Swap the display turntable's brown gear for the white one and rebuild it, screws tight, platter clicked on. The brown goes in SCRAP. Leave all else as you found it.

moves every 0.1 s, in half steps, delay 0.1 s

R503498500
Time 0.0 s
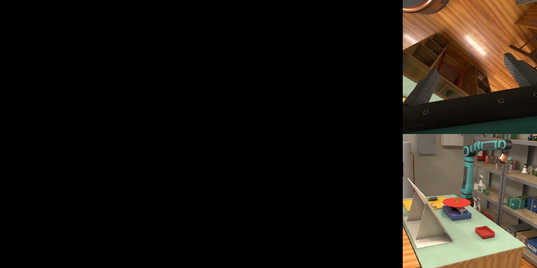C534 R504566249500600500419500442110

E506510
E522534
E544568
E565600
E579621
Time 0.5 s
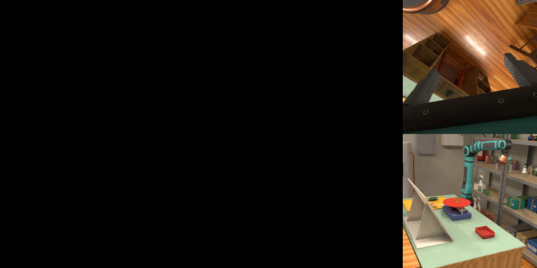C534 R504566249500600500419500442110

E581624
E571609
E551578
hold
hold
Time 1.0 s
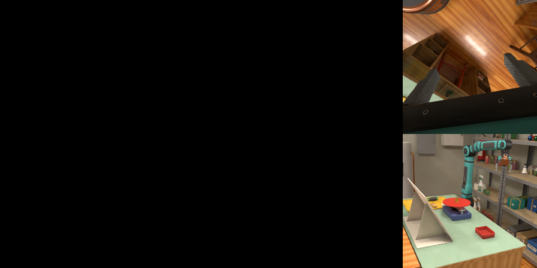C534 R504566249500600500419500442110

hold
hold
hold
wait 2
B501501497
B503505490
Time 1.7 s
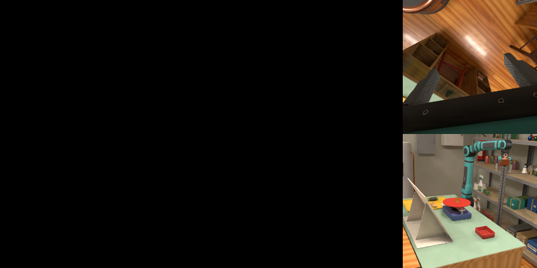C534 R504566249500600500419500442110

B506511479
B509518468
B512524457
B515528447
B518532438
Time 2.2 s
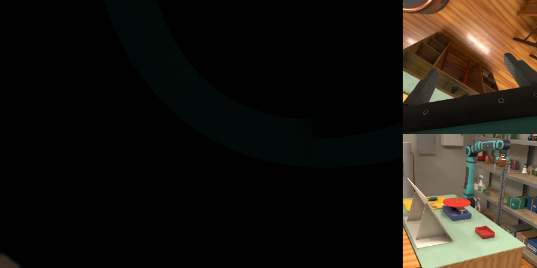C534 R500566263500600500413500451110

B520536431
B522539425
B523540421
B524542419
B525542419
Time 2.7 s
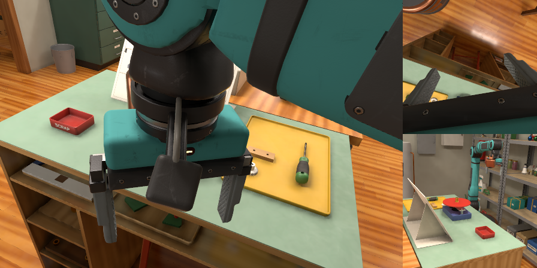C534 R499567298500600500403500476110

B525542419
B524540422
B522538426
B519535432
B517531440
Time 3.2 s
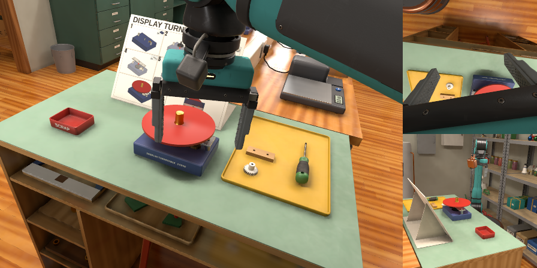C534 R507566335500600500400500504110

B515527449
B512522458
B508517469
B505510480
B502504491
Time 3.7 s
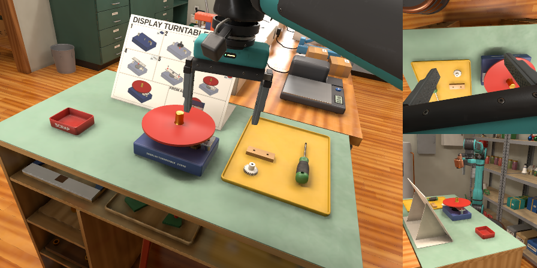C534 R515567353500600500402500519110

hold
hold
hold
hold
hold
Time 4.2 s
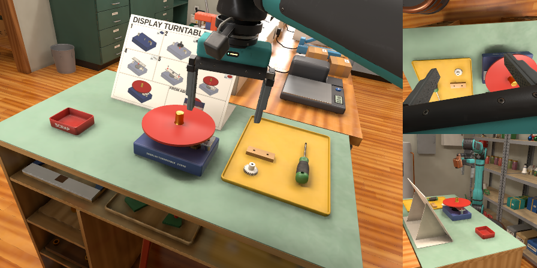C534 R516566354500600500402500520110

hold
R496504509500502500460
R491510524500504500460
R480524551500506500460
R471534572500508500470
R463544588500510500500
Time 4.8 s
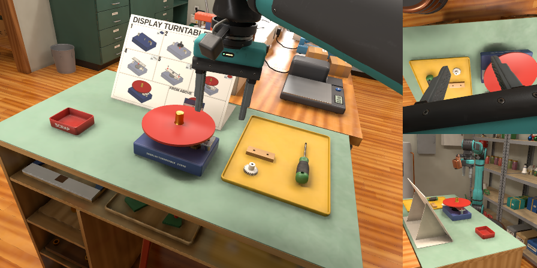C534 R515568358500600500402500522064

R457546597500512500500
R457546600502514501500
R457546601502514501500
R460546596502512499500
R462542590500510500500
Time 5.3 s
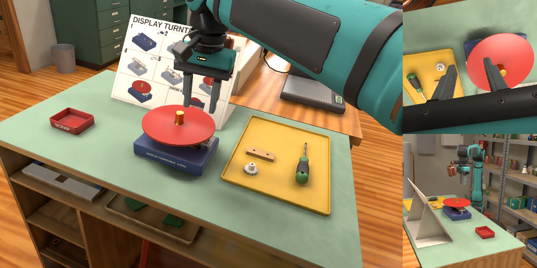C534 R506577377500600500405500530046

R470534572500508500500
R480522550501506502500
R490510525503504501500
hold
hold
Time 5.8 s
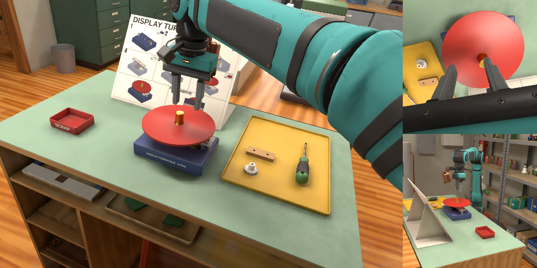C534 R499586394500600500407500536046

R501498497500500500500
hold
R500498500
R496500506
R492504514
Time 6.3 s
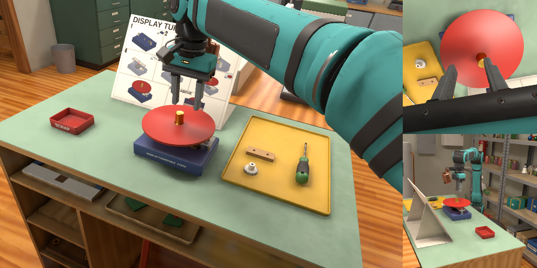C534 R499586395500600500407500537046

R487516522
R484530530
R485546527
R488554520
R495554509
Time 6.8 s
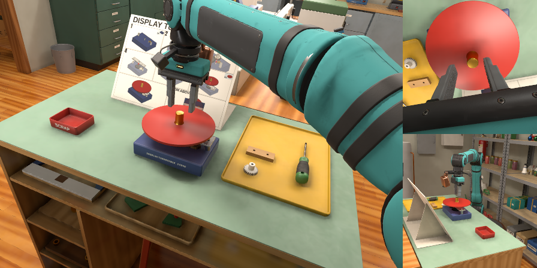C534 R496593400500600500407500537046

R499548503
R502536499
R501522497
hold
R501502497
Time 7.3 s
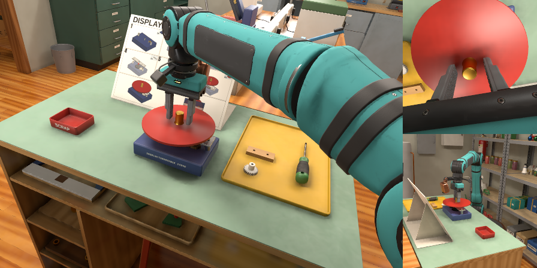C534 R495601401500600500407500537046

hold
R501498497500500500460
R501496497500500500460
R501496497500500500460
R501496497500500500478
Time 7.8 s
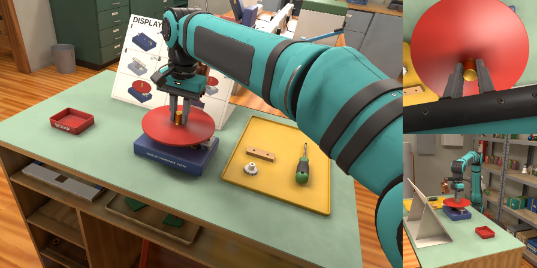C534 R495602401500600500407500537022

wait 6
R503494497
hold
hold
R503494497
hold
hold
R503490497
R503486497
R503478497
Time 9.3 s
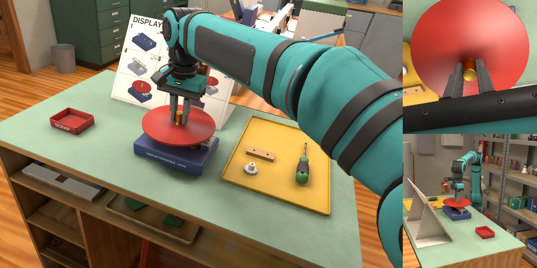C534 R495601401500600500407500537021

R503472497
R503466497
R503464497
R510462498
R522462502
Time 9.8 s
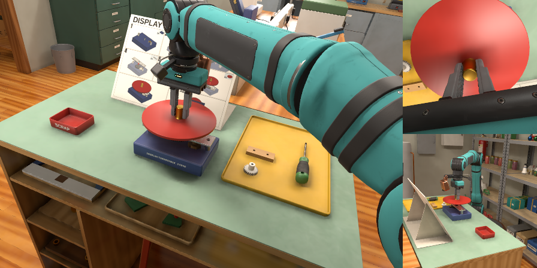C534 R496597401500600500407500537021

R552472507
R582482513
R614494518
R633502521
R642508523
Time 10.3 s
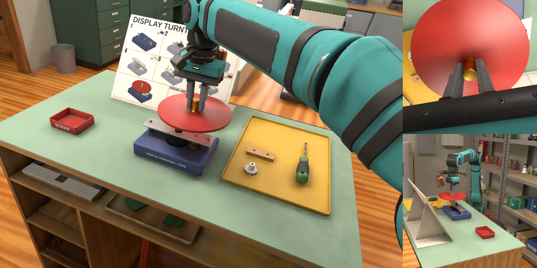C534 R508592403500600500407500537021

R645510525
R643510525
R640514527
R624522537
R608530550
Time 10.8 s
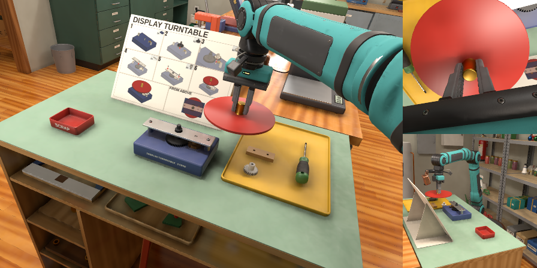C534 R538595409500600500407500537021

R588542564
R574550574
R563556578
R559556578
R546560563
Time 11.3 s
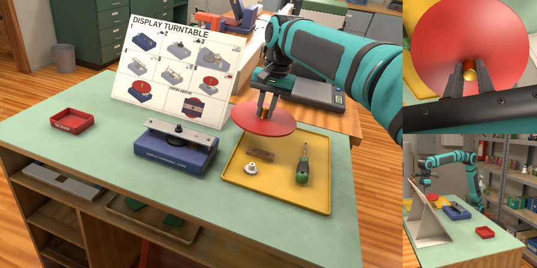C534 R557604423500600499407500537021

R536560548
R521554526
R511546511
R504530500
R501518497
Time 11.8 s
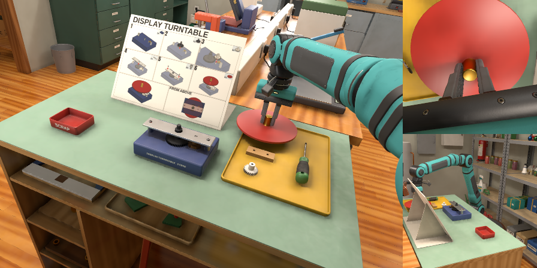C534 R564618433500600499407500537021

hold
R502500499
hold
hold
R501496497501500502525
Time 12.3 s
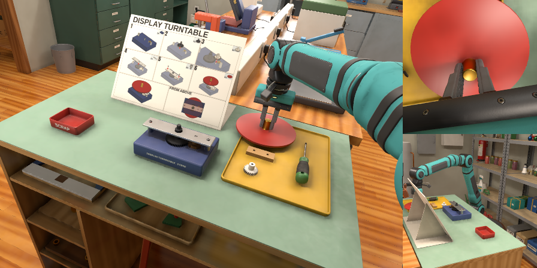C534 R565620433500600500407500537021

hold
hold
hold
R501492497
R501482497
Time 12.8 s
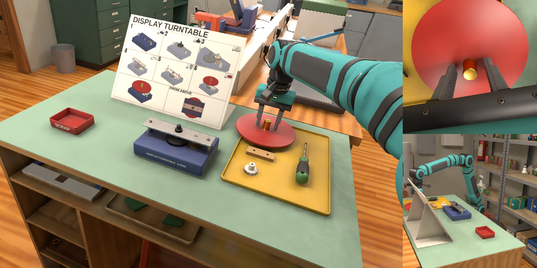C534 R565620433500600500407500537046

R503464492502500499500
R508448482506500498500
R514442460513500495508
R525446432520500492500
R534458407528500489500
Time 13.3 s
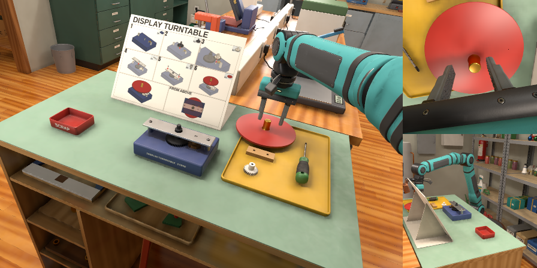C534 R566612429501600504407500537054

R542466387534498487500
R543474380539498485500
R544478377541498484500
R543486383545500483500
R541494390549500481500
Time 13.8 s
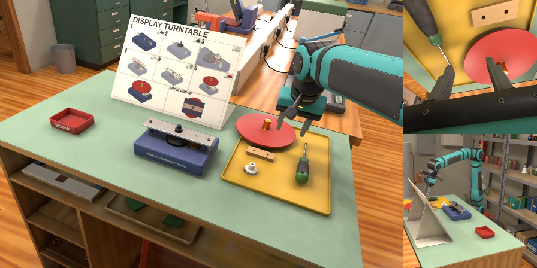C534 R575606405511595531407500536054

R538502402552500480500
R534506414554498479500
R527508432549498481500
R519508448539498485500
R511506468524500491500
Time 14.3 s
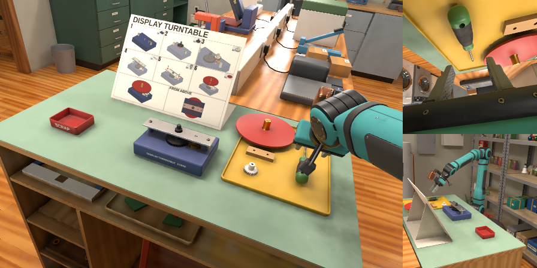C534 R582607387523574563406500535054

R504502483
R502498493504500499500
hold
hold
R496508500500502500500
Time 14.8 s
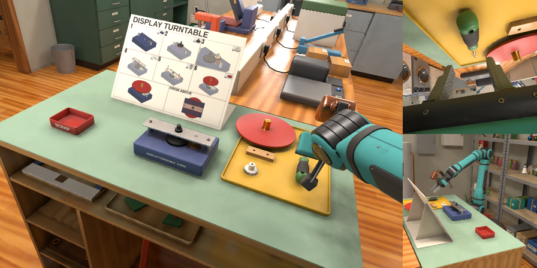C534 R583608384525568569406500535054

R490522502500504500500
R486544503499506498500
R486558503
R490566502500504500500
R496562500
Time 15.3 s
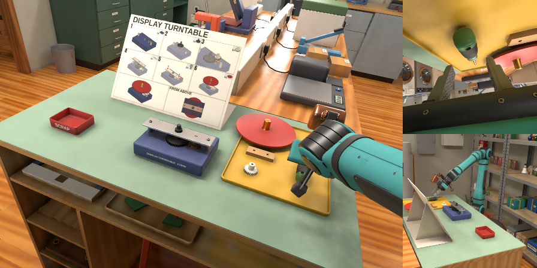C534 R581614385527568568407500537054

R499548498
R501530497
R501514497
hold
hold
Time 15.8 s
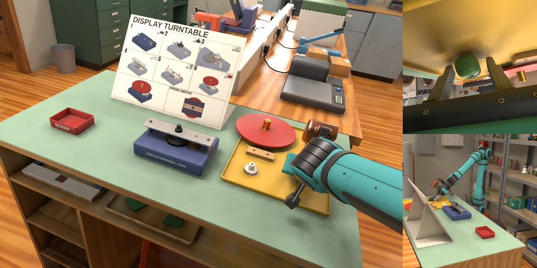C534 R581624385528568568408500538054

hold
R499496498500500500460
R499496498500500500460
R499496498500500500460
R499498498500500500467
hold
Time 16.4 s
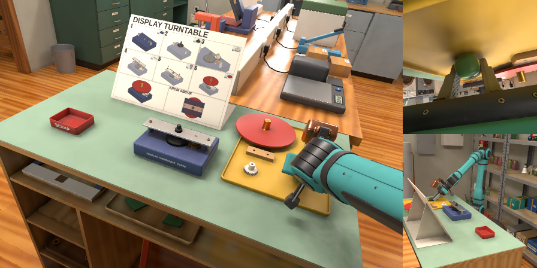C534 R580624385528568567408500538033

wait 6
R499500498
hold
hold
R499484498
R499466498
R497434499498502501500
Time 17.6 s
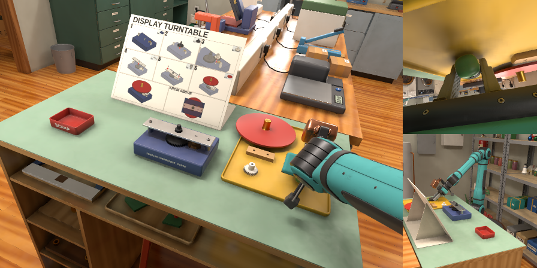C534 R580623385528568567408500538033

R493408499494508502500
R478386498486524508500
R461378500476542515500
R441376497463562524500
R422380496457576533500
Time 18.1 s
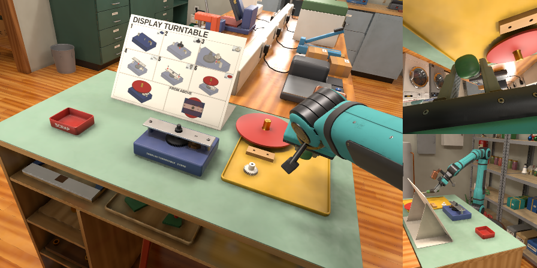C534 R576603385533576555415499553033

R407382496456586545500
R398386497459592553500
R389390500465596562500
R385396502473598568500
R380406508483600573500
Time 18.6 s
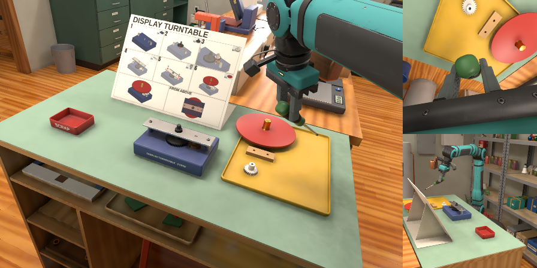C534 R555578385521597510466498594033

R380416513494600575500
R381430520505600575500
R383442526517600573500
R387456529529600570500
R396468530537596563500
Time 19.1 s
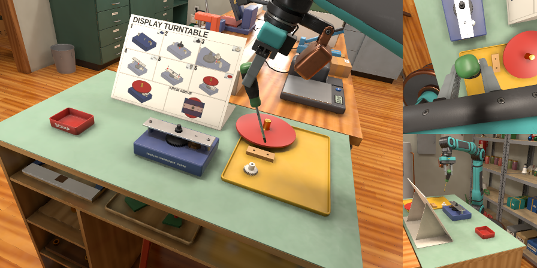C534 R529563389472595514540499592033

R416488526536582551500
R440504519532562536500
R467516512519538520500
R486520506
R497514500
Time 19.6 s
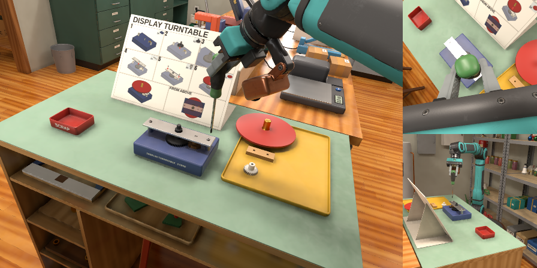C534 R514562394462578550579500561033

R501508498502502501500
R502500497
hold
hold
hold
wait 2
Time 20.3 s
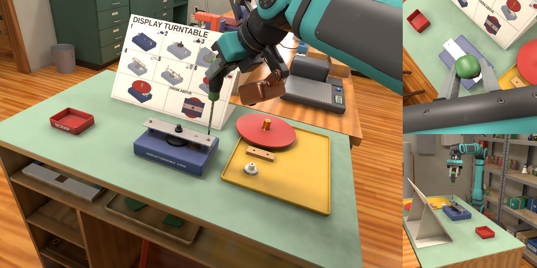C534 R514564394462577551580500560033

R504496498
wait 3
R501500498
R501502498
R501508498
R501512498
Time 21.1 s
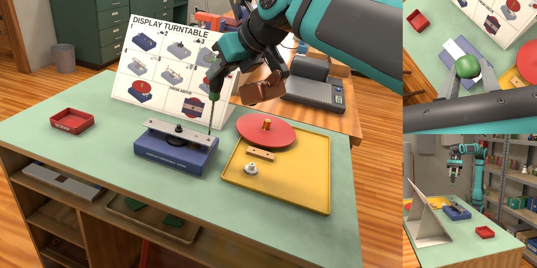C534 R514565394462577551580500560033

R501516498
R501516498
R502512497
R502506497498500499500
R502504497494500495500
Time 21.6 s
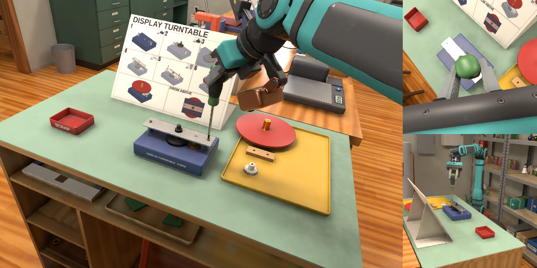C534 R514568394462577551580500560033

R502504497486500489500
R502504497474500481500
R504506495465500474500
R502506497460500470500
R504506495458500469500
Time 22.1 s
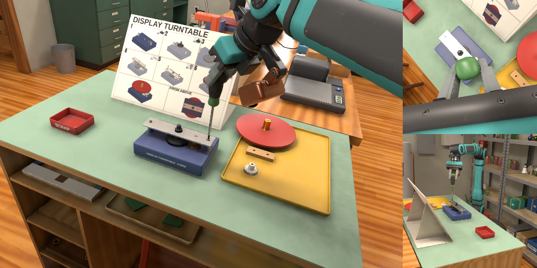C534 R514568394468585542580500560032

R505506494460500467500
R505504494460500467500
R503504492457500468500
R505504494456500469500
R505504494462500474500
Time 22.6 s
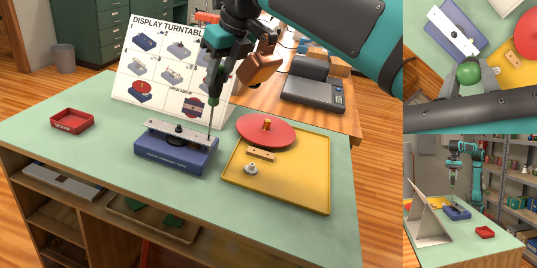C534 R515569393488598517580499560032

R505504494471500478500
R503504492484500488500
R502504494494500495500
hold
hold
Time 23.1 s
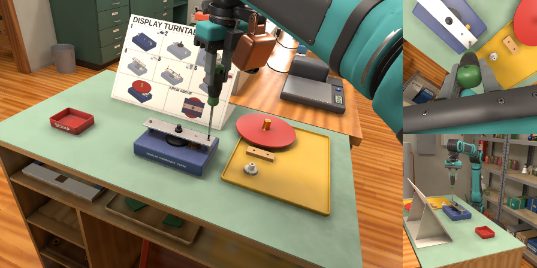C534 R515569393500600501580499560032

R502504497497500500500
hold
hold
R502504497498456499500
R501504498498410499500
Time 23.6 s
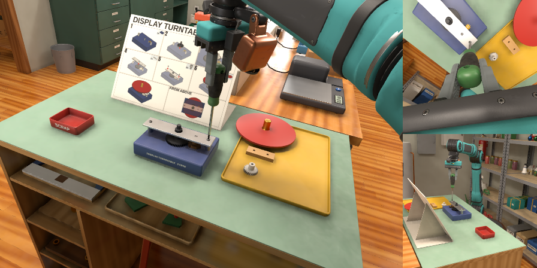C534 R515569393500600501580500560031

R501504498498376499500
R500504497499366498500
R502504496499364498500
R503502495500364500500
R504502496500366500500
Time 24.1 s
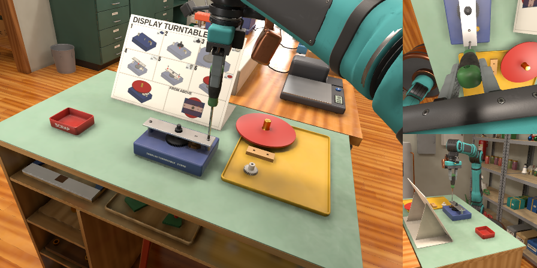C534 R515569393500600500511500599031

R502502496500366498500
R503502497501366498500
R502502496501364498500
R505502497500364500500
R505502496500364500500
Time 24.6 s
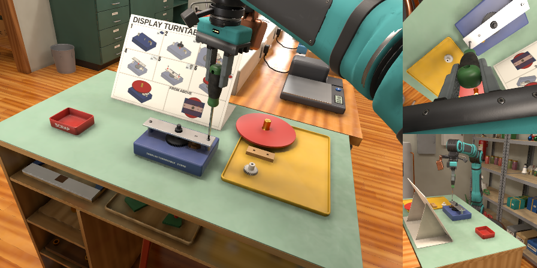C534 R515569393500600500429500570031

R504502498500366500500
R504502499502366499500
R504502498502366500500
R504502499500364500500
R503502499500364500500
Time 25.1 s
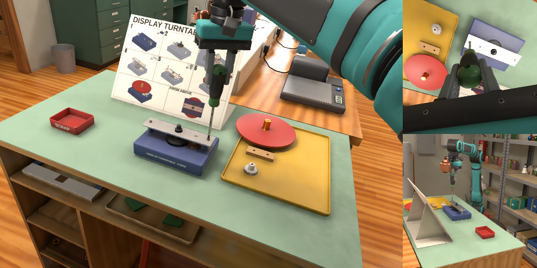C534 R516569393500600500406500467031

R502502501500364500500
R503502500500366500500
R502502499500366500500
R502502499500366500500
R500502500500364500500
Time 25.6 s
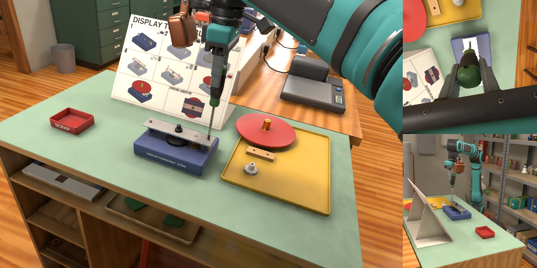C534 R516569393500600500478500403031

R500502500500364500500
R500502500500364500500
R501502498500366500500
R499502497500366500500
R500502497500394500500
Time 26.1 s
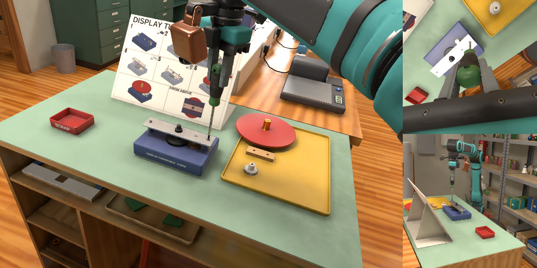C534 R516569393500600500571500430031

R499502498498436501500
R501502497498474501500
R501502497
hold
hold
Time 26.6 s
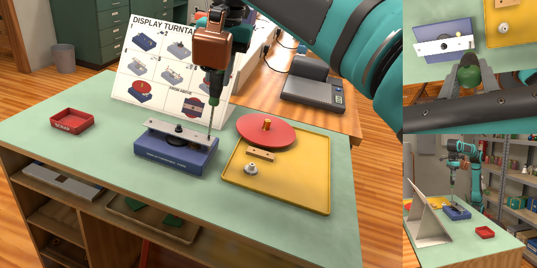C534 R516569394500600500595500470031

R501498497500510500500
R501492497500526500500
R501490497500556500500
R503490497500592500500
R503494496500618500500
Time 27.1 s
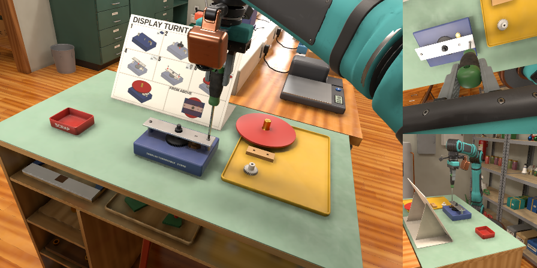C534 R515568394500600500590500457031

R504496495501630502500
R503496497501634501500
R503496495502634501500
R502496496500634500500
R501498496500634500500
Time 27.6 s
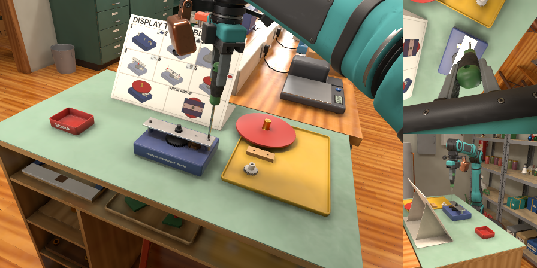C534 R516568393500600500528500404031

R502496496500636500500
R501496496502636500500
R502496495502634499500
R499496496503634500500
R500496497501634501500
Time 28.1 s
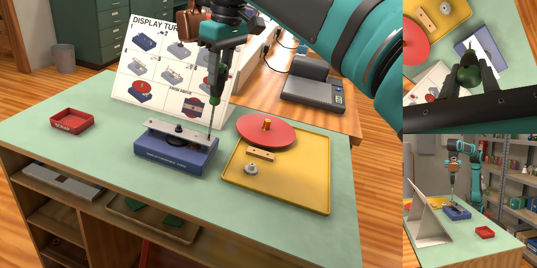C534 R516568393500600500426500433031

R499496497500636500500
R501496496500636500500
R500498498500634500500
R500498498500634500500
R499496498500634500500
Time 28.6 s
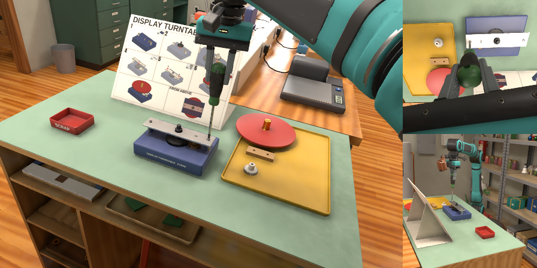C534 R515568393500600500404500527031

R499496498500636500500
R500496497500636500500
R501496498500636500500
R503498499500634500500
R502500501498626499500
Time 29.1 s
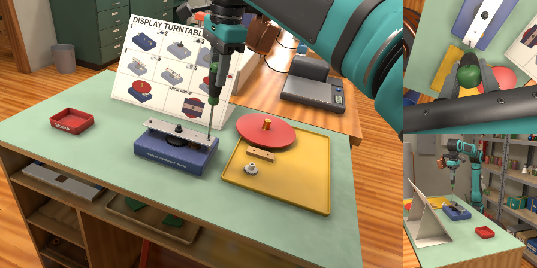C534 R515568393500600500473500596031

R502504500498614500500
R502504498500556500500
R501502498500476500500
R502498495500408500500
R501498496499376498500
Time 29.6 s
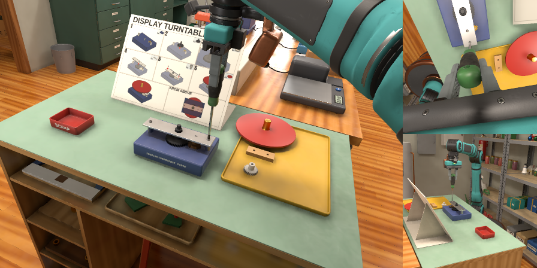C534 R515569393500600500532500595031

R501498496500366498500
R502498496500366500500
R505498495500366500500
R504498495500366500500
R504498495501364498500
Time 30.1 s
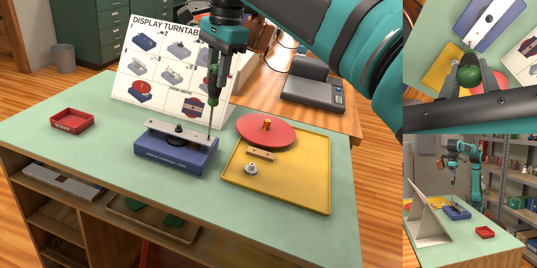C534 R515569393500600499440500580031

R503498497501364499500
R505498497500366500500
R506498498500366500500
R504498498500366500500
R504498498500364500500
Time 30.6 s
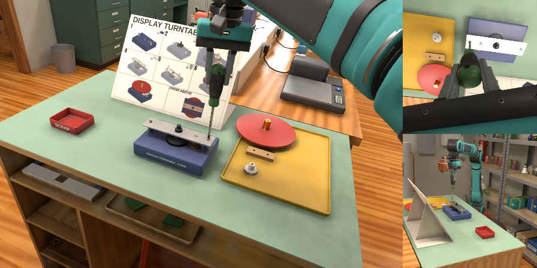C534 R515569393500600500400500491031

R504498499500364500500
R504498500500366500500
R503498500500366500500
R502498499500366500500
R502498499500364500500
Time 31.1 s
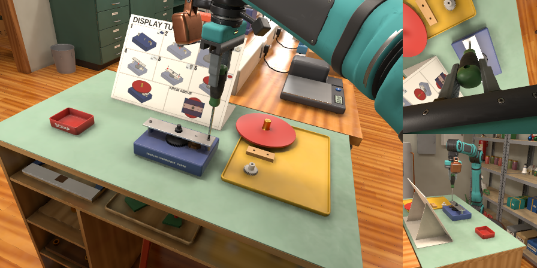C534 R516569393500600500455500411031

R502498499500364500500
R502498500500366500500
R500498500500366500500
R501498498500366500500
R499498497500364500500
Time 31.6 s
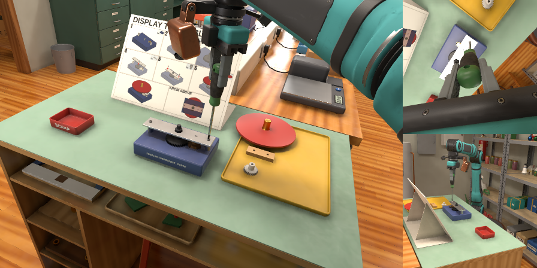C534 R516569393500600500552500415031

R500498497500386500500
R500498497500428500500
hold
hold
hold
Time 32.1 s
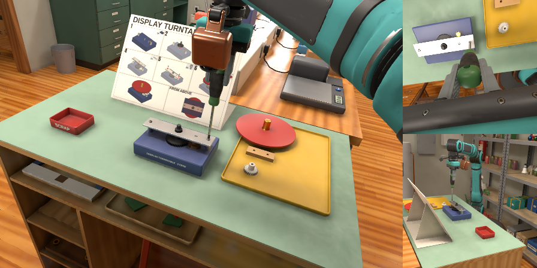C534 R516569394500600500596500471031

hold
R501494498500516500500
R501492498500536500500
R503490497500572500500
R503492497500604500500
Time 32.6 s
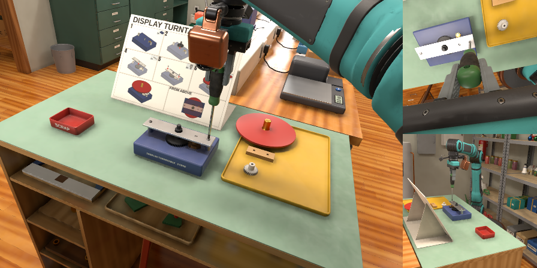C534 R515568394500600500591500459031

R504494495500626500500
R503496498501632502500
R503496497502634501500
R502496497502634501500
R502496494500636500500
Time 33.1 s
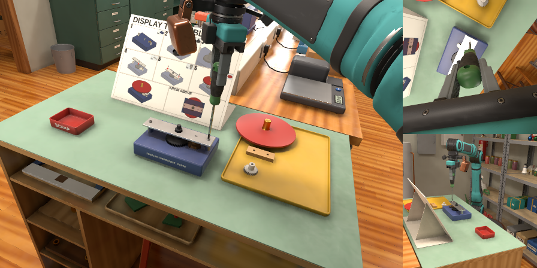C534 R516568393500600500521500402031

R501496494500636500500
R502496496500636500500
R501496496502634499500
R501498497502634499500
R499498496502634499500
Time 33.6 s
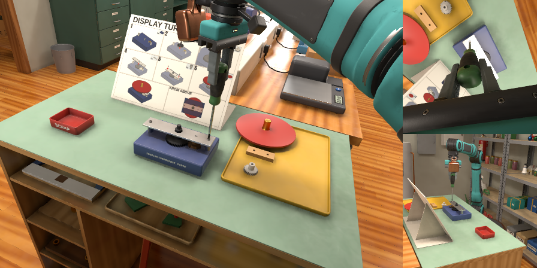C534 R516568393500600500428500431031

R500498497500636500500
R500496496500636500500
R501496498502634501500
R500496498502634500500
R500496498500634500500
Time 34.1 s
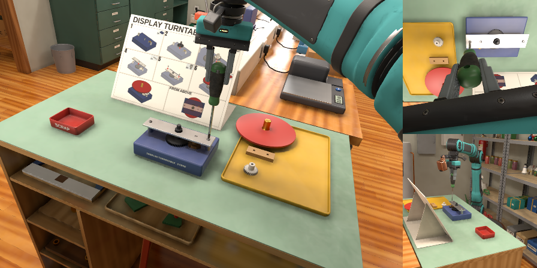C534 R515568393500600500403500525031

R501496497500636500500
R502496499499636498500
R501496499499636499500
R500498500500634500500
R500498500500632500500
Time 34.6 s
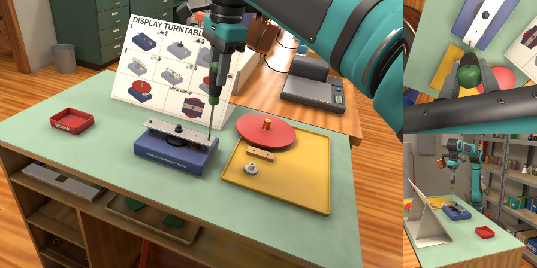C534 R515568393500600500471500596031

R502500498500622500500
R502504498500598500500
R502504498500524500500
R501502497500446500500
R503498497500390500500
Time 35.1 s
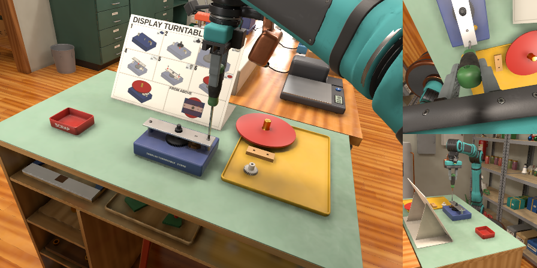C534 R515569393500600500533500594031

R503498495500370500500
R504498496500366500500
R503498494500366500500
R504498495501366498500
R503498495501366498500
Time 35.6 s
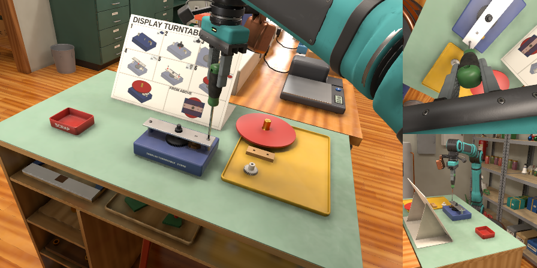C534 R515569393500600500442500581031

R504498496500364500500
R503498498500364500500
R504498498500364500500
R503498497500366500500
R504498498500366500500
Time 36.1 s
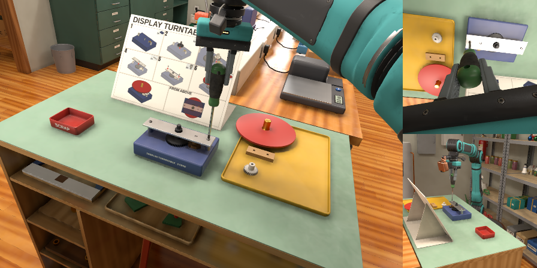C534 R515569393500600500400500493031

R504498499500366500500
R504498500500366500500
R503498499500366500500
R503498500500364500500
R502498499500364500500
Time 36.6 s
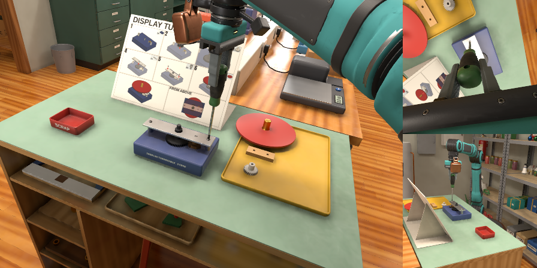C534 R516569393500600500453500412031

R502498499500364500500
R502498500500366500500
R502498500500366500500
R502498500500366500500
R501498498500366500500
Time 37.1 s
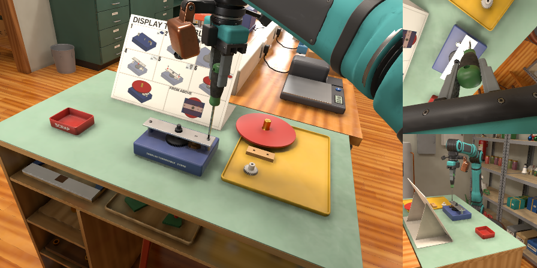C534 R516569393500600500551500414031

R500498497500368500500
R500498497500402500500
R501498497500446500500
hold
R501498497500496500500
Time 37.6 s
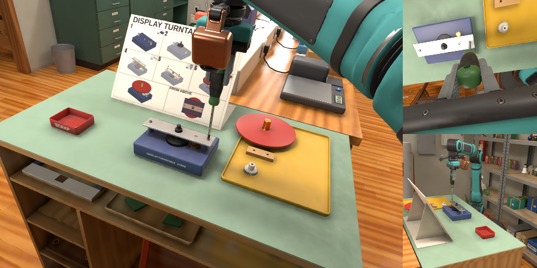C534 R516568394500600500595500470031

hold
hold
R501494498500516500500
R501492498500536500500
R503490497500572500500
R503492497500604500500
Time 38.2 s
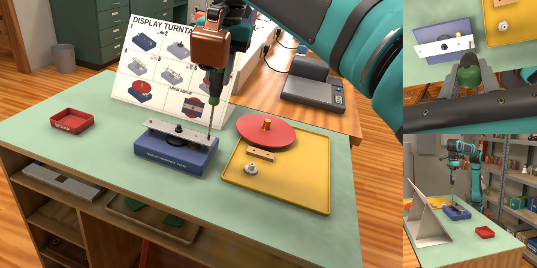C534 R516568394500600500594500467031

R504494495500626500500
R502496496501632502500
R504496495502634501500
R503496495502634501500
R501496496500636500500
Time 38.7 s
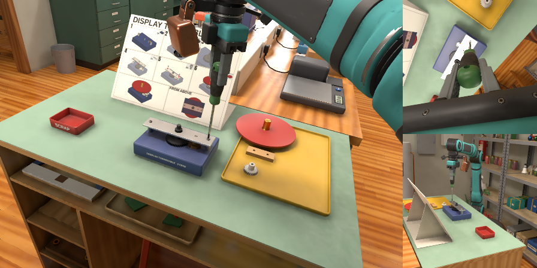C534 R516568393500600500531500405031

R500498496500636500500
R500498496500636500500
R501496496502634499500
R502496495502634499500
R502496496502634499500
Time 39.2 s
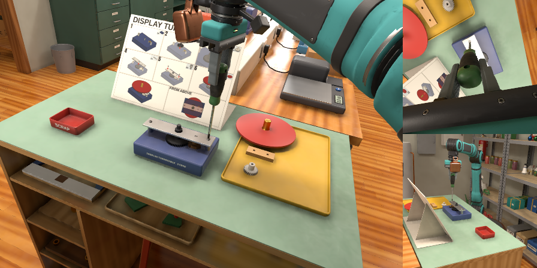C534 R516568393500600499443499418031

R500496497500636500500
R499496497500636500500
R499496498500634500500
R500498498500634500500
R500496498500634500500
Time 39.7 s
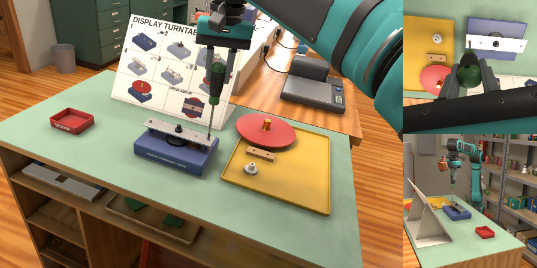C534 R515568393500600500400500506031

R501496497500636500500
R501496497499636498500
R501496499500636500500
R500498500500634500500
R502498501500632500500
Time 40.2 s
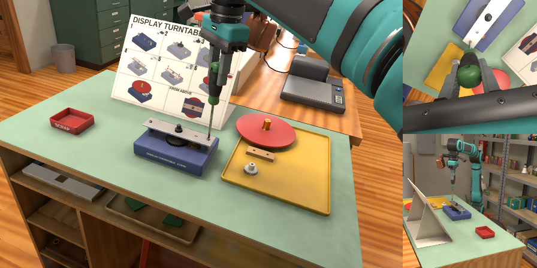C534 R515568393500600500461500592031

R502500498500622500500
R502504498500598500500
R502504498500524500500
R501502497500446500500
R501498497499390498500
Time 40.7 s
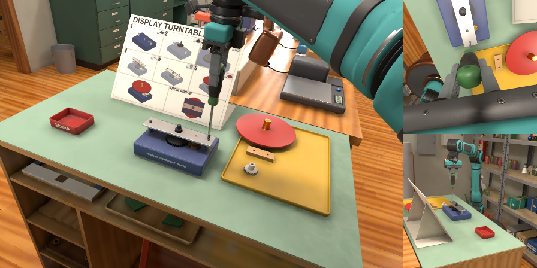C534 R515568393500600500538500593031

R503498495500370500500
R504498496500366500500
R505498494500366500500
R503498497500366500500
R502498497500364500500
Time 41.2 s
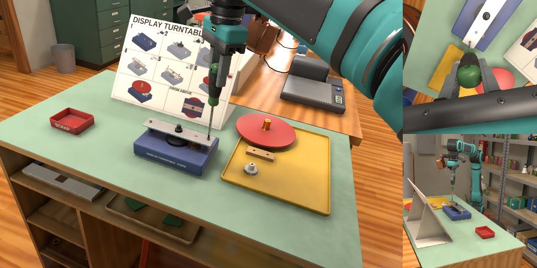C534 R515568393500600500450500587031

R503498497500364500500
R504498495500364500500
R505498496500366500500
R503498497500366500500
R504498498500366500500
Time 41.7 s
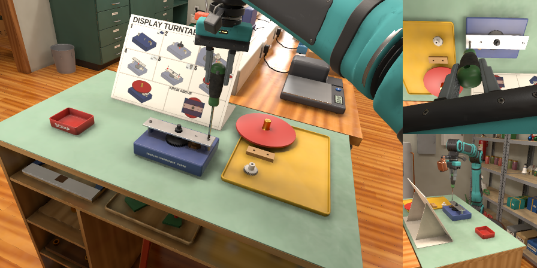C534 R515568393500600500401500513031

R504498499500366500500
R504498500500366500500
R503498499500364500500
R503498500500364500500
R502498499500364500500
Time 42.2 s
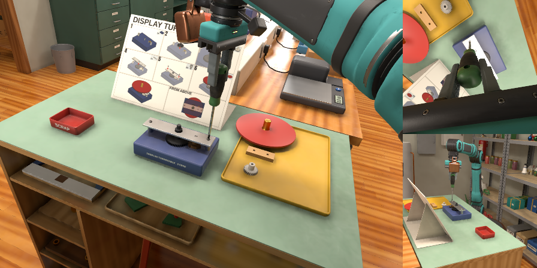C534 R516568393500600500445500417031

R502498499500366500500
R502498500500366500500
R502498500500366500500
R502498499500366500500
R501498498500366500500
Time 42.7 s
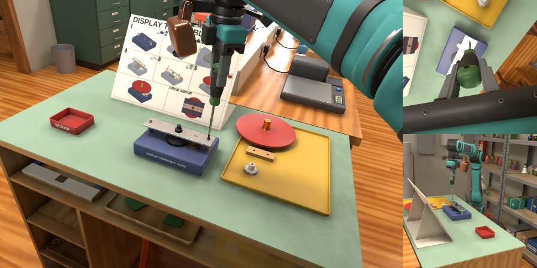C534 R516568393500600500542500409031

R500498497500368500500
R499498499500400500500
hold
R501498497500482500500
R501498497500496500500
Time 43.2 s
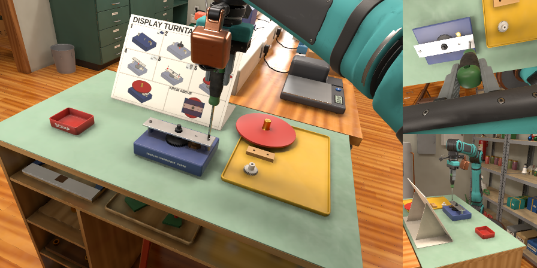C534 R516568394500600500595500467031

hold
hold
R503494497500516500500
R503492497500536500500
R503490497500574500500
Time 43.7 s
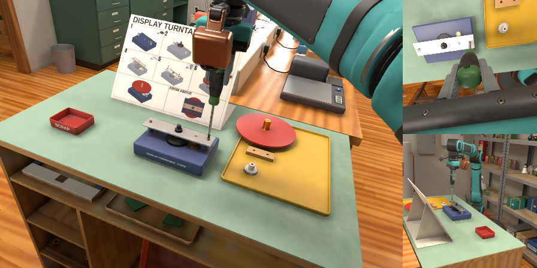C534 R515568394500600500595500470031

R503492497500604500500
R503494496500626500500
R502496496501632502500
R502496494502634501500
R503496495502636501500
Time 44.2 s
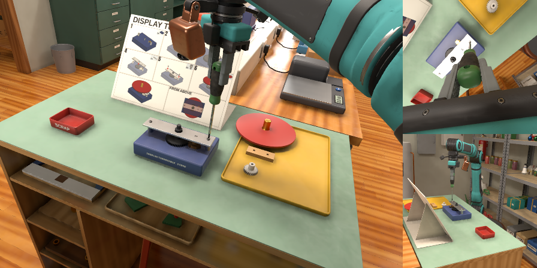C534 R516568394500600499558499418031

R502496494500636500500
R500496496500636500500
R500498496500634500500
R501496496502634499500
R501496497502634499500
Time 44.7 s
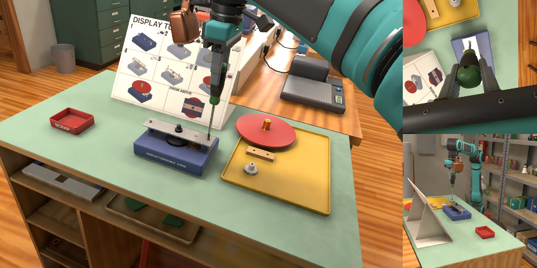C534 R516568393500600499452499413031

R502496496502634499500
R500498497500636500500
R499498497500636500500
R501496498500636500500
R500496498500634500500
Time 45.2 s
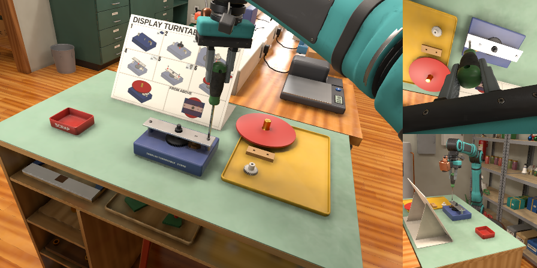C534 R515568393500600500400500495031

R502496498500634500500
R501496497500634500500
R501496497499636498500
R500496500500636500500
R500498500501634498500
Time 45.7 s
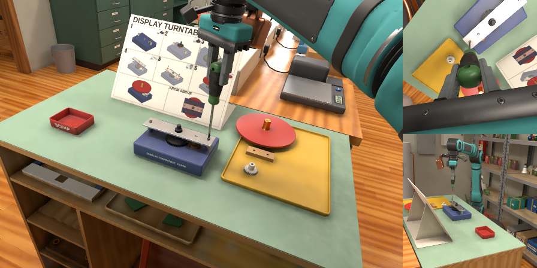C534 R515567393500600500443500582031

R501498498500632500500
R502500498500622500500
R502504498500598500500
R502504498500524500500
R501502497500446500500
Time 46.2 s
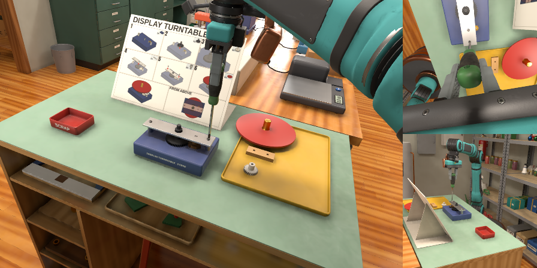C534 R515568393500600500533500594031

R503498497500390500500
R503498497500370500500
R502498496500366500500
R502498496500366498500
R502498494501366498500
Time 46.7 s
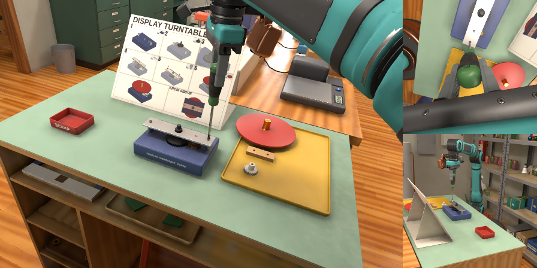C534 R515568393500600500468500595031

R505498496500366500500
R504498496500366500500
R505498496500366500500
R504498498500366500500
R503498497500364500500
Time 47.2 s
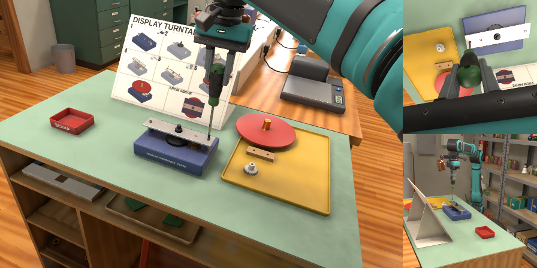C534 R515568393500600500403500523031

R504498498500364500500
R504498499500364500500
R503498499500366500500
R503498499500366500500
R503498500500366500500
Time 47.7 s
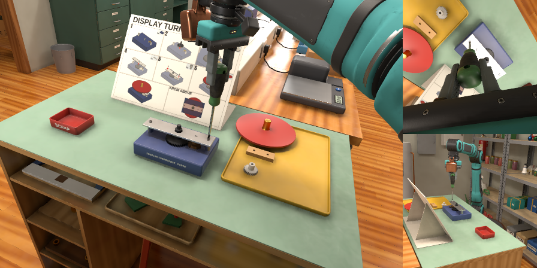C534 R516568393500600500429500429031

R502498499500366500500
R502498499500366500500
R502498500500364500500
R502498498500364500500
R502498499500364500500
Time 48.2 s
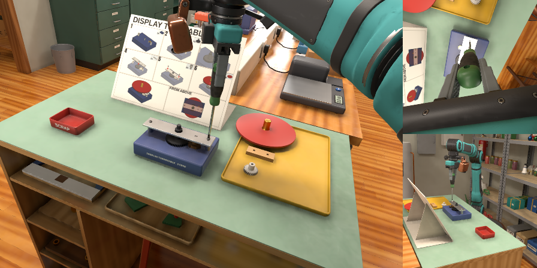C534 R516568393500600500523500403031

R501498498500366500500
R500498500500368500500
R500498500499402499500
R501498497500446500500
hold
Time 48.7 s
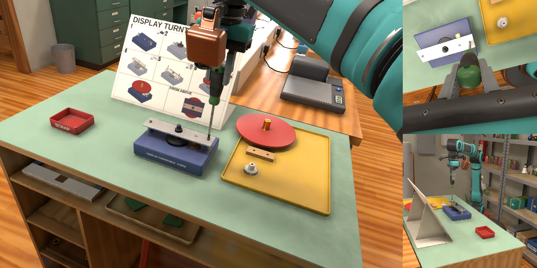C534 R516568394500600500593500464031

hold
hold
R501494498500516500500
R501492498500536500500
R503490497500574500500
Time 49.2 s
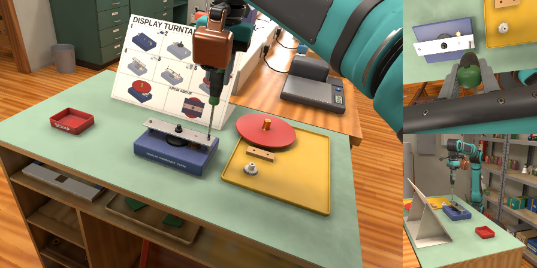C534 R516568393500600500595500469031

R503492497500606500500
R503494496500628500500
R502496496500636500500
R501496496502638501500
R503496495502638501500
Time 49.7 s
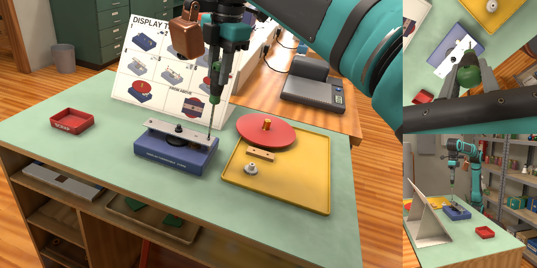C534 R516567393500600500548499412031

R504496495502638501500
R502496496500638500500
R501496496500638500500
R501498496500636500500
R500496496502636499500
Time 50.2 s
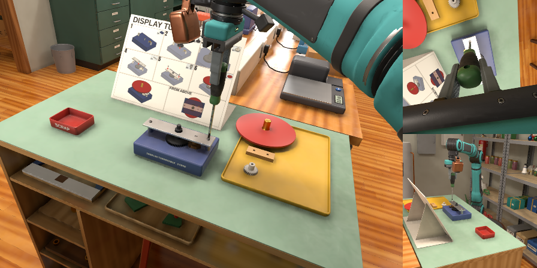C534 R516567393500600499448500414031

R500496497501638499500
R500496497501638498500
R501498498502636501500
R500502498502624500500
R500504498500600500500
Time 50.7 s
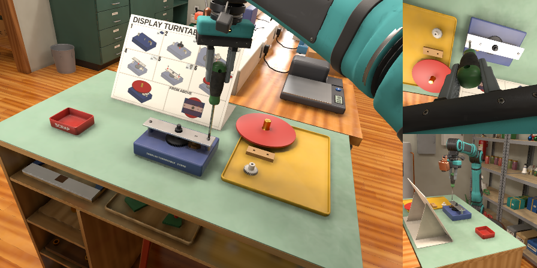C534 R515567393500600500400500500031

R502504498500524500500
R501502497500446500500
R503498497500388500500
R503500497500368500500
R504500498500364500500
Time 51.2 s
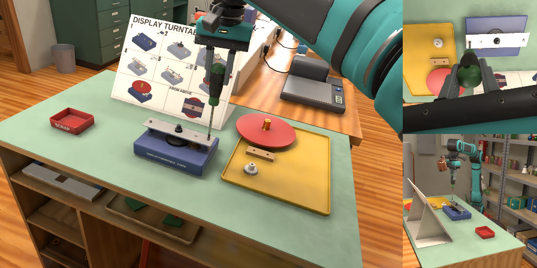C534 R515568393500600500402500518031

R504500499500366500500
R503500499500366500500
R503500499500364500500
R503500500500364500500
R503500500500364500500
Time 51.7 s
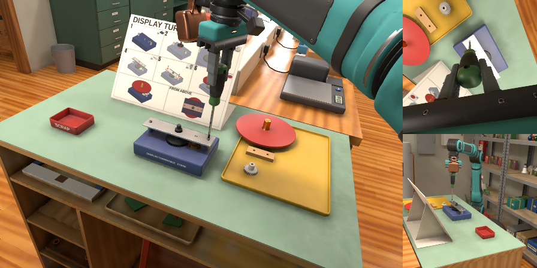C534 R516568393500600500441500420031

R502500499500364500500
R502500500500364500500
R502500500500364500500
R502500498498364500500
R501500498498364499500
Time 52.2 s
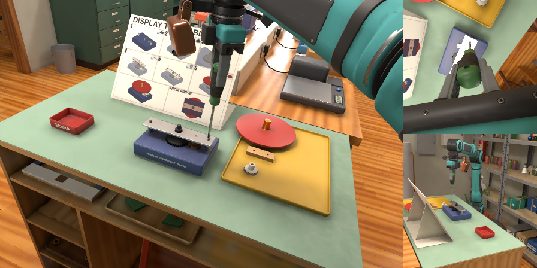C534 R516568393500600500538500408031

R501500498500364500500
R500500497500364500500
R499500498500372500500
R499500498500410500500
R500500498500454500500
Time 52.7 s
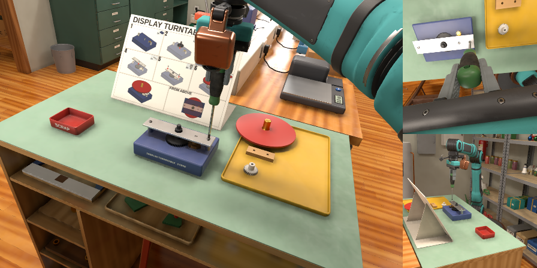C534 R516568393500600500599500484031

R502500498500486500500
hold
hold
R502494498500510500500
R502488498500522500500
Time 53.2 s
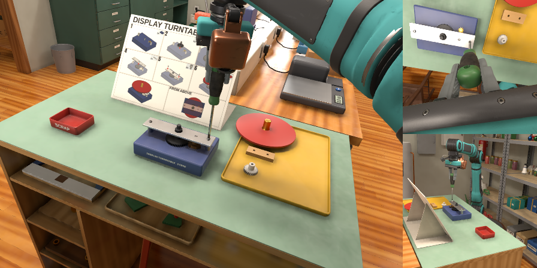C534 R515568393500600500600500504031

R500480498500542500500
R496474498500562500500
R492468499500590500500
R490466502500614500500
R485468505500628500500
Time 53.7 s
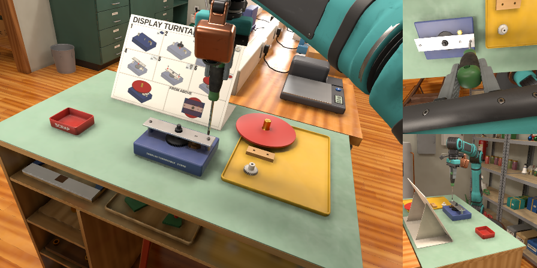C534 R515565394500600500595500470031

R479476507501630502500
R471486509501630502500
R466492511502630501500
R462494512500632500500
R461496513500632500500
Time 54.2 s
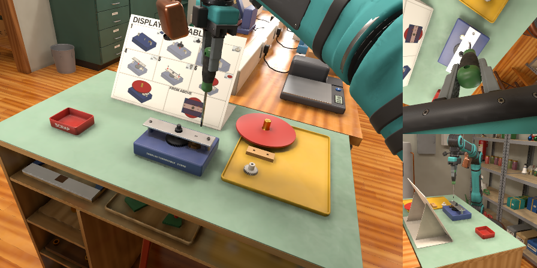C534 R509561396500600500529500404031

R463498513500630500500
R463498512502630500500
R462496512502630499500
R459496513502630499500
R462496514500630500500
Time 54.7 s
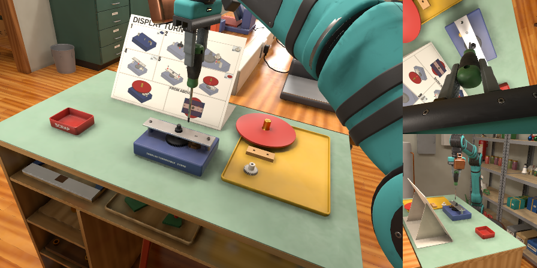C534 R501561399500600500436500423031

R462496513502630501500
R462498512502632501500
R461496511500632500500
R461496513500630500500
R461498514500630500500
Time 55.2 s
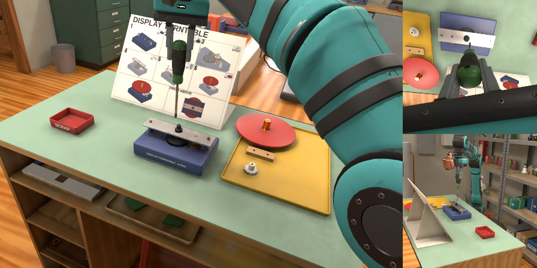C534 R492561402500600500401500511031

R462498512500630500500
R463498511500630500500
R462498511500630500500
R463502511500630500500
R464508513500632500500
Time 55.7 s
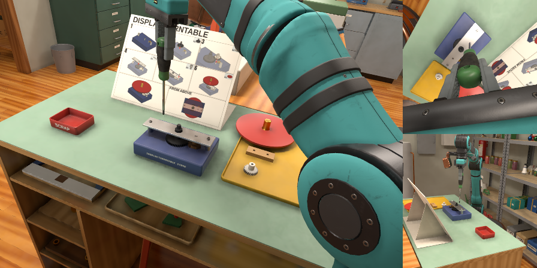C534 R483561406500600500454500589031

R468512511500630500500
R471514510500614500500
R477512507500590500500
R486504502500556500500
hold
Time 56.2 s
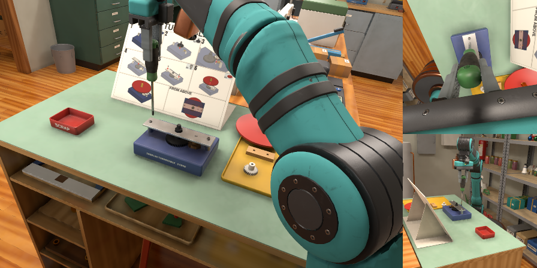C534 R476564409501600500535500594031

hold
R502498499499502503500
hold
hold
R501502497
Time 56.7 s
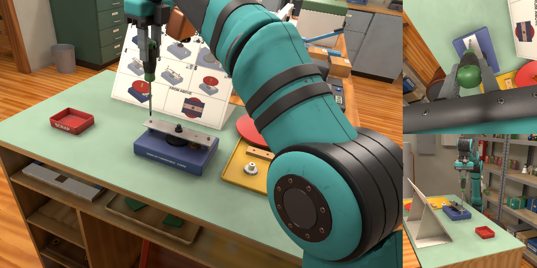C534 R475564409500600500551500586031

R501508497
R501516497
R502520499
R503518498502502499500
R503514498502494499500
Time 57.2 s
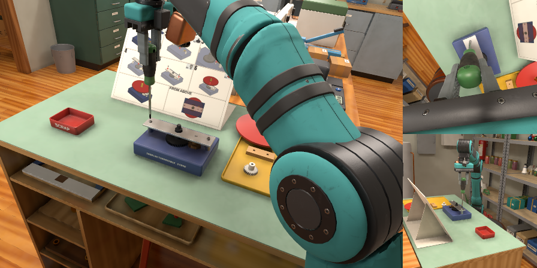C534 R475567409500600500552501586031

R501506495500456500500
R500502496500412500500
R500502496499380498500
R501500496500368500500
R501500496500364500500
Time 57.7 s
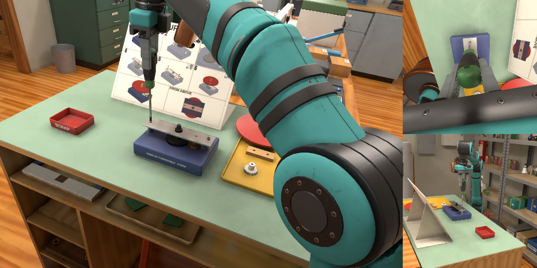C534 R475569409500600500514500599031

R502500496500364500500
R503500497500366500500
R504500497500366500500
R504500495500366500500
R503500497501364502500
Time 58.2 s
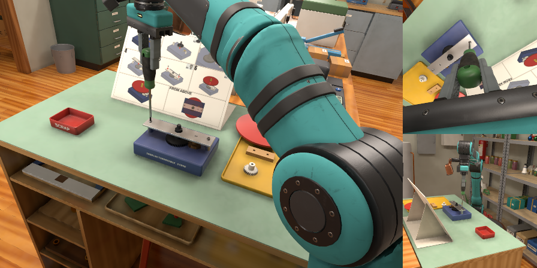C534 R475569409500600500423500564031

R504500498501364502500
R504500499501364502500
R504500498500366500500
R502500498502366500500
R503500499502364501500
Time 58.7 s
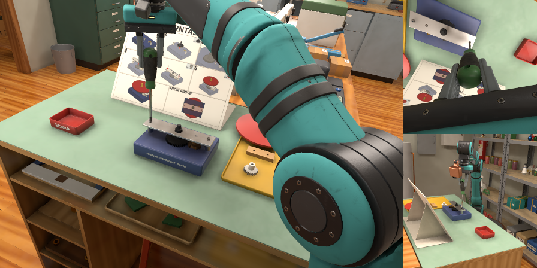C534 R475569409500600499405500468031

R503500499501364503500
R503500500500364503500
R503500500501366502500
R500500500501366502500
R500500500500366502500
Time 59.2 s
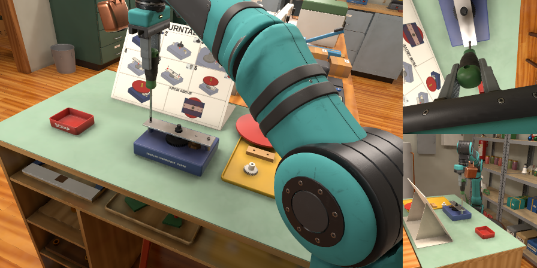C534 R476569409500600500477500403031

R500500500500364502500
R500500500500364502500
R500500500499364502500
R498500499499364502500
R499500499500368500500
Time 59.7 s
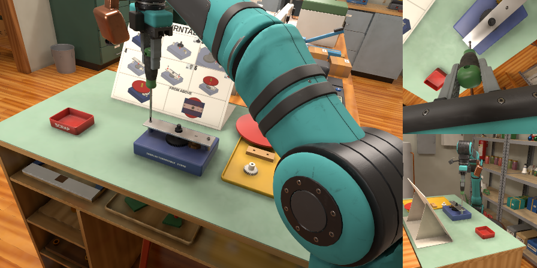C534 R476569409501600500570500429031

R501500497501402502500
R501500497501446502500
hold
hold
hold
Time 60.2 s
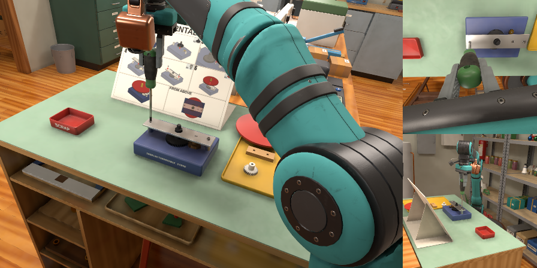C534 R476569409500600500599500485031

R502496498500514500500
R502492498500536500500
R502490498500572500500
R503490495500604502500
R502492495501626502500
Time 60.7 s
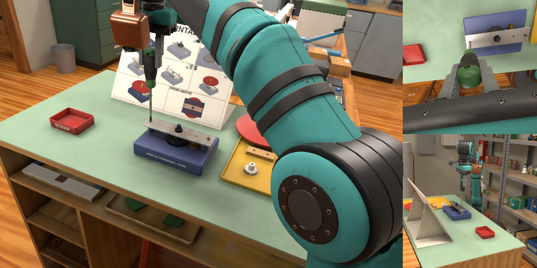C534 R475568410501600500594499467031

R504496495501632502500
R503496495500634500500
R504496495500634500500
R502496496502636501500
R501496496502634501500
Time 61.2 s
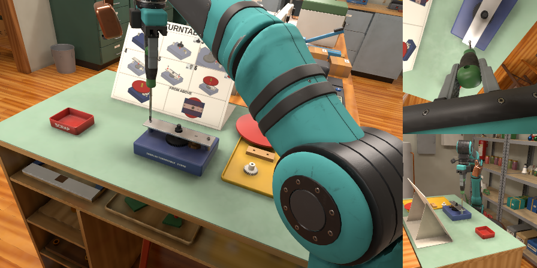C534 R476568409500600499525499403031

R500496496502634500500
R501496496500634500500
R500496496500636500500
R502496496500636500500
R502496496500634500500
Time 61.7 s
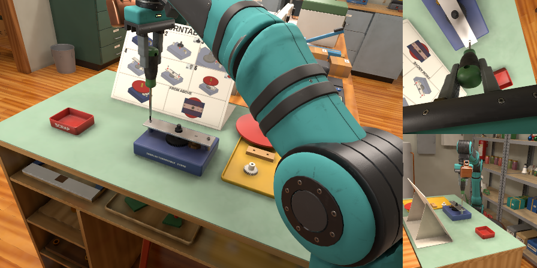C534 R476568409500600500431500428031

R501496496501634498500
R499496497501634498500
R498496498500636500500
R500496498500636500500
R502496498500636500500
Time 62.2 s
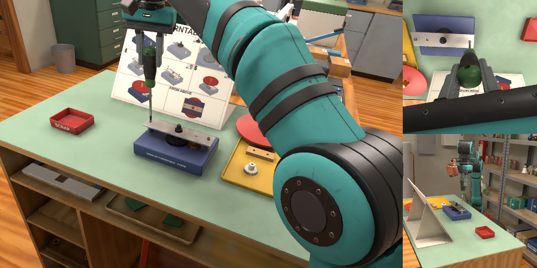C534 R475568409500600500402500521031

R501496497500634500500
R500496497500634500500
R501496499500634500500
R501498498500634500500
R503502499500624500500
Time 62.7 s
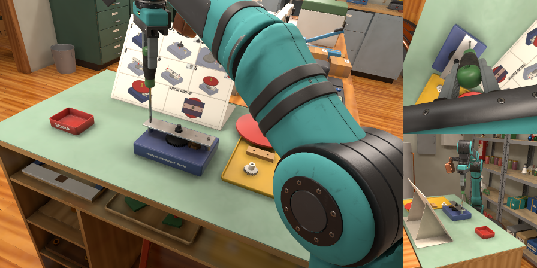C534 R475568409500600500466500594031

R502504498500598500500
R502502498500524500500
R502500498500446498500
R501498498500390498500
R502498496500370500500
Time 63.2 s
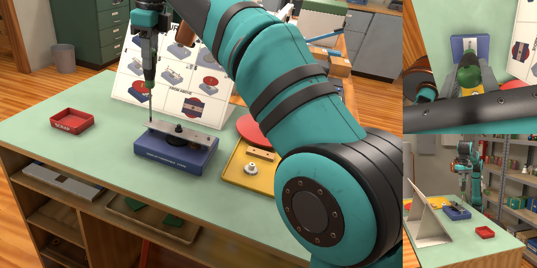C534 R475569409500600500512500599031

R502498496500364500500
R503498495500364500500
R504498497500364500500
R504498495500366500500
R505500496500366500500
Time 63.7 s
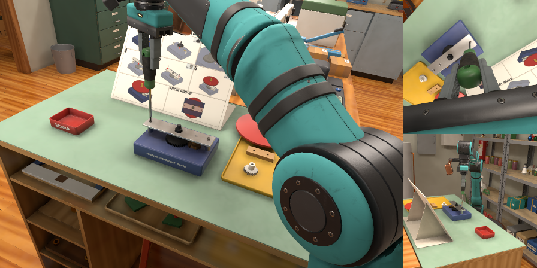C534 R475569409500600500423500564031

R503498496500366500500
R503498497500364500500
R504498500500364500500
R504500498500366500500
R504500499500366500500
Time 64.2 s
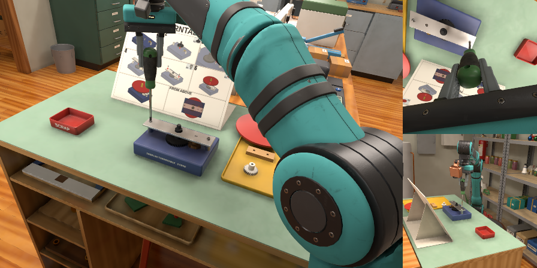C534 R475569409501600500405500468031

R503498499500366500500
R503498500500364500500
R503500500500366500500
R502500499501366502500
R502500500500366502500
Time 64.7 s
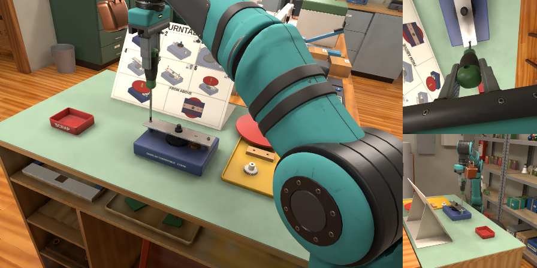C534 R476569409501600500477500403031

R502498500500364500500
R500498500500364500500
R501498498500366500500
R499498497500366500500
R500498497500368500500
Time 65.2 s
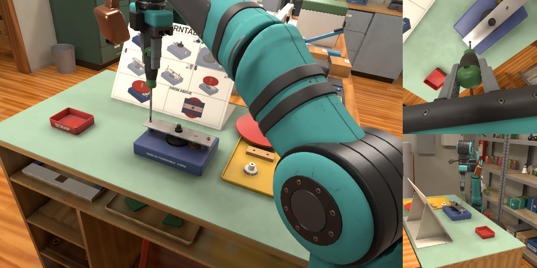C534 R476569409500600500571500429031

R499500498500402500500
R501500497500446500500
hold
R502500498500496500500
hold
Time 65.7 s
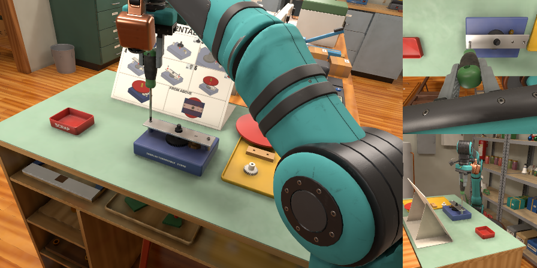C534 R476569409500600500599500485031

hold
R502494498500516500500
R502492498500536500500
R502490498500574500500
R503492495500606500500
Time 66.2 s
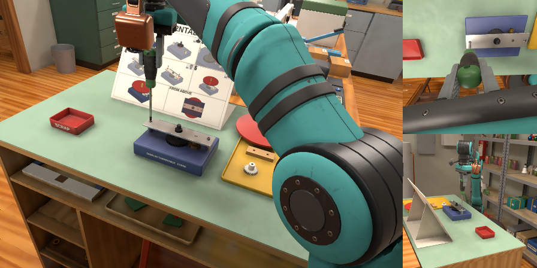C534 R475569409500600500598500482031

R502494495501626502500
R503496496501632502500
R503494497501634502500
R504496495500636500500
R503496495500636500500
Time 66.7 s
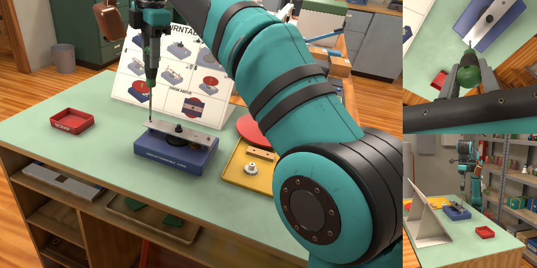C534 R476568409500600500545500411031

R502496494500636500500
R500496496502634500500
R501496496502634500500
R500496496502634499500
R502496496500636500500
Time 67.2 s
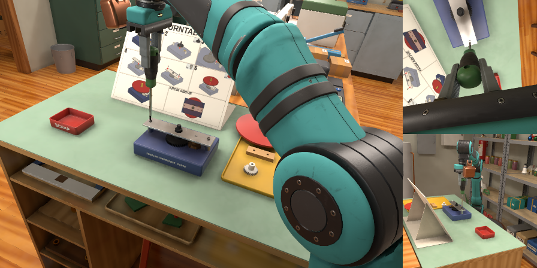C534 R476568409500600500447500415031

R500496497500636500500
R500496497500636500500
R499496497501634498500
R501496496500634498500
R500496498500634500500
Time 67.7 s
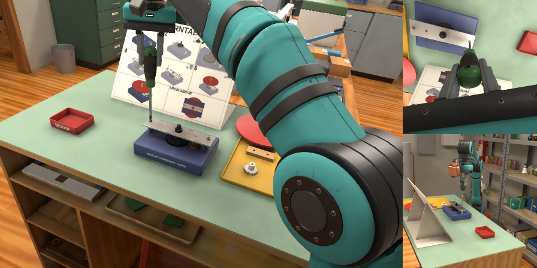C534 R475568409500600500400500501031

R502496498500634500500
R501496497500636500500
R502496499500636500500
R501496499501636499500
R501496498501632498500
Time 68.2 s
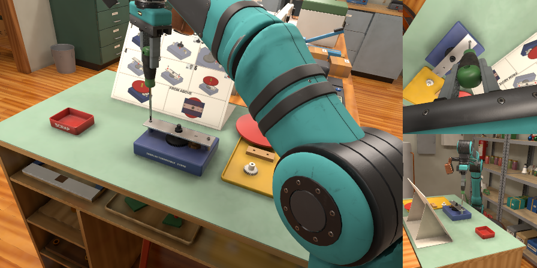C534 R475568409500600500448500585031

R501500498500622500500
R502504498500598500500
R502504498500524500500
R502502498500446500500
R501498498500390500500
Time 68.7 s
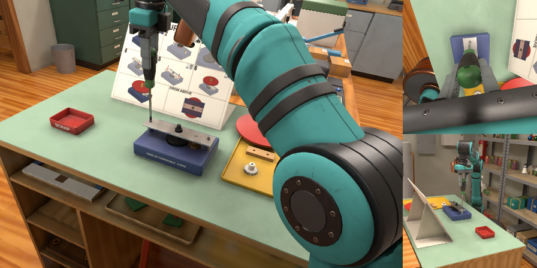C534 R475569409500600500523500597031

R502498496500370500500
R502498496500366500500
R503498495500364500500
R504498497500366500500
R504498495500366500500
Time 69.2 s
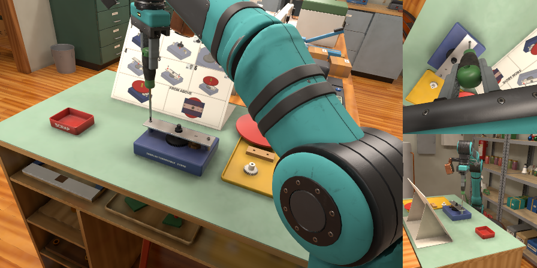C534 R475569409500600500438500578031

R505500496500366500500
R503498496500364500500
R503498497500364500500
R504498498500366500500
R504500498500366500500
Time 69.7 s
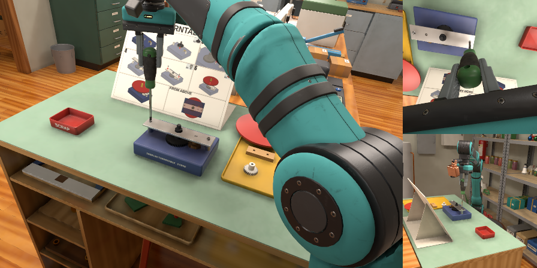C534 R475569409500600500401500488031

R504500499500366500500
R503498499500364500500
R503498500500364500500
R503500500500366500500
R502500499500366500500
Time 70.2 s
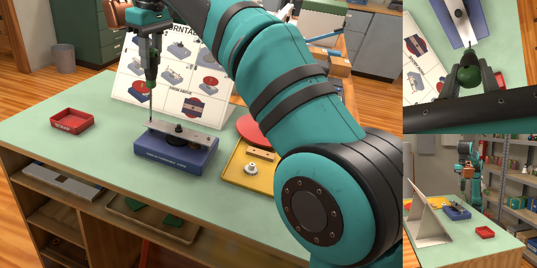C534 R476569409501600500458500409031

R502500500500366500500
R502500500500364500500
R502500500500364500500
R500500500500366500500
R501500498500366500500
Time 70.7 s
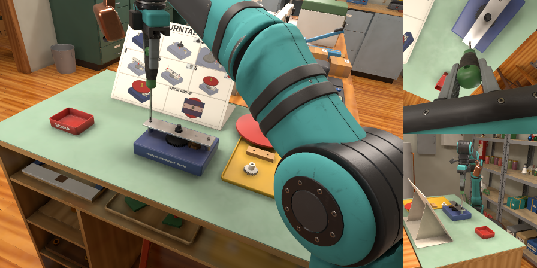C534 R476568409500600500555500417031

R499500499500368500500
R501500497500402500500
R499500498500446500500
hold
hold
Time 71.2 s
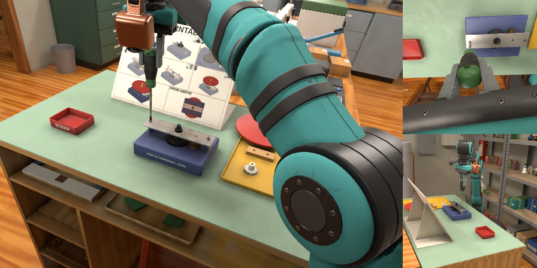C534 R476568409500600500599500484031

R502500498500500500500
hold
R502496498500512500500
R502492498500530500500
R501490496500566500500
R503490495502600500500
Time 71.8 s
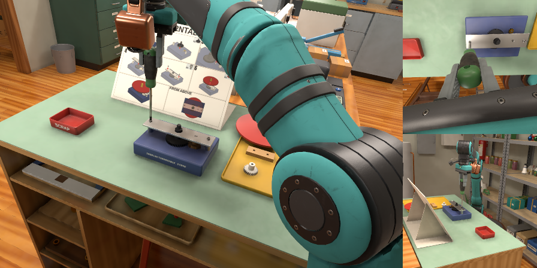C534 R476568410500600500599500483031

R503492495502624499500
R503496496501632502500
R503496498501634502500
R504496495502634501500
R503496495500636500500
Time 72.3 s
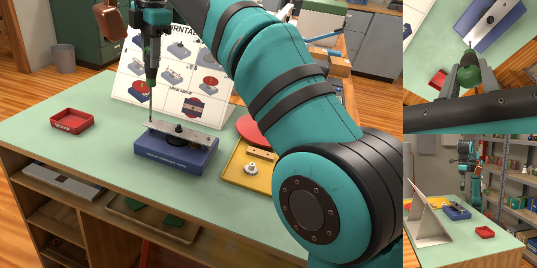C534 R476568409500600500557500418031

R502496494500636500500
R500496496500636500500
R502496496502634500500
R501496496502634499500
R500496496503634501500
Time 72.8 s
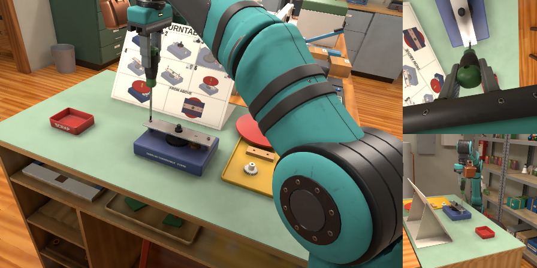C534 R476568409500600499450500413031

R500496497501634502500
R500496497500636500500
R502496496500636500500
R500496498500636500500
R500496496500634500500
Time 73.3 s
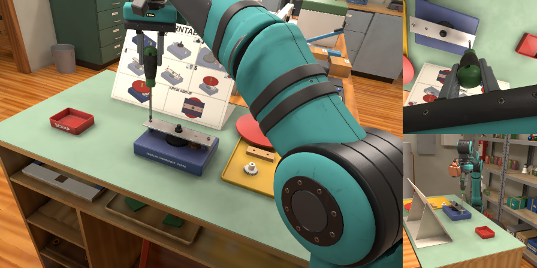C534 R475568409500600500400500497031

R500496498500634500500
R499498498499634498500
R502496499499636498500
R501496499500636500500
R501496498500634500500
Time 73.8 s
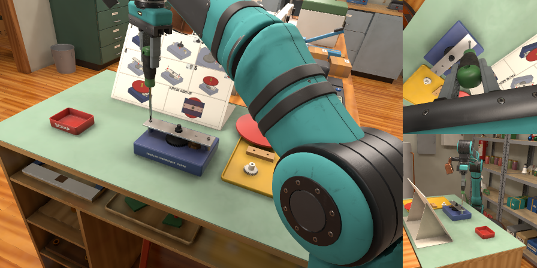C534 R475568409500600500444500583031

R501500498500624500500
R502504498500608500500
R502504498500540500500
R504500497500460500500
R501498498500398500500
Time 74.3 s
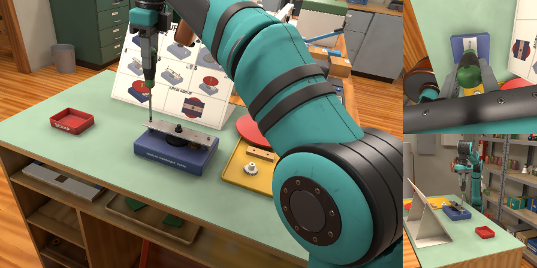C534 R475568409500600500524500597031

R501498496500372500500
R502498496500366500500
R503498495502366500500
R503498495500366500500
R502498497500366500500
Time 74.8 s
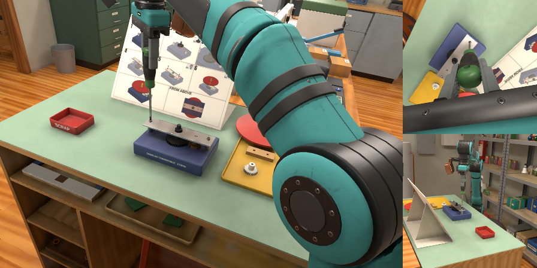C534 R475568409500600500441500581031

R503500497500366500500
R503498498500366500500
R505498496501364502500
R504498498500364500500
R504500498500364500500
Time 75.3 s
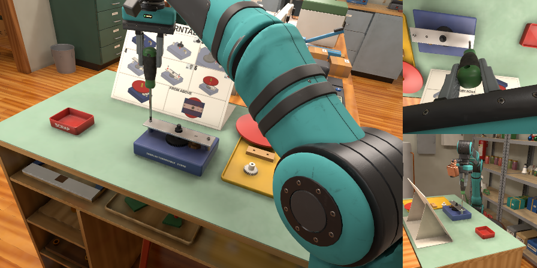C534 R475568409500600500400500492031

R502500499500366500500
R503498499500366500500
R503498500500366500500
R503500500500366500500
R504500498501366502500
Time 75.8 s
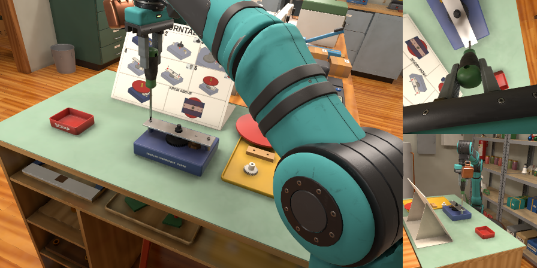C534 R476568409501600500454500411031

R502498499500364500500
R502498500500364500500
R500500500500364500500
R501500498500366500500
R501500498500366500500
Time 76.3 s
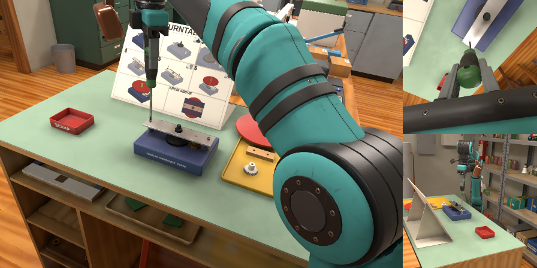C534 R476568409500600500552500414031

R499498499500366500500
R500500500500394500500
R501500497500438500500
R501500498500476500500
hold
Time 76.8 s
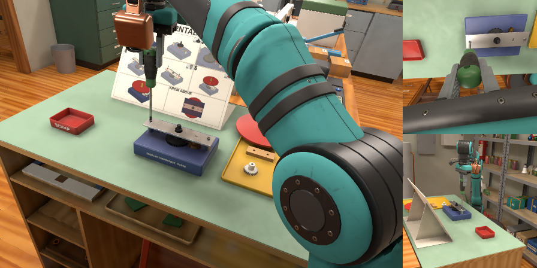C534 R476568409500600500599500483031

hold
R502498498500504500500
R502496498500516500500
R502492498500536500500
R503490495500572500500
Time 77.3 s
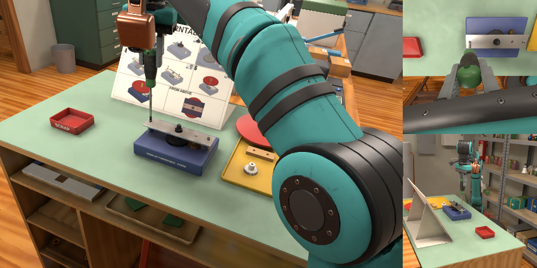C534 R475568410500600500599500484031

R503490495502604500500
R502492495502626499500
R503496496501634502500
R502498496501634502500
R504496495502634501500
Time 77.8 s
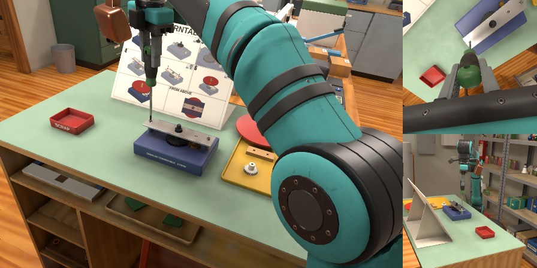C534 R476568409501600500569499428031

R503494495500634500500
R501496496500636500500
R502496496502636500500
R501496496502636500500
R500496496502634499500
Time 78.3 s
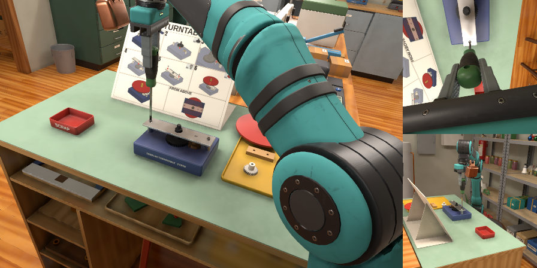C534 R476568409500600499475499403031

R500496496501634502500
R500498497500634500500
R501496496500636500500
R502496496500636500500
R500496498500636500500
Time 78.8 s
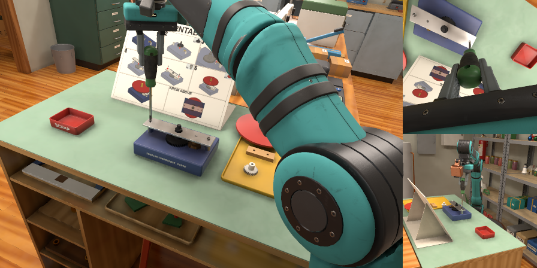C534 R475568409500600500402500480031

R500496498502634500500
R500496498500634498500
R501496497499634498500
R502496499500636500500
R501496499500636500500
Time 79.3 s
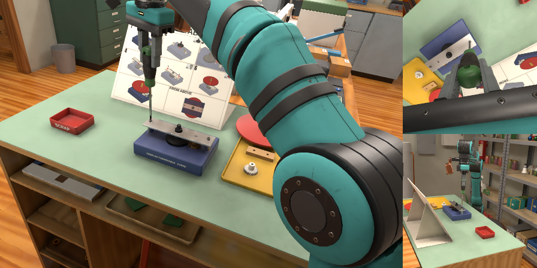C534 R475568409500600500432500573031

R501496498500634500500
R501500498500622500500
R502504498500598500500
R502504498500524500500
R502500498500446500500
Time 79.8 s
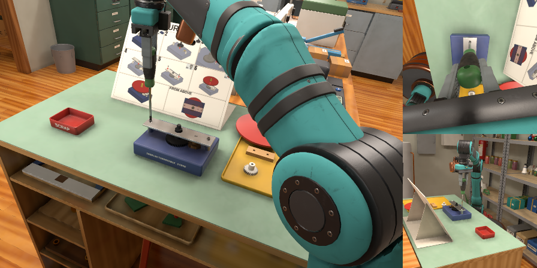C534 R475568409500600500519500598031

R501500498500390500500
R502500496500370500500
R502500496500366500500
R503500497500364500500
R502500496500364500500
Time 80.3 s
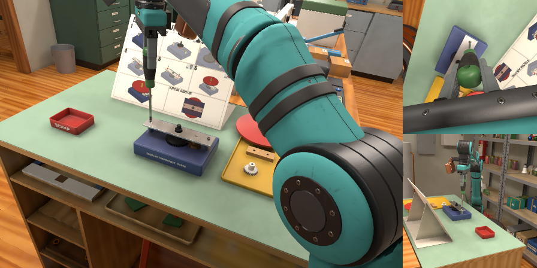C534 R475568409500600500455500590031

R504500495500364500500
R505500496502364499500
R503500496500364500500
R503500497500364500500
R504500498500364500500
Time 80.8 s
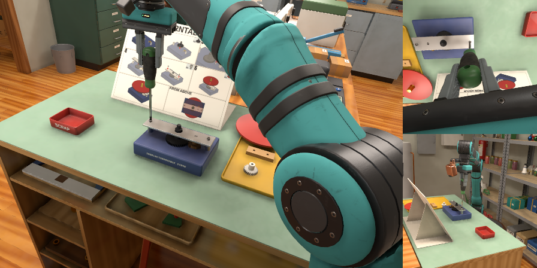C534 R475568409500600500402500519031

R504500498500364500500
R504500499500364500500
R503500499500364500500
R503500500500364500500
R503500500500364500500
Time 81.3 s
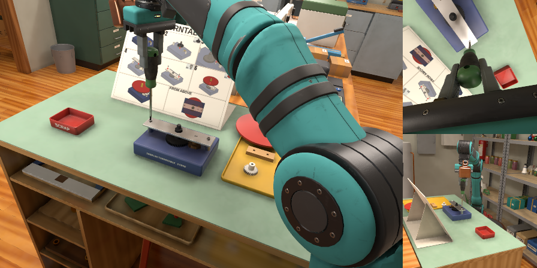C534 R476568409500600500440500420031

R502500499500364500500
R502500500500364500500
R502500500500364500500
R502500500500364500500
R501500498500364500500
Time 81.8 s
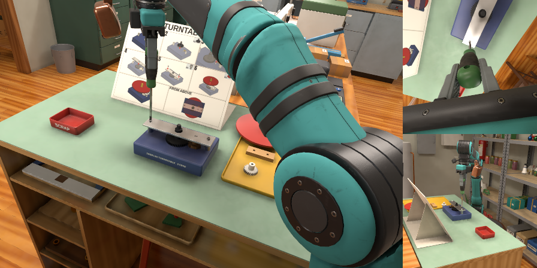C534 R476568409500600500536500407031

R501500498500364500500
R500500497500366500500
R500500500500400500500
R501500497500444500500
hold
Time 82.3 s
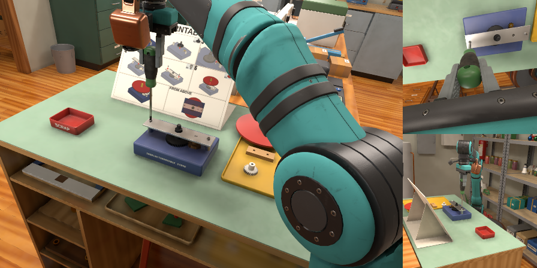C534 R476568409500600500597500477031

hold
hold
R502496498500514498500
R502492498500534500500
R502490498500572500500
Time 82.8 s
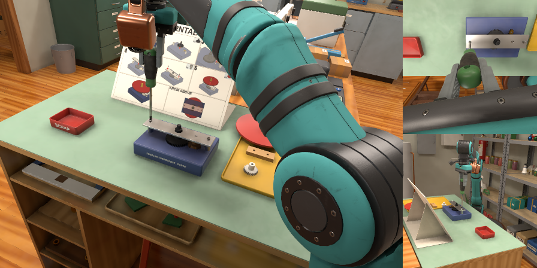C534 R476568409500600500599500484031

R503490495500604500500
R502494495500626500500
R503496496500632500500
R503496497501634502500
R502496497502636501500
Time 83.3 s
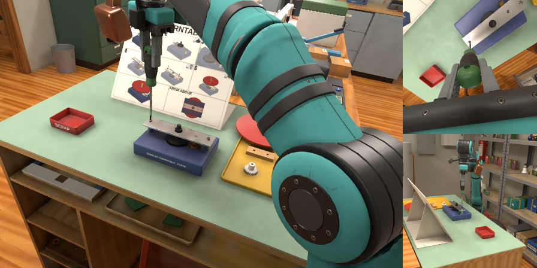C534 R476568409500600499562499421031

R503496495502636501500
R502496494502636501500
R500496496500634500500
R501496496500634500500
R501496497500634500500
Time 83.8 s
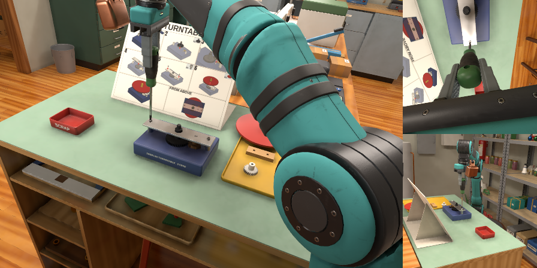C534 R476567409500600500465500406031

R501496497502636499500
R500496494501636499500
R501496496500634500500
R500496496500634500500
R500496498500634500500
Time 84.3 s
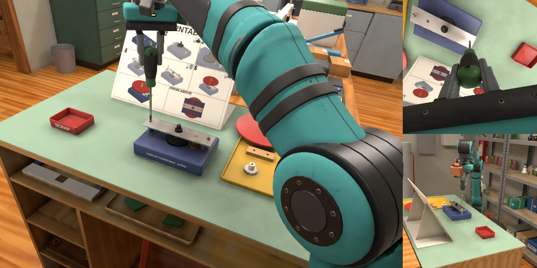C534 R475568409500600500402500480031

R500496498500636500500
R500496498500636500500
R501496497500636500500
R502496499502634499500
R501496499501634499500
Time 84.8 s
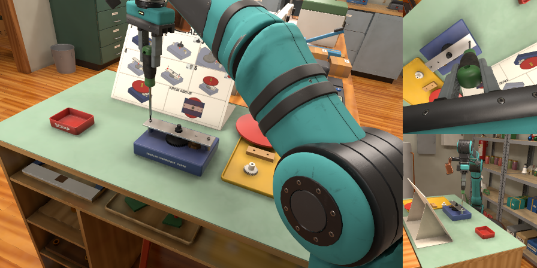C534 R475567409500600500432500573031

R501496498500632500500
R501500498500624500500
R502504498498598500500
R502504498498524500500
R502502498500444500500
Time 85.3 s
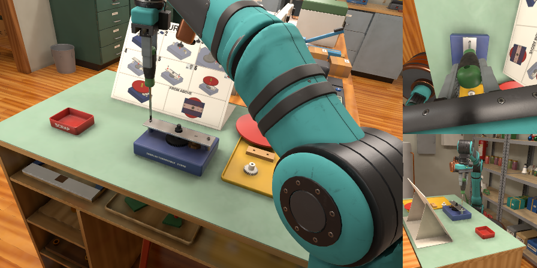C534 R475568409500600500519500598031

R503500497500388500500
R502500496500368500500
R502500496500362500500
R503500497500362500500
R502500496500360500500
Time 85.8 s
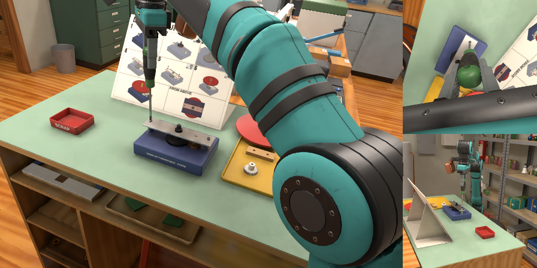C534 R475568409500600500454500589031

R503500497500362500500
R503500497500362500500
R503500496500362500500
R503500497500360500500
R504500498500360500500
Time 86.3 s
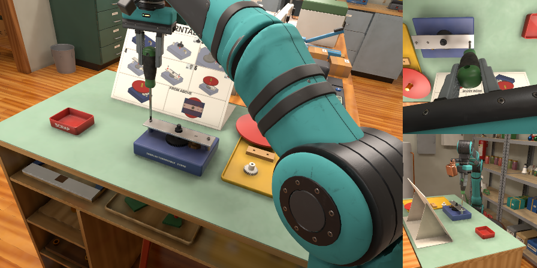C534 R475568409500600500400500506031

R504500499500360502500
R504500500499362502500
R504500498500362500500
R501500499500362500500
R502500499500360500500
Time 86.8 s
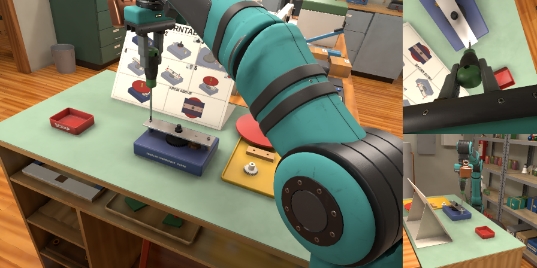C534 R476568409500600500444500417031

R502500499500360500500
R502500500500372500500
R502500498500412500500
hold
R501500498500486500500
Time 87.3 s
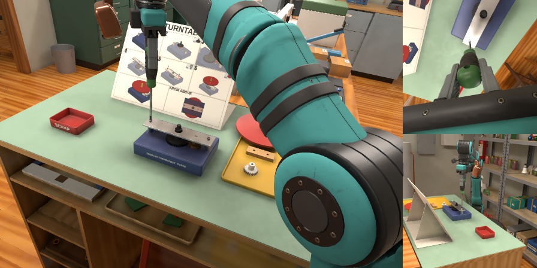C534 R476568409500600500530500405031

hold
hold
R502494496500508500500
R502486496500518500500
R503476497500526500500
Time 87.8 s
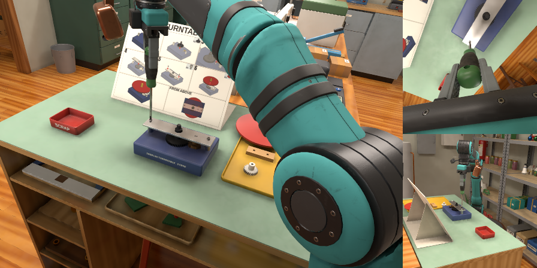C534 R476568409500600500540500408031

R508468497499532502500
R523462493500544506500
R546460486499560512500
R579466479501572521500
R608480475502578529500
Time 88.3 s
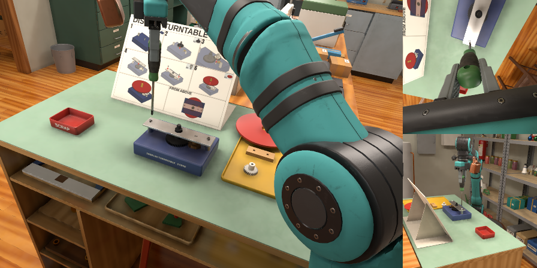C534 R479563409497600499512500401031

R626496473508580534500
R634504473510580535500
R636510474516580533500
R636516475520578531500
R633530479523576527500
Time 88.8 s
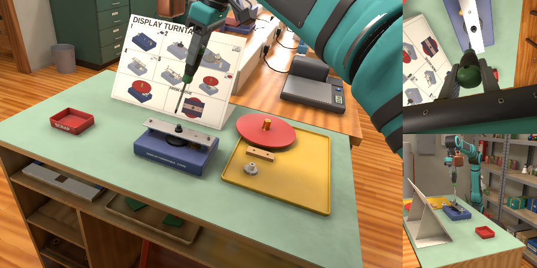C534 R504562404477597512454500411031

R629546481524572525500
R626558482525570520500
R627562482527568518500
R633552481530570513500
R642544479531574510500
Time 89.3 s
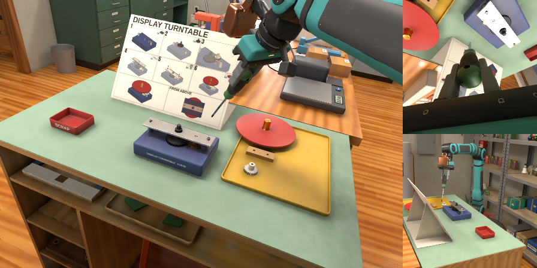C534 R531572400474587542415499448031

R648536477534576507500
R650534475537578504500
R646542476535574499500
R637554477533570495500
R620570480528560494500
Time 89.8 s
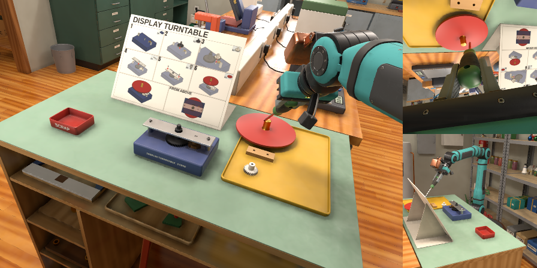C534 R563581396501572570400499502031

R598580480523550493500
R568584483517536492500
R541582484509522495500
R515576482501512497500
R500570477496504500500
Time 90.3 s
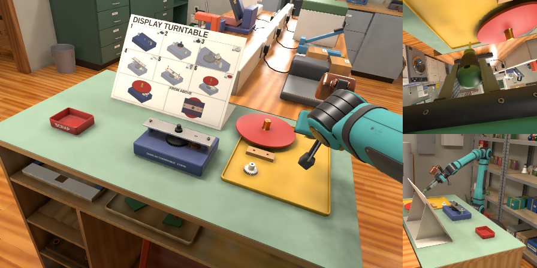C534 R582598392528560575407500536031

R491566471492502501500
R490570470489500505500
R492572475485500506500
R492568480487500505500
R493560483489500505500
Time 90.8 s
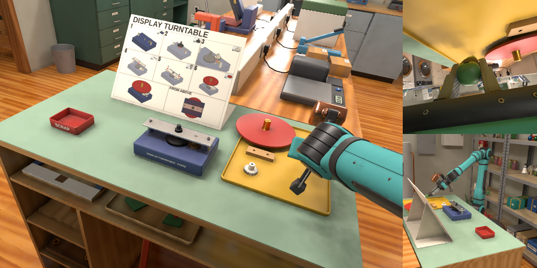C534 R582613387529563572407500538032

R495552487489500505500
R497538493
R498526494
R498514496
hold
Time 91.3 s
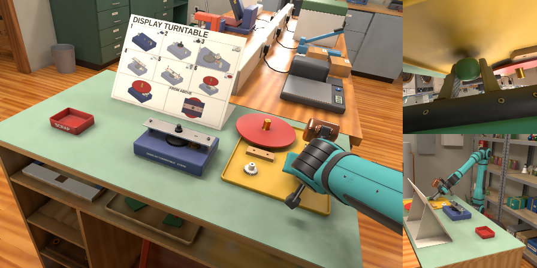C534 R581622385528566569407500538032

R499502498
hold
hold
R499500498496500502521
hold
hold
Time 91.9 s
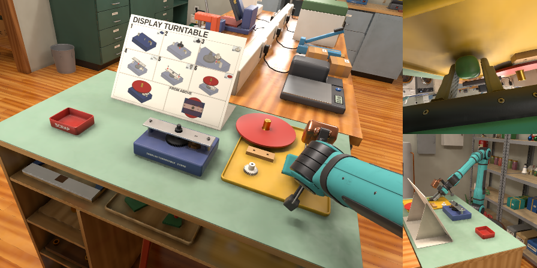C534 R580624384528567569408500538048

hold
R501494497498500501500
R501484497
R499470498
R494448500498496501500
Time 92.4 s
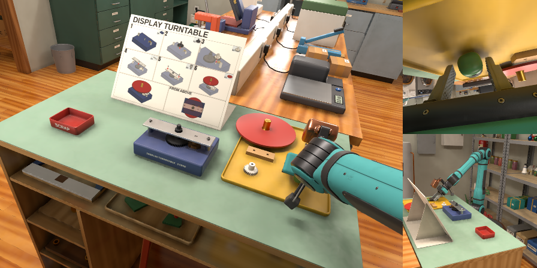C534 R580623384528568568408500538052

R482432503496490502508
R454424508488478503500
R422428515481462505500
R391438521472446505500
R372444524468436505500
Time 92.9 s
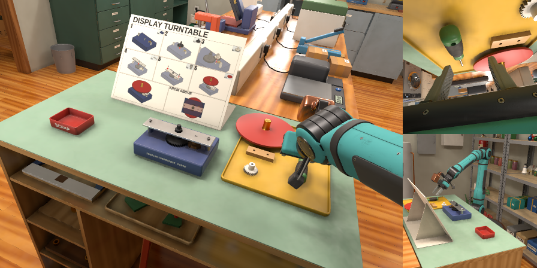C534 R572609386517574565403501524060

R360448526464430503500
R358448524464428500500
R358456523462426496500
R359464522463424492500
R359478524464424488500
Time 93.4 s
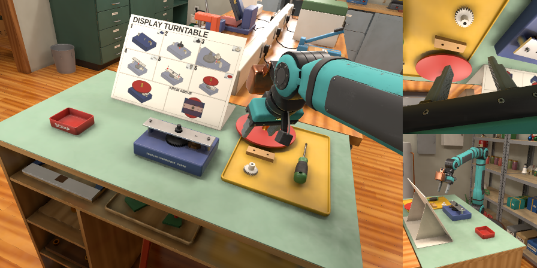C534 R542599392489589544404502473060

R360492523464424483500
R362502524466424479500
R362508524468424475500
R370508524473426473500
R382508523478432471500
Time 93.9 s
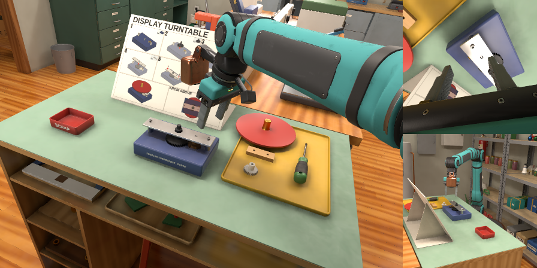C534 R515598397486598515430501429060

R408506518483446478500
R435504512489462483500
R467500506494478492500
hold
hold
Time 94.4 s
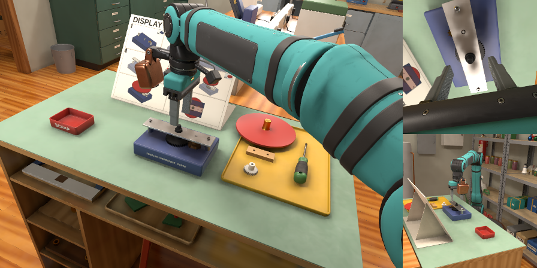C534 R496599401500600500463500407060

R501498497500500500500
hold
hold
R499504498
R499512498
R501528497
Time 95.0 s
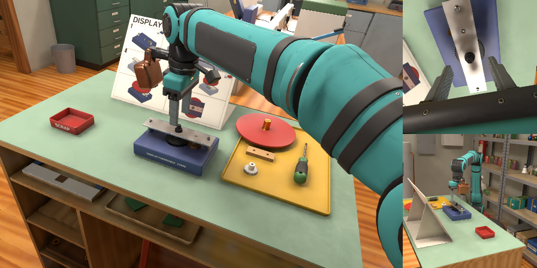C534 R495600401500600500463500407060

R501540497
R501544497
R501540497
R501530497
R501518497
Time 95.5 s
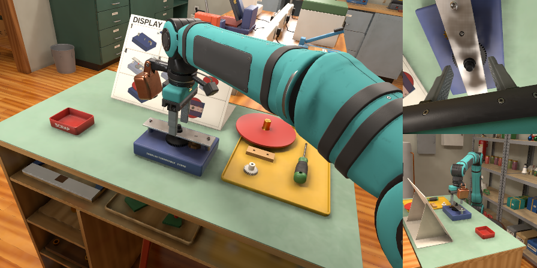C534 R495608401500600500463500407060

R501508497
hold
hold
hold
R502496499500500500460
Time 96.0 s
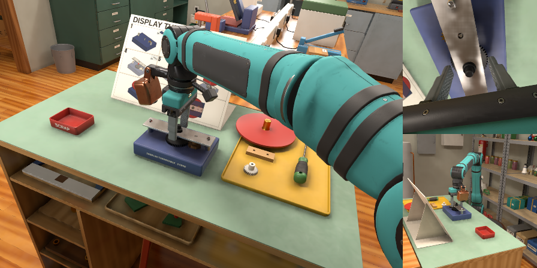C534 R495611401500600500463500407060

R502496499500500500460
R501496497500500500460
R501496497500500500490
R501496497500500500490
R501492497502500499490
R501488497
hold
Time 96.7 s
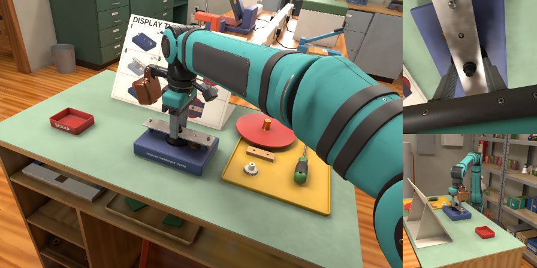C534 R495611401500600500463500407043

hold
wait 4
R503490497
R501484497
R501472497
R501462497
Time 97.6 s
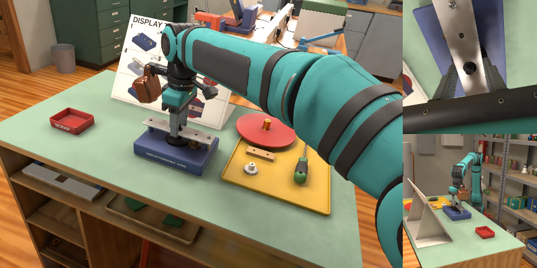C534 R495609401500600500463500407043

R499456492
R494454481
R485466456
R478476433
R469488411
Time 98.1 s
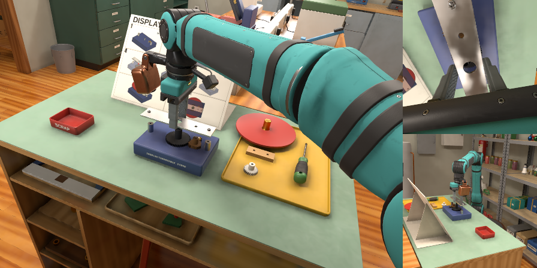C534 R494601398500600500463500407043

R464498398
R461506395
R463514401
R473532420
R482552443
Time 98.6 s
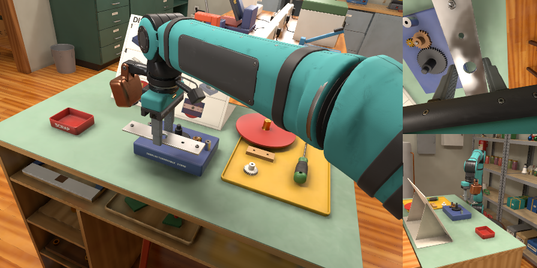C534 R486602378501600501463501407043

R491574467
R496588484
R500590496
R501582497
R501560497
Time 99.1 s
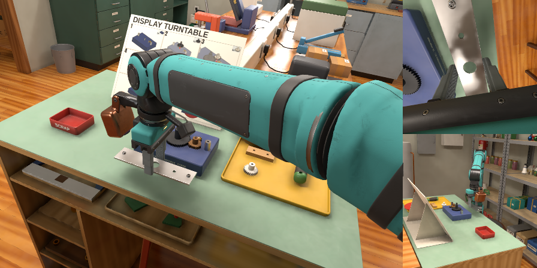C534 R484618371501600500463500407043

R501540497
R501522497
R502510499
hold
hold
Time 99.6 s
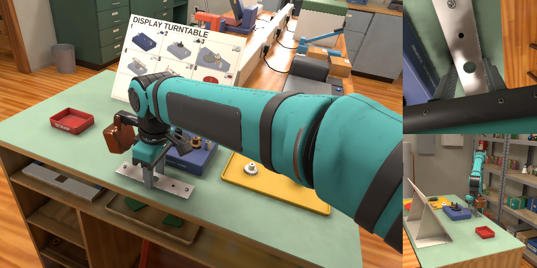C534 R484627371500600500463500407043

R501500497
R501500497500500500500
hold
R501500497500500500511
hold
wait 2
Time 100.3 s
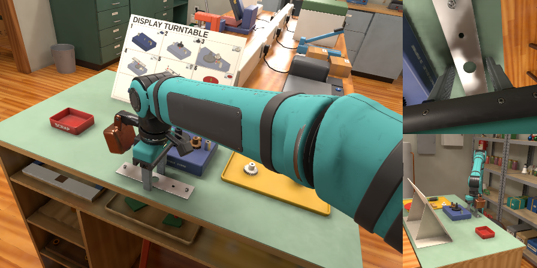C534 R484628371500600500463500407054

R501498497
R501492497
R501480497
R501454497
R502428499
R502400499
R505386502
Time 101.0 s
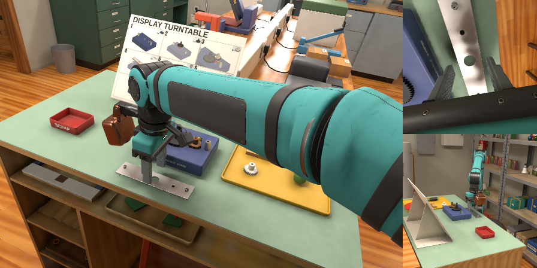C534 R484620371500600500463500407054

R515388511
R527406526500500500476
R546434546
R561458562
R572474573
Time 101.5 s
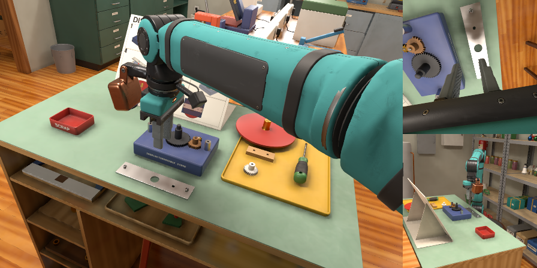C534 R489600376500600500463500407030

R575482576
R573486575
R568486570
R554490554
R538492537
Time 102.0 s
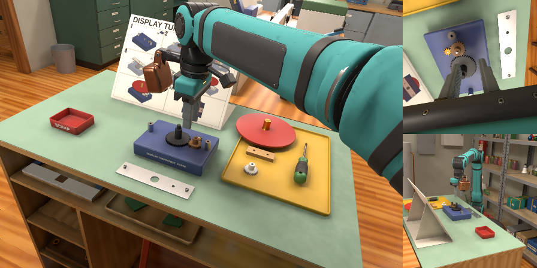C534 R504597393500600500463500407030

R520494518
hold
hold
hold
R503504497
R503514497
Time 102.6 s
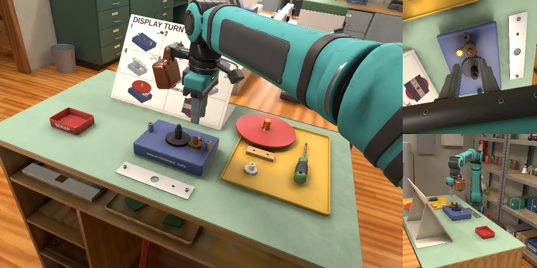C534 R507596396500600500463500407030

R501532497
R501546497
R501558497
R501560497
R501556497
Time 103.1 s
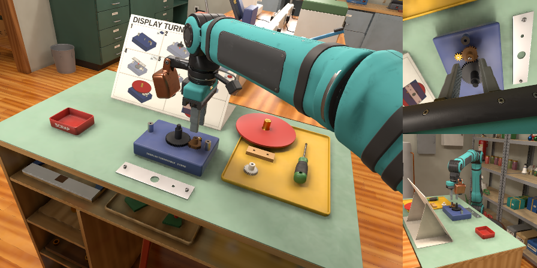C534 R507604396500600500463500407030

R501548497
R501534497
R501520497
R502508499
hold
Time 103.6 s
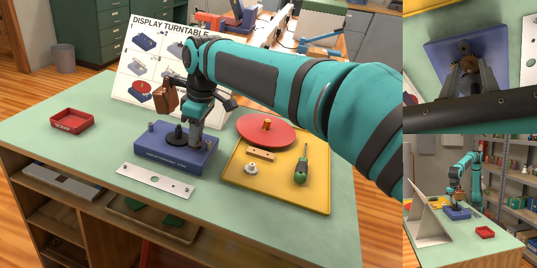C534 R507614396500600500463500407030

hold
R501496497500500500470
hold
hold
R501498497
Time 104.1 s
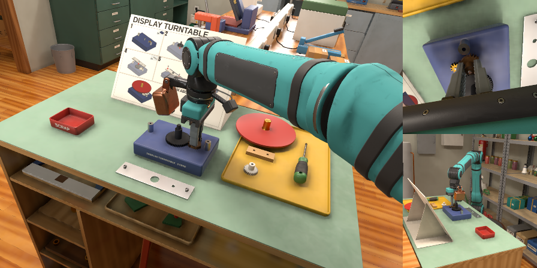C534 R507614396500600500463500407015

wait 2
R501490497
R501482497
R501468497
R501456497
R497442499
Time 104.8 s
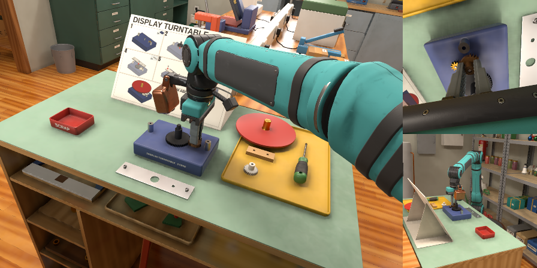C534 R507612396500600500463500407015

R490434502
R466438507
R438450516
R403470528
R378484533
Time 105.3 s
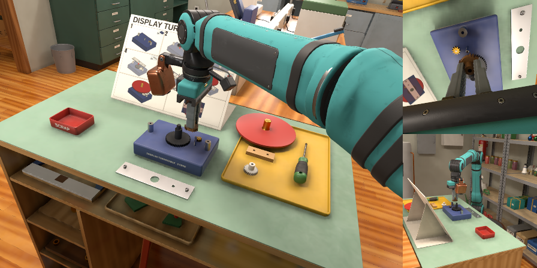C534 R502600398500600500463500407015

R363494539
R358498539
R358500539
R360504538
R364510537
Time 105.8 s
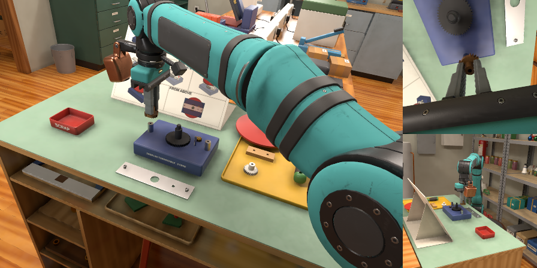C534 R474599406501600500463500407015

R368520535
R374526535
R376530534
R378532533
R380532533
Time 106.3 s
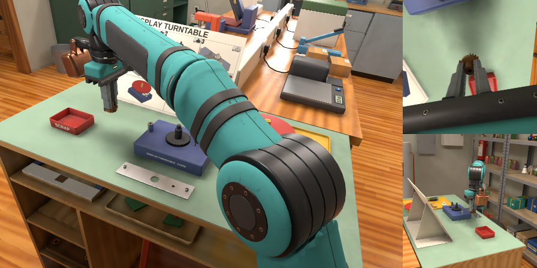C534 R445603415501600500463500407015

R383532531
R391530530
R414524523
R439516515
R468506506
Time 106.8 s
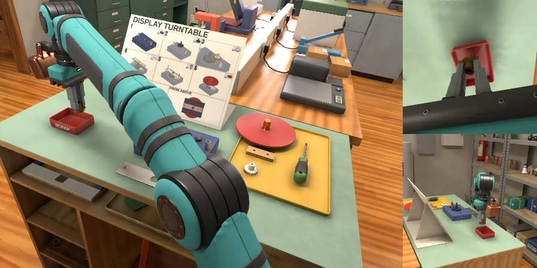C534 R422610421500600500463500407015

hold
hold
hold
hold
R501506497
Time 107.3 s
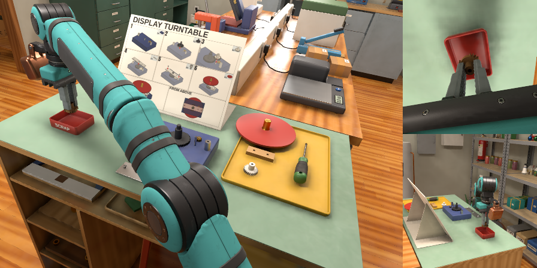C534 R416611423500600500463500407015

R499516498
R499532498
R499544498
R499550498
R501546497
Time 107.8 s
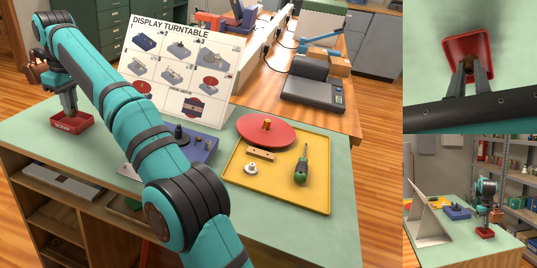C534 R415617423500600500463500407015

R501532497
R501516497
R501504497
hold
hold
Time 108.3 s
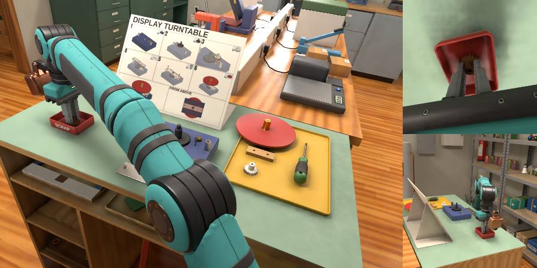C534 R415624423500600500463500407015

R501498497500500500515
hold
hold
hold
R503488497
R503478497
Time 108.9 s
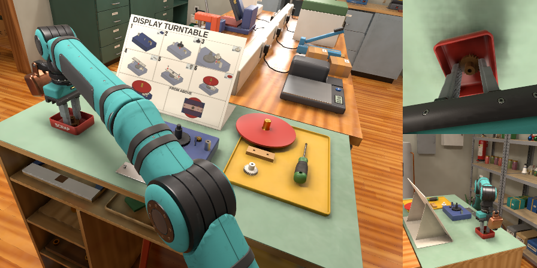C534 R415624423500600500463500407030

R509460494
R522442491
R547434483
R578434475
R608444468
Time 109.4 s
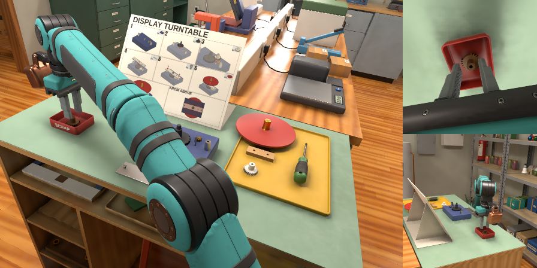C534 R418616422500600500463500407030

R625450463
R634456458
R636458457
R638460456
R638462458
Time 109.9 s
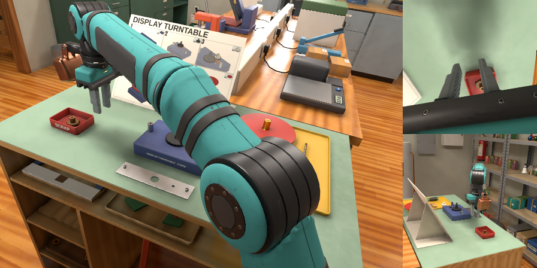C534 R444606415500600500463500407030

R638468458
R640476458
R640484457
R642492457
R642494457
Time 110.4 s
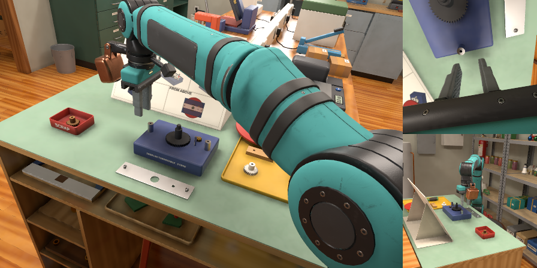C534 R474600406500600500463500407030

R642496457
R642496457
R642496457
R642496457
R640496457
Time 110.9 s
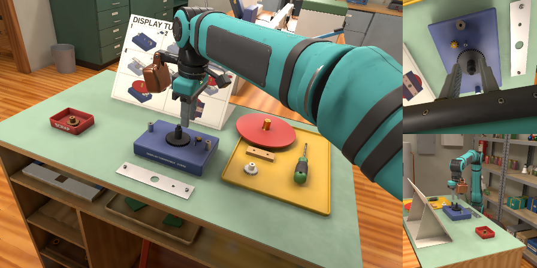C534 R504600397500600500463500407030

R636500459
R631506461
R619516464
R605522467
R586522473
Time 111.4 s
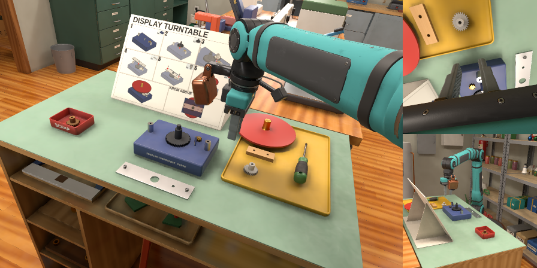C534 R531601390500600500463500407030

R562518482
R538510487
R519504493
hold
hold
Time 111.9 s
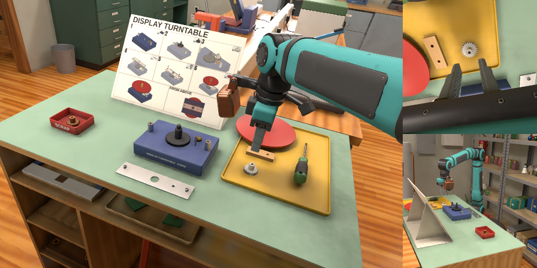C534 R546606385500600500463500407030

hold
R502506499
R502514499
R502532499
R501546497
R501558497
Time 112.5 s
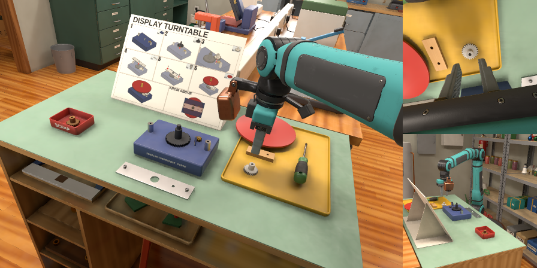C534 R546608385500600500463500407030

R501562497
R501558497
R501548497
R501532497
R501518497
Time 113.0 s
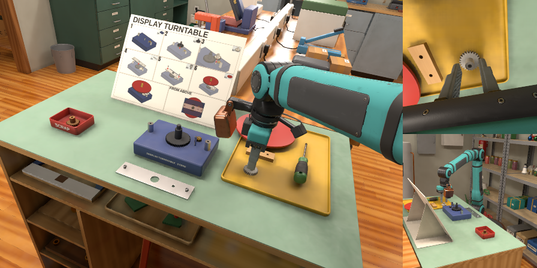C534 R546621385500600500463500407030

R501508497
hold
hold
R501496497501500502470
hold
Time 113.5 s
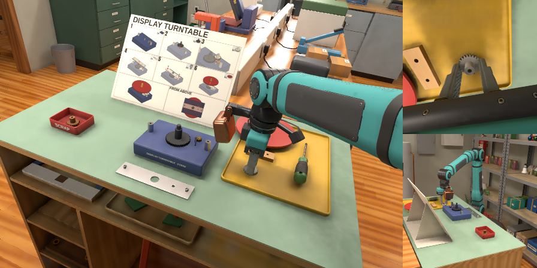C534 R546624385500600500463500407030

hold
hold
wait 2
R501492497
R501484497
R497464499
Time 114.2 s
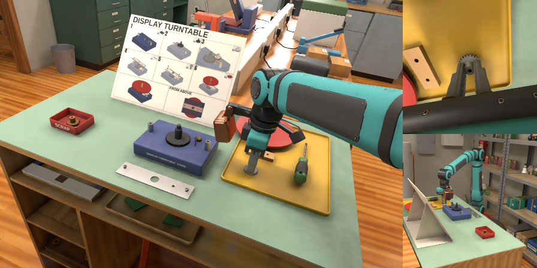C534 R546624385500600500463500407015

R494446500
R486426501
R476414505
R459414510
R440426517
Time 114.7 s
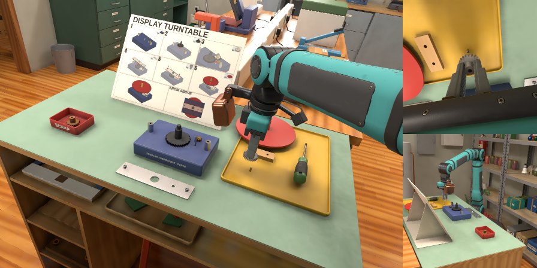C534 R543610386500600500463500407015

R416448522
R401468526
R391486528
R391494530
R399500527
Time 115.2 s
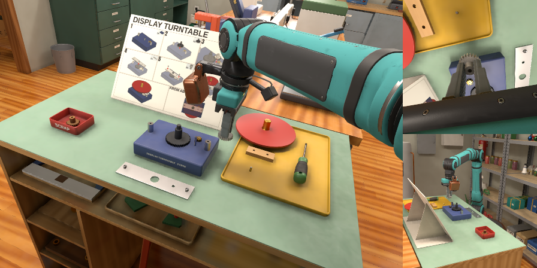C534 R523602392500600500463500407015

R413502524
R438504516
R461504509
hold
hold
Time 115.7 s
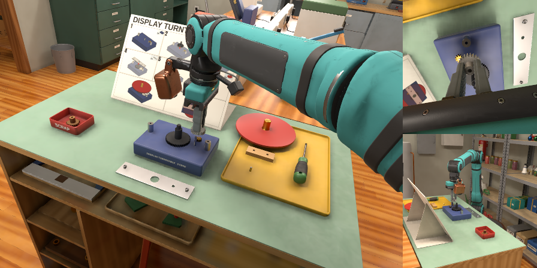C534 R508603396500600500463500407015

hold
hold
R502504499
R502512499
R502520499
R501522497
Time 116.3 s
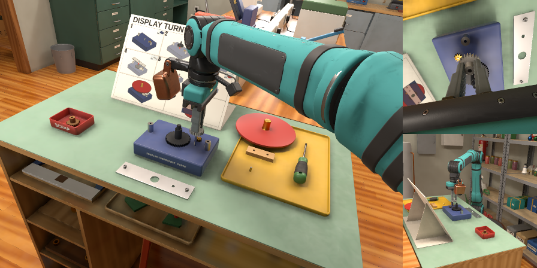C534 R507604396500600500463500407015

R501518497
R501512497
R501506497
hold
hold
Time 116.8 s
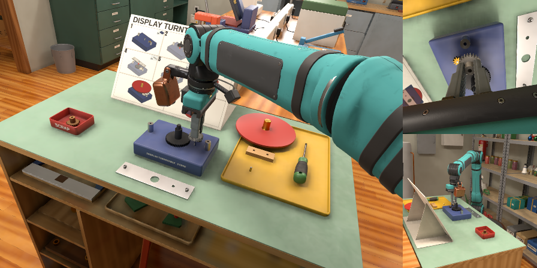C534 R507608396500600500463500407015

hold
R501502497
R501510497
R501520497
R502528499
R502526499
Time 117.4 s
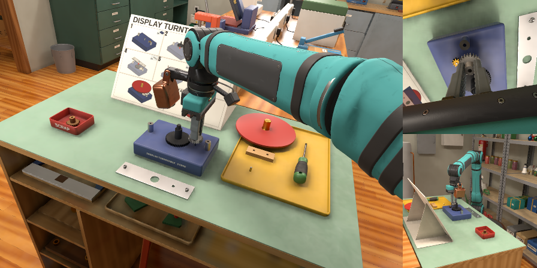C534 R507610396500600500463500407015

R502522499
hold
hold
hold
R501498497502502499515
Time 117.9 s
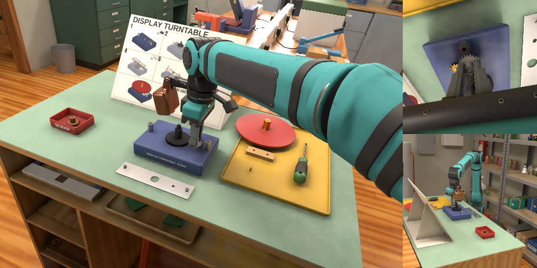C534 R507614396500600500463500407015

hold
hold
R502498499500500500500
R502496499
R501486497
R500472496
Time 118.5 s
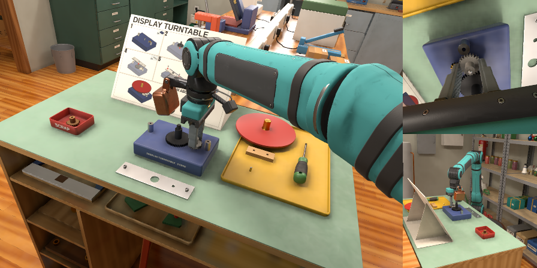C534 R507615397500600500462500407030

R496452491
R490440485500500500526
R471446466
R454462445
R436482427
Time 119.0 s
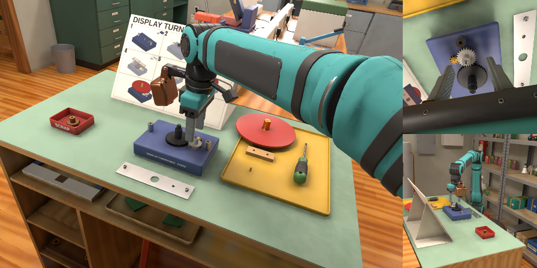C534 R506607395500600500462500407055

R425496416
R421506411
R424512414
R439526430
R456540449
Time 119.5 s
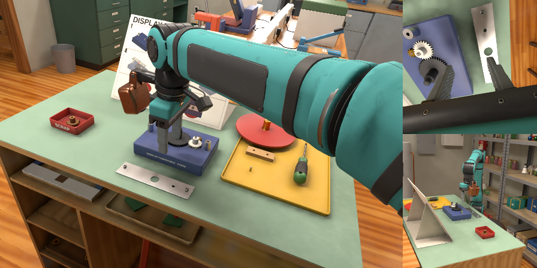C534 R491605379501600500462501407056

R475546471
R490540485
R500524494
hold
hold
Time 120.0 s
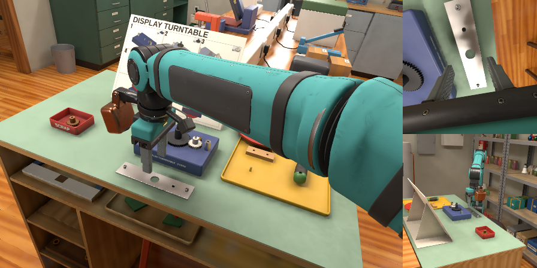C534 R484613371501600500462500407056

hold
R501504497500498500500
R501516497
R499536498
R499550498
R501554497
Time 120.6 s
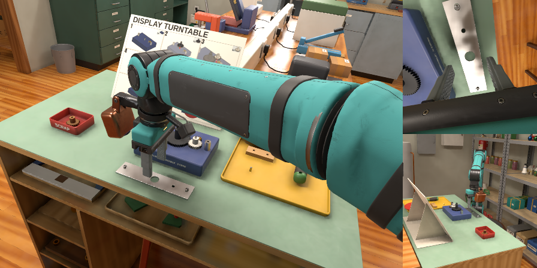C534 R484616371500600500463500407056

R501550497
R502534499
R502522499
hold
hold
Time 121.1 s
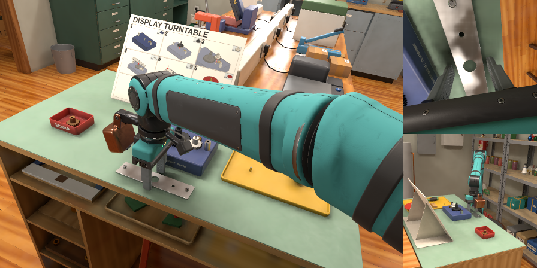C534 R483627371501600500463500407056

R501498497
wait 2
R501498497500500500460
R501498497500500500460
R501498497500500500460
R501498497500500500490
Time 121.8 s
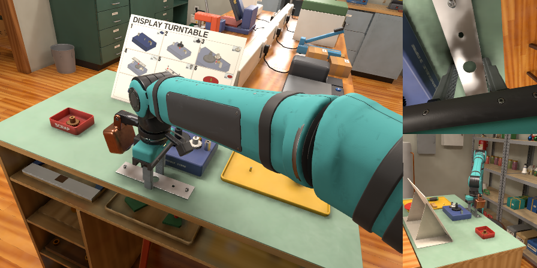C534 R483627371500600500463500407044

R501496497500500500490
R501488497501500502490
R501470497
R501444497
R502418499
R502396499
R506394510
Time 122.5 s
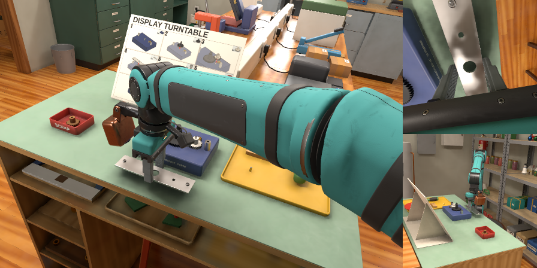C534 R483620371500600500463500407043

R515404526
R524430549
R531456572
R535478587
R538490590
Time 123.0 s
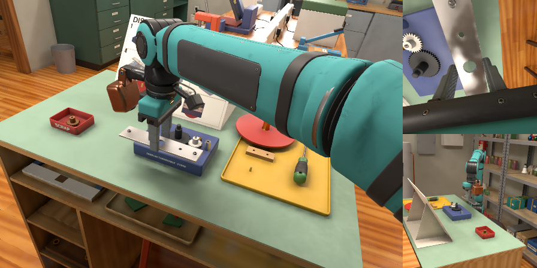C534 R486602378499600500463500407043

R536496587
R534498579
R529498568
R522498549
R516498530
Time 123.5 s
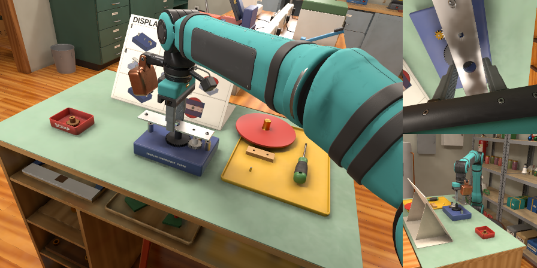C534 R494602397499600500463500407043

hold
R503496503
hold
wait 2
R501500497
R501504497
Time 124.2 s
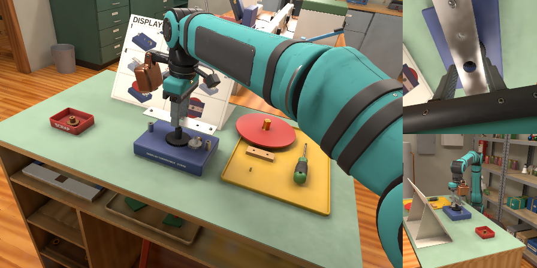C534 R495602401500600500463500407043

R501512497
R501516497
R501520497
R501522497
R501522497
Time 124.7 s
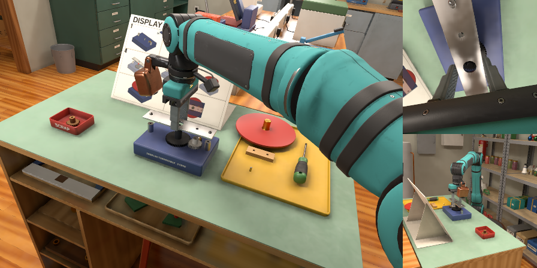C534 R495605401500600500463500407043

R501518497
R501514497
R501510497
R501506497
R501504497
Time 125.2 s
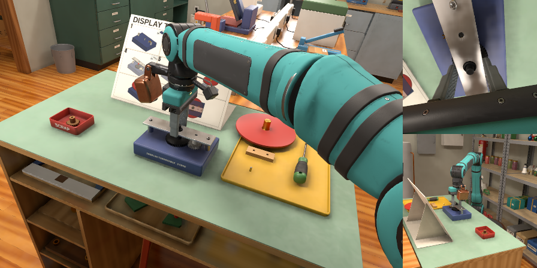C534 R495610401500600500463500407043

hold
hold
R500498500500502500500
hold
hold
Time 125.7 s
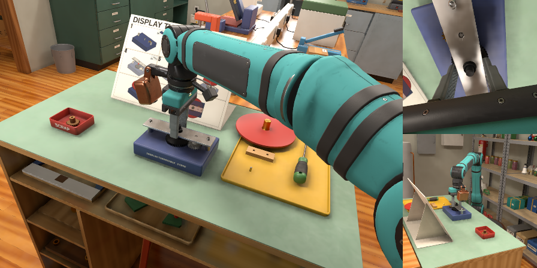C534 R495610401500600500463500407043

R501498497500500500513
hold
hold
hold
R503496497
R503484497
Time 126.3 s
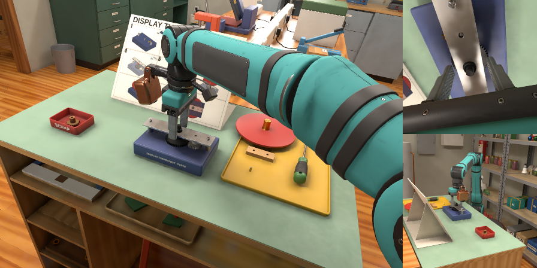C534 R495611401500600500463500407056

R505470496
R515452494503508503500
R535444490505520507497
R569450483507538512500
R600466474510554517500
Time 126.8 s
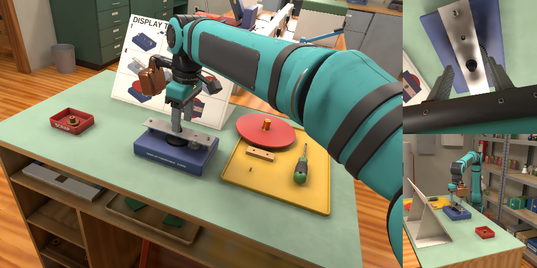C534 R498603400498600501456500410056

R625482470516568521500
R637490469520576520500
R644494468524580520500
R647496467526580517500
R648496467527578513500
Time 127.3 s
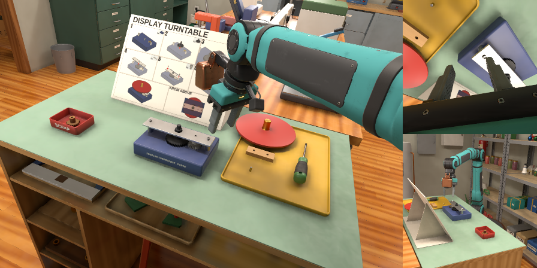C534 R526600395488598518417500444053

R648498469530578508500
R641502472534574506500
R635510474539570503500
R624518478543564500500
R618526479546558496500
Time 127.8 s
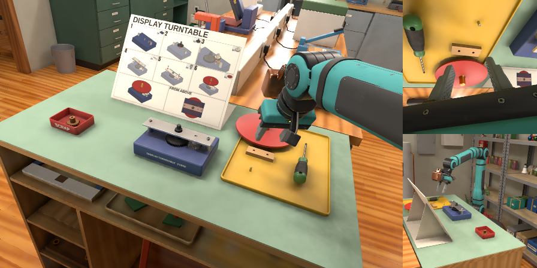C534 R553601389496590542400500492053

R610528482546554491500
R601526481543550489500
R579520485535538489500
R555514489525528491500
R530506494515514493500
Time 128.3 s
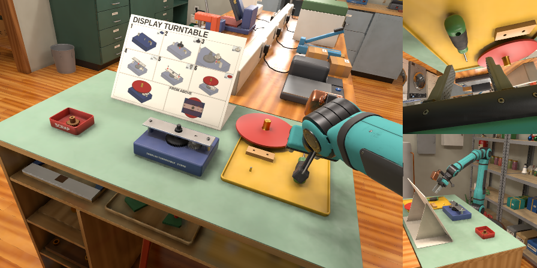C534 R578607385523571566406499534053

hold
hold
hold
hold
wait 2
R499498498500502500500
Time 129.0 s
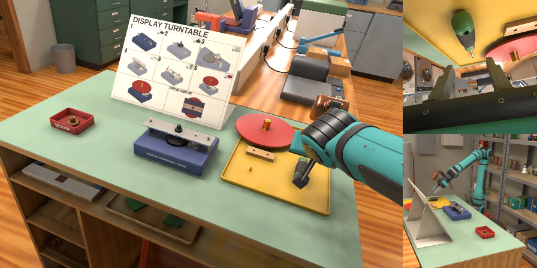C534 R580608385528568568407500538053

hold
hold
hold
R498508496
R497522497500502500500
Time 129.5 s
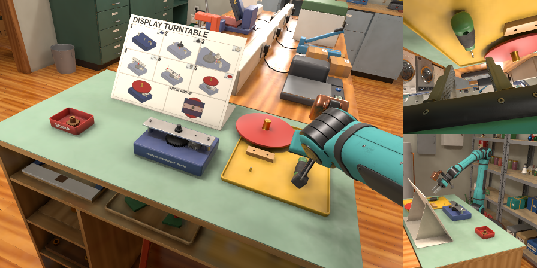C534 R580608385528568568408500538053

R495544498500504500500
R493558499500506500500
R495566498
R498562496
R501546497
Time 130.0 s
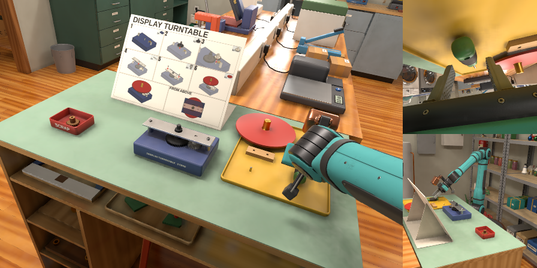C534 R579619385530568567409500541053

R501528497
R501512497
hold
hold
hold
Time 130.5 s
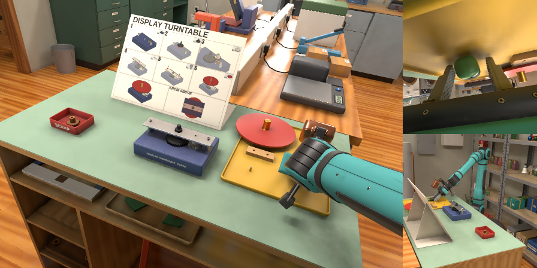C534 R579624385530568567409500541053

R499498498500500500460
R499498498500500500460
R499498498500500500460
R501498497500500500490
R501498497500500500490
R501498497500500500490
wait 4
R499484498
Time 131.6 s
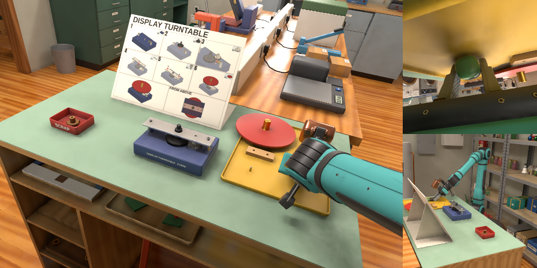C534 R579624385530568567409500541033

R499468498
R497438499498496501500
R493416499496490502500
R483406501491476504500
R470410502486462504500
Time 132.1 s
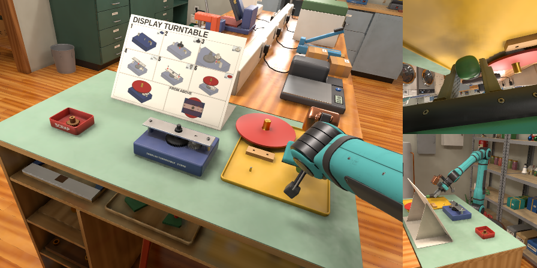C534 R578614385527570566407500538033

R462418502482450505500
R456426501478442505500
R455434500476436503500
R452440501474432502500
R444436500470422497500
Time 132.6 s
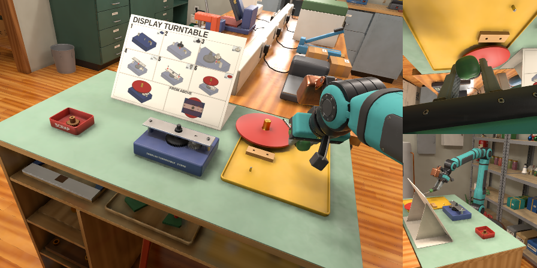C534 R570598385500580560400501499033

R436426498464408492500
R434420496462398485500
R434416495461392479500
R436422494465390471500
R439430495469388465500
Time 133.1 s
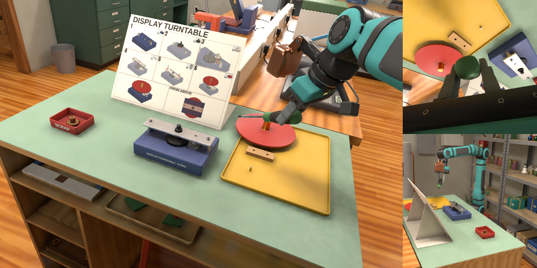C534 R556582385478594527425502434032

R442438497475388460500
R445444501481390457500
R448450506488390455500
R451454509496390453500
R449458512506390453500
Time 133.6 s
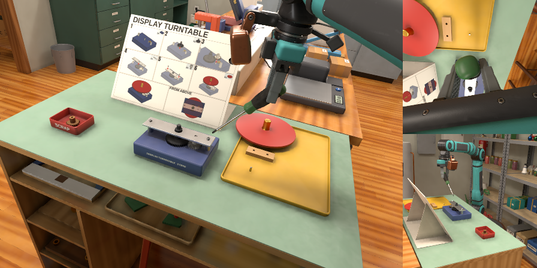C534 R545571385495600502491502400032

R449460514514390455500
R446464517521390458500
R443466521528390462500
R440472522534390470500
R436474522539390476500
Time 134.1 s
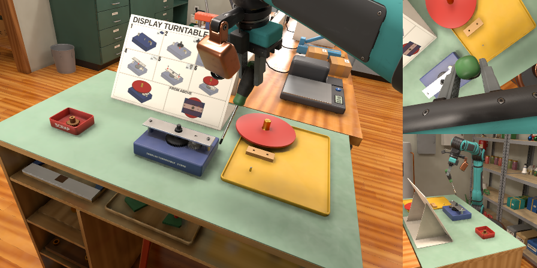C534 R532563390522595524574500433032

R433480521542392483500
R432482520542396489500
R440496516536412494500
R453508510528432499500
R472516505518460501500
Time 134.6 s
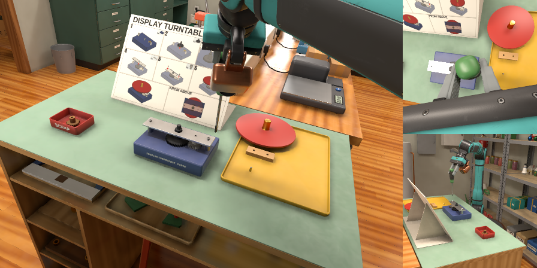C534 R518560394499581559600499502032

R488518501510480503500
R498512498
R503506496
hold
hold
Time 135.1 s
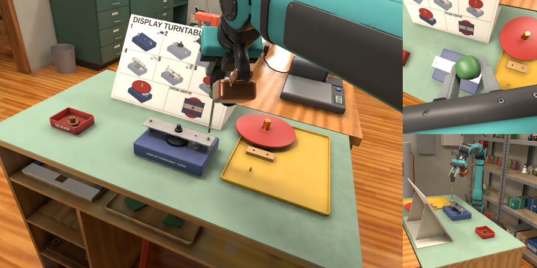C534 R515563395490577563599500515032

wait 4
R503496496
hold
hold
R502500498
R502502498
R502508498
R503512496
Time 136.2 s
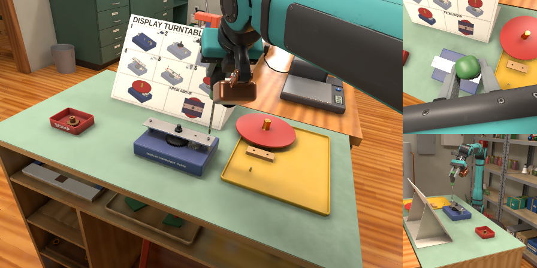C534 R515564395490577563599500515032

R503516496
R503514496
R501510496
R501508496498500500500
R500508498490500498500
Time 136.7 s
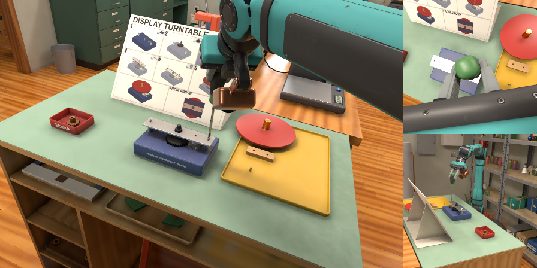C534 R516567395490576564599500515032

R500510498480500497500
R500510498466500495500
R501510496457500493500
R501510496451500492500
R501510494449500492500
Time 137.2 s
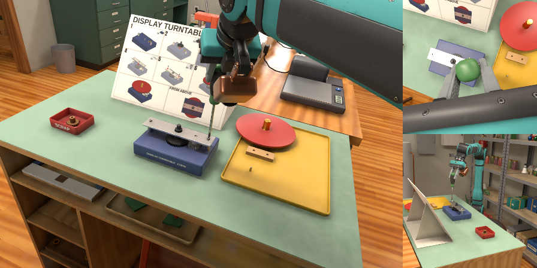C534 R515567394492586550599500515032

R503510494447500490500
R503510494447500490500
R501510492447500492500
R502508490449500492500
R501508492455500493500
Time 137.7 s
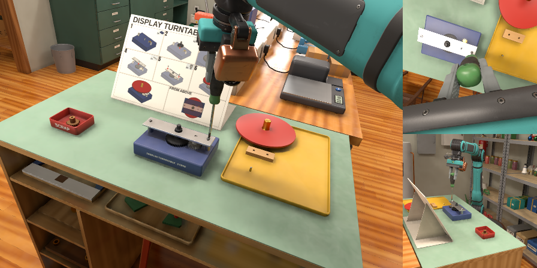C534 R516568394498599516599500515032

R505504493464500495500
R503504492480500497500
R503504494494500499500
hold
hold
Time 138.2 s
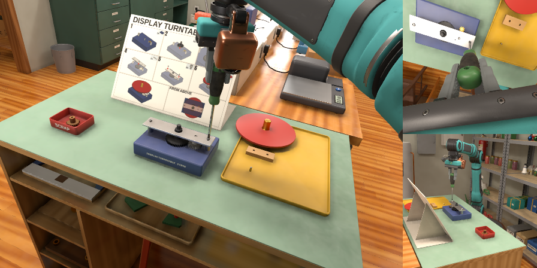C534 R516568393500600501599500515031

hold
R502504498498546500500
R502504498498590500500
R502504498498624500500
R502504498498632500500
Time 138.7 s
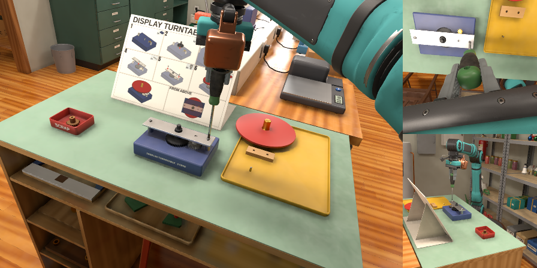C534 R516568393500600500599500484031

R503502497500634500500
R503502496500636500500
R502502496500636500500
R501502496500636500500
R502502496500634500500
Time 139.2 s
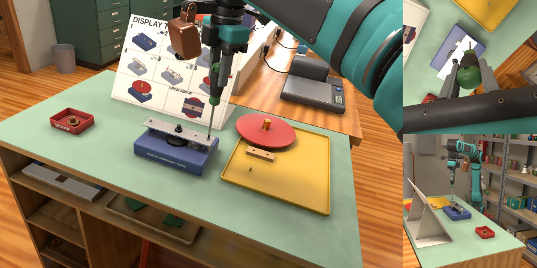C534 R516568393500600500548500412031

R501502496500634500500
R500502496500636500500
R500502496502636500500
R501502496502636499500
R501502497502634499500
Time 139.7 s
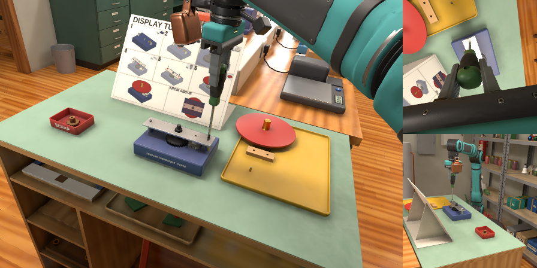C534 R516568393500600500442500418031

R500502497500634500500
R501502498500636500500
R501502498500636500500
R500502498500636498500
R500502498500634498500
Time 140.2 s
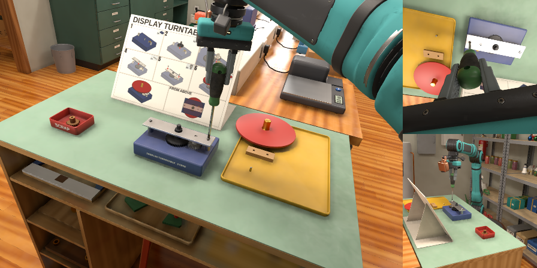C534 R516568393499600500400499495031

R500502498500634498500
R500502500502636499500
R500502500499636498500
R500502500499636499500
R503502499500634500500
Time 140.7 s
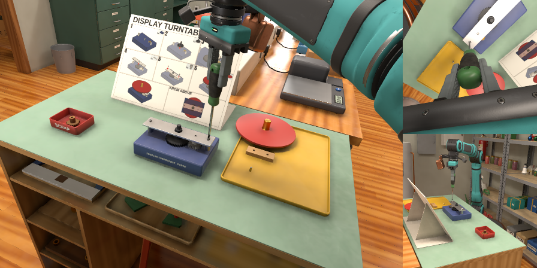C534 R515569393500600500452500588031

R503502499501636498500
R502502498500636498500
R502502500500636498500
R504502499500634500500
R504502498500614500500
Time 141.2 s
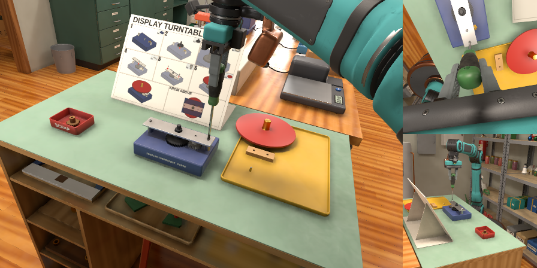C534 R515569393500600500540500592031

R503502498500572500500
R501502499499532499500
hold
hold
hold
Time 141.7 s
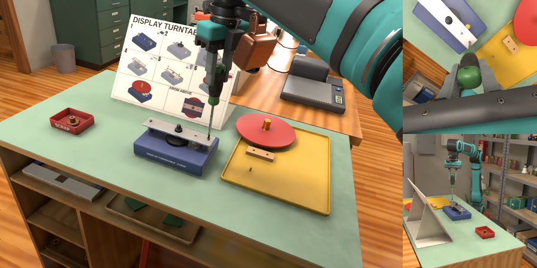C534 R515569394500600500580500560031

R502496497500484500500
R502492497500464500500
R501492496500428500500
R501492496501396499500
R500494494501376499500
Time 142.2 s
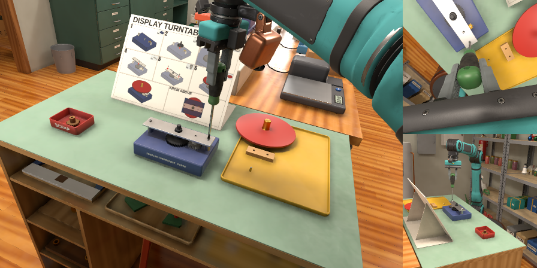C534 R515568393500600500561500579031

R501494497500368500500
R501496497500366500500
R502496498500366500500
R502496496502366500500
R501496494502366500500
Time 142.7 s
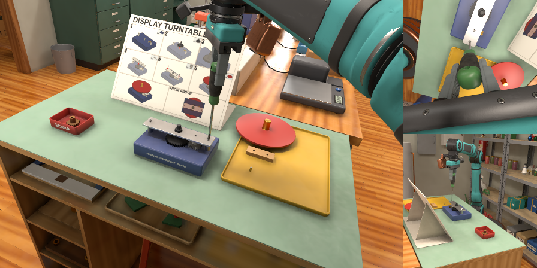C534 R515568393500600500467501594031

R503496495502364501500
R502496497500364500500
R503496497500364500500
R503498498500366500500
R503498497500366500500
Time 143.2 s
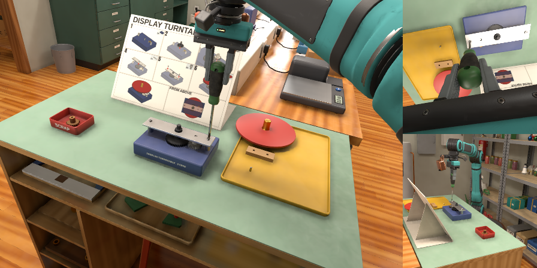C534 R515568393501600500402501521031

R504496498500366500500
R504496496500364502500
R503496497499364502500
R504496497499366502500
R503496500500366500500
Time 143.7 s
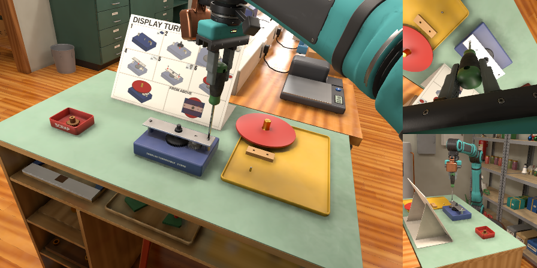C534 R516568393500600500431500428031

R503498500500366500500
R502498499500364500500
R501496498500364500500
R502496498500366500500
R502500498500378500500
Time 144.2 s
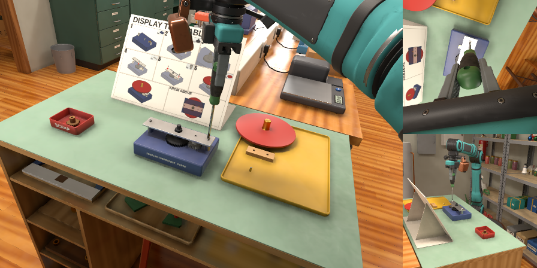C534 R516568393500600500525500403031

R501504498500402500500
R501504498500476500500
R501502498500554500500
R503500497500610500500
R502500497500630500500
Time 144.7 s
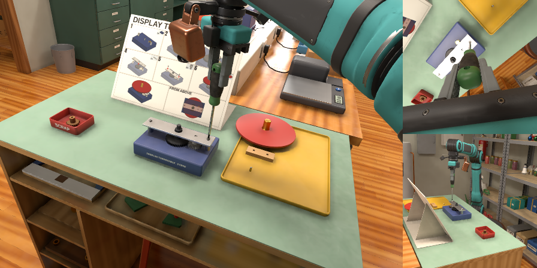C534 R516569393500600500550500413031

R502500496500636500500
R501500496500636500500
R500500496500636500500
R501500496500636500500
R500500496500636500500
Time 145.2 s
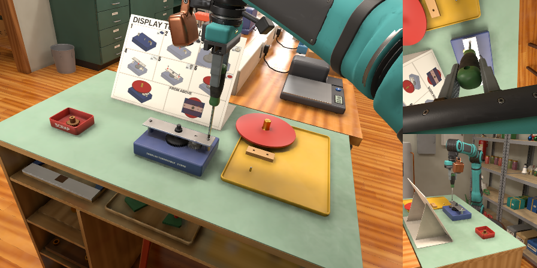C534 R516569393500600499454500411031

R499500496500638500500
R500500497501638499500
R499500497501636498500
R501500498500636500500
R500500498500636500500
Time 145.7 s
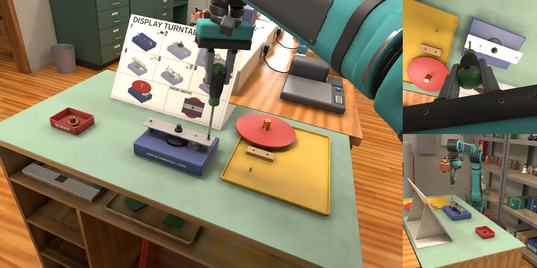C534 R515569393500600500402500483031

R500500498500638500500
R500500498500636498500
R499500498499636498500
R502500499500636500500
R501500499500638500500
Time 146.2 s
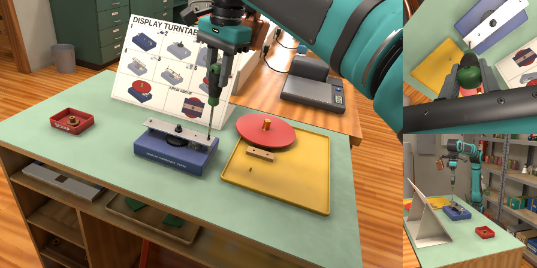C534 R515569393500600500441500581031

R503500499500638500500
R502500501498636499500
R502500500498636500500
R502500500500636500500
R501500498500634500500
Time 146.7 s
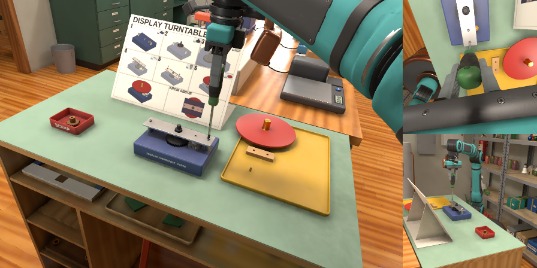C534 R515569393500600500538500593031

R504500498500600500500
R503500497500556500500
hold
R501500498500506500500
hold
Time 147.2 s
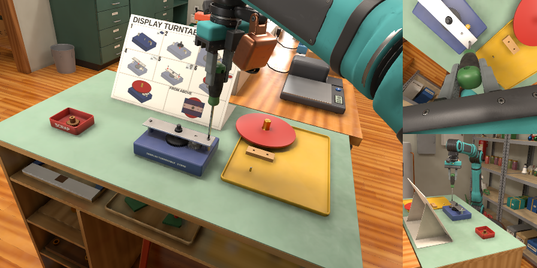C534 R515569393500600500580500560031

hold
R502496497500486500500
R502492497500464500500
R501492496500428500500
R501492496500396500500
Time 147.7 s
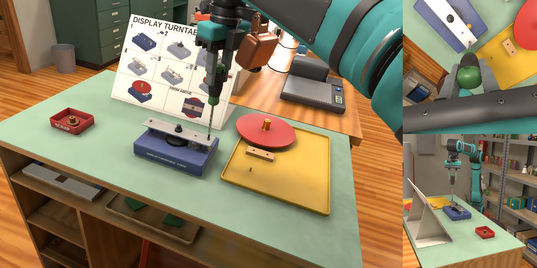C534 R515569394500600500575500566031

R500494494500374500500
R501496497502368499500
R500496496502366499500
R501496496502366500500
R502496496500364500500
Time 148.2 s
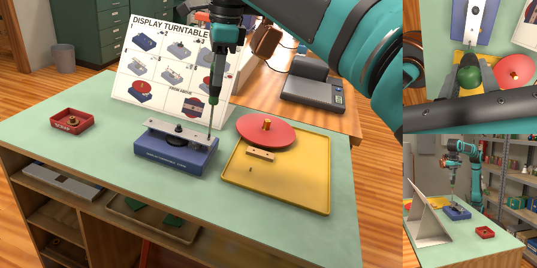C534 R515568393501600500487500599031

R503496497500364500500
R503496497499364502500
R504496495499366502500
R504496496501366501500
R502496496501366502500
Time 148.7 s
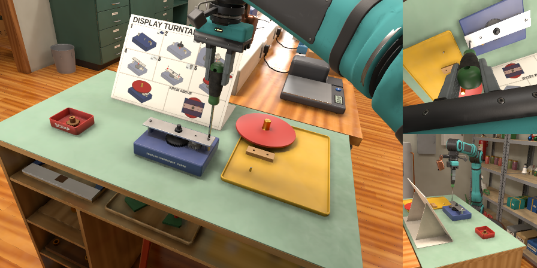C534 R515568393500600499409501541031

R503496497501364502500
R504498498500364500500
R504498498500364500500
R502496499500366500500
R503496499500366500500
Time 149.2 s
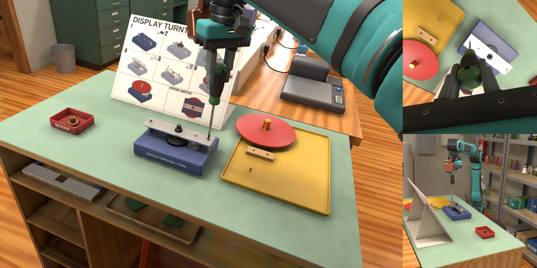C534 R516568393500600500417500444031

R503496500500366500500
R503498498500366500500
R504496498498366501500
R501496498498364501500
R502498500498366500500
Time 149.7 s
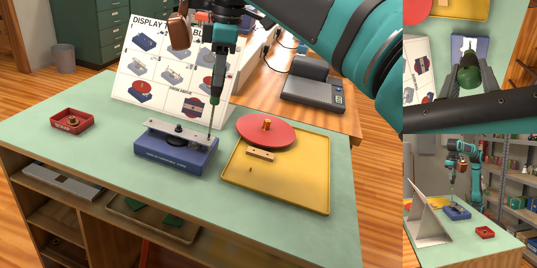C534 R516568393500600500504500400031

R500502500500376500500
R501504498500402500500
R501502498500476500500
R503500497500554500500
R503500497500610500500
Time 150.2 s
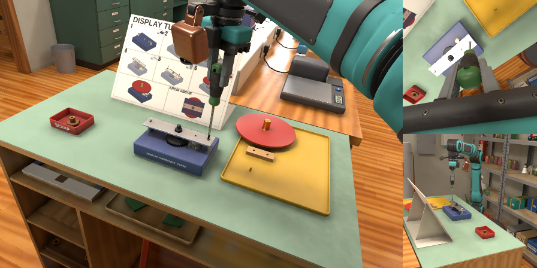C534 R516569393500600500563500422031

R502500497500630500500
R502500496500634500500
R501500496500636500500
R500500496502636500500
R501500496502636500500
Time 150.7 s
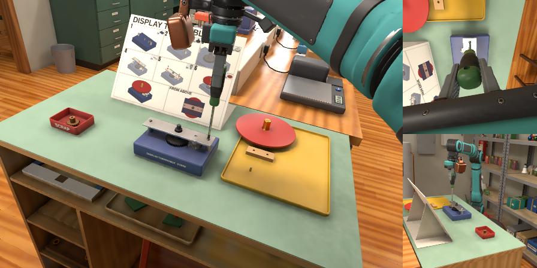C534 R516569393500600499473499404031

R500500496502636499500
R499500496502636499500
R500500497501636499500
R499500497501636498500
R501500498500636500500
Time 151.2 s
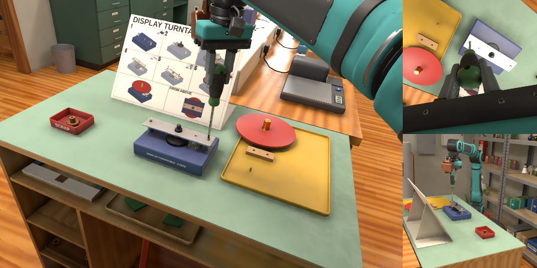C534 R515569393500600500404500473031

R500500498500636500500
R500500498500636500500
R500500498501636498500
R499500498501636497500
R502500499500636500500
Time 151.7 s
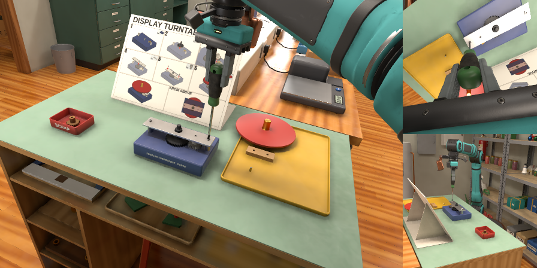C534 R515569393500600500426500567031

R503500500500636500500
R503500499500636500500
R500500500501636498500
R502500500500636498500
R502500500500638500500
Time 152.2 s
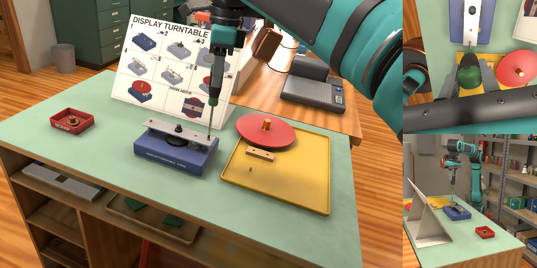C534 R515569393500600500518500598031

R504500499500634500500
R504500498500600500500
R503500497500556500500
hold
hold
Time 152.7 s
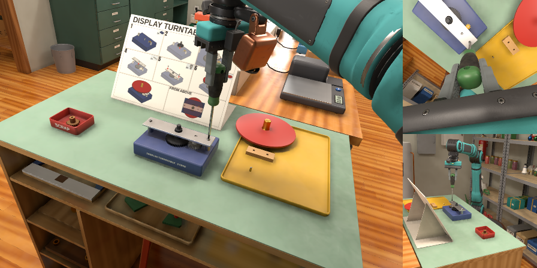C534 R515569393500600500579500561031

hold
R501496498500484500500
R501492498500464500500
R501492496500428500500
R501492496500396500500
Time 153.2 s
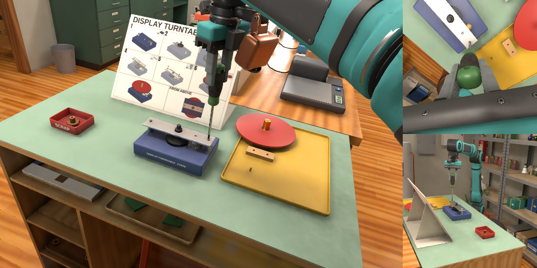C534 R515569394500600500572500569031

R502492496501374499500
R502496496502366499500
R500496496500366500500
R501496494500366500500
R502496496500366500500
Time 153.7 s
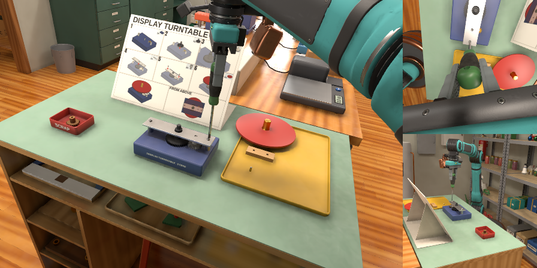C534 R515568393500600500487500599031

R503496497502364500500
R503496497501364503500
R504496495502366501500
R503498497500366500500
R502498496500366500500
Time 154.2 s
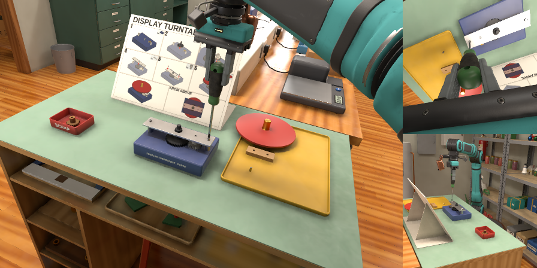C534 R515568393500600500413500550031

R503496497500364500500
R504496498500364500500
R504496498500364500500
R502496499499366502500
R503498499499366502500
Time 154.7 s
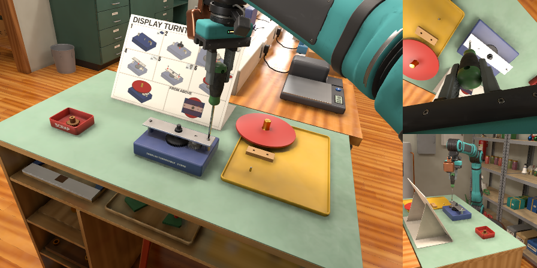C534 R516568393501600500417501444031

R504496498499366502500
R503496498500364500500
R502496499500364500500
R502496499500366500500
R500498500500368500500
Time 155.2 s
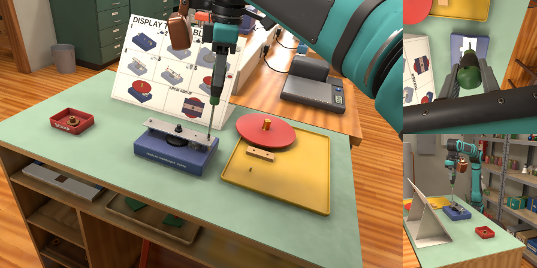C534 R516568393500600500505500400031

R500502498500378500500
R501504498500402500500
R502504497500474500500
R503502497500554500500
R503500497500610500500
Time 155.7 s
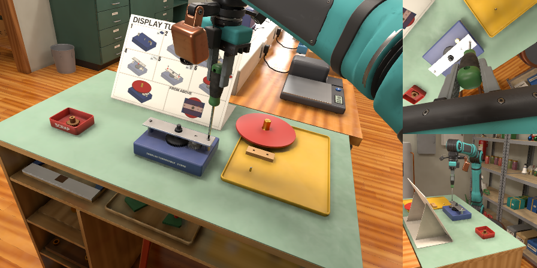C534 R516569393500600500563500423031

R502500497500632500500
R502500496500636500500
R501500496500636500500
R500500496500636500500
R501500496500638500500
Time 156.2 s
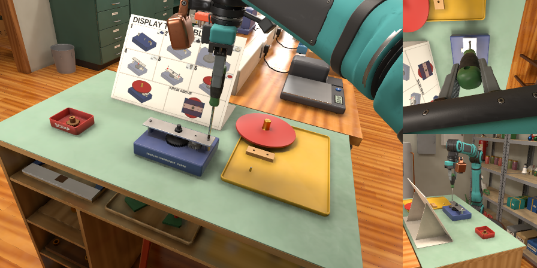C534 R516569393500600500473500404031

R500500496500638500500
R499500496500638500500
R499500496500638500500
R499500497500638500500
R499500497500636500500
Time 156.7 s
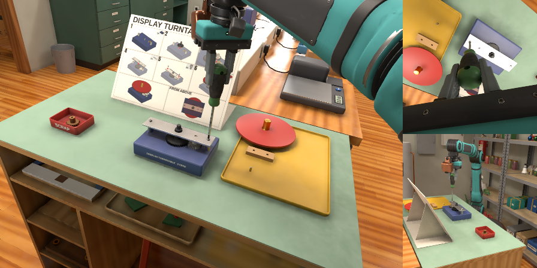C534 R516569393500600500404500473031

R500500498500636500500
R500500498500636500500
R500500498500638500500
R499500498500638500500
R500500500500638500500
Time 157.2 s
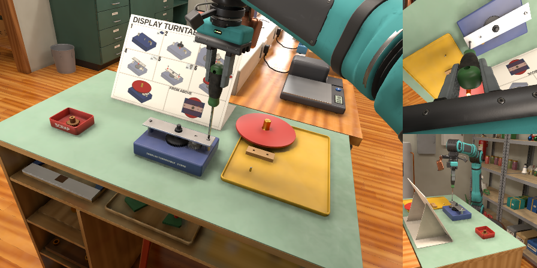C534 R515569393500600500426500567031

R501500499500638500500
R503500499500638500500
R503500499500638500500
R502500500500636500500
R502500500500636500500
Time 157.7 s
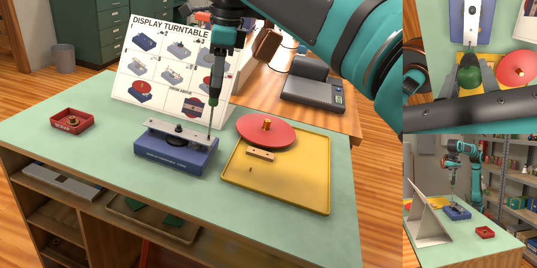C534 R515569393500600500518500598031

R502500499500634500500
R502500499500602500500
R502500499500558500500
hold
hold
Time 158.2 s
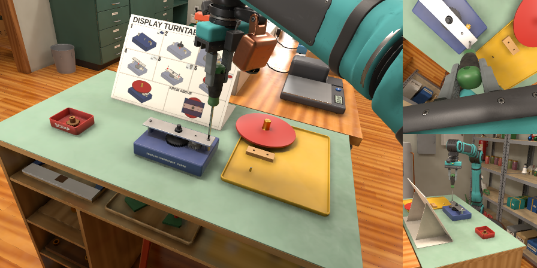C534 R515569393500600500580500560031

hold
R502496497500486500500
R502492497500466500500
R502492497500428500500
R501492496500396500500
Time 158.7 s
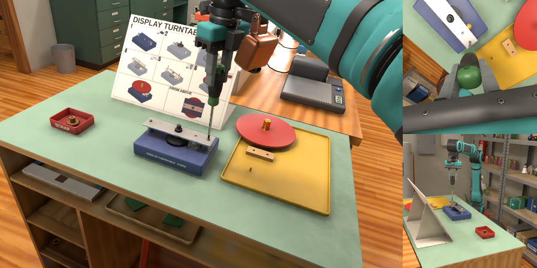C534 R515569394500600500572500569031

R502494496500374500500
R501496497500368500500
R503496497502366499500
R501496496502366500500
R502496494502366500500
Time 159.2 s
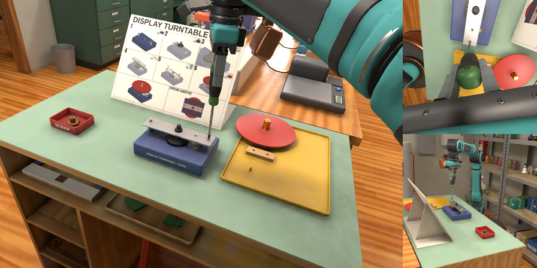C534 R515568393500600500487500599031

R501496496500366500500
R503496497500364500500
R502496497500364500500
R504496496500364500500
R502496496500366500500
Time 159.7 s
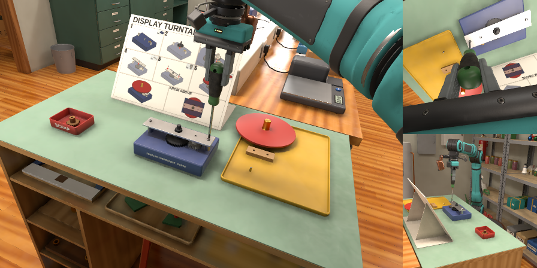C534 R515568393501600500409501541031

R503496497500366500500
R504498498500366502500
R504496498500364502500
R504496499499364502500
R503496499500364500500
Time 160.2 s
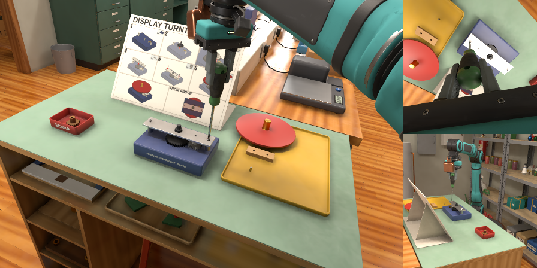C534 R516568393500600501417500444031

R501498498500366500500
R502498499500366500500
R502496499498366501500
R502496499498364501500
R502496498500366500500
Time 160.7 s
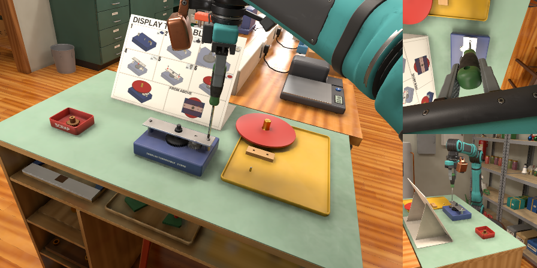C534 R516568393500600500504500400031

R500500498500376500500
R501504496500402500500
R501504498500476500500
R501502498500554500500
R503500497500610500500
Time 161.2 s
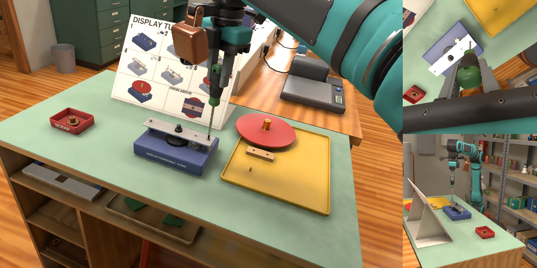C534 R516569393500600500563500422031

R502500497500630500500
R502500495500636500500
R501500496500636500500
R500500496500636500500
R501500496500636500500
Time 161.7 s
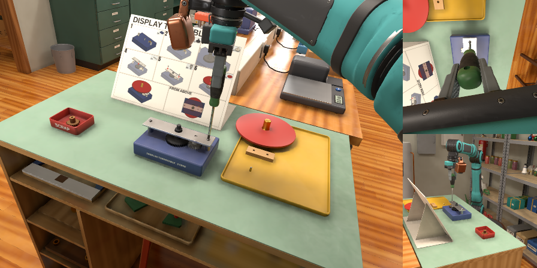C534 R516569393500600500472500404031

R500500496500636500500
R499500496502636499500
R500500497500636500500
R499500497500636500500
R501500498500636500500
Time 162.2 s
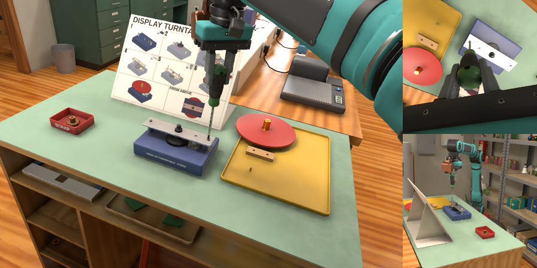C534 R515569393500600500404500473031

R500500498500636500500
R500500498500636500500
R500500498500636500500
R499500498500636500500
R500500497500636500500
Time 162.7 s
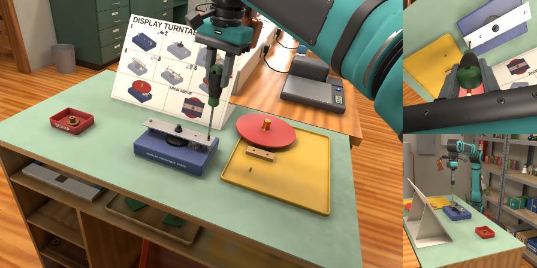C534 R515569393500600500420500560031

R501500499500636500500
R501500498500636500500
R502500501498636499500
R502500500500636500500
R502500500500636500500
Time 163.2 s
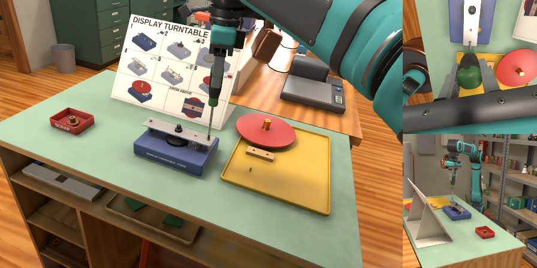C534 R515569393500600500519500598031

R504500499500632500500
R502500499500600500500
R503500497500556500500
hold
hold
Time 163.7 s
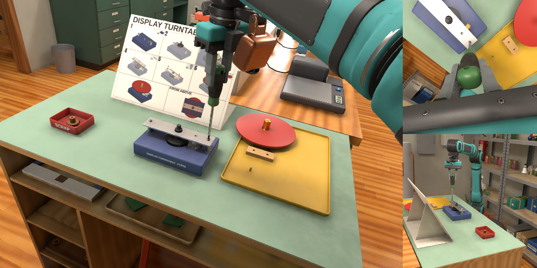C534 R515569393500600500580500560031

hold
R501496498500484500500
R501492498500464500500
R502492497500428500500
R501492496500396500500
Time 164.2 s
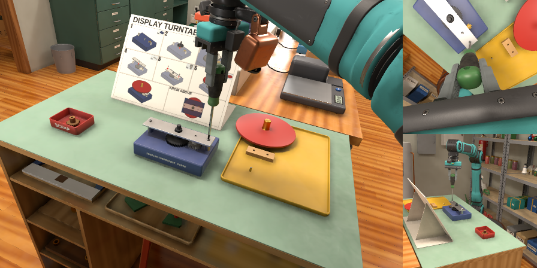C534 R515569394500600500572500569031

R502494496500374500500
R500496496500368500500
R501496497502366499500
R503496495502366502500
R504496496502364500500
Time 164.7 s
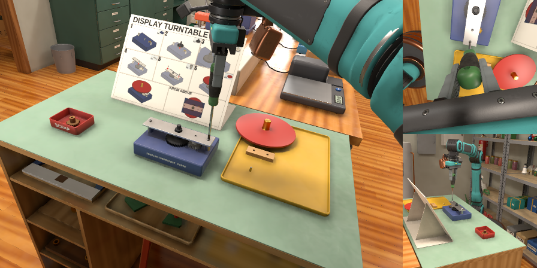C534 R515569393500600500487500599031

R503496495500364500500
R502496496500364500500
R502496497500366500500
R503496497501366501500
R502496496501366502500
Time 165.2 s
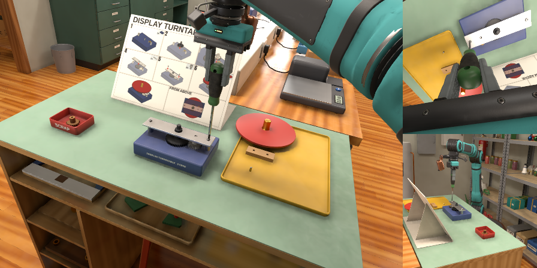C534 R515568393500600500409500541031

R503496497500364500500
R504498498500364500500
R504498498500366500500
R502496499499366502500
R504496497500366500500
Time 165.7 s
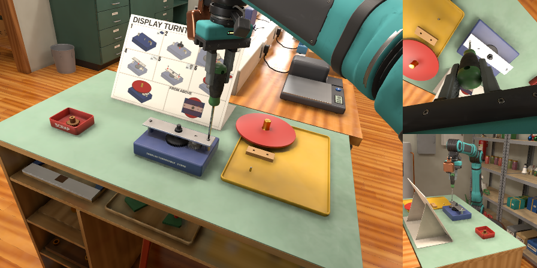C534 R516569393500600500417500444031

R501496498500364500500
R502496499500364500500
R502496499498364501500
R502496499498366501500
R502498498500368500500
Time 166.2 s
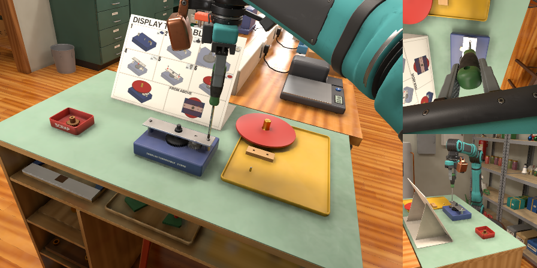C534 R516568393500600500494500400031

R500502498500378500500
R501504498500402500500
R501504498500476500500
R503500497500554500500
R503500497500610500500
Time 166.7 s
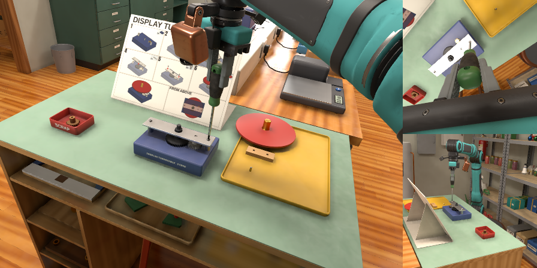C534 R516569393500600500563500422031

R502500497500630500500
R502500496500634500500
R501500496500634500500
R502500496500634500500
R501500496500634500500
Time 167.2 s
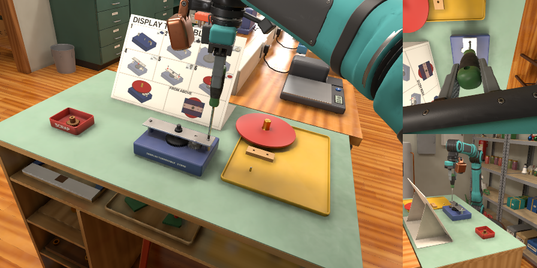C534 R516569393500600500472500404031

R500500496500636500500
R499500496500636500500
R500500497500634500500
R499500497500626500500
R499500497500616500500
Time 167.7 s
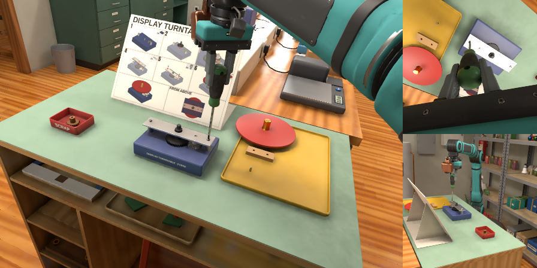C534 R516569393500600500404500471031

R501500496500604500500
R500500496500592500500
R502500498500574500500
R501500498500558500500
R501500497500542500500
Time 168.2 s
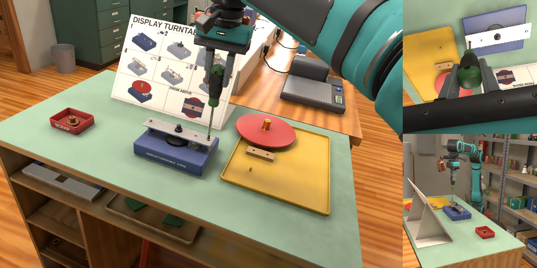C534 R515569393500600500407500537031

R501500497500530500500
R501500497500520500500
hold
hold
hold
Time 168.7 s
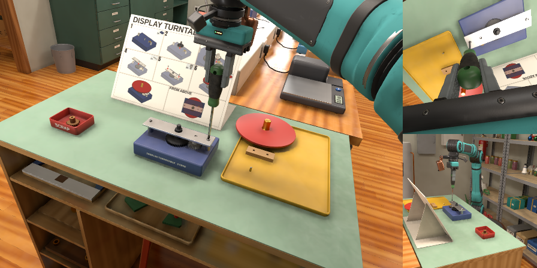C534 R515569393500600500414500551031

R502500499500534500500
R502500499500564500500
R502500499500584500500
R502500499500586500500
R501500499500574500500
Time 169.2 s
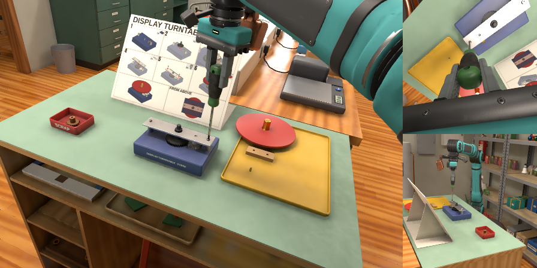C534 R515569393500600500435500576031

R501500498500560500500
R501500498500544500500
R502500496500532500500
R502500496500522500500
hold
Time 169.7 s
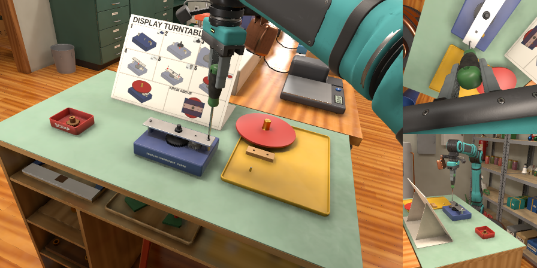C534 R515569393500600500463500593032

hold
hold
R503500499500498500500
R503498499500490500500
R503494499500488500500
R503488499500488500500
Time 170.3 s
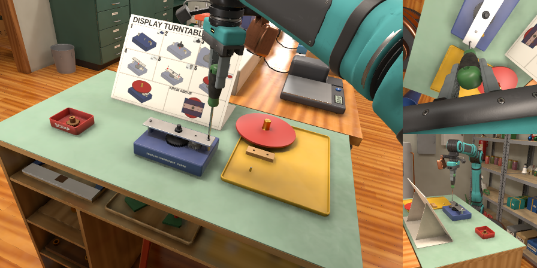C534 R515569393500600500463500593032

R501478498500472500500
R496470498502448501500
R491464500502412501500
R486458503502386501500
R475464508500368500500
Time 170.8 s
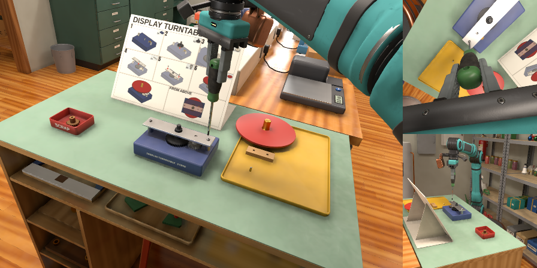C534 R514565393500600500437500578032

R464476513500360500500
R454488516500356500500
R451494519500354500500
R451494518500356502500
R451498519500356502500
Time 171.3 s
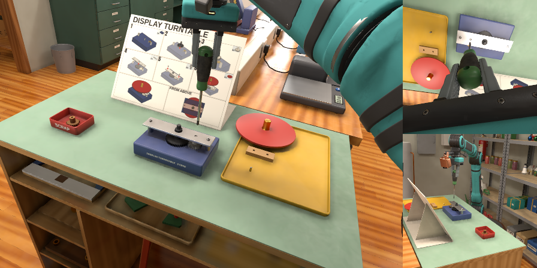C534 R506561397501600500401501485032

R451498518499356502500
R449498519500356500500
R449496519500356500500
R451496519500356500500
R451496517500358500500
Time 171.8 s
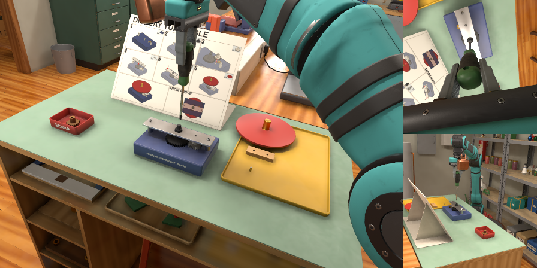C534 R495561401500600500467500406032

R452498518500360500500
R452498518498362500500
R452498519498362499500
R453502517500362500500
R454508516500362500500
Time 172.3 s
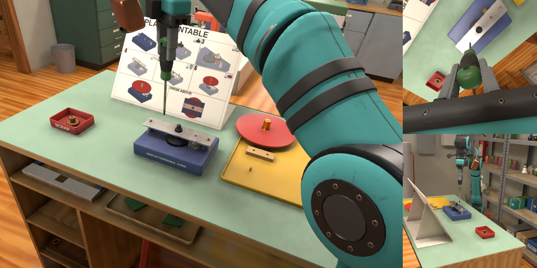C534 R484561406500600500566500425032

R462510513500376500500
R470510512500398500500
R481506507500432500500
R490500501500464500500
hold
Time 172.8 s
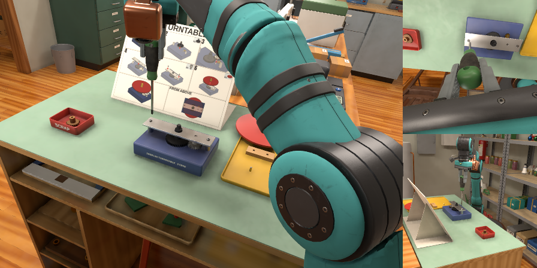C534 R476563409500600500600500501032

hold
hold
R502498498
R502504498
R502510496
R502516496
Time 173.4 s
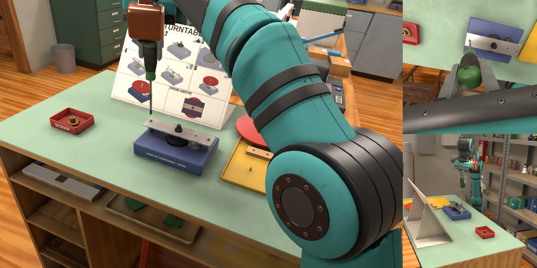C534 R475564410500600500600500506032

R502520496500498500500
R502518498
R502514498500506500500
R502506498502546500500
R502502496500592500500
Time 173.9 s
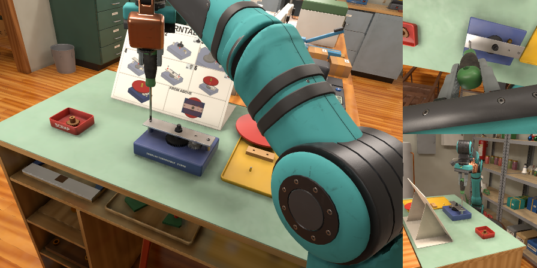C534 R475568410500600500600500507032

R502502498500624500500
R504502497500636500500
R503502497500638500500
R502502496500640500500
R503502497500640500500
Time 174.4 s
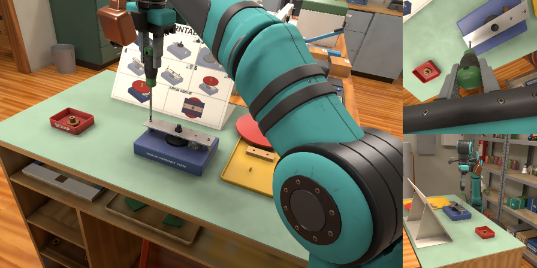C534 R476568409500600500572500431032

R502502497500640500500
R502502494502640501500
R503502494502640500500
R502502494502640500500
R501502496500640500500
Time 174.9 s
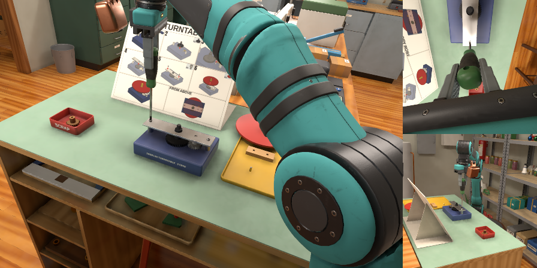C534 R476568409500600500476500403032

R501500497500640500500
R500500497500638500500
R500500497500638500500
R499502497501640498500
R499500498501640498500
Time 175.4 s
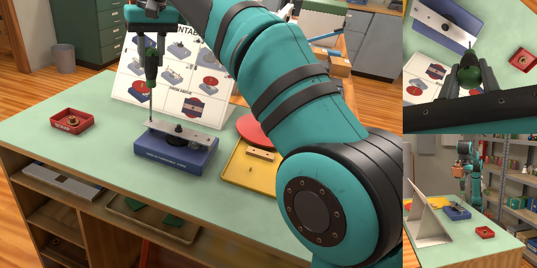C534 R476568409499600500404499472032

R500500498500640498500
R500500498500640500500
R501502497500640500500
R501500497502640499500
R500500500501638499500
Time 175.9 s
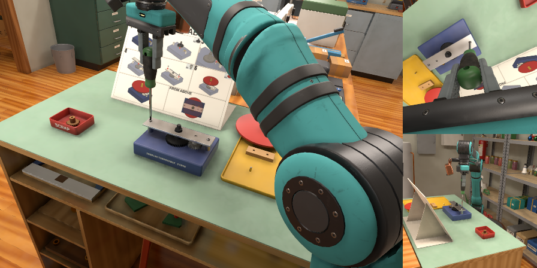C534 R475568409499600500428500569032

R500500500498638499500
R502502501498640499500
R502500500500640500500
R502500498500632500500
R501500498500592500500
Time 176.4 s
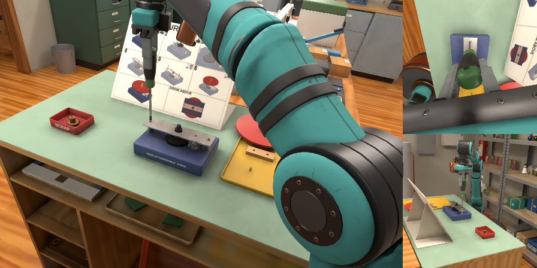C534 R475569409500600500523500597032

R502500499500548500500
R502500499500516500500
hold
hold
R502496496500484500500
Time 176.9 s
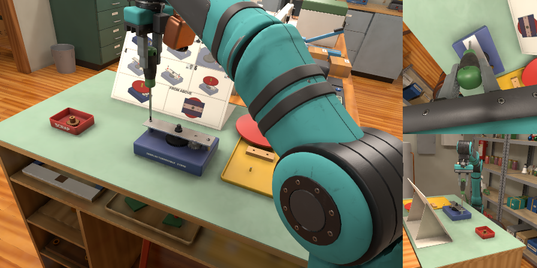C534 R475569409500600500560500580032

R502492496500464500500
R502490496500428500500
R501490494500396500500
R502492495502374499500
R501496496502368499500
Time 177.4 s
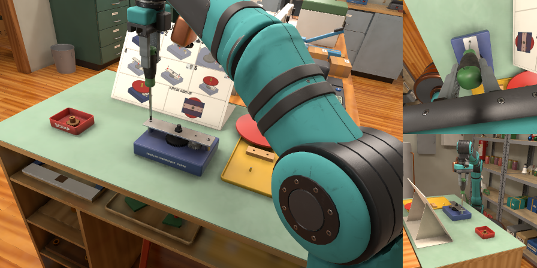C534 R475568409500600499528501596032

R502496496502366500500
R503496494500366500500
R504496495500366500500
R505496496500366500500
R503496497501364501500
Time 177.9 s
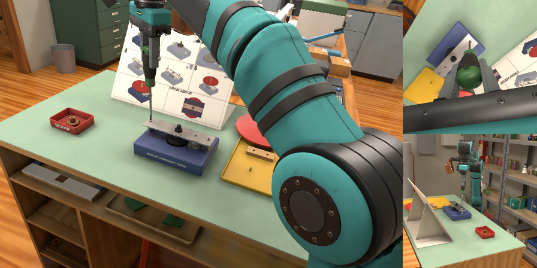C534 R475568409501600500434501575032

R503496498501364502500
R504496498501364502500
R503496497500366500500
R504496498500366500500
R502496498500366500500
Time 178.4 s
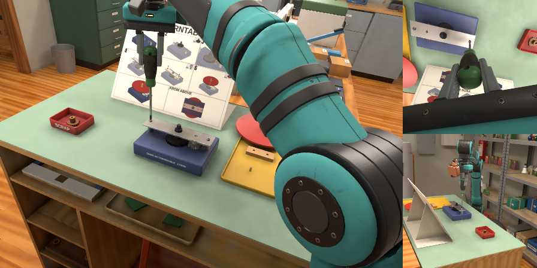C534 R476568409500600500401500483032

R503496499500366500500
R503496499500366500500
R503496497500364500500
R503496498498364501500
R502496499498364501500
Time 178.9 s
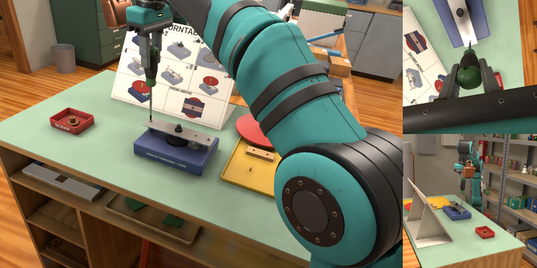C534 R476568409500600501463501407032

R502496500500366500500
R500498500500366500500
R500496498500368500500
R501500498500376500500
R501504498500402500500
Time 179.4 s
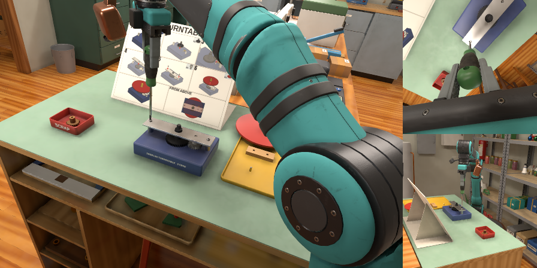C534 R476568409500600500559500419032

R502504496500476500500
R501502497500554500500
R502500496500610500500
R502500496500630500500
R503500497500636500500
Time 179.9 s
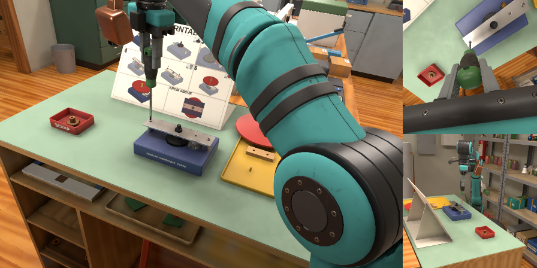C534 R476569409500600500566500424032

R502500497500636500500
R501500496500636500500
R502500496500636500500
R502500496500636500500
R501500496500636500500
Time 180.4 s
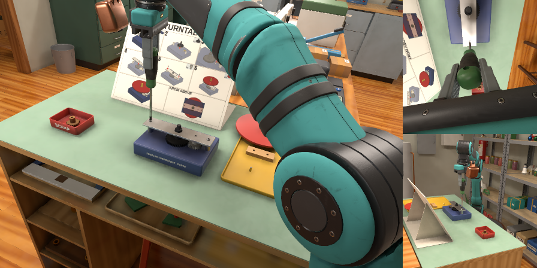C534 R476569409500600500471500404032

R500500496502636499500
R500500494502636499500
R501500496500638500500
R501500498500638500500
R501500498500636500500
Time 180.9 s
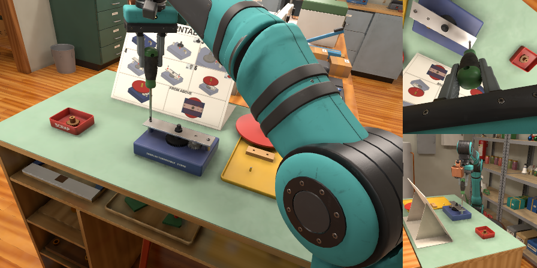C534 R476569409500600500403500474032

R498500498500636498500
R500500498500636498500
R499500498500636500500
R501500497500636500500
R501500499500636500500
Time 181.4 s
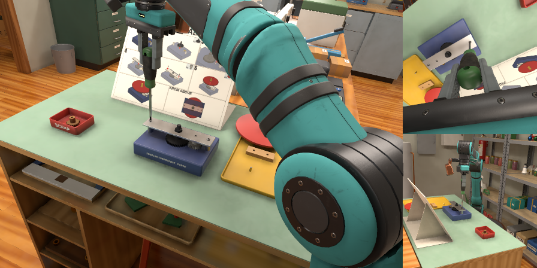C534 R475569409500600500427500569032

R500500500498638499500
R500500500498638499500
R500500500498636500500
R502500498500632500500
R502500498500600500500
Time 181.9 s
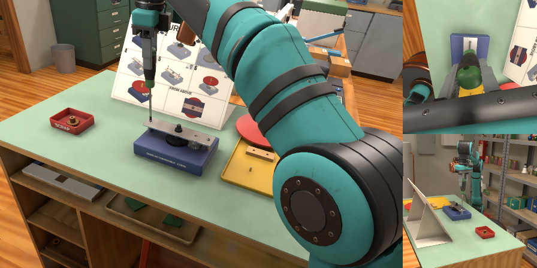C534 R475569409500600500521500598032

R502500499500556500500
hold
hold
hold
R502496496500486500500
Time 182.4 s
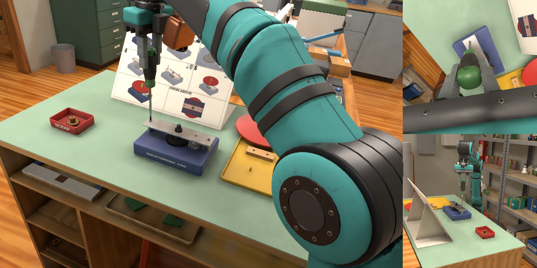C534 R475569409500600500560500580032

R502492496500466500500
R502490496500428500500
R502492496500396500500
R502494495500374500500
R501496496500368500500
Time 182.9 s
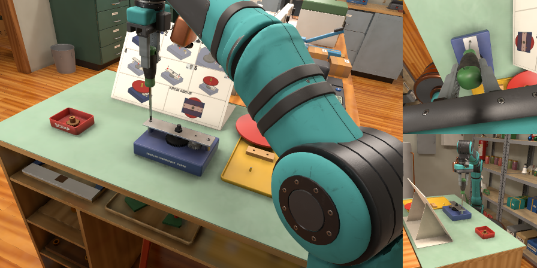C534 R475568409500600500528500596032

R502496496502366502500
R502496496502366502500
R504496495502364501500
R505496496500364500500
R504496495500364500500
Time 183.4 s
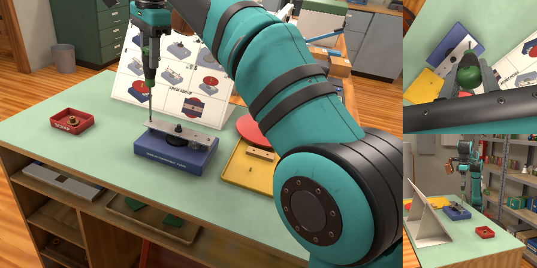C534 R475568409500600500434500575032

R503496498500366500500
R504496498501366502500
R503496497500366502500
R504496498500366502500
R502496498500364500500
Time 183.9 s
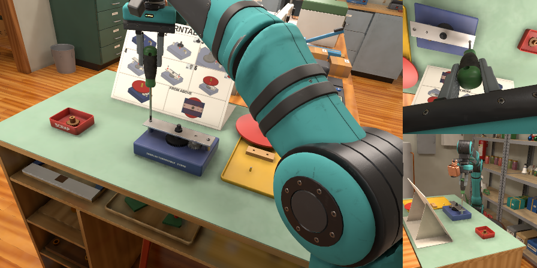C534 R476568409500600500401500483032

R503496499500364500500
R503496499500364500500
R503496497500366500500
R503496498501366502500
R501496497500366500500
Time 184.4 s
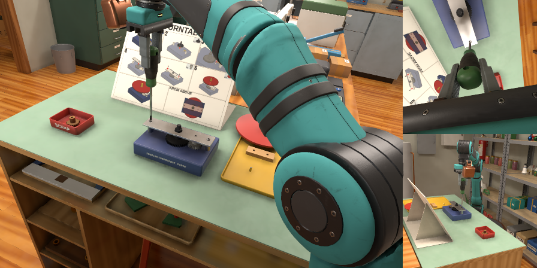C534 R476568409500600500463500407032

R502496500500366500500
R500496500500364500500
R500498500500366500500
R501500498500376500500
R501504498500402500500
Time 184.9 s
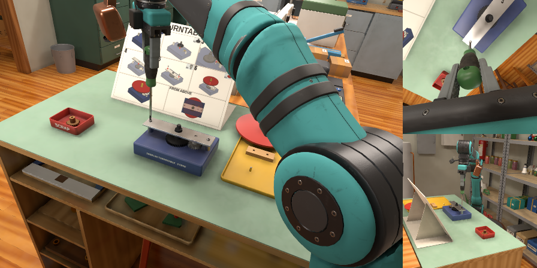C534 R476568409500600500559500419032

R500504497500476500500
R502502496500554500500
R502500496500610500500
R503500498500630500500
R503500497500636500500
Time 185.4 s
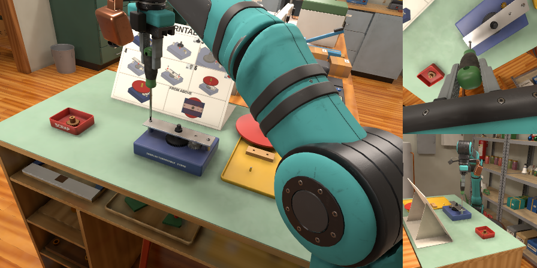C534 R476569409500600500566500425032

R502500497500638500500
R502500494500638500500
R502500496500638500500
R502500496500636500500
R501500496500636500500
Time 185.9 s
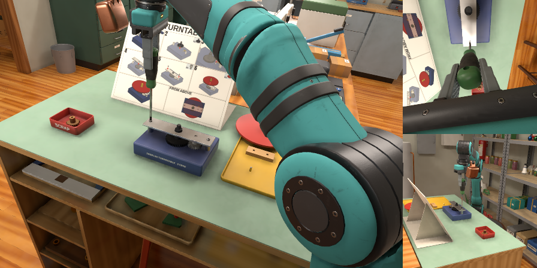C534 R476569409500600500471500404032

R500500496500636500500
R499500496502638499500
R500500497500638500500
R499500497500638500500
R501500498500638500500
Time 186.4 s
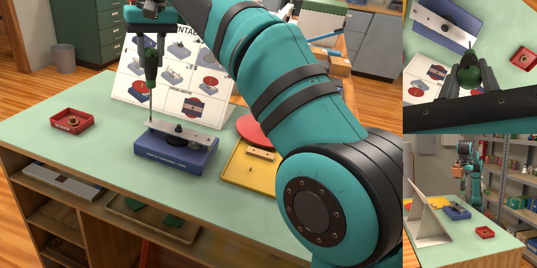C534 R476569409500600500403500474032

R500500498500636500500
R500500498500636498500
R499500498499636498500
R499500498499638498500
R500500497500638500500
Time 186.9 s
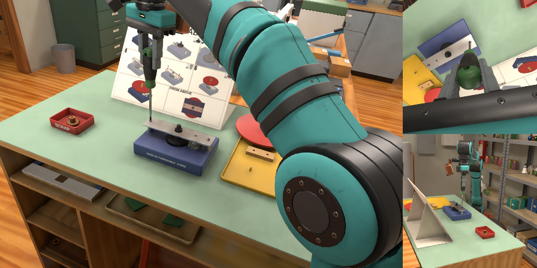C534 R475569409500600500427500568032

R501500498500638500500
R501500498500636500500
R500500500498636500500
R502500500498634500500
R502500500500602500500
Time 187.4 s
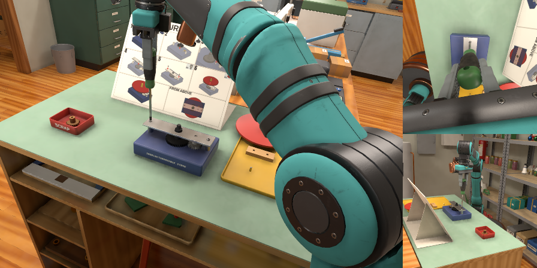C534 R475569409500600500510500600032

R501500497500558500500
hold
hold
hold
R503496498500486500500
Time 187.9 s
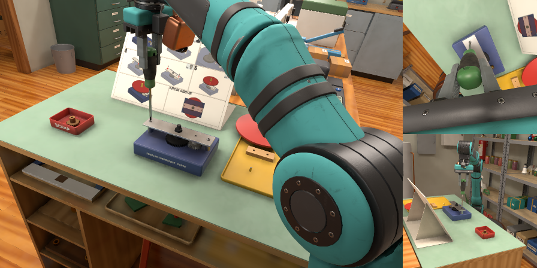C534 R475569409500600500560500580032

R503492498500464500500
R502490496500428500500
R502492496500396500500
R502494495500376500500
R501496496500368500500
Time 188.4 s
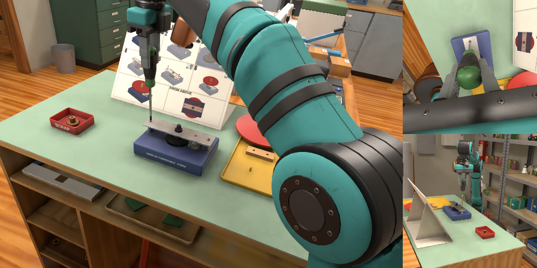C534 R475568409500600500537500593032

R502496496502366500500
R502496496502364500500
R504496495502364501500
R505496496500366500500
R504496496500366500500
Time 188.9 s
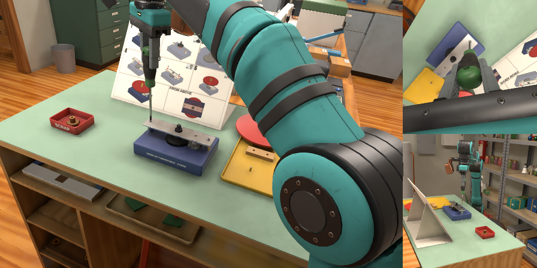C534 R475568409500600500434500575032

R503496498500366500500
R504496498501364502500
R503496497500364502500
R504496498500364500500
R502496498500366500500
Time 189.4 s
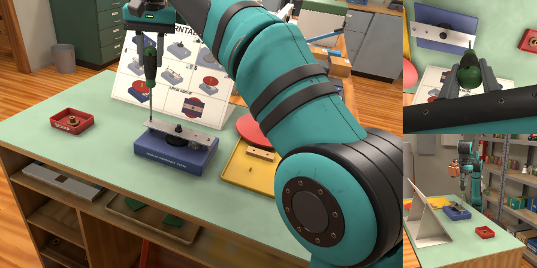C534 R476568409500600500401500483032

R503496499500366500500
R503496499499366502500
R503496497499364501500
R502496499500364500500
R502496499500364500500
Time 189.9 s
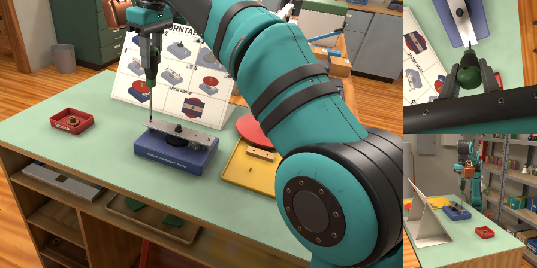C534 R476568409500600500462500407032

R502496500500366500500
R502496498500366500500
R500498498500368500500
R499500497500376500500
R500504497500402500500
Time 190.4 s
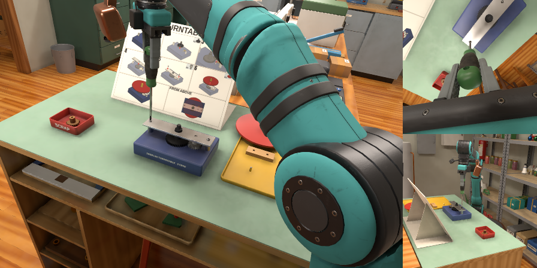C534 R476568409500600500559500419032

R501504499500476500500
R502502499500554500500
R503500498500610500500
R502500496500630500500
R503500497500636500500
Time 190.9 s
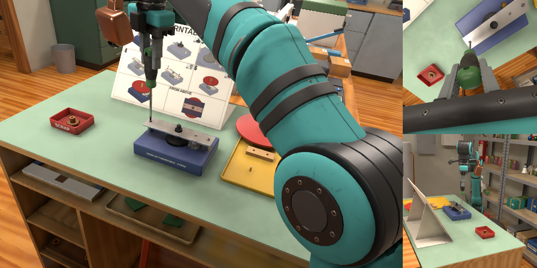C534 R476569409500600500573500431032

R502500497500636500500
R501500496500636500500
R503500494500636500500
R501500494502638500500
R501500496500638500500
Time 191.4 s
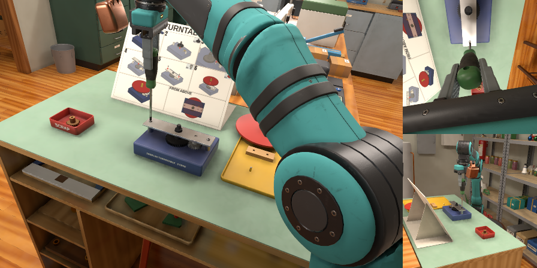C534 R476569409500600499481499402032

R500500496500638500500
R500500497500636500500
R500500497500636500500
R499500497500636500500
R499500498500638500500
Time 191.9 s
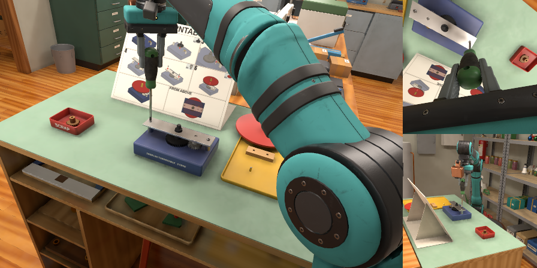C534 R476569409500600500403500474032

R500500498500638500500
R500500498500638500500
R499500498500636500500
R499500498500636500500
R499500499500636500500
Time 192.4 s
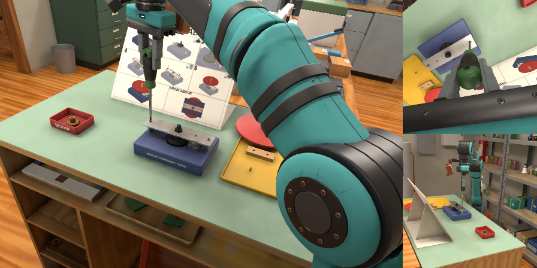C534 R475569409500600500428500569032

R500500500500636500500
R500500500498638499500
R502500500500638500500
R502500500500634502500
R504500499500600502500
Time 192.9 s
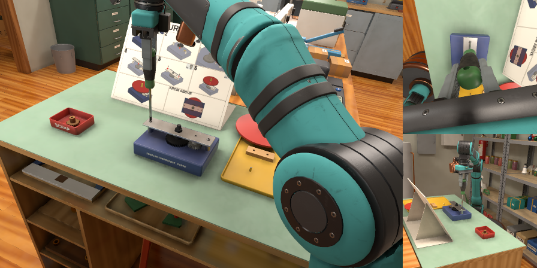C534 R475569409500600500520500598032

R502500499500556500500
hold
R500500497500506500500
hold
hold
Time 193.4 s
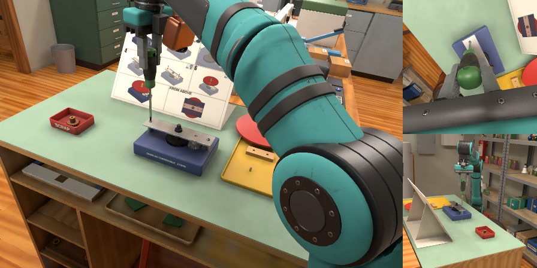C534 R475569409500600500560500580032

R502496499500486500500
R502492499500464500500
R502490496500428500500
R502492496501396502500
R502492495501376502500
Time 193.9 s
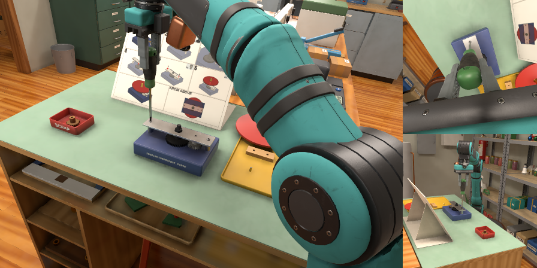C534 R475569409500600500544500590032

R503496495502368499500
R502496496502366500500
R503496494502364500500
R503496497500364500500
R504496498500364500500
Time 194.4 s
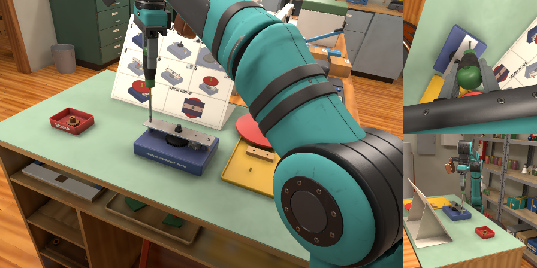C534 R475568409500600500451500587032

R503496497500366500500
R505496496501366502500
R505496496501366502500
R503496497500364500500
R502496498500364500500
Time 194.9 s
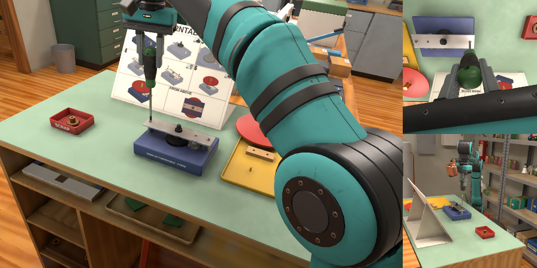C534 R476568409500600500400500504032

R502496498500364500500
R503496499500366500500
R504496498502366501500
R501496499500366500500
R502496499498364501500
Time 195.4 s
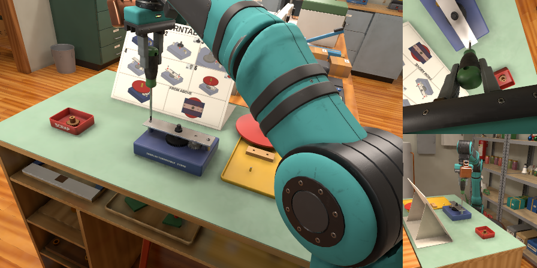C534 R476568409500600500436500423032

R502496499498364501500
R502498500500364500500
R502496498500366500500
R500496498500368500500
R501500498500378500500
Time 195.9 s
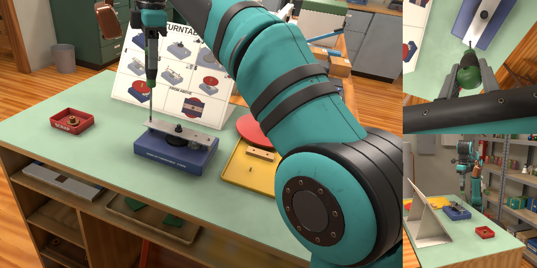C534 R476568409500600500533500405032

R501504498500402500500
R503502497500476500500
R501500497500554500500
R501500497500610500500
R502500496500630500500
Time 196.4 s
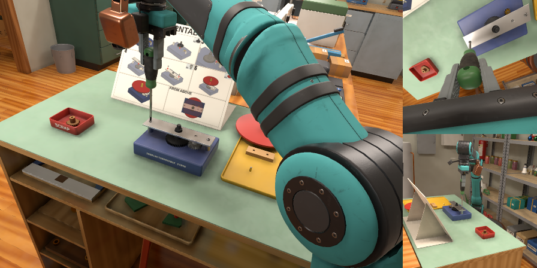C534 R476569409500600500582500443032

R503500497500634500500
R502500497500636500500
R503500497500636500500
R503500494500636500500
R501500494502636500500
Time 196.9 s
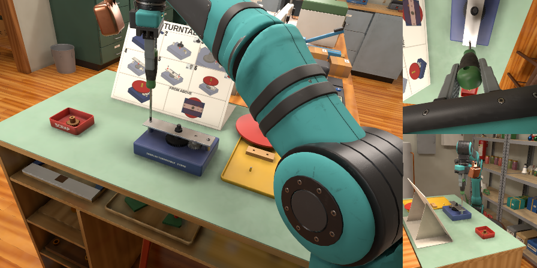C534 R476569409500600499490499400032

R501500496500636500500
R500500496499636498500
R500500497500636500500
R501500496500636500500
R500500496500636500500
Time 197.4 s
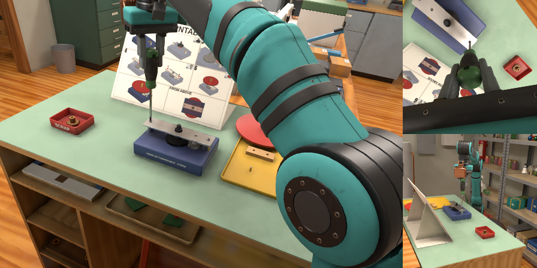C534 R476569409500600500415500447032

R499500498500636500500
R498500498500636498500
R500500498500636498500
R499500498500636500500
R502500499500636500500
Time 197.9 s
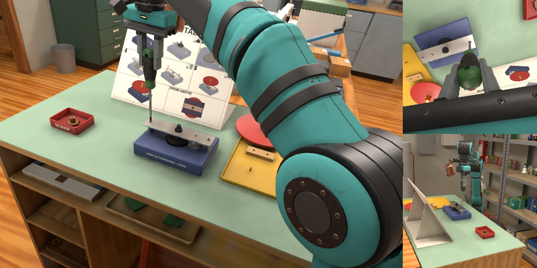C534 R475569409500600500415500553032

R500500500500636500500
R500500500498636499500
R500500500500636500500
R502500498500636500500
R502500498500632500500
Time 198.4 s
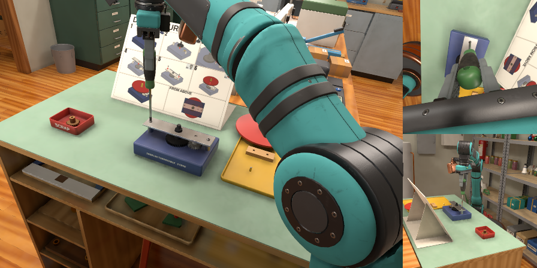C534 R475569409500600500500500600032

R502500500500600500500
hold
R502500499500520500500
hold
hold
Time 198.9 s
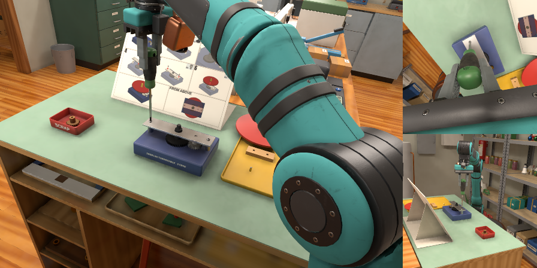C534 R475569409500600500560500580032

R503496498500486500500
R502492496500464500500
R502490496500428500500
R501492494500396500500
R502494495500374500500
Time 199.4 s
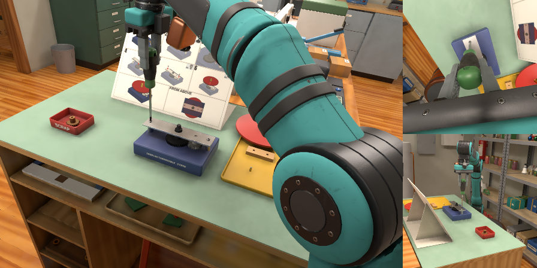C534 R475569409500600500544500590032

R503496495502366499500
R504496496502366500500
R502494496502366500500
R503496497500366500500
R502496497500364500500
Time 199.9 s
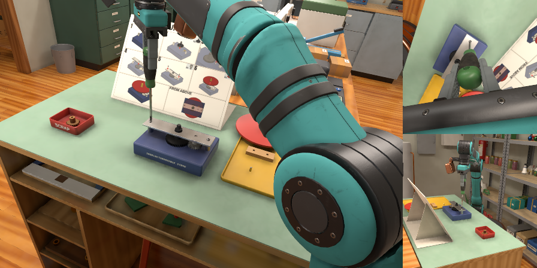C534 R475568409500600500451500587032

R503496497500364500500
R503496498500364500500
R504496498500366500500
R503498497500366502500
R504496498500366502500
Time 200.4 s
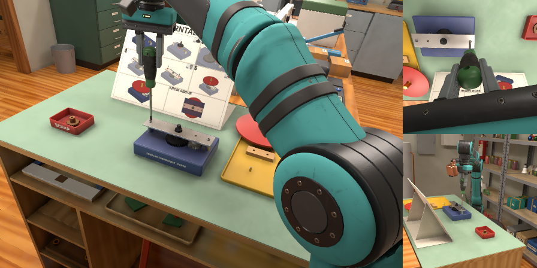C534 R475568409501600500400501503032

R505496497500364502500
R503496499500364500500
R503496499500364500500
R501496499500366500500
R502496499500366500500
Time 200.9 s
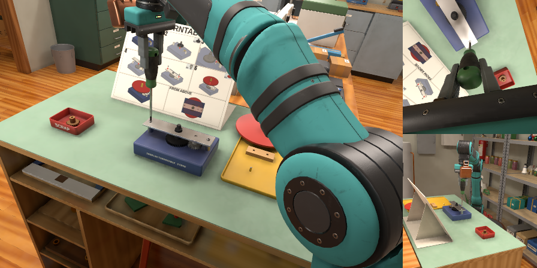C534 R476569409500600500437500423032

R502496499500366500500
R502496500500364500500
R502496498498364500500
R500496498500368500500
R501500498500378500500
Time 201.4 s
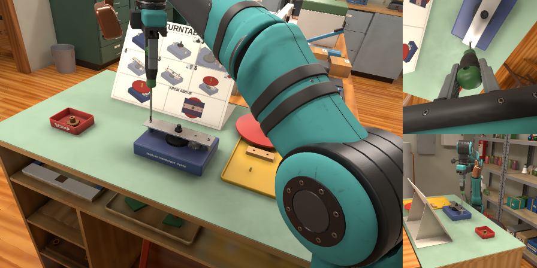C534 R476568409500600500542500409032

R500504497500402500500
R500504497500476500500
R501502497500548500500
R502500499500566500500
R503500498500542500500
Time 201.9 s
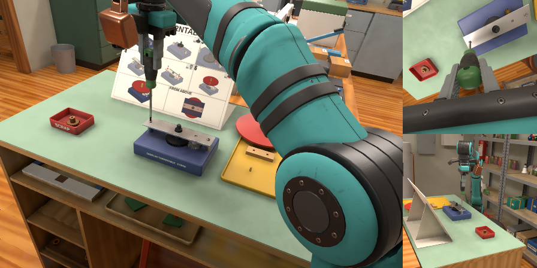C534 R476569409500600500578500438032

hold
hold
hold
R501500499500548500500
R503500497500592500500
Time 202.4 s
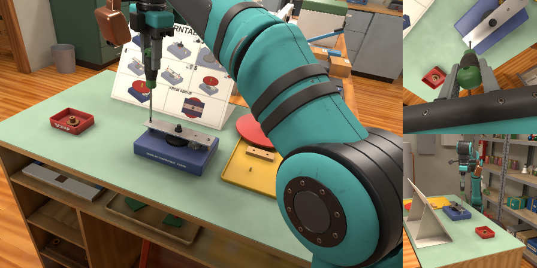C534 R476569409500600500566500425032

R502500497500628500500
R502500496500636500500
R501500496500638500500
R502500496500638500500
R502500496500638500500
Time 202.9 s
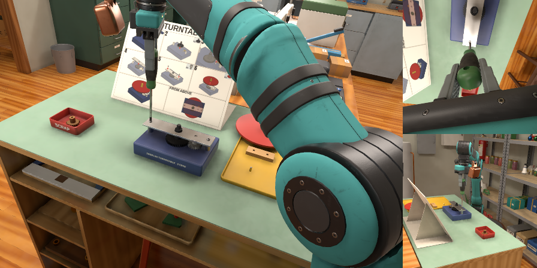C534 R476569409500600500489500401032

R501500496500640500500
R500500496500640500500
R499500496500638500500
R501500496500638500500
R499500497500638500500
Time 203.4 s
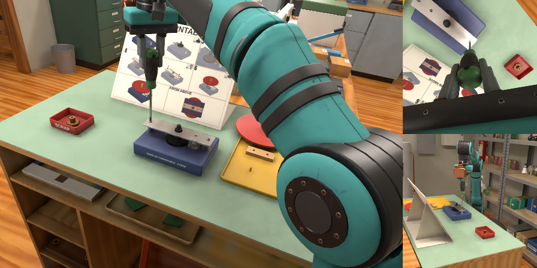C534 R476569409500600500409500458032

R499500498500638500500
R500500498500638498500
R500498498500640500500
R499498498500638500500
R500500500500630500500
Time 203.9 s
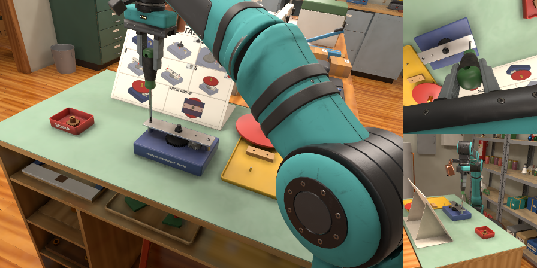C534 R475569409500600500417500555031

R501498499500618500500
R501498498500604500500
R501498498500592500500
R501498498500574500500
R502498498500558500500
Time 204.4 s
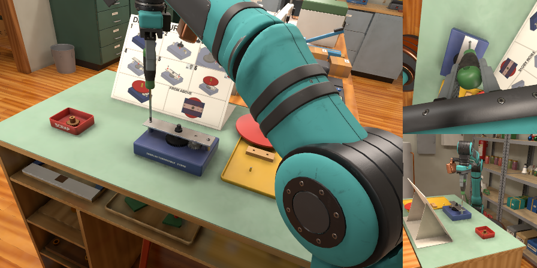C534 R475569409500600500485500599032

R502498498500542500500
R502498498500530500500
R502498498500520500500
hold
hold
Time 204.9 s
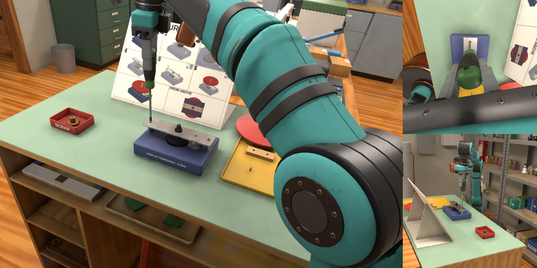C534 R475569409500600500514500599032

hold
R502500498500524500500
R502500498500542500500
R502500498500552500500
R501500498500550500500
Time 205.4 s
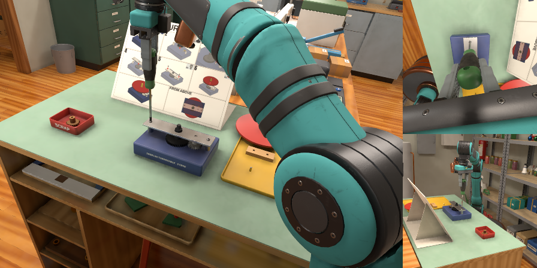C534 R475569409500600500523500597032

R501500497500542500500
R502500499500532500500
hold
hold
R503500496500510500500
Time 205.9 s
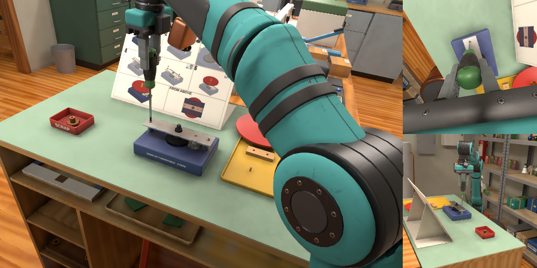C534 R475569409500600500546500589032

hold
hold
R501500497500496500500
R502498499500488500500
R502494499500488500500
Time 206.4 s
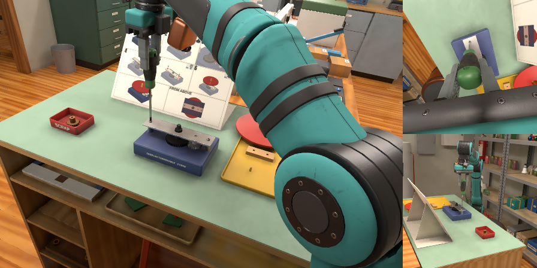C534 R475569409500600500547500588032

R503486496500490500500
R505476496500486500500
R510464493501476497500
R531458491499460494500
R559456487497446486500
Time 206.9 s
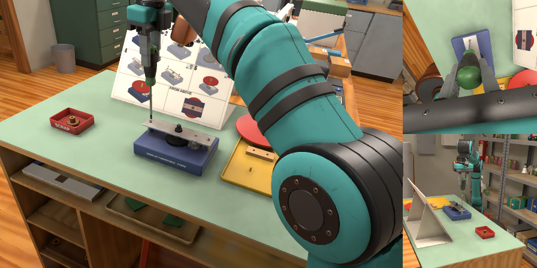C534 R476566409500600500537500593032

R600466478497440478500
R633480472497440470500
R653498468501442464500
R659512470503444462500
R651534473506448462500
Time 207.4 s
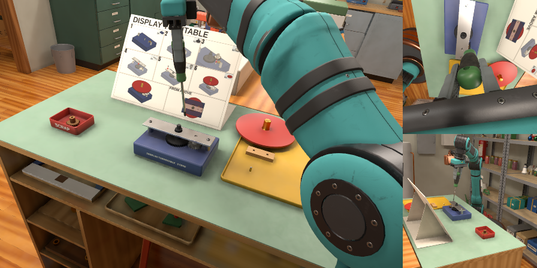C534 R497561405517599501495500600032

R645550475509450465500
R642558477513450466500
R642556477516450467500
R646544476519448467500
R651536475520446467500
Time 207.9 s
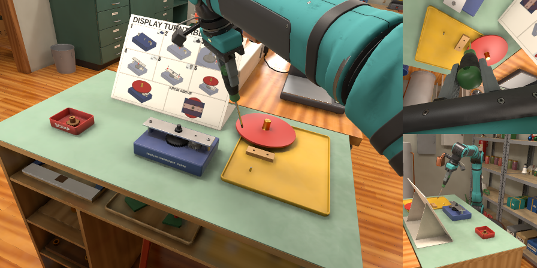C534 R528571400538591518458500591032

R652530475524444470500
R651530477526444472500
R647534478530446473500
R638542477529446475500
R626560479528450480500
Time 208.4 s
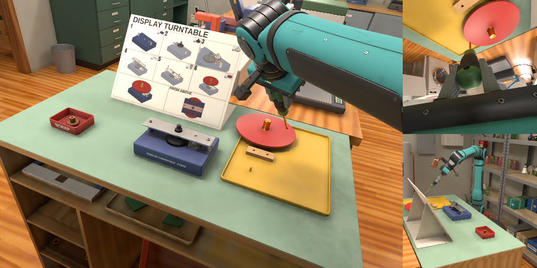C534 R560579396543576549425500566031

R610576480525456484500
R585588481521466489500
R558592482515476494500
R529586482
R508580479500494500500
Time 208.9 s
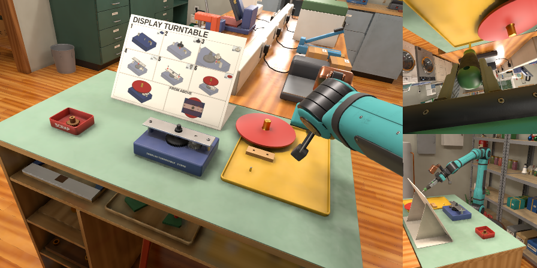C534 R582595393532561573409500540031

R495574474494498502500
R490570470491500504500
R490574470487500505500
R490572476485500506500
R492566482487500505500
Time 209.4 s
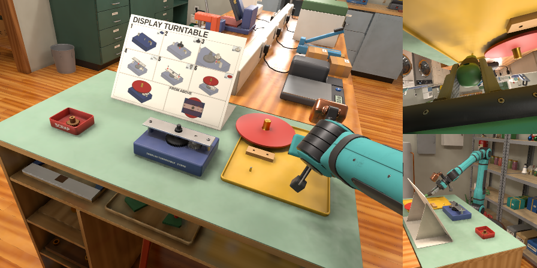C534 R582612388530562572408500538032

R494558485489500505500
R496542491
R498528494494500502500
R498516496494500502500
hold
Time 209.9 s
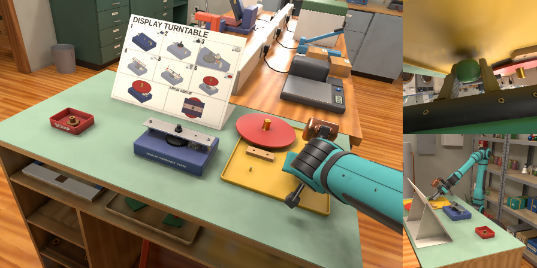C534 R581623385529566569408500538032

hold
hold
R501500497496500502521
hold
hold
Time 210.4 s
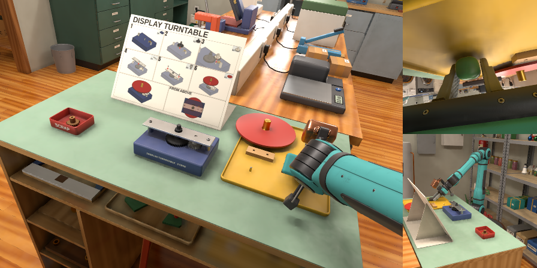C534 R581624385528567568408500538046

R499496498
R499494498
R499486498
R500472500
R498450505498500501500
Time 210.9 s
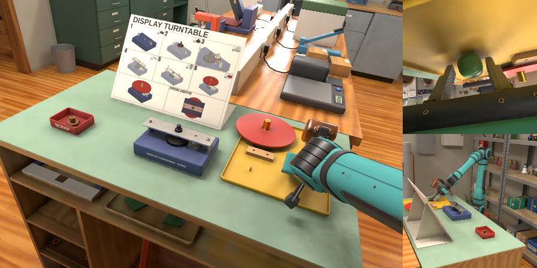C534 R581624385528568567408500538052

R495434515493500503494
R488430540482500508500
R479440565470498512500
R470454595458498518500
R463464610450498521500
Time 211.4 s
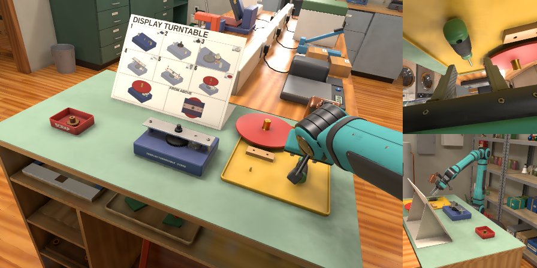C534 R579612391525575561408500538046

R460472618447500524500
R460478614449500523500
R464488608452500520500
R467498600454498519500
R470506590457498517500
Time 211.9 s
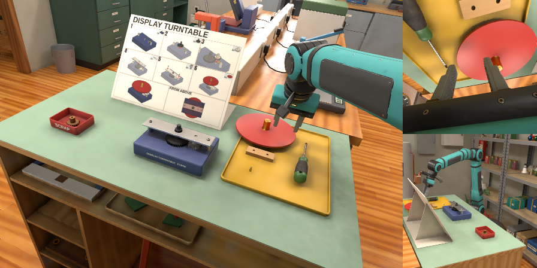C534 R571606413513594532407500538046

R472508580462500518500
R480506562470500512500
R487504544480500508500
R494500522
R499498507
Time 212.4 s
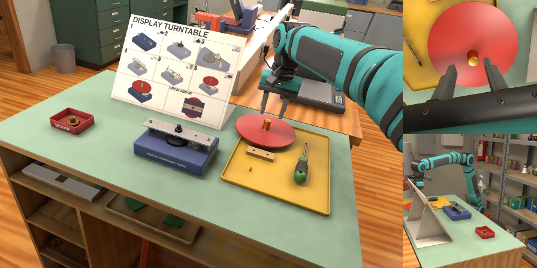C534 R565608432501600502407500537046

hold
hold
hold
R501506497
R501514497498500501500
R501532497
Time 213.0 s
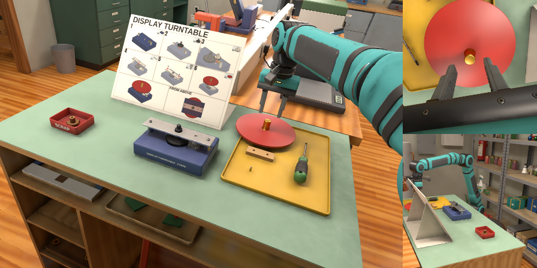C534 R565608433500600500407500537046

R501544497
R501550497
R501544497
R501534497
R501520497
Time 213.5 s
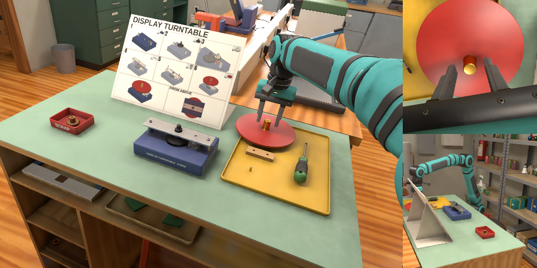C534 R564618433500600499407500537046

R501510497
hold
hold
R502496499503500501460
R501496497503500501460
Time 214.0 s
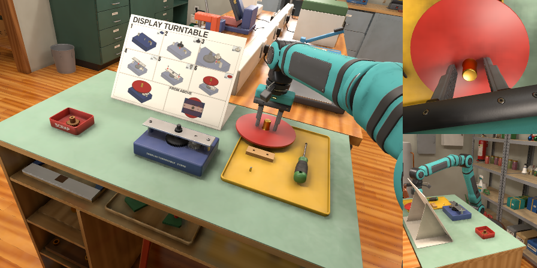C534 R564621433500600499407500537046

R503496497500500500460
R501496497500500500477
hold
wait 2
R501486497
R500474496
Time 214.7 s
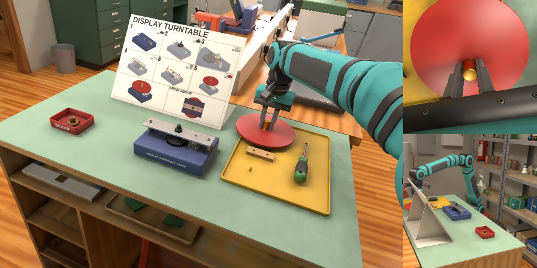C534 R564621433500600500407500537021

R494452485
R483436472
R466424451
R451420431
R437422417
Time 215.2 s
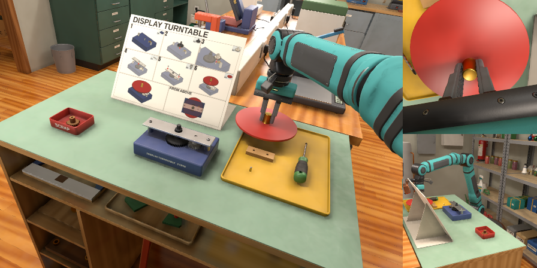C534 R562612429500600500407500537021

R429426412
R415438422
R400452432
R380468447
R365480457
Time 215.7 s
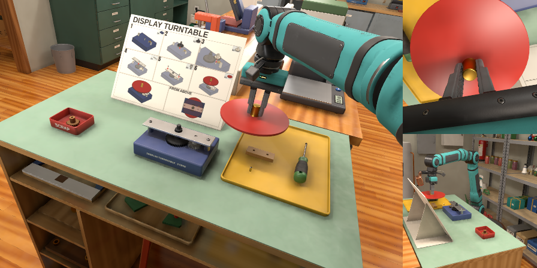C534 R545597413500600501407500537021

R357488465
R354492468
R361492469
R372494471
R393498476
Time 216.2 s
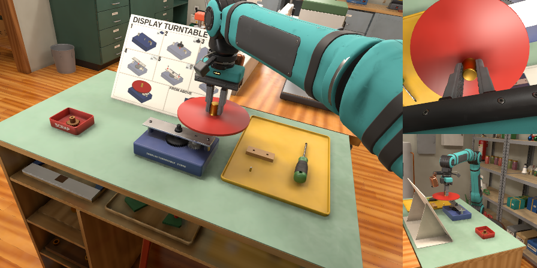C534 R515595405501600500407500537021

R413502481
R438500486
R460500490
R480498493
hold
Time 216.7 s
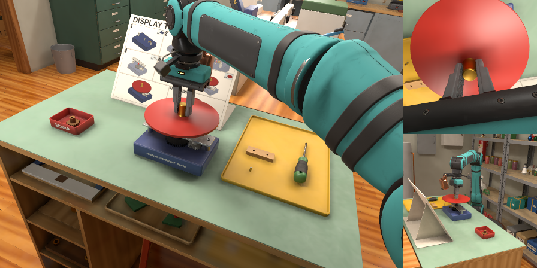C534 R497595401500600500407500537021

R499496498
hold
hold
R501500497
R501506497
R501512497
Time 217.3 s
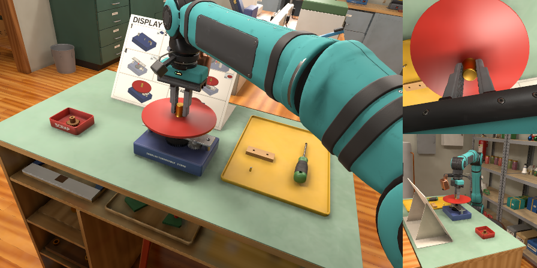C534 R495596401500600500407500537021

R502518499
R502520499
R501520497
R501518497
R501518497
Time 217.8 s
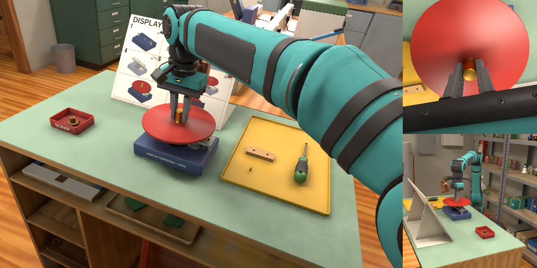C534 R495600401500600500407500537021

R501518497
R501520497
R501524497
R501524497
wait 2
R502518499
R501510497
R501494497
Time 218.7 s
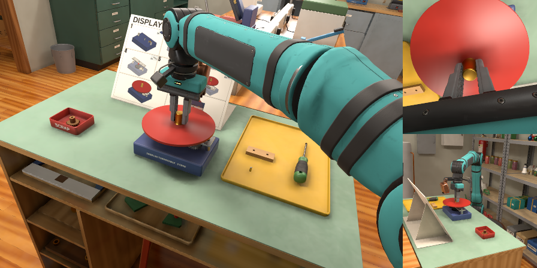C534 R495602401500600500407500537021

R501480497
R501470497
R503462497
R503470497
R503480497
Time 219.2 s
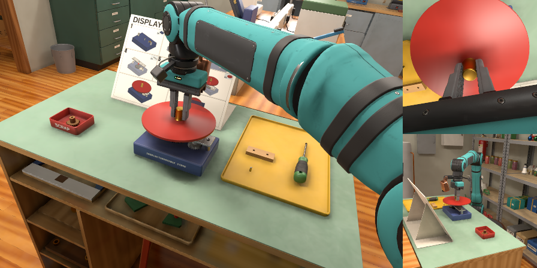C534 R495598401500600500407500537021

hold
R501490497
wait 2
R501496497
R501502497
R501512497
R502520499
R502522499
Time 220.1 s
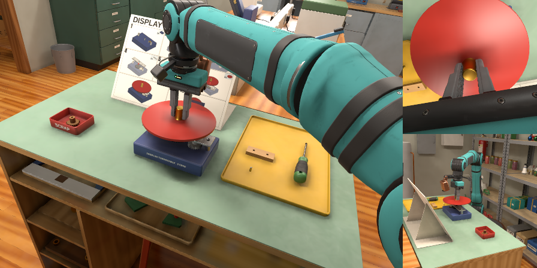C534 R495599401500600500407500537021

R501516497
hold
R501502497500500500529
hold
hold
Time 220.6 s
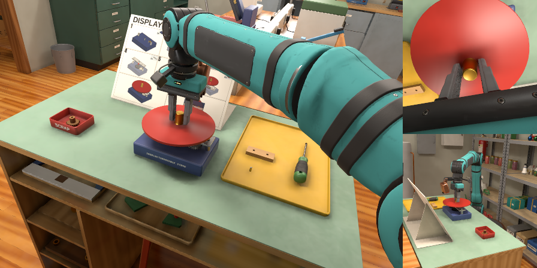C534 R495602401500600500407500537040

hold
R501494497
R501482497
R501464497
R501434497
R503406497
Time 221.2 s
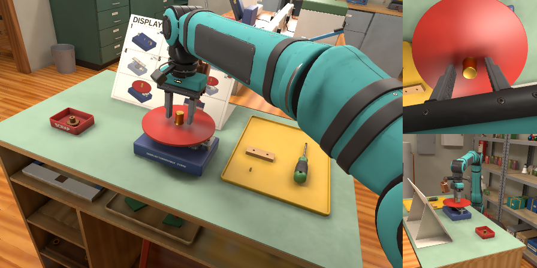C534 R495600401500600500407500537050

R502388499
R502386499
R502408499
R501432497
R503462497
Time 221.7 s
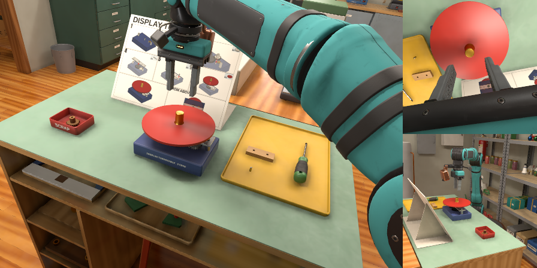C534 R495579401500600500407500537050

hold
hold
hold
hold
R501496497
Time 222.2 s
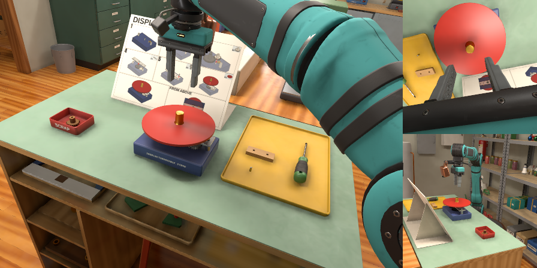C534 R496575401500600500407500537050

hold
hold
hold
hold
hold
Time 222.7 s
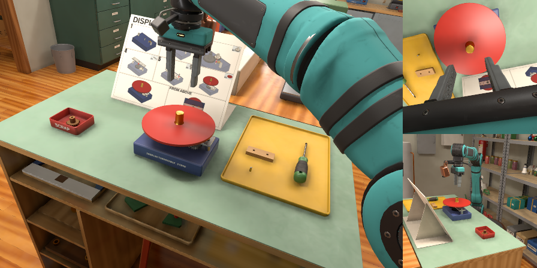C534 R496574401500600500407500537050

done
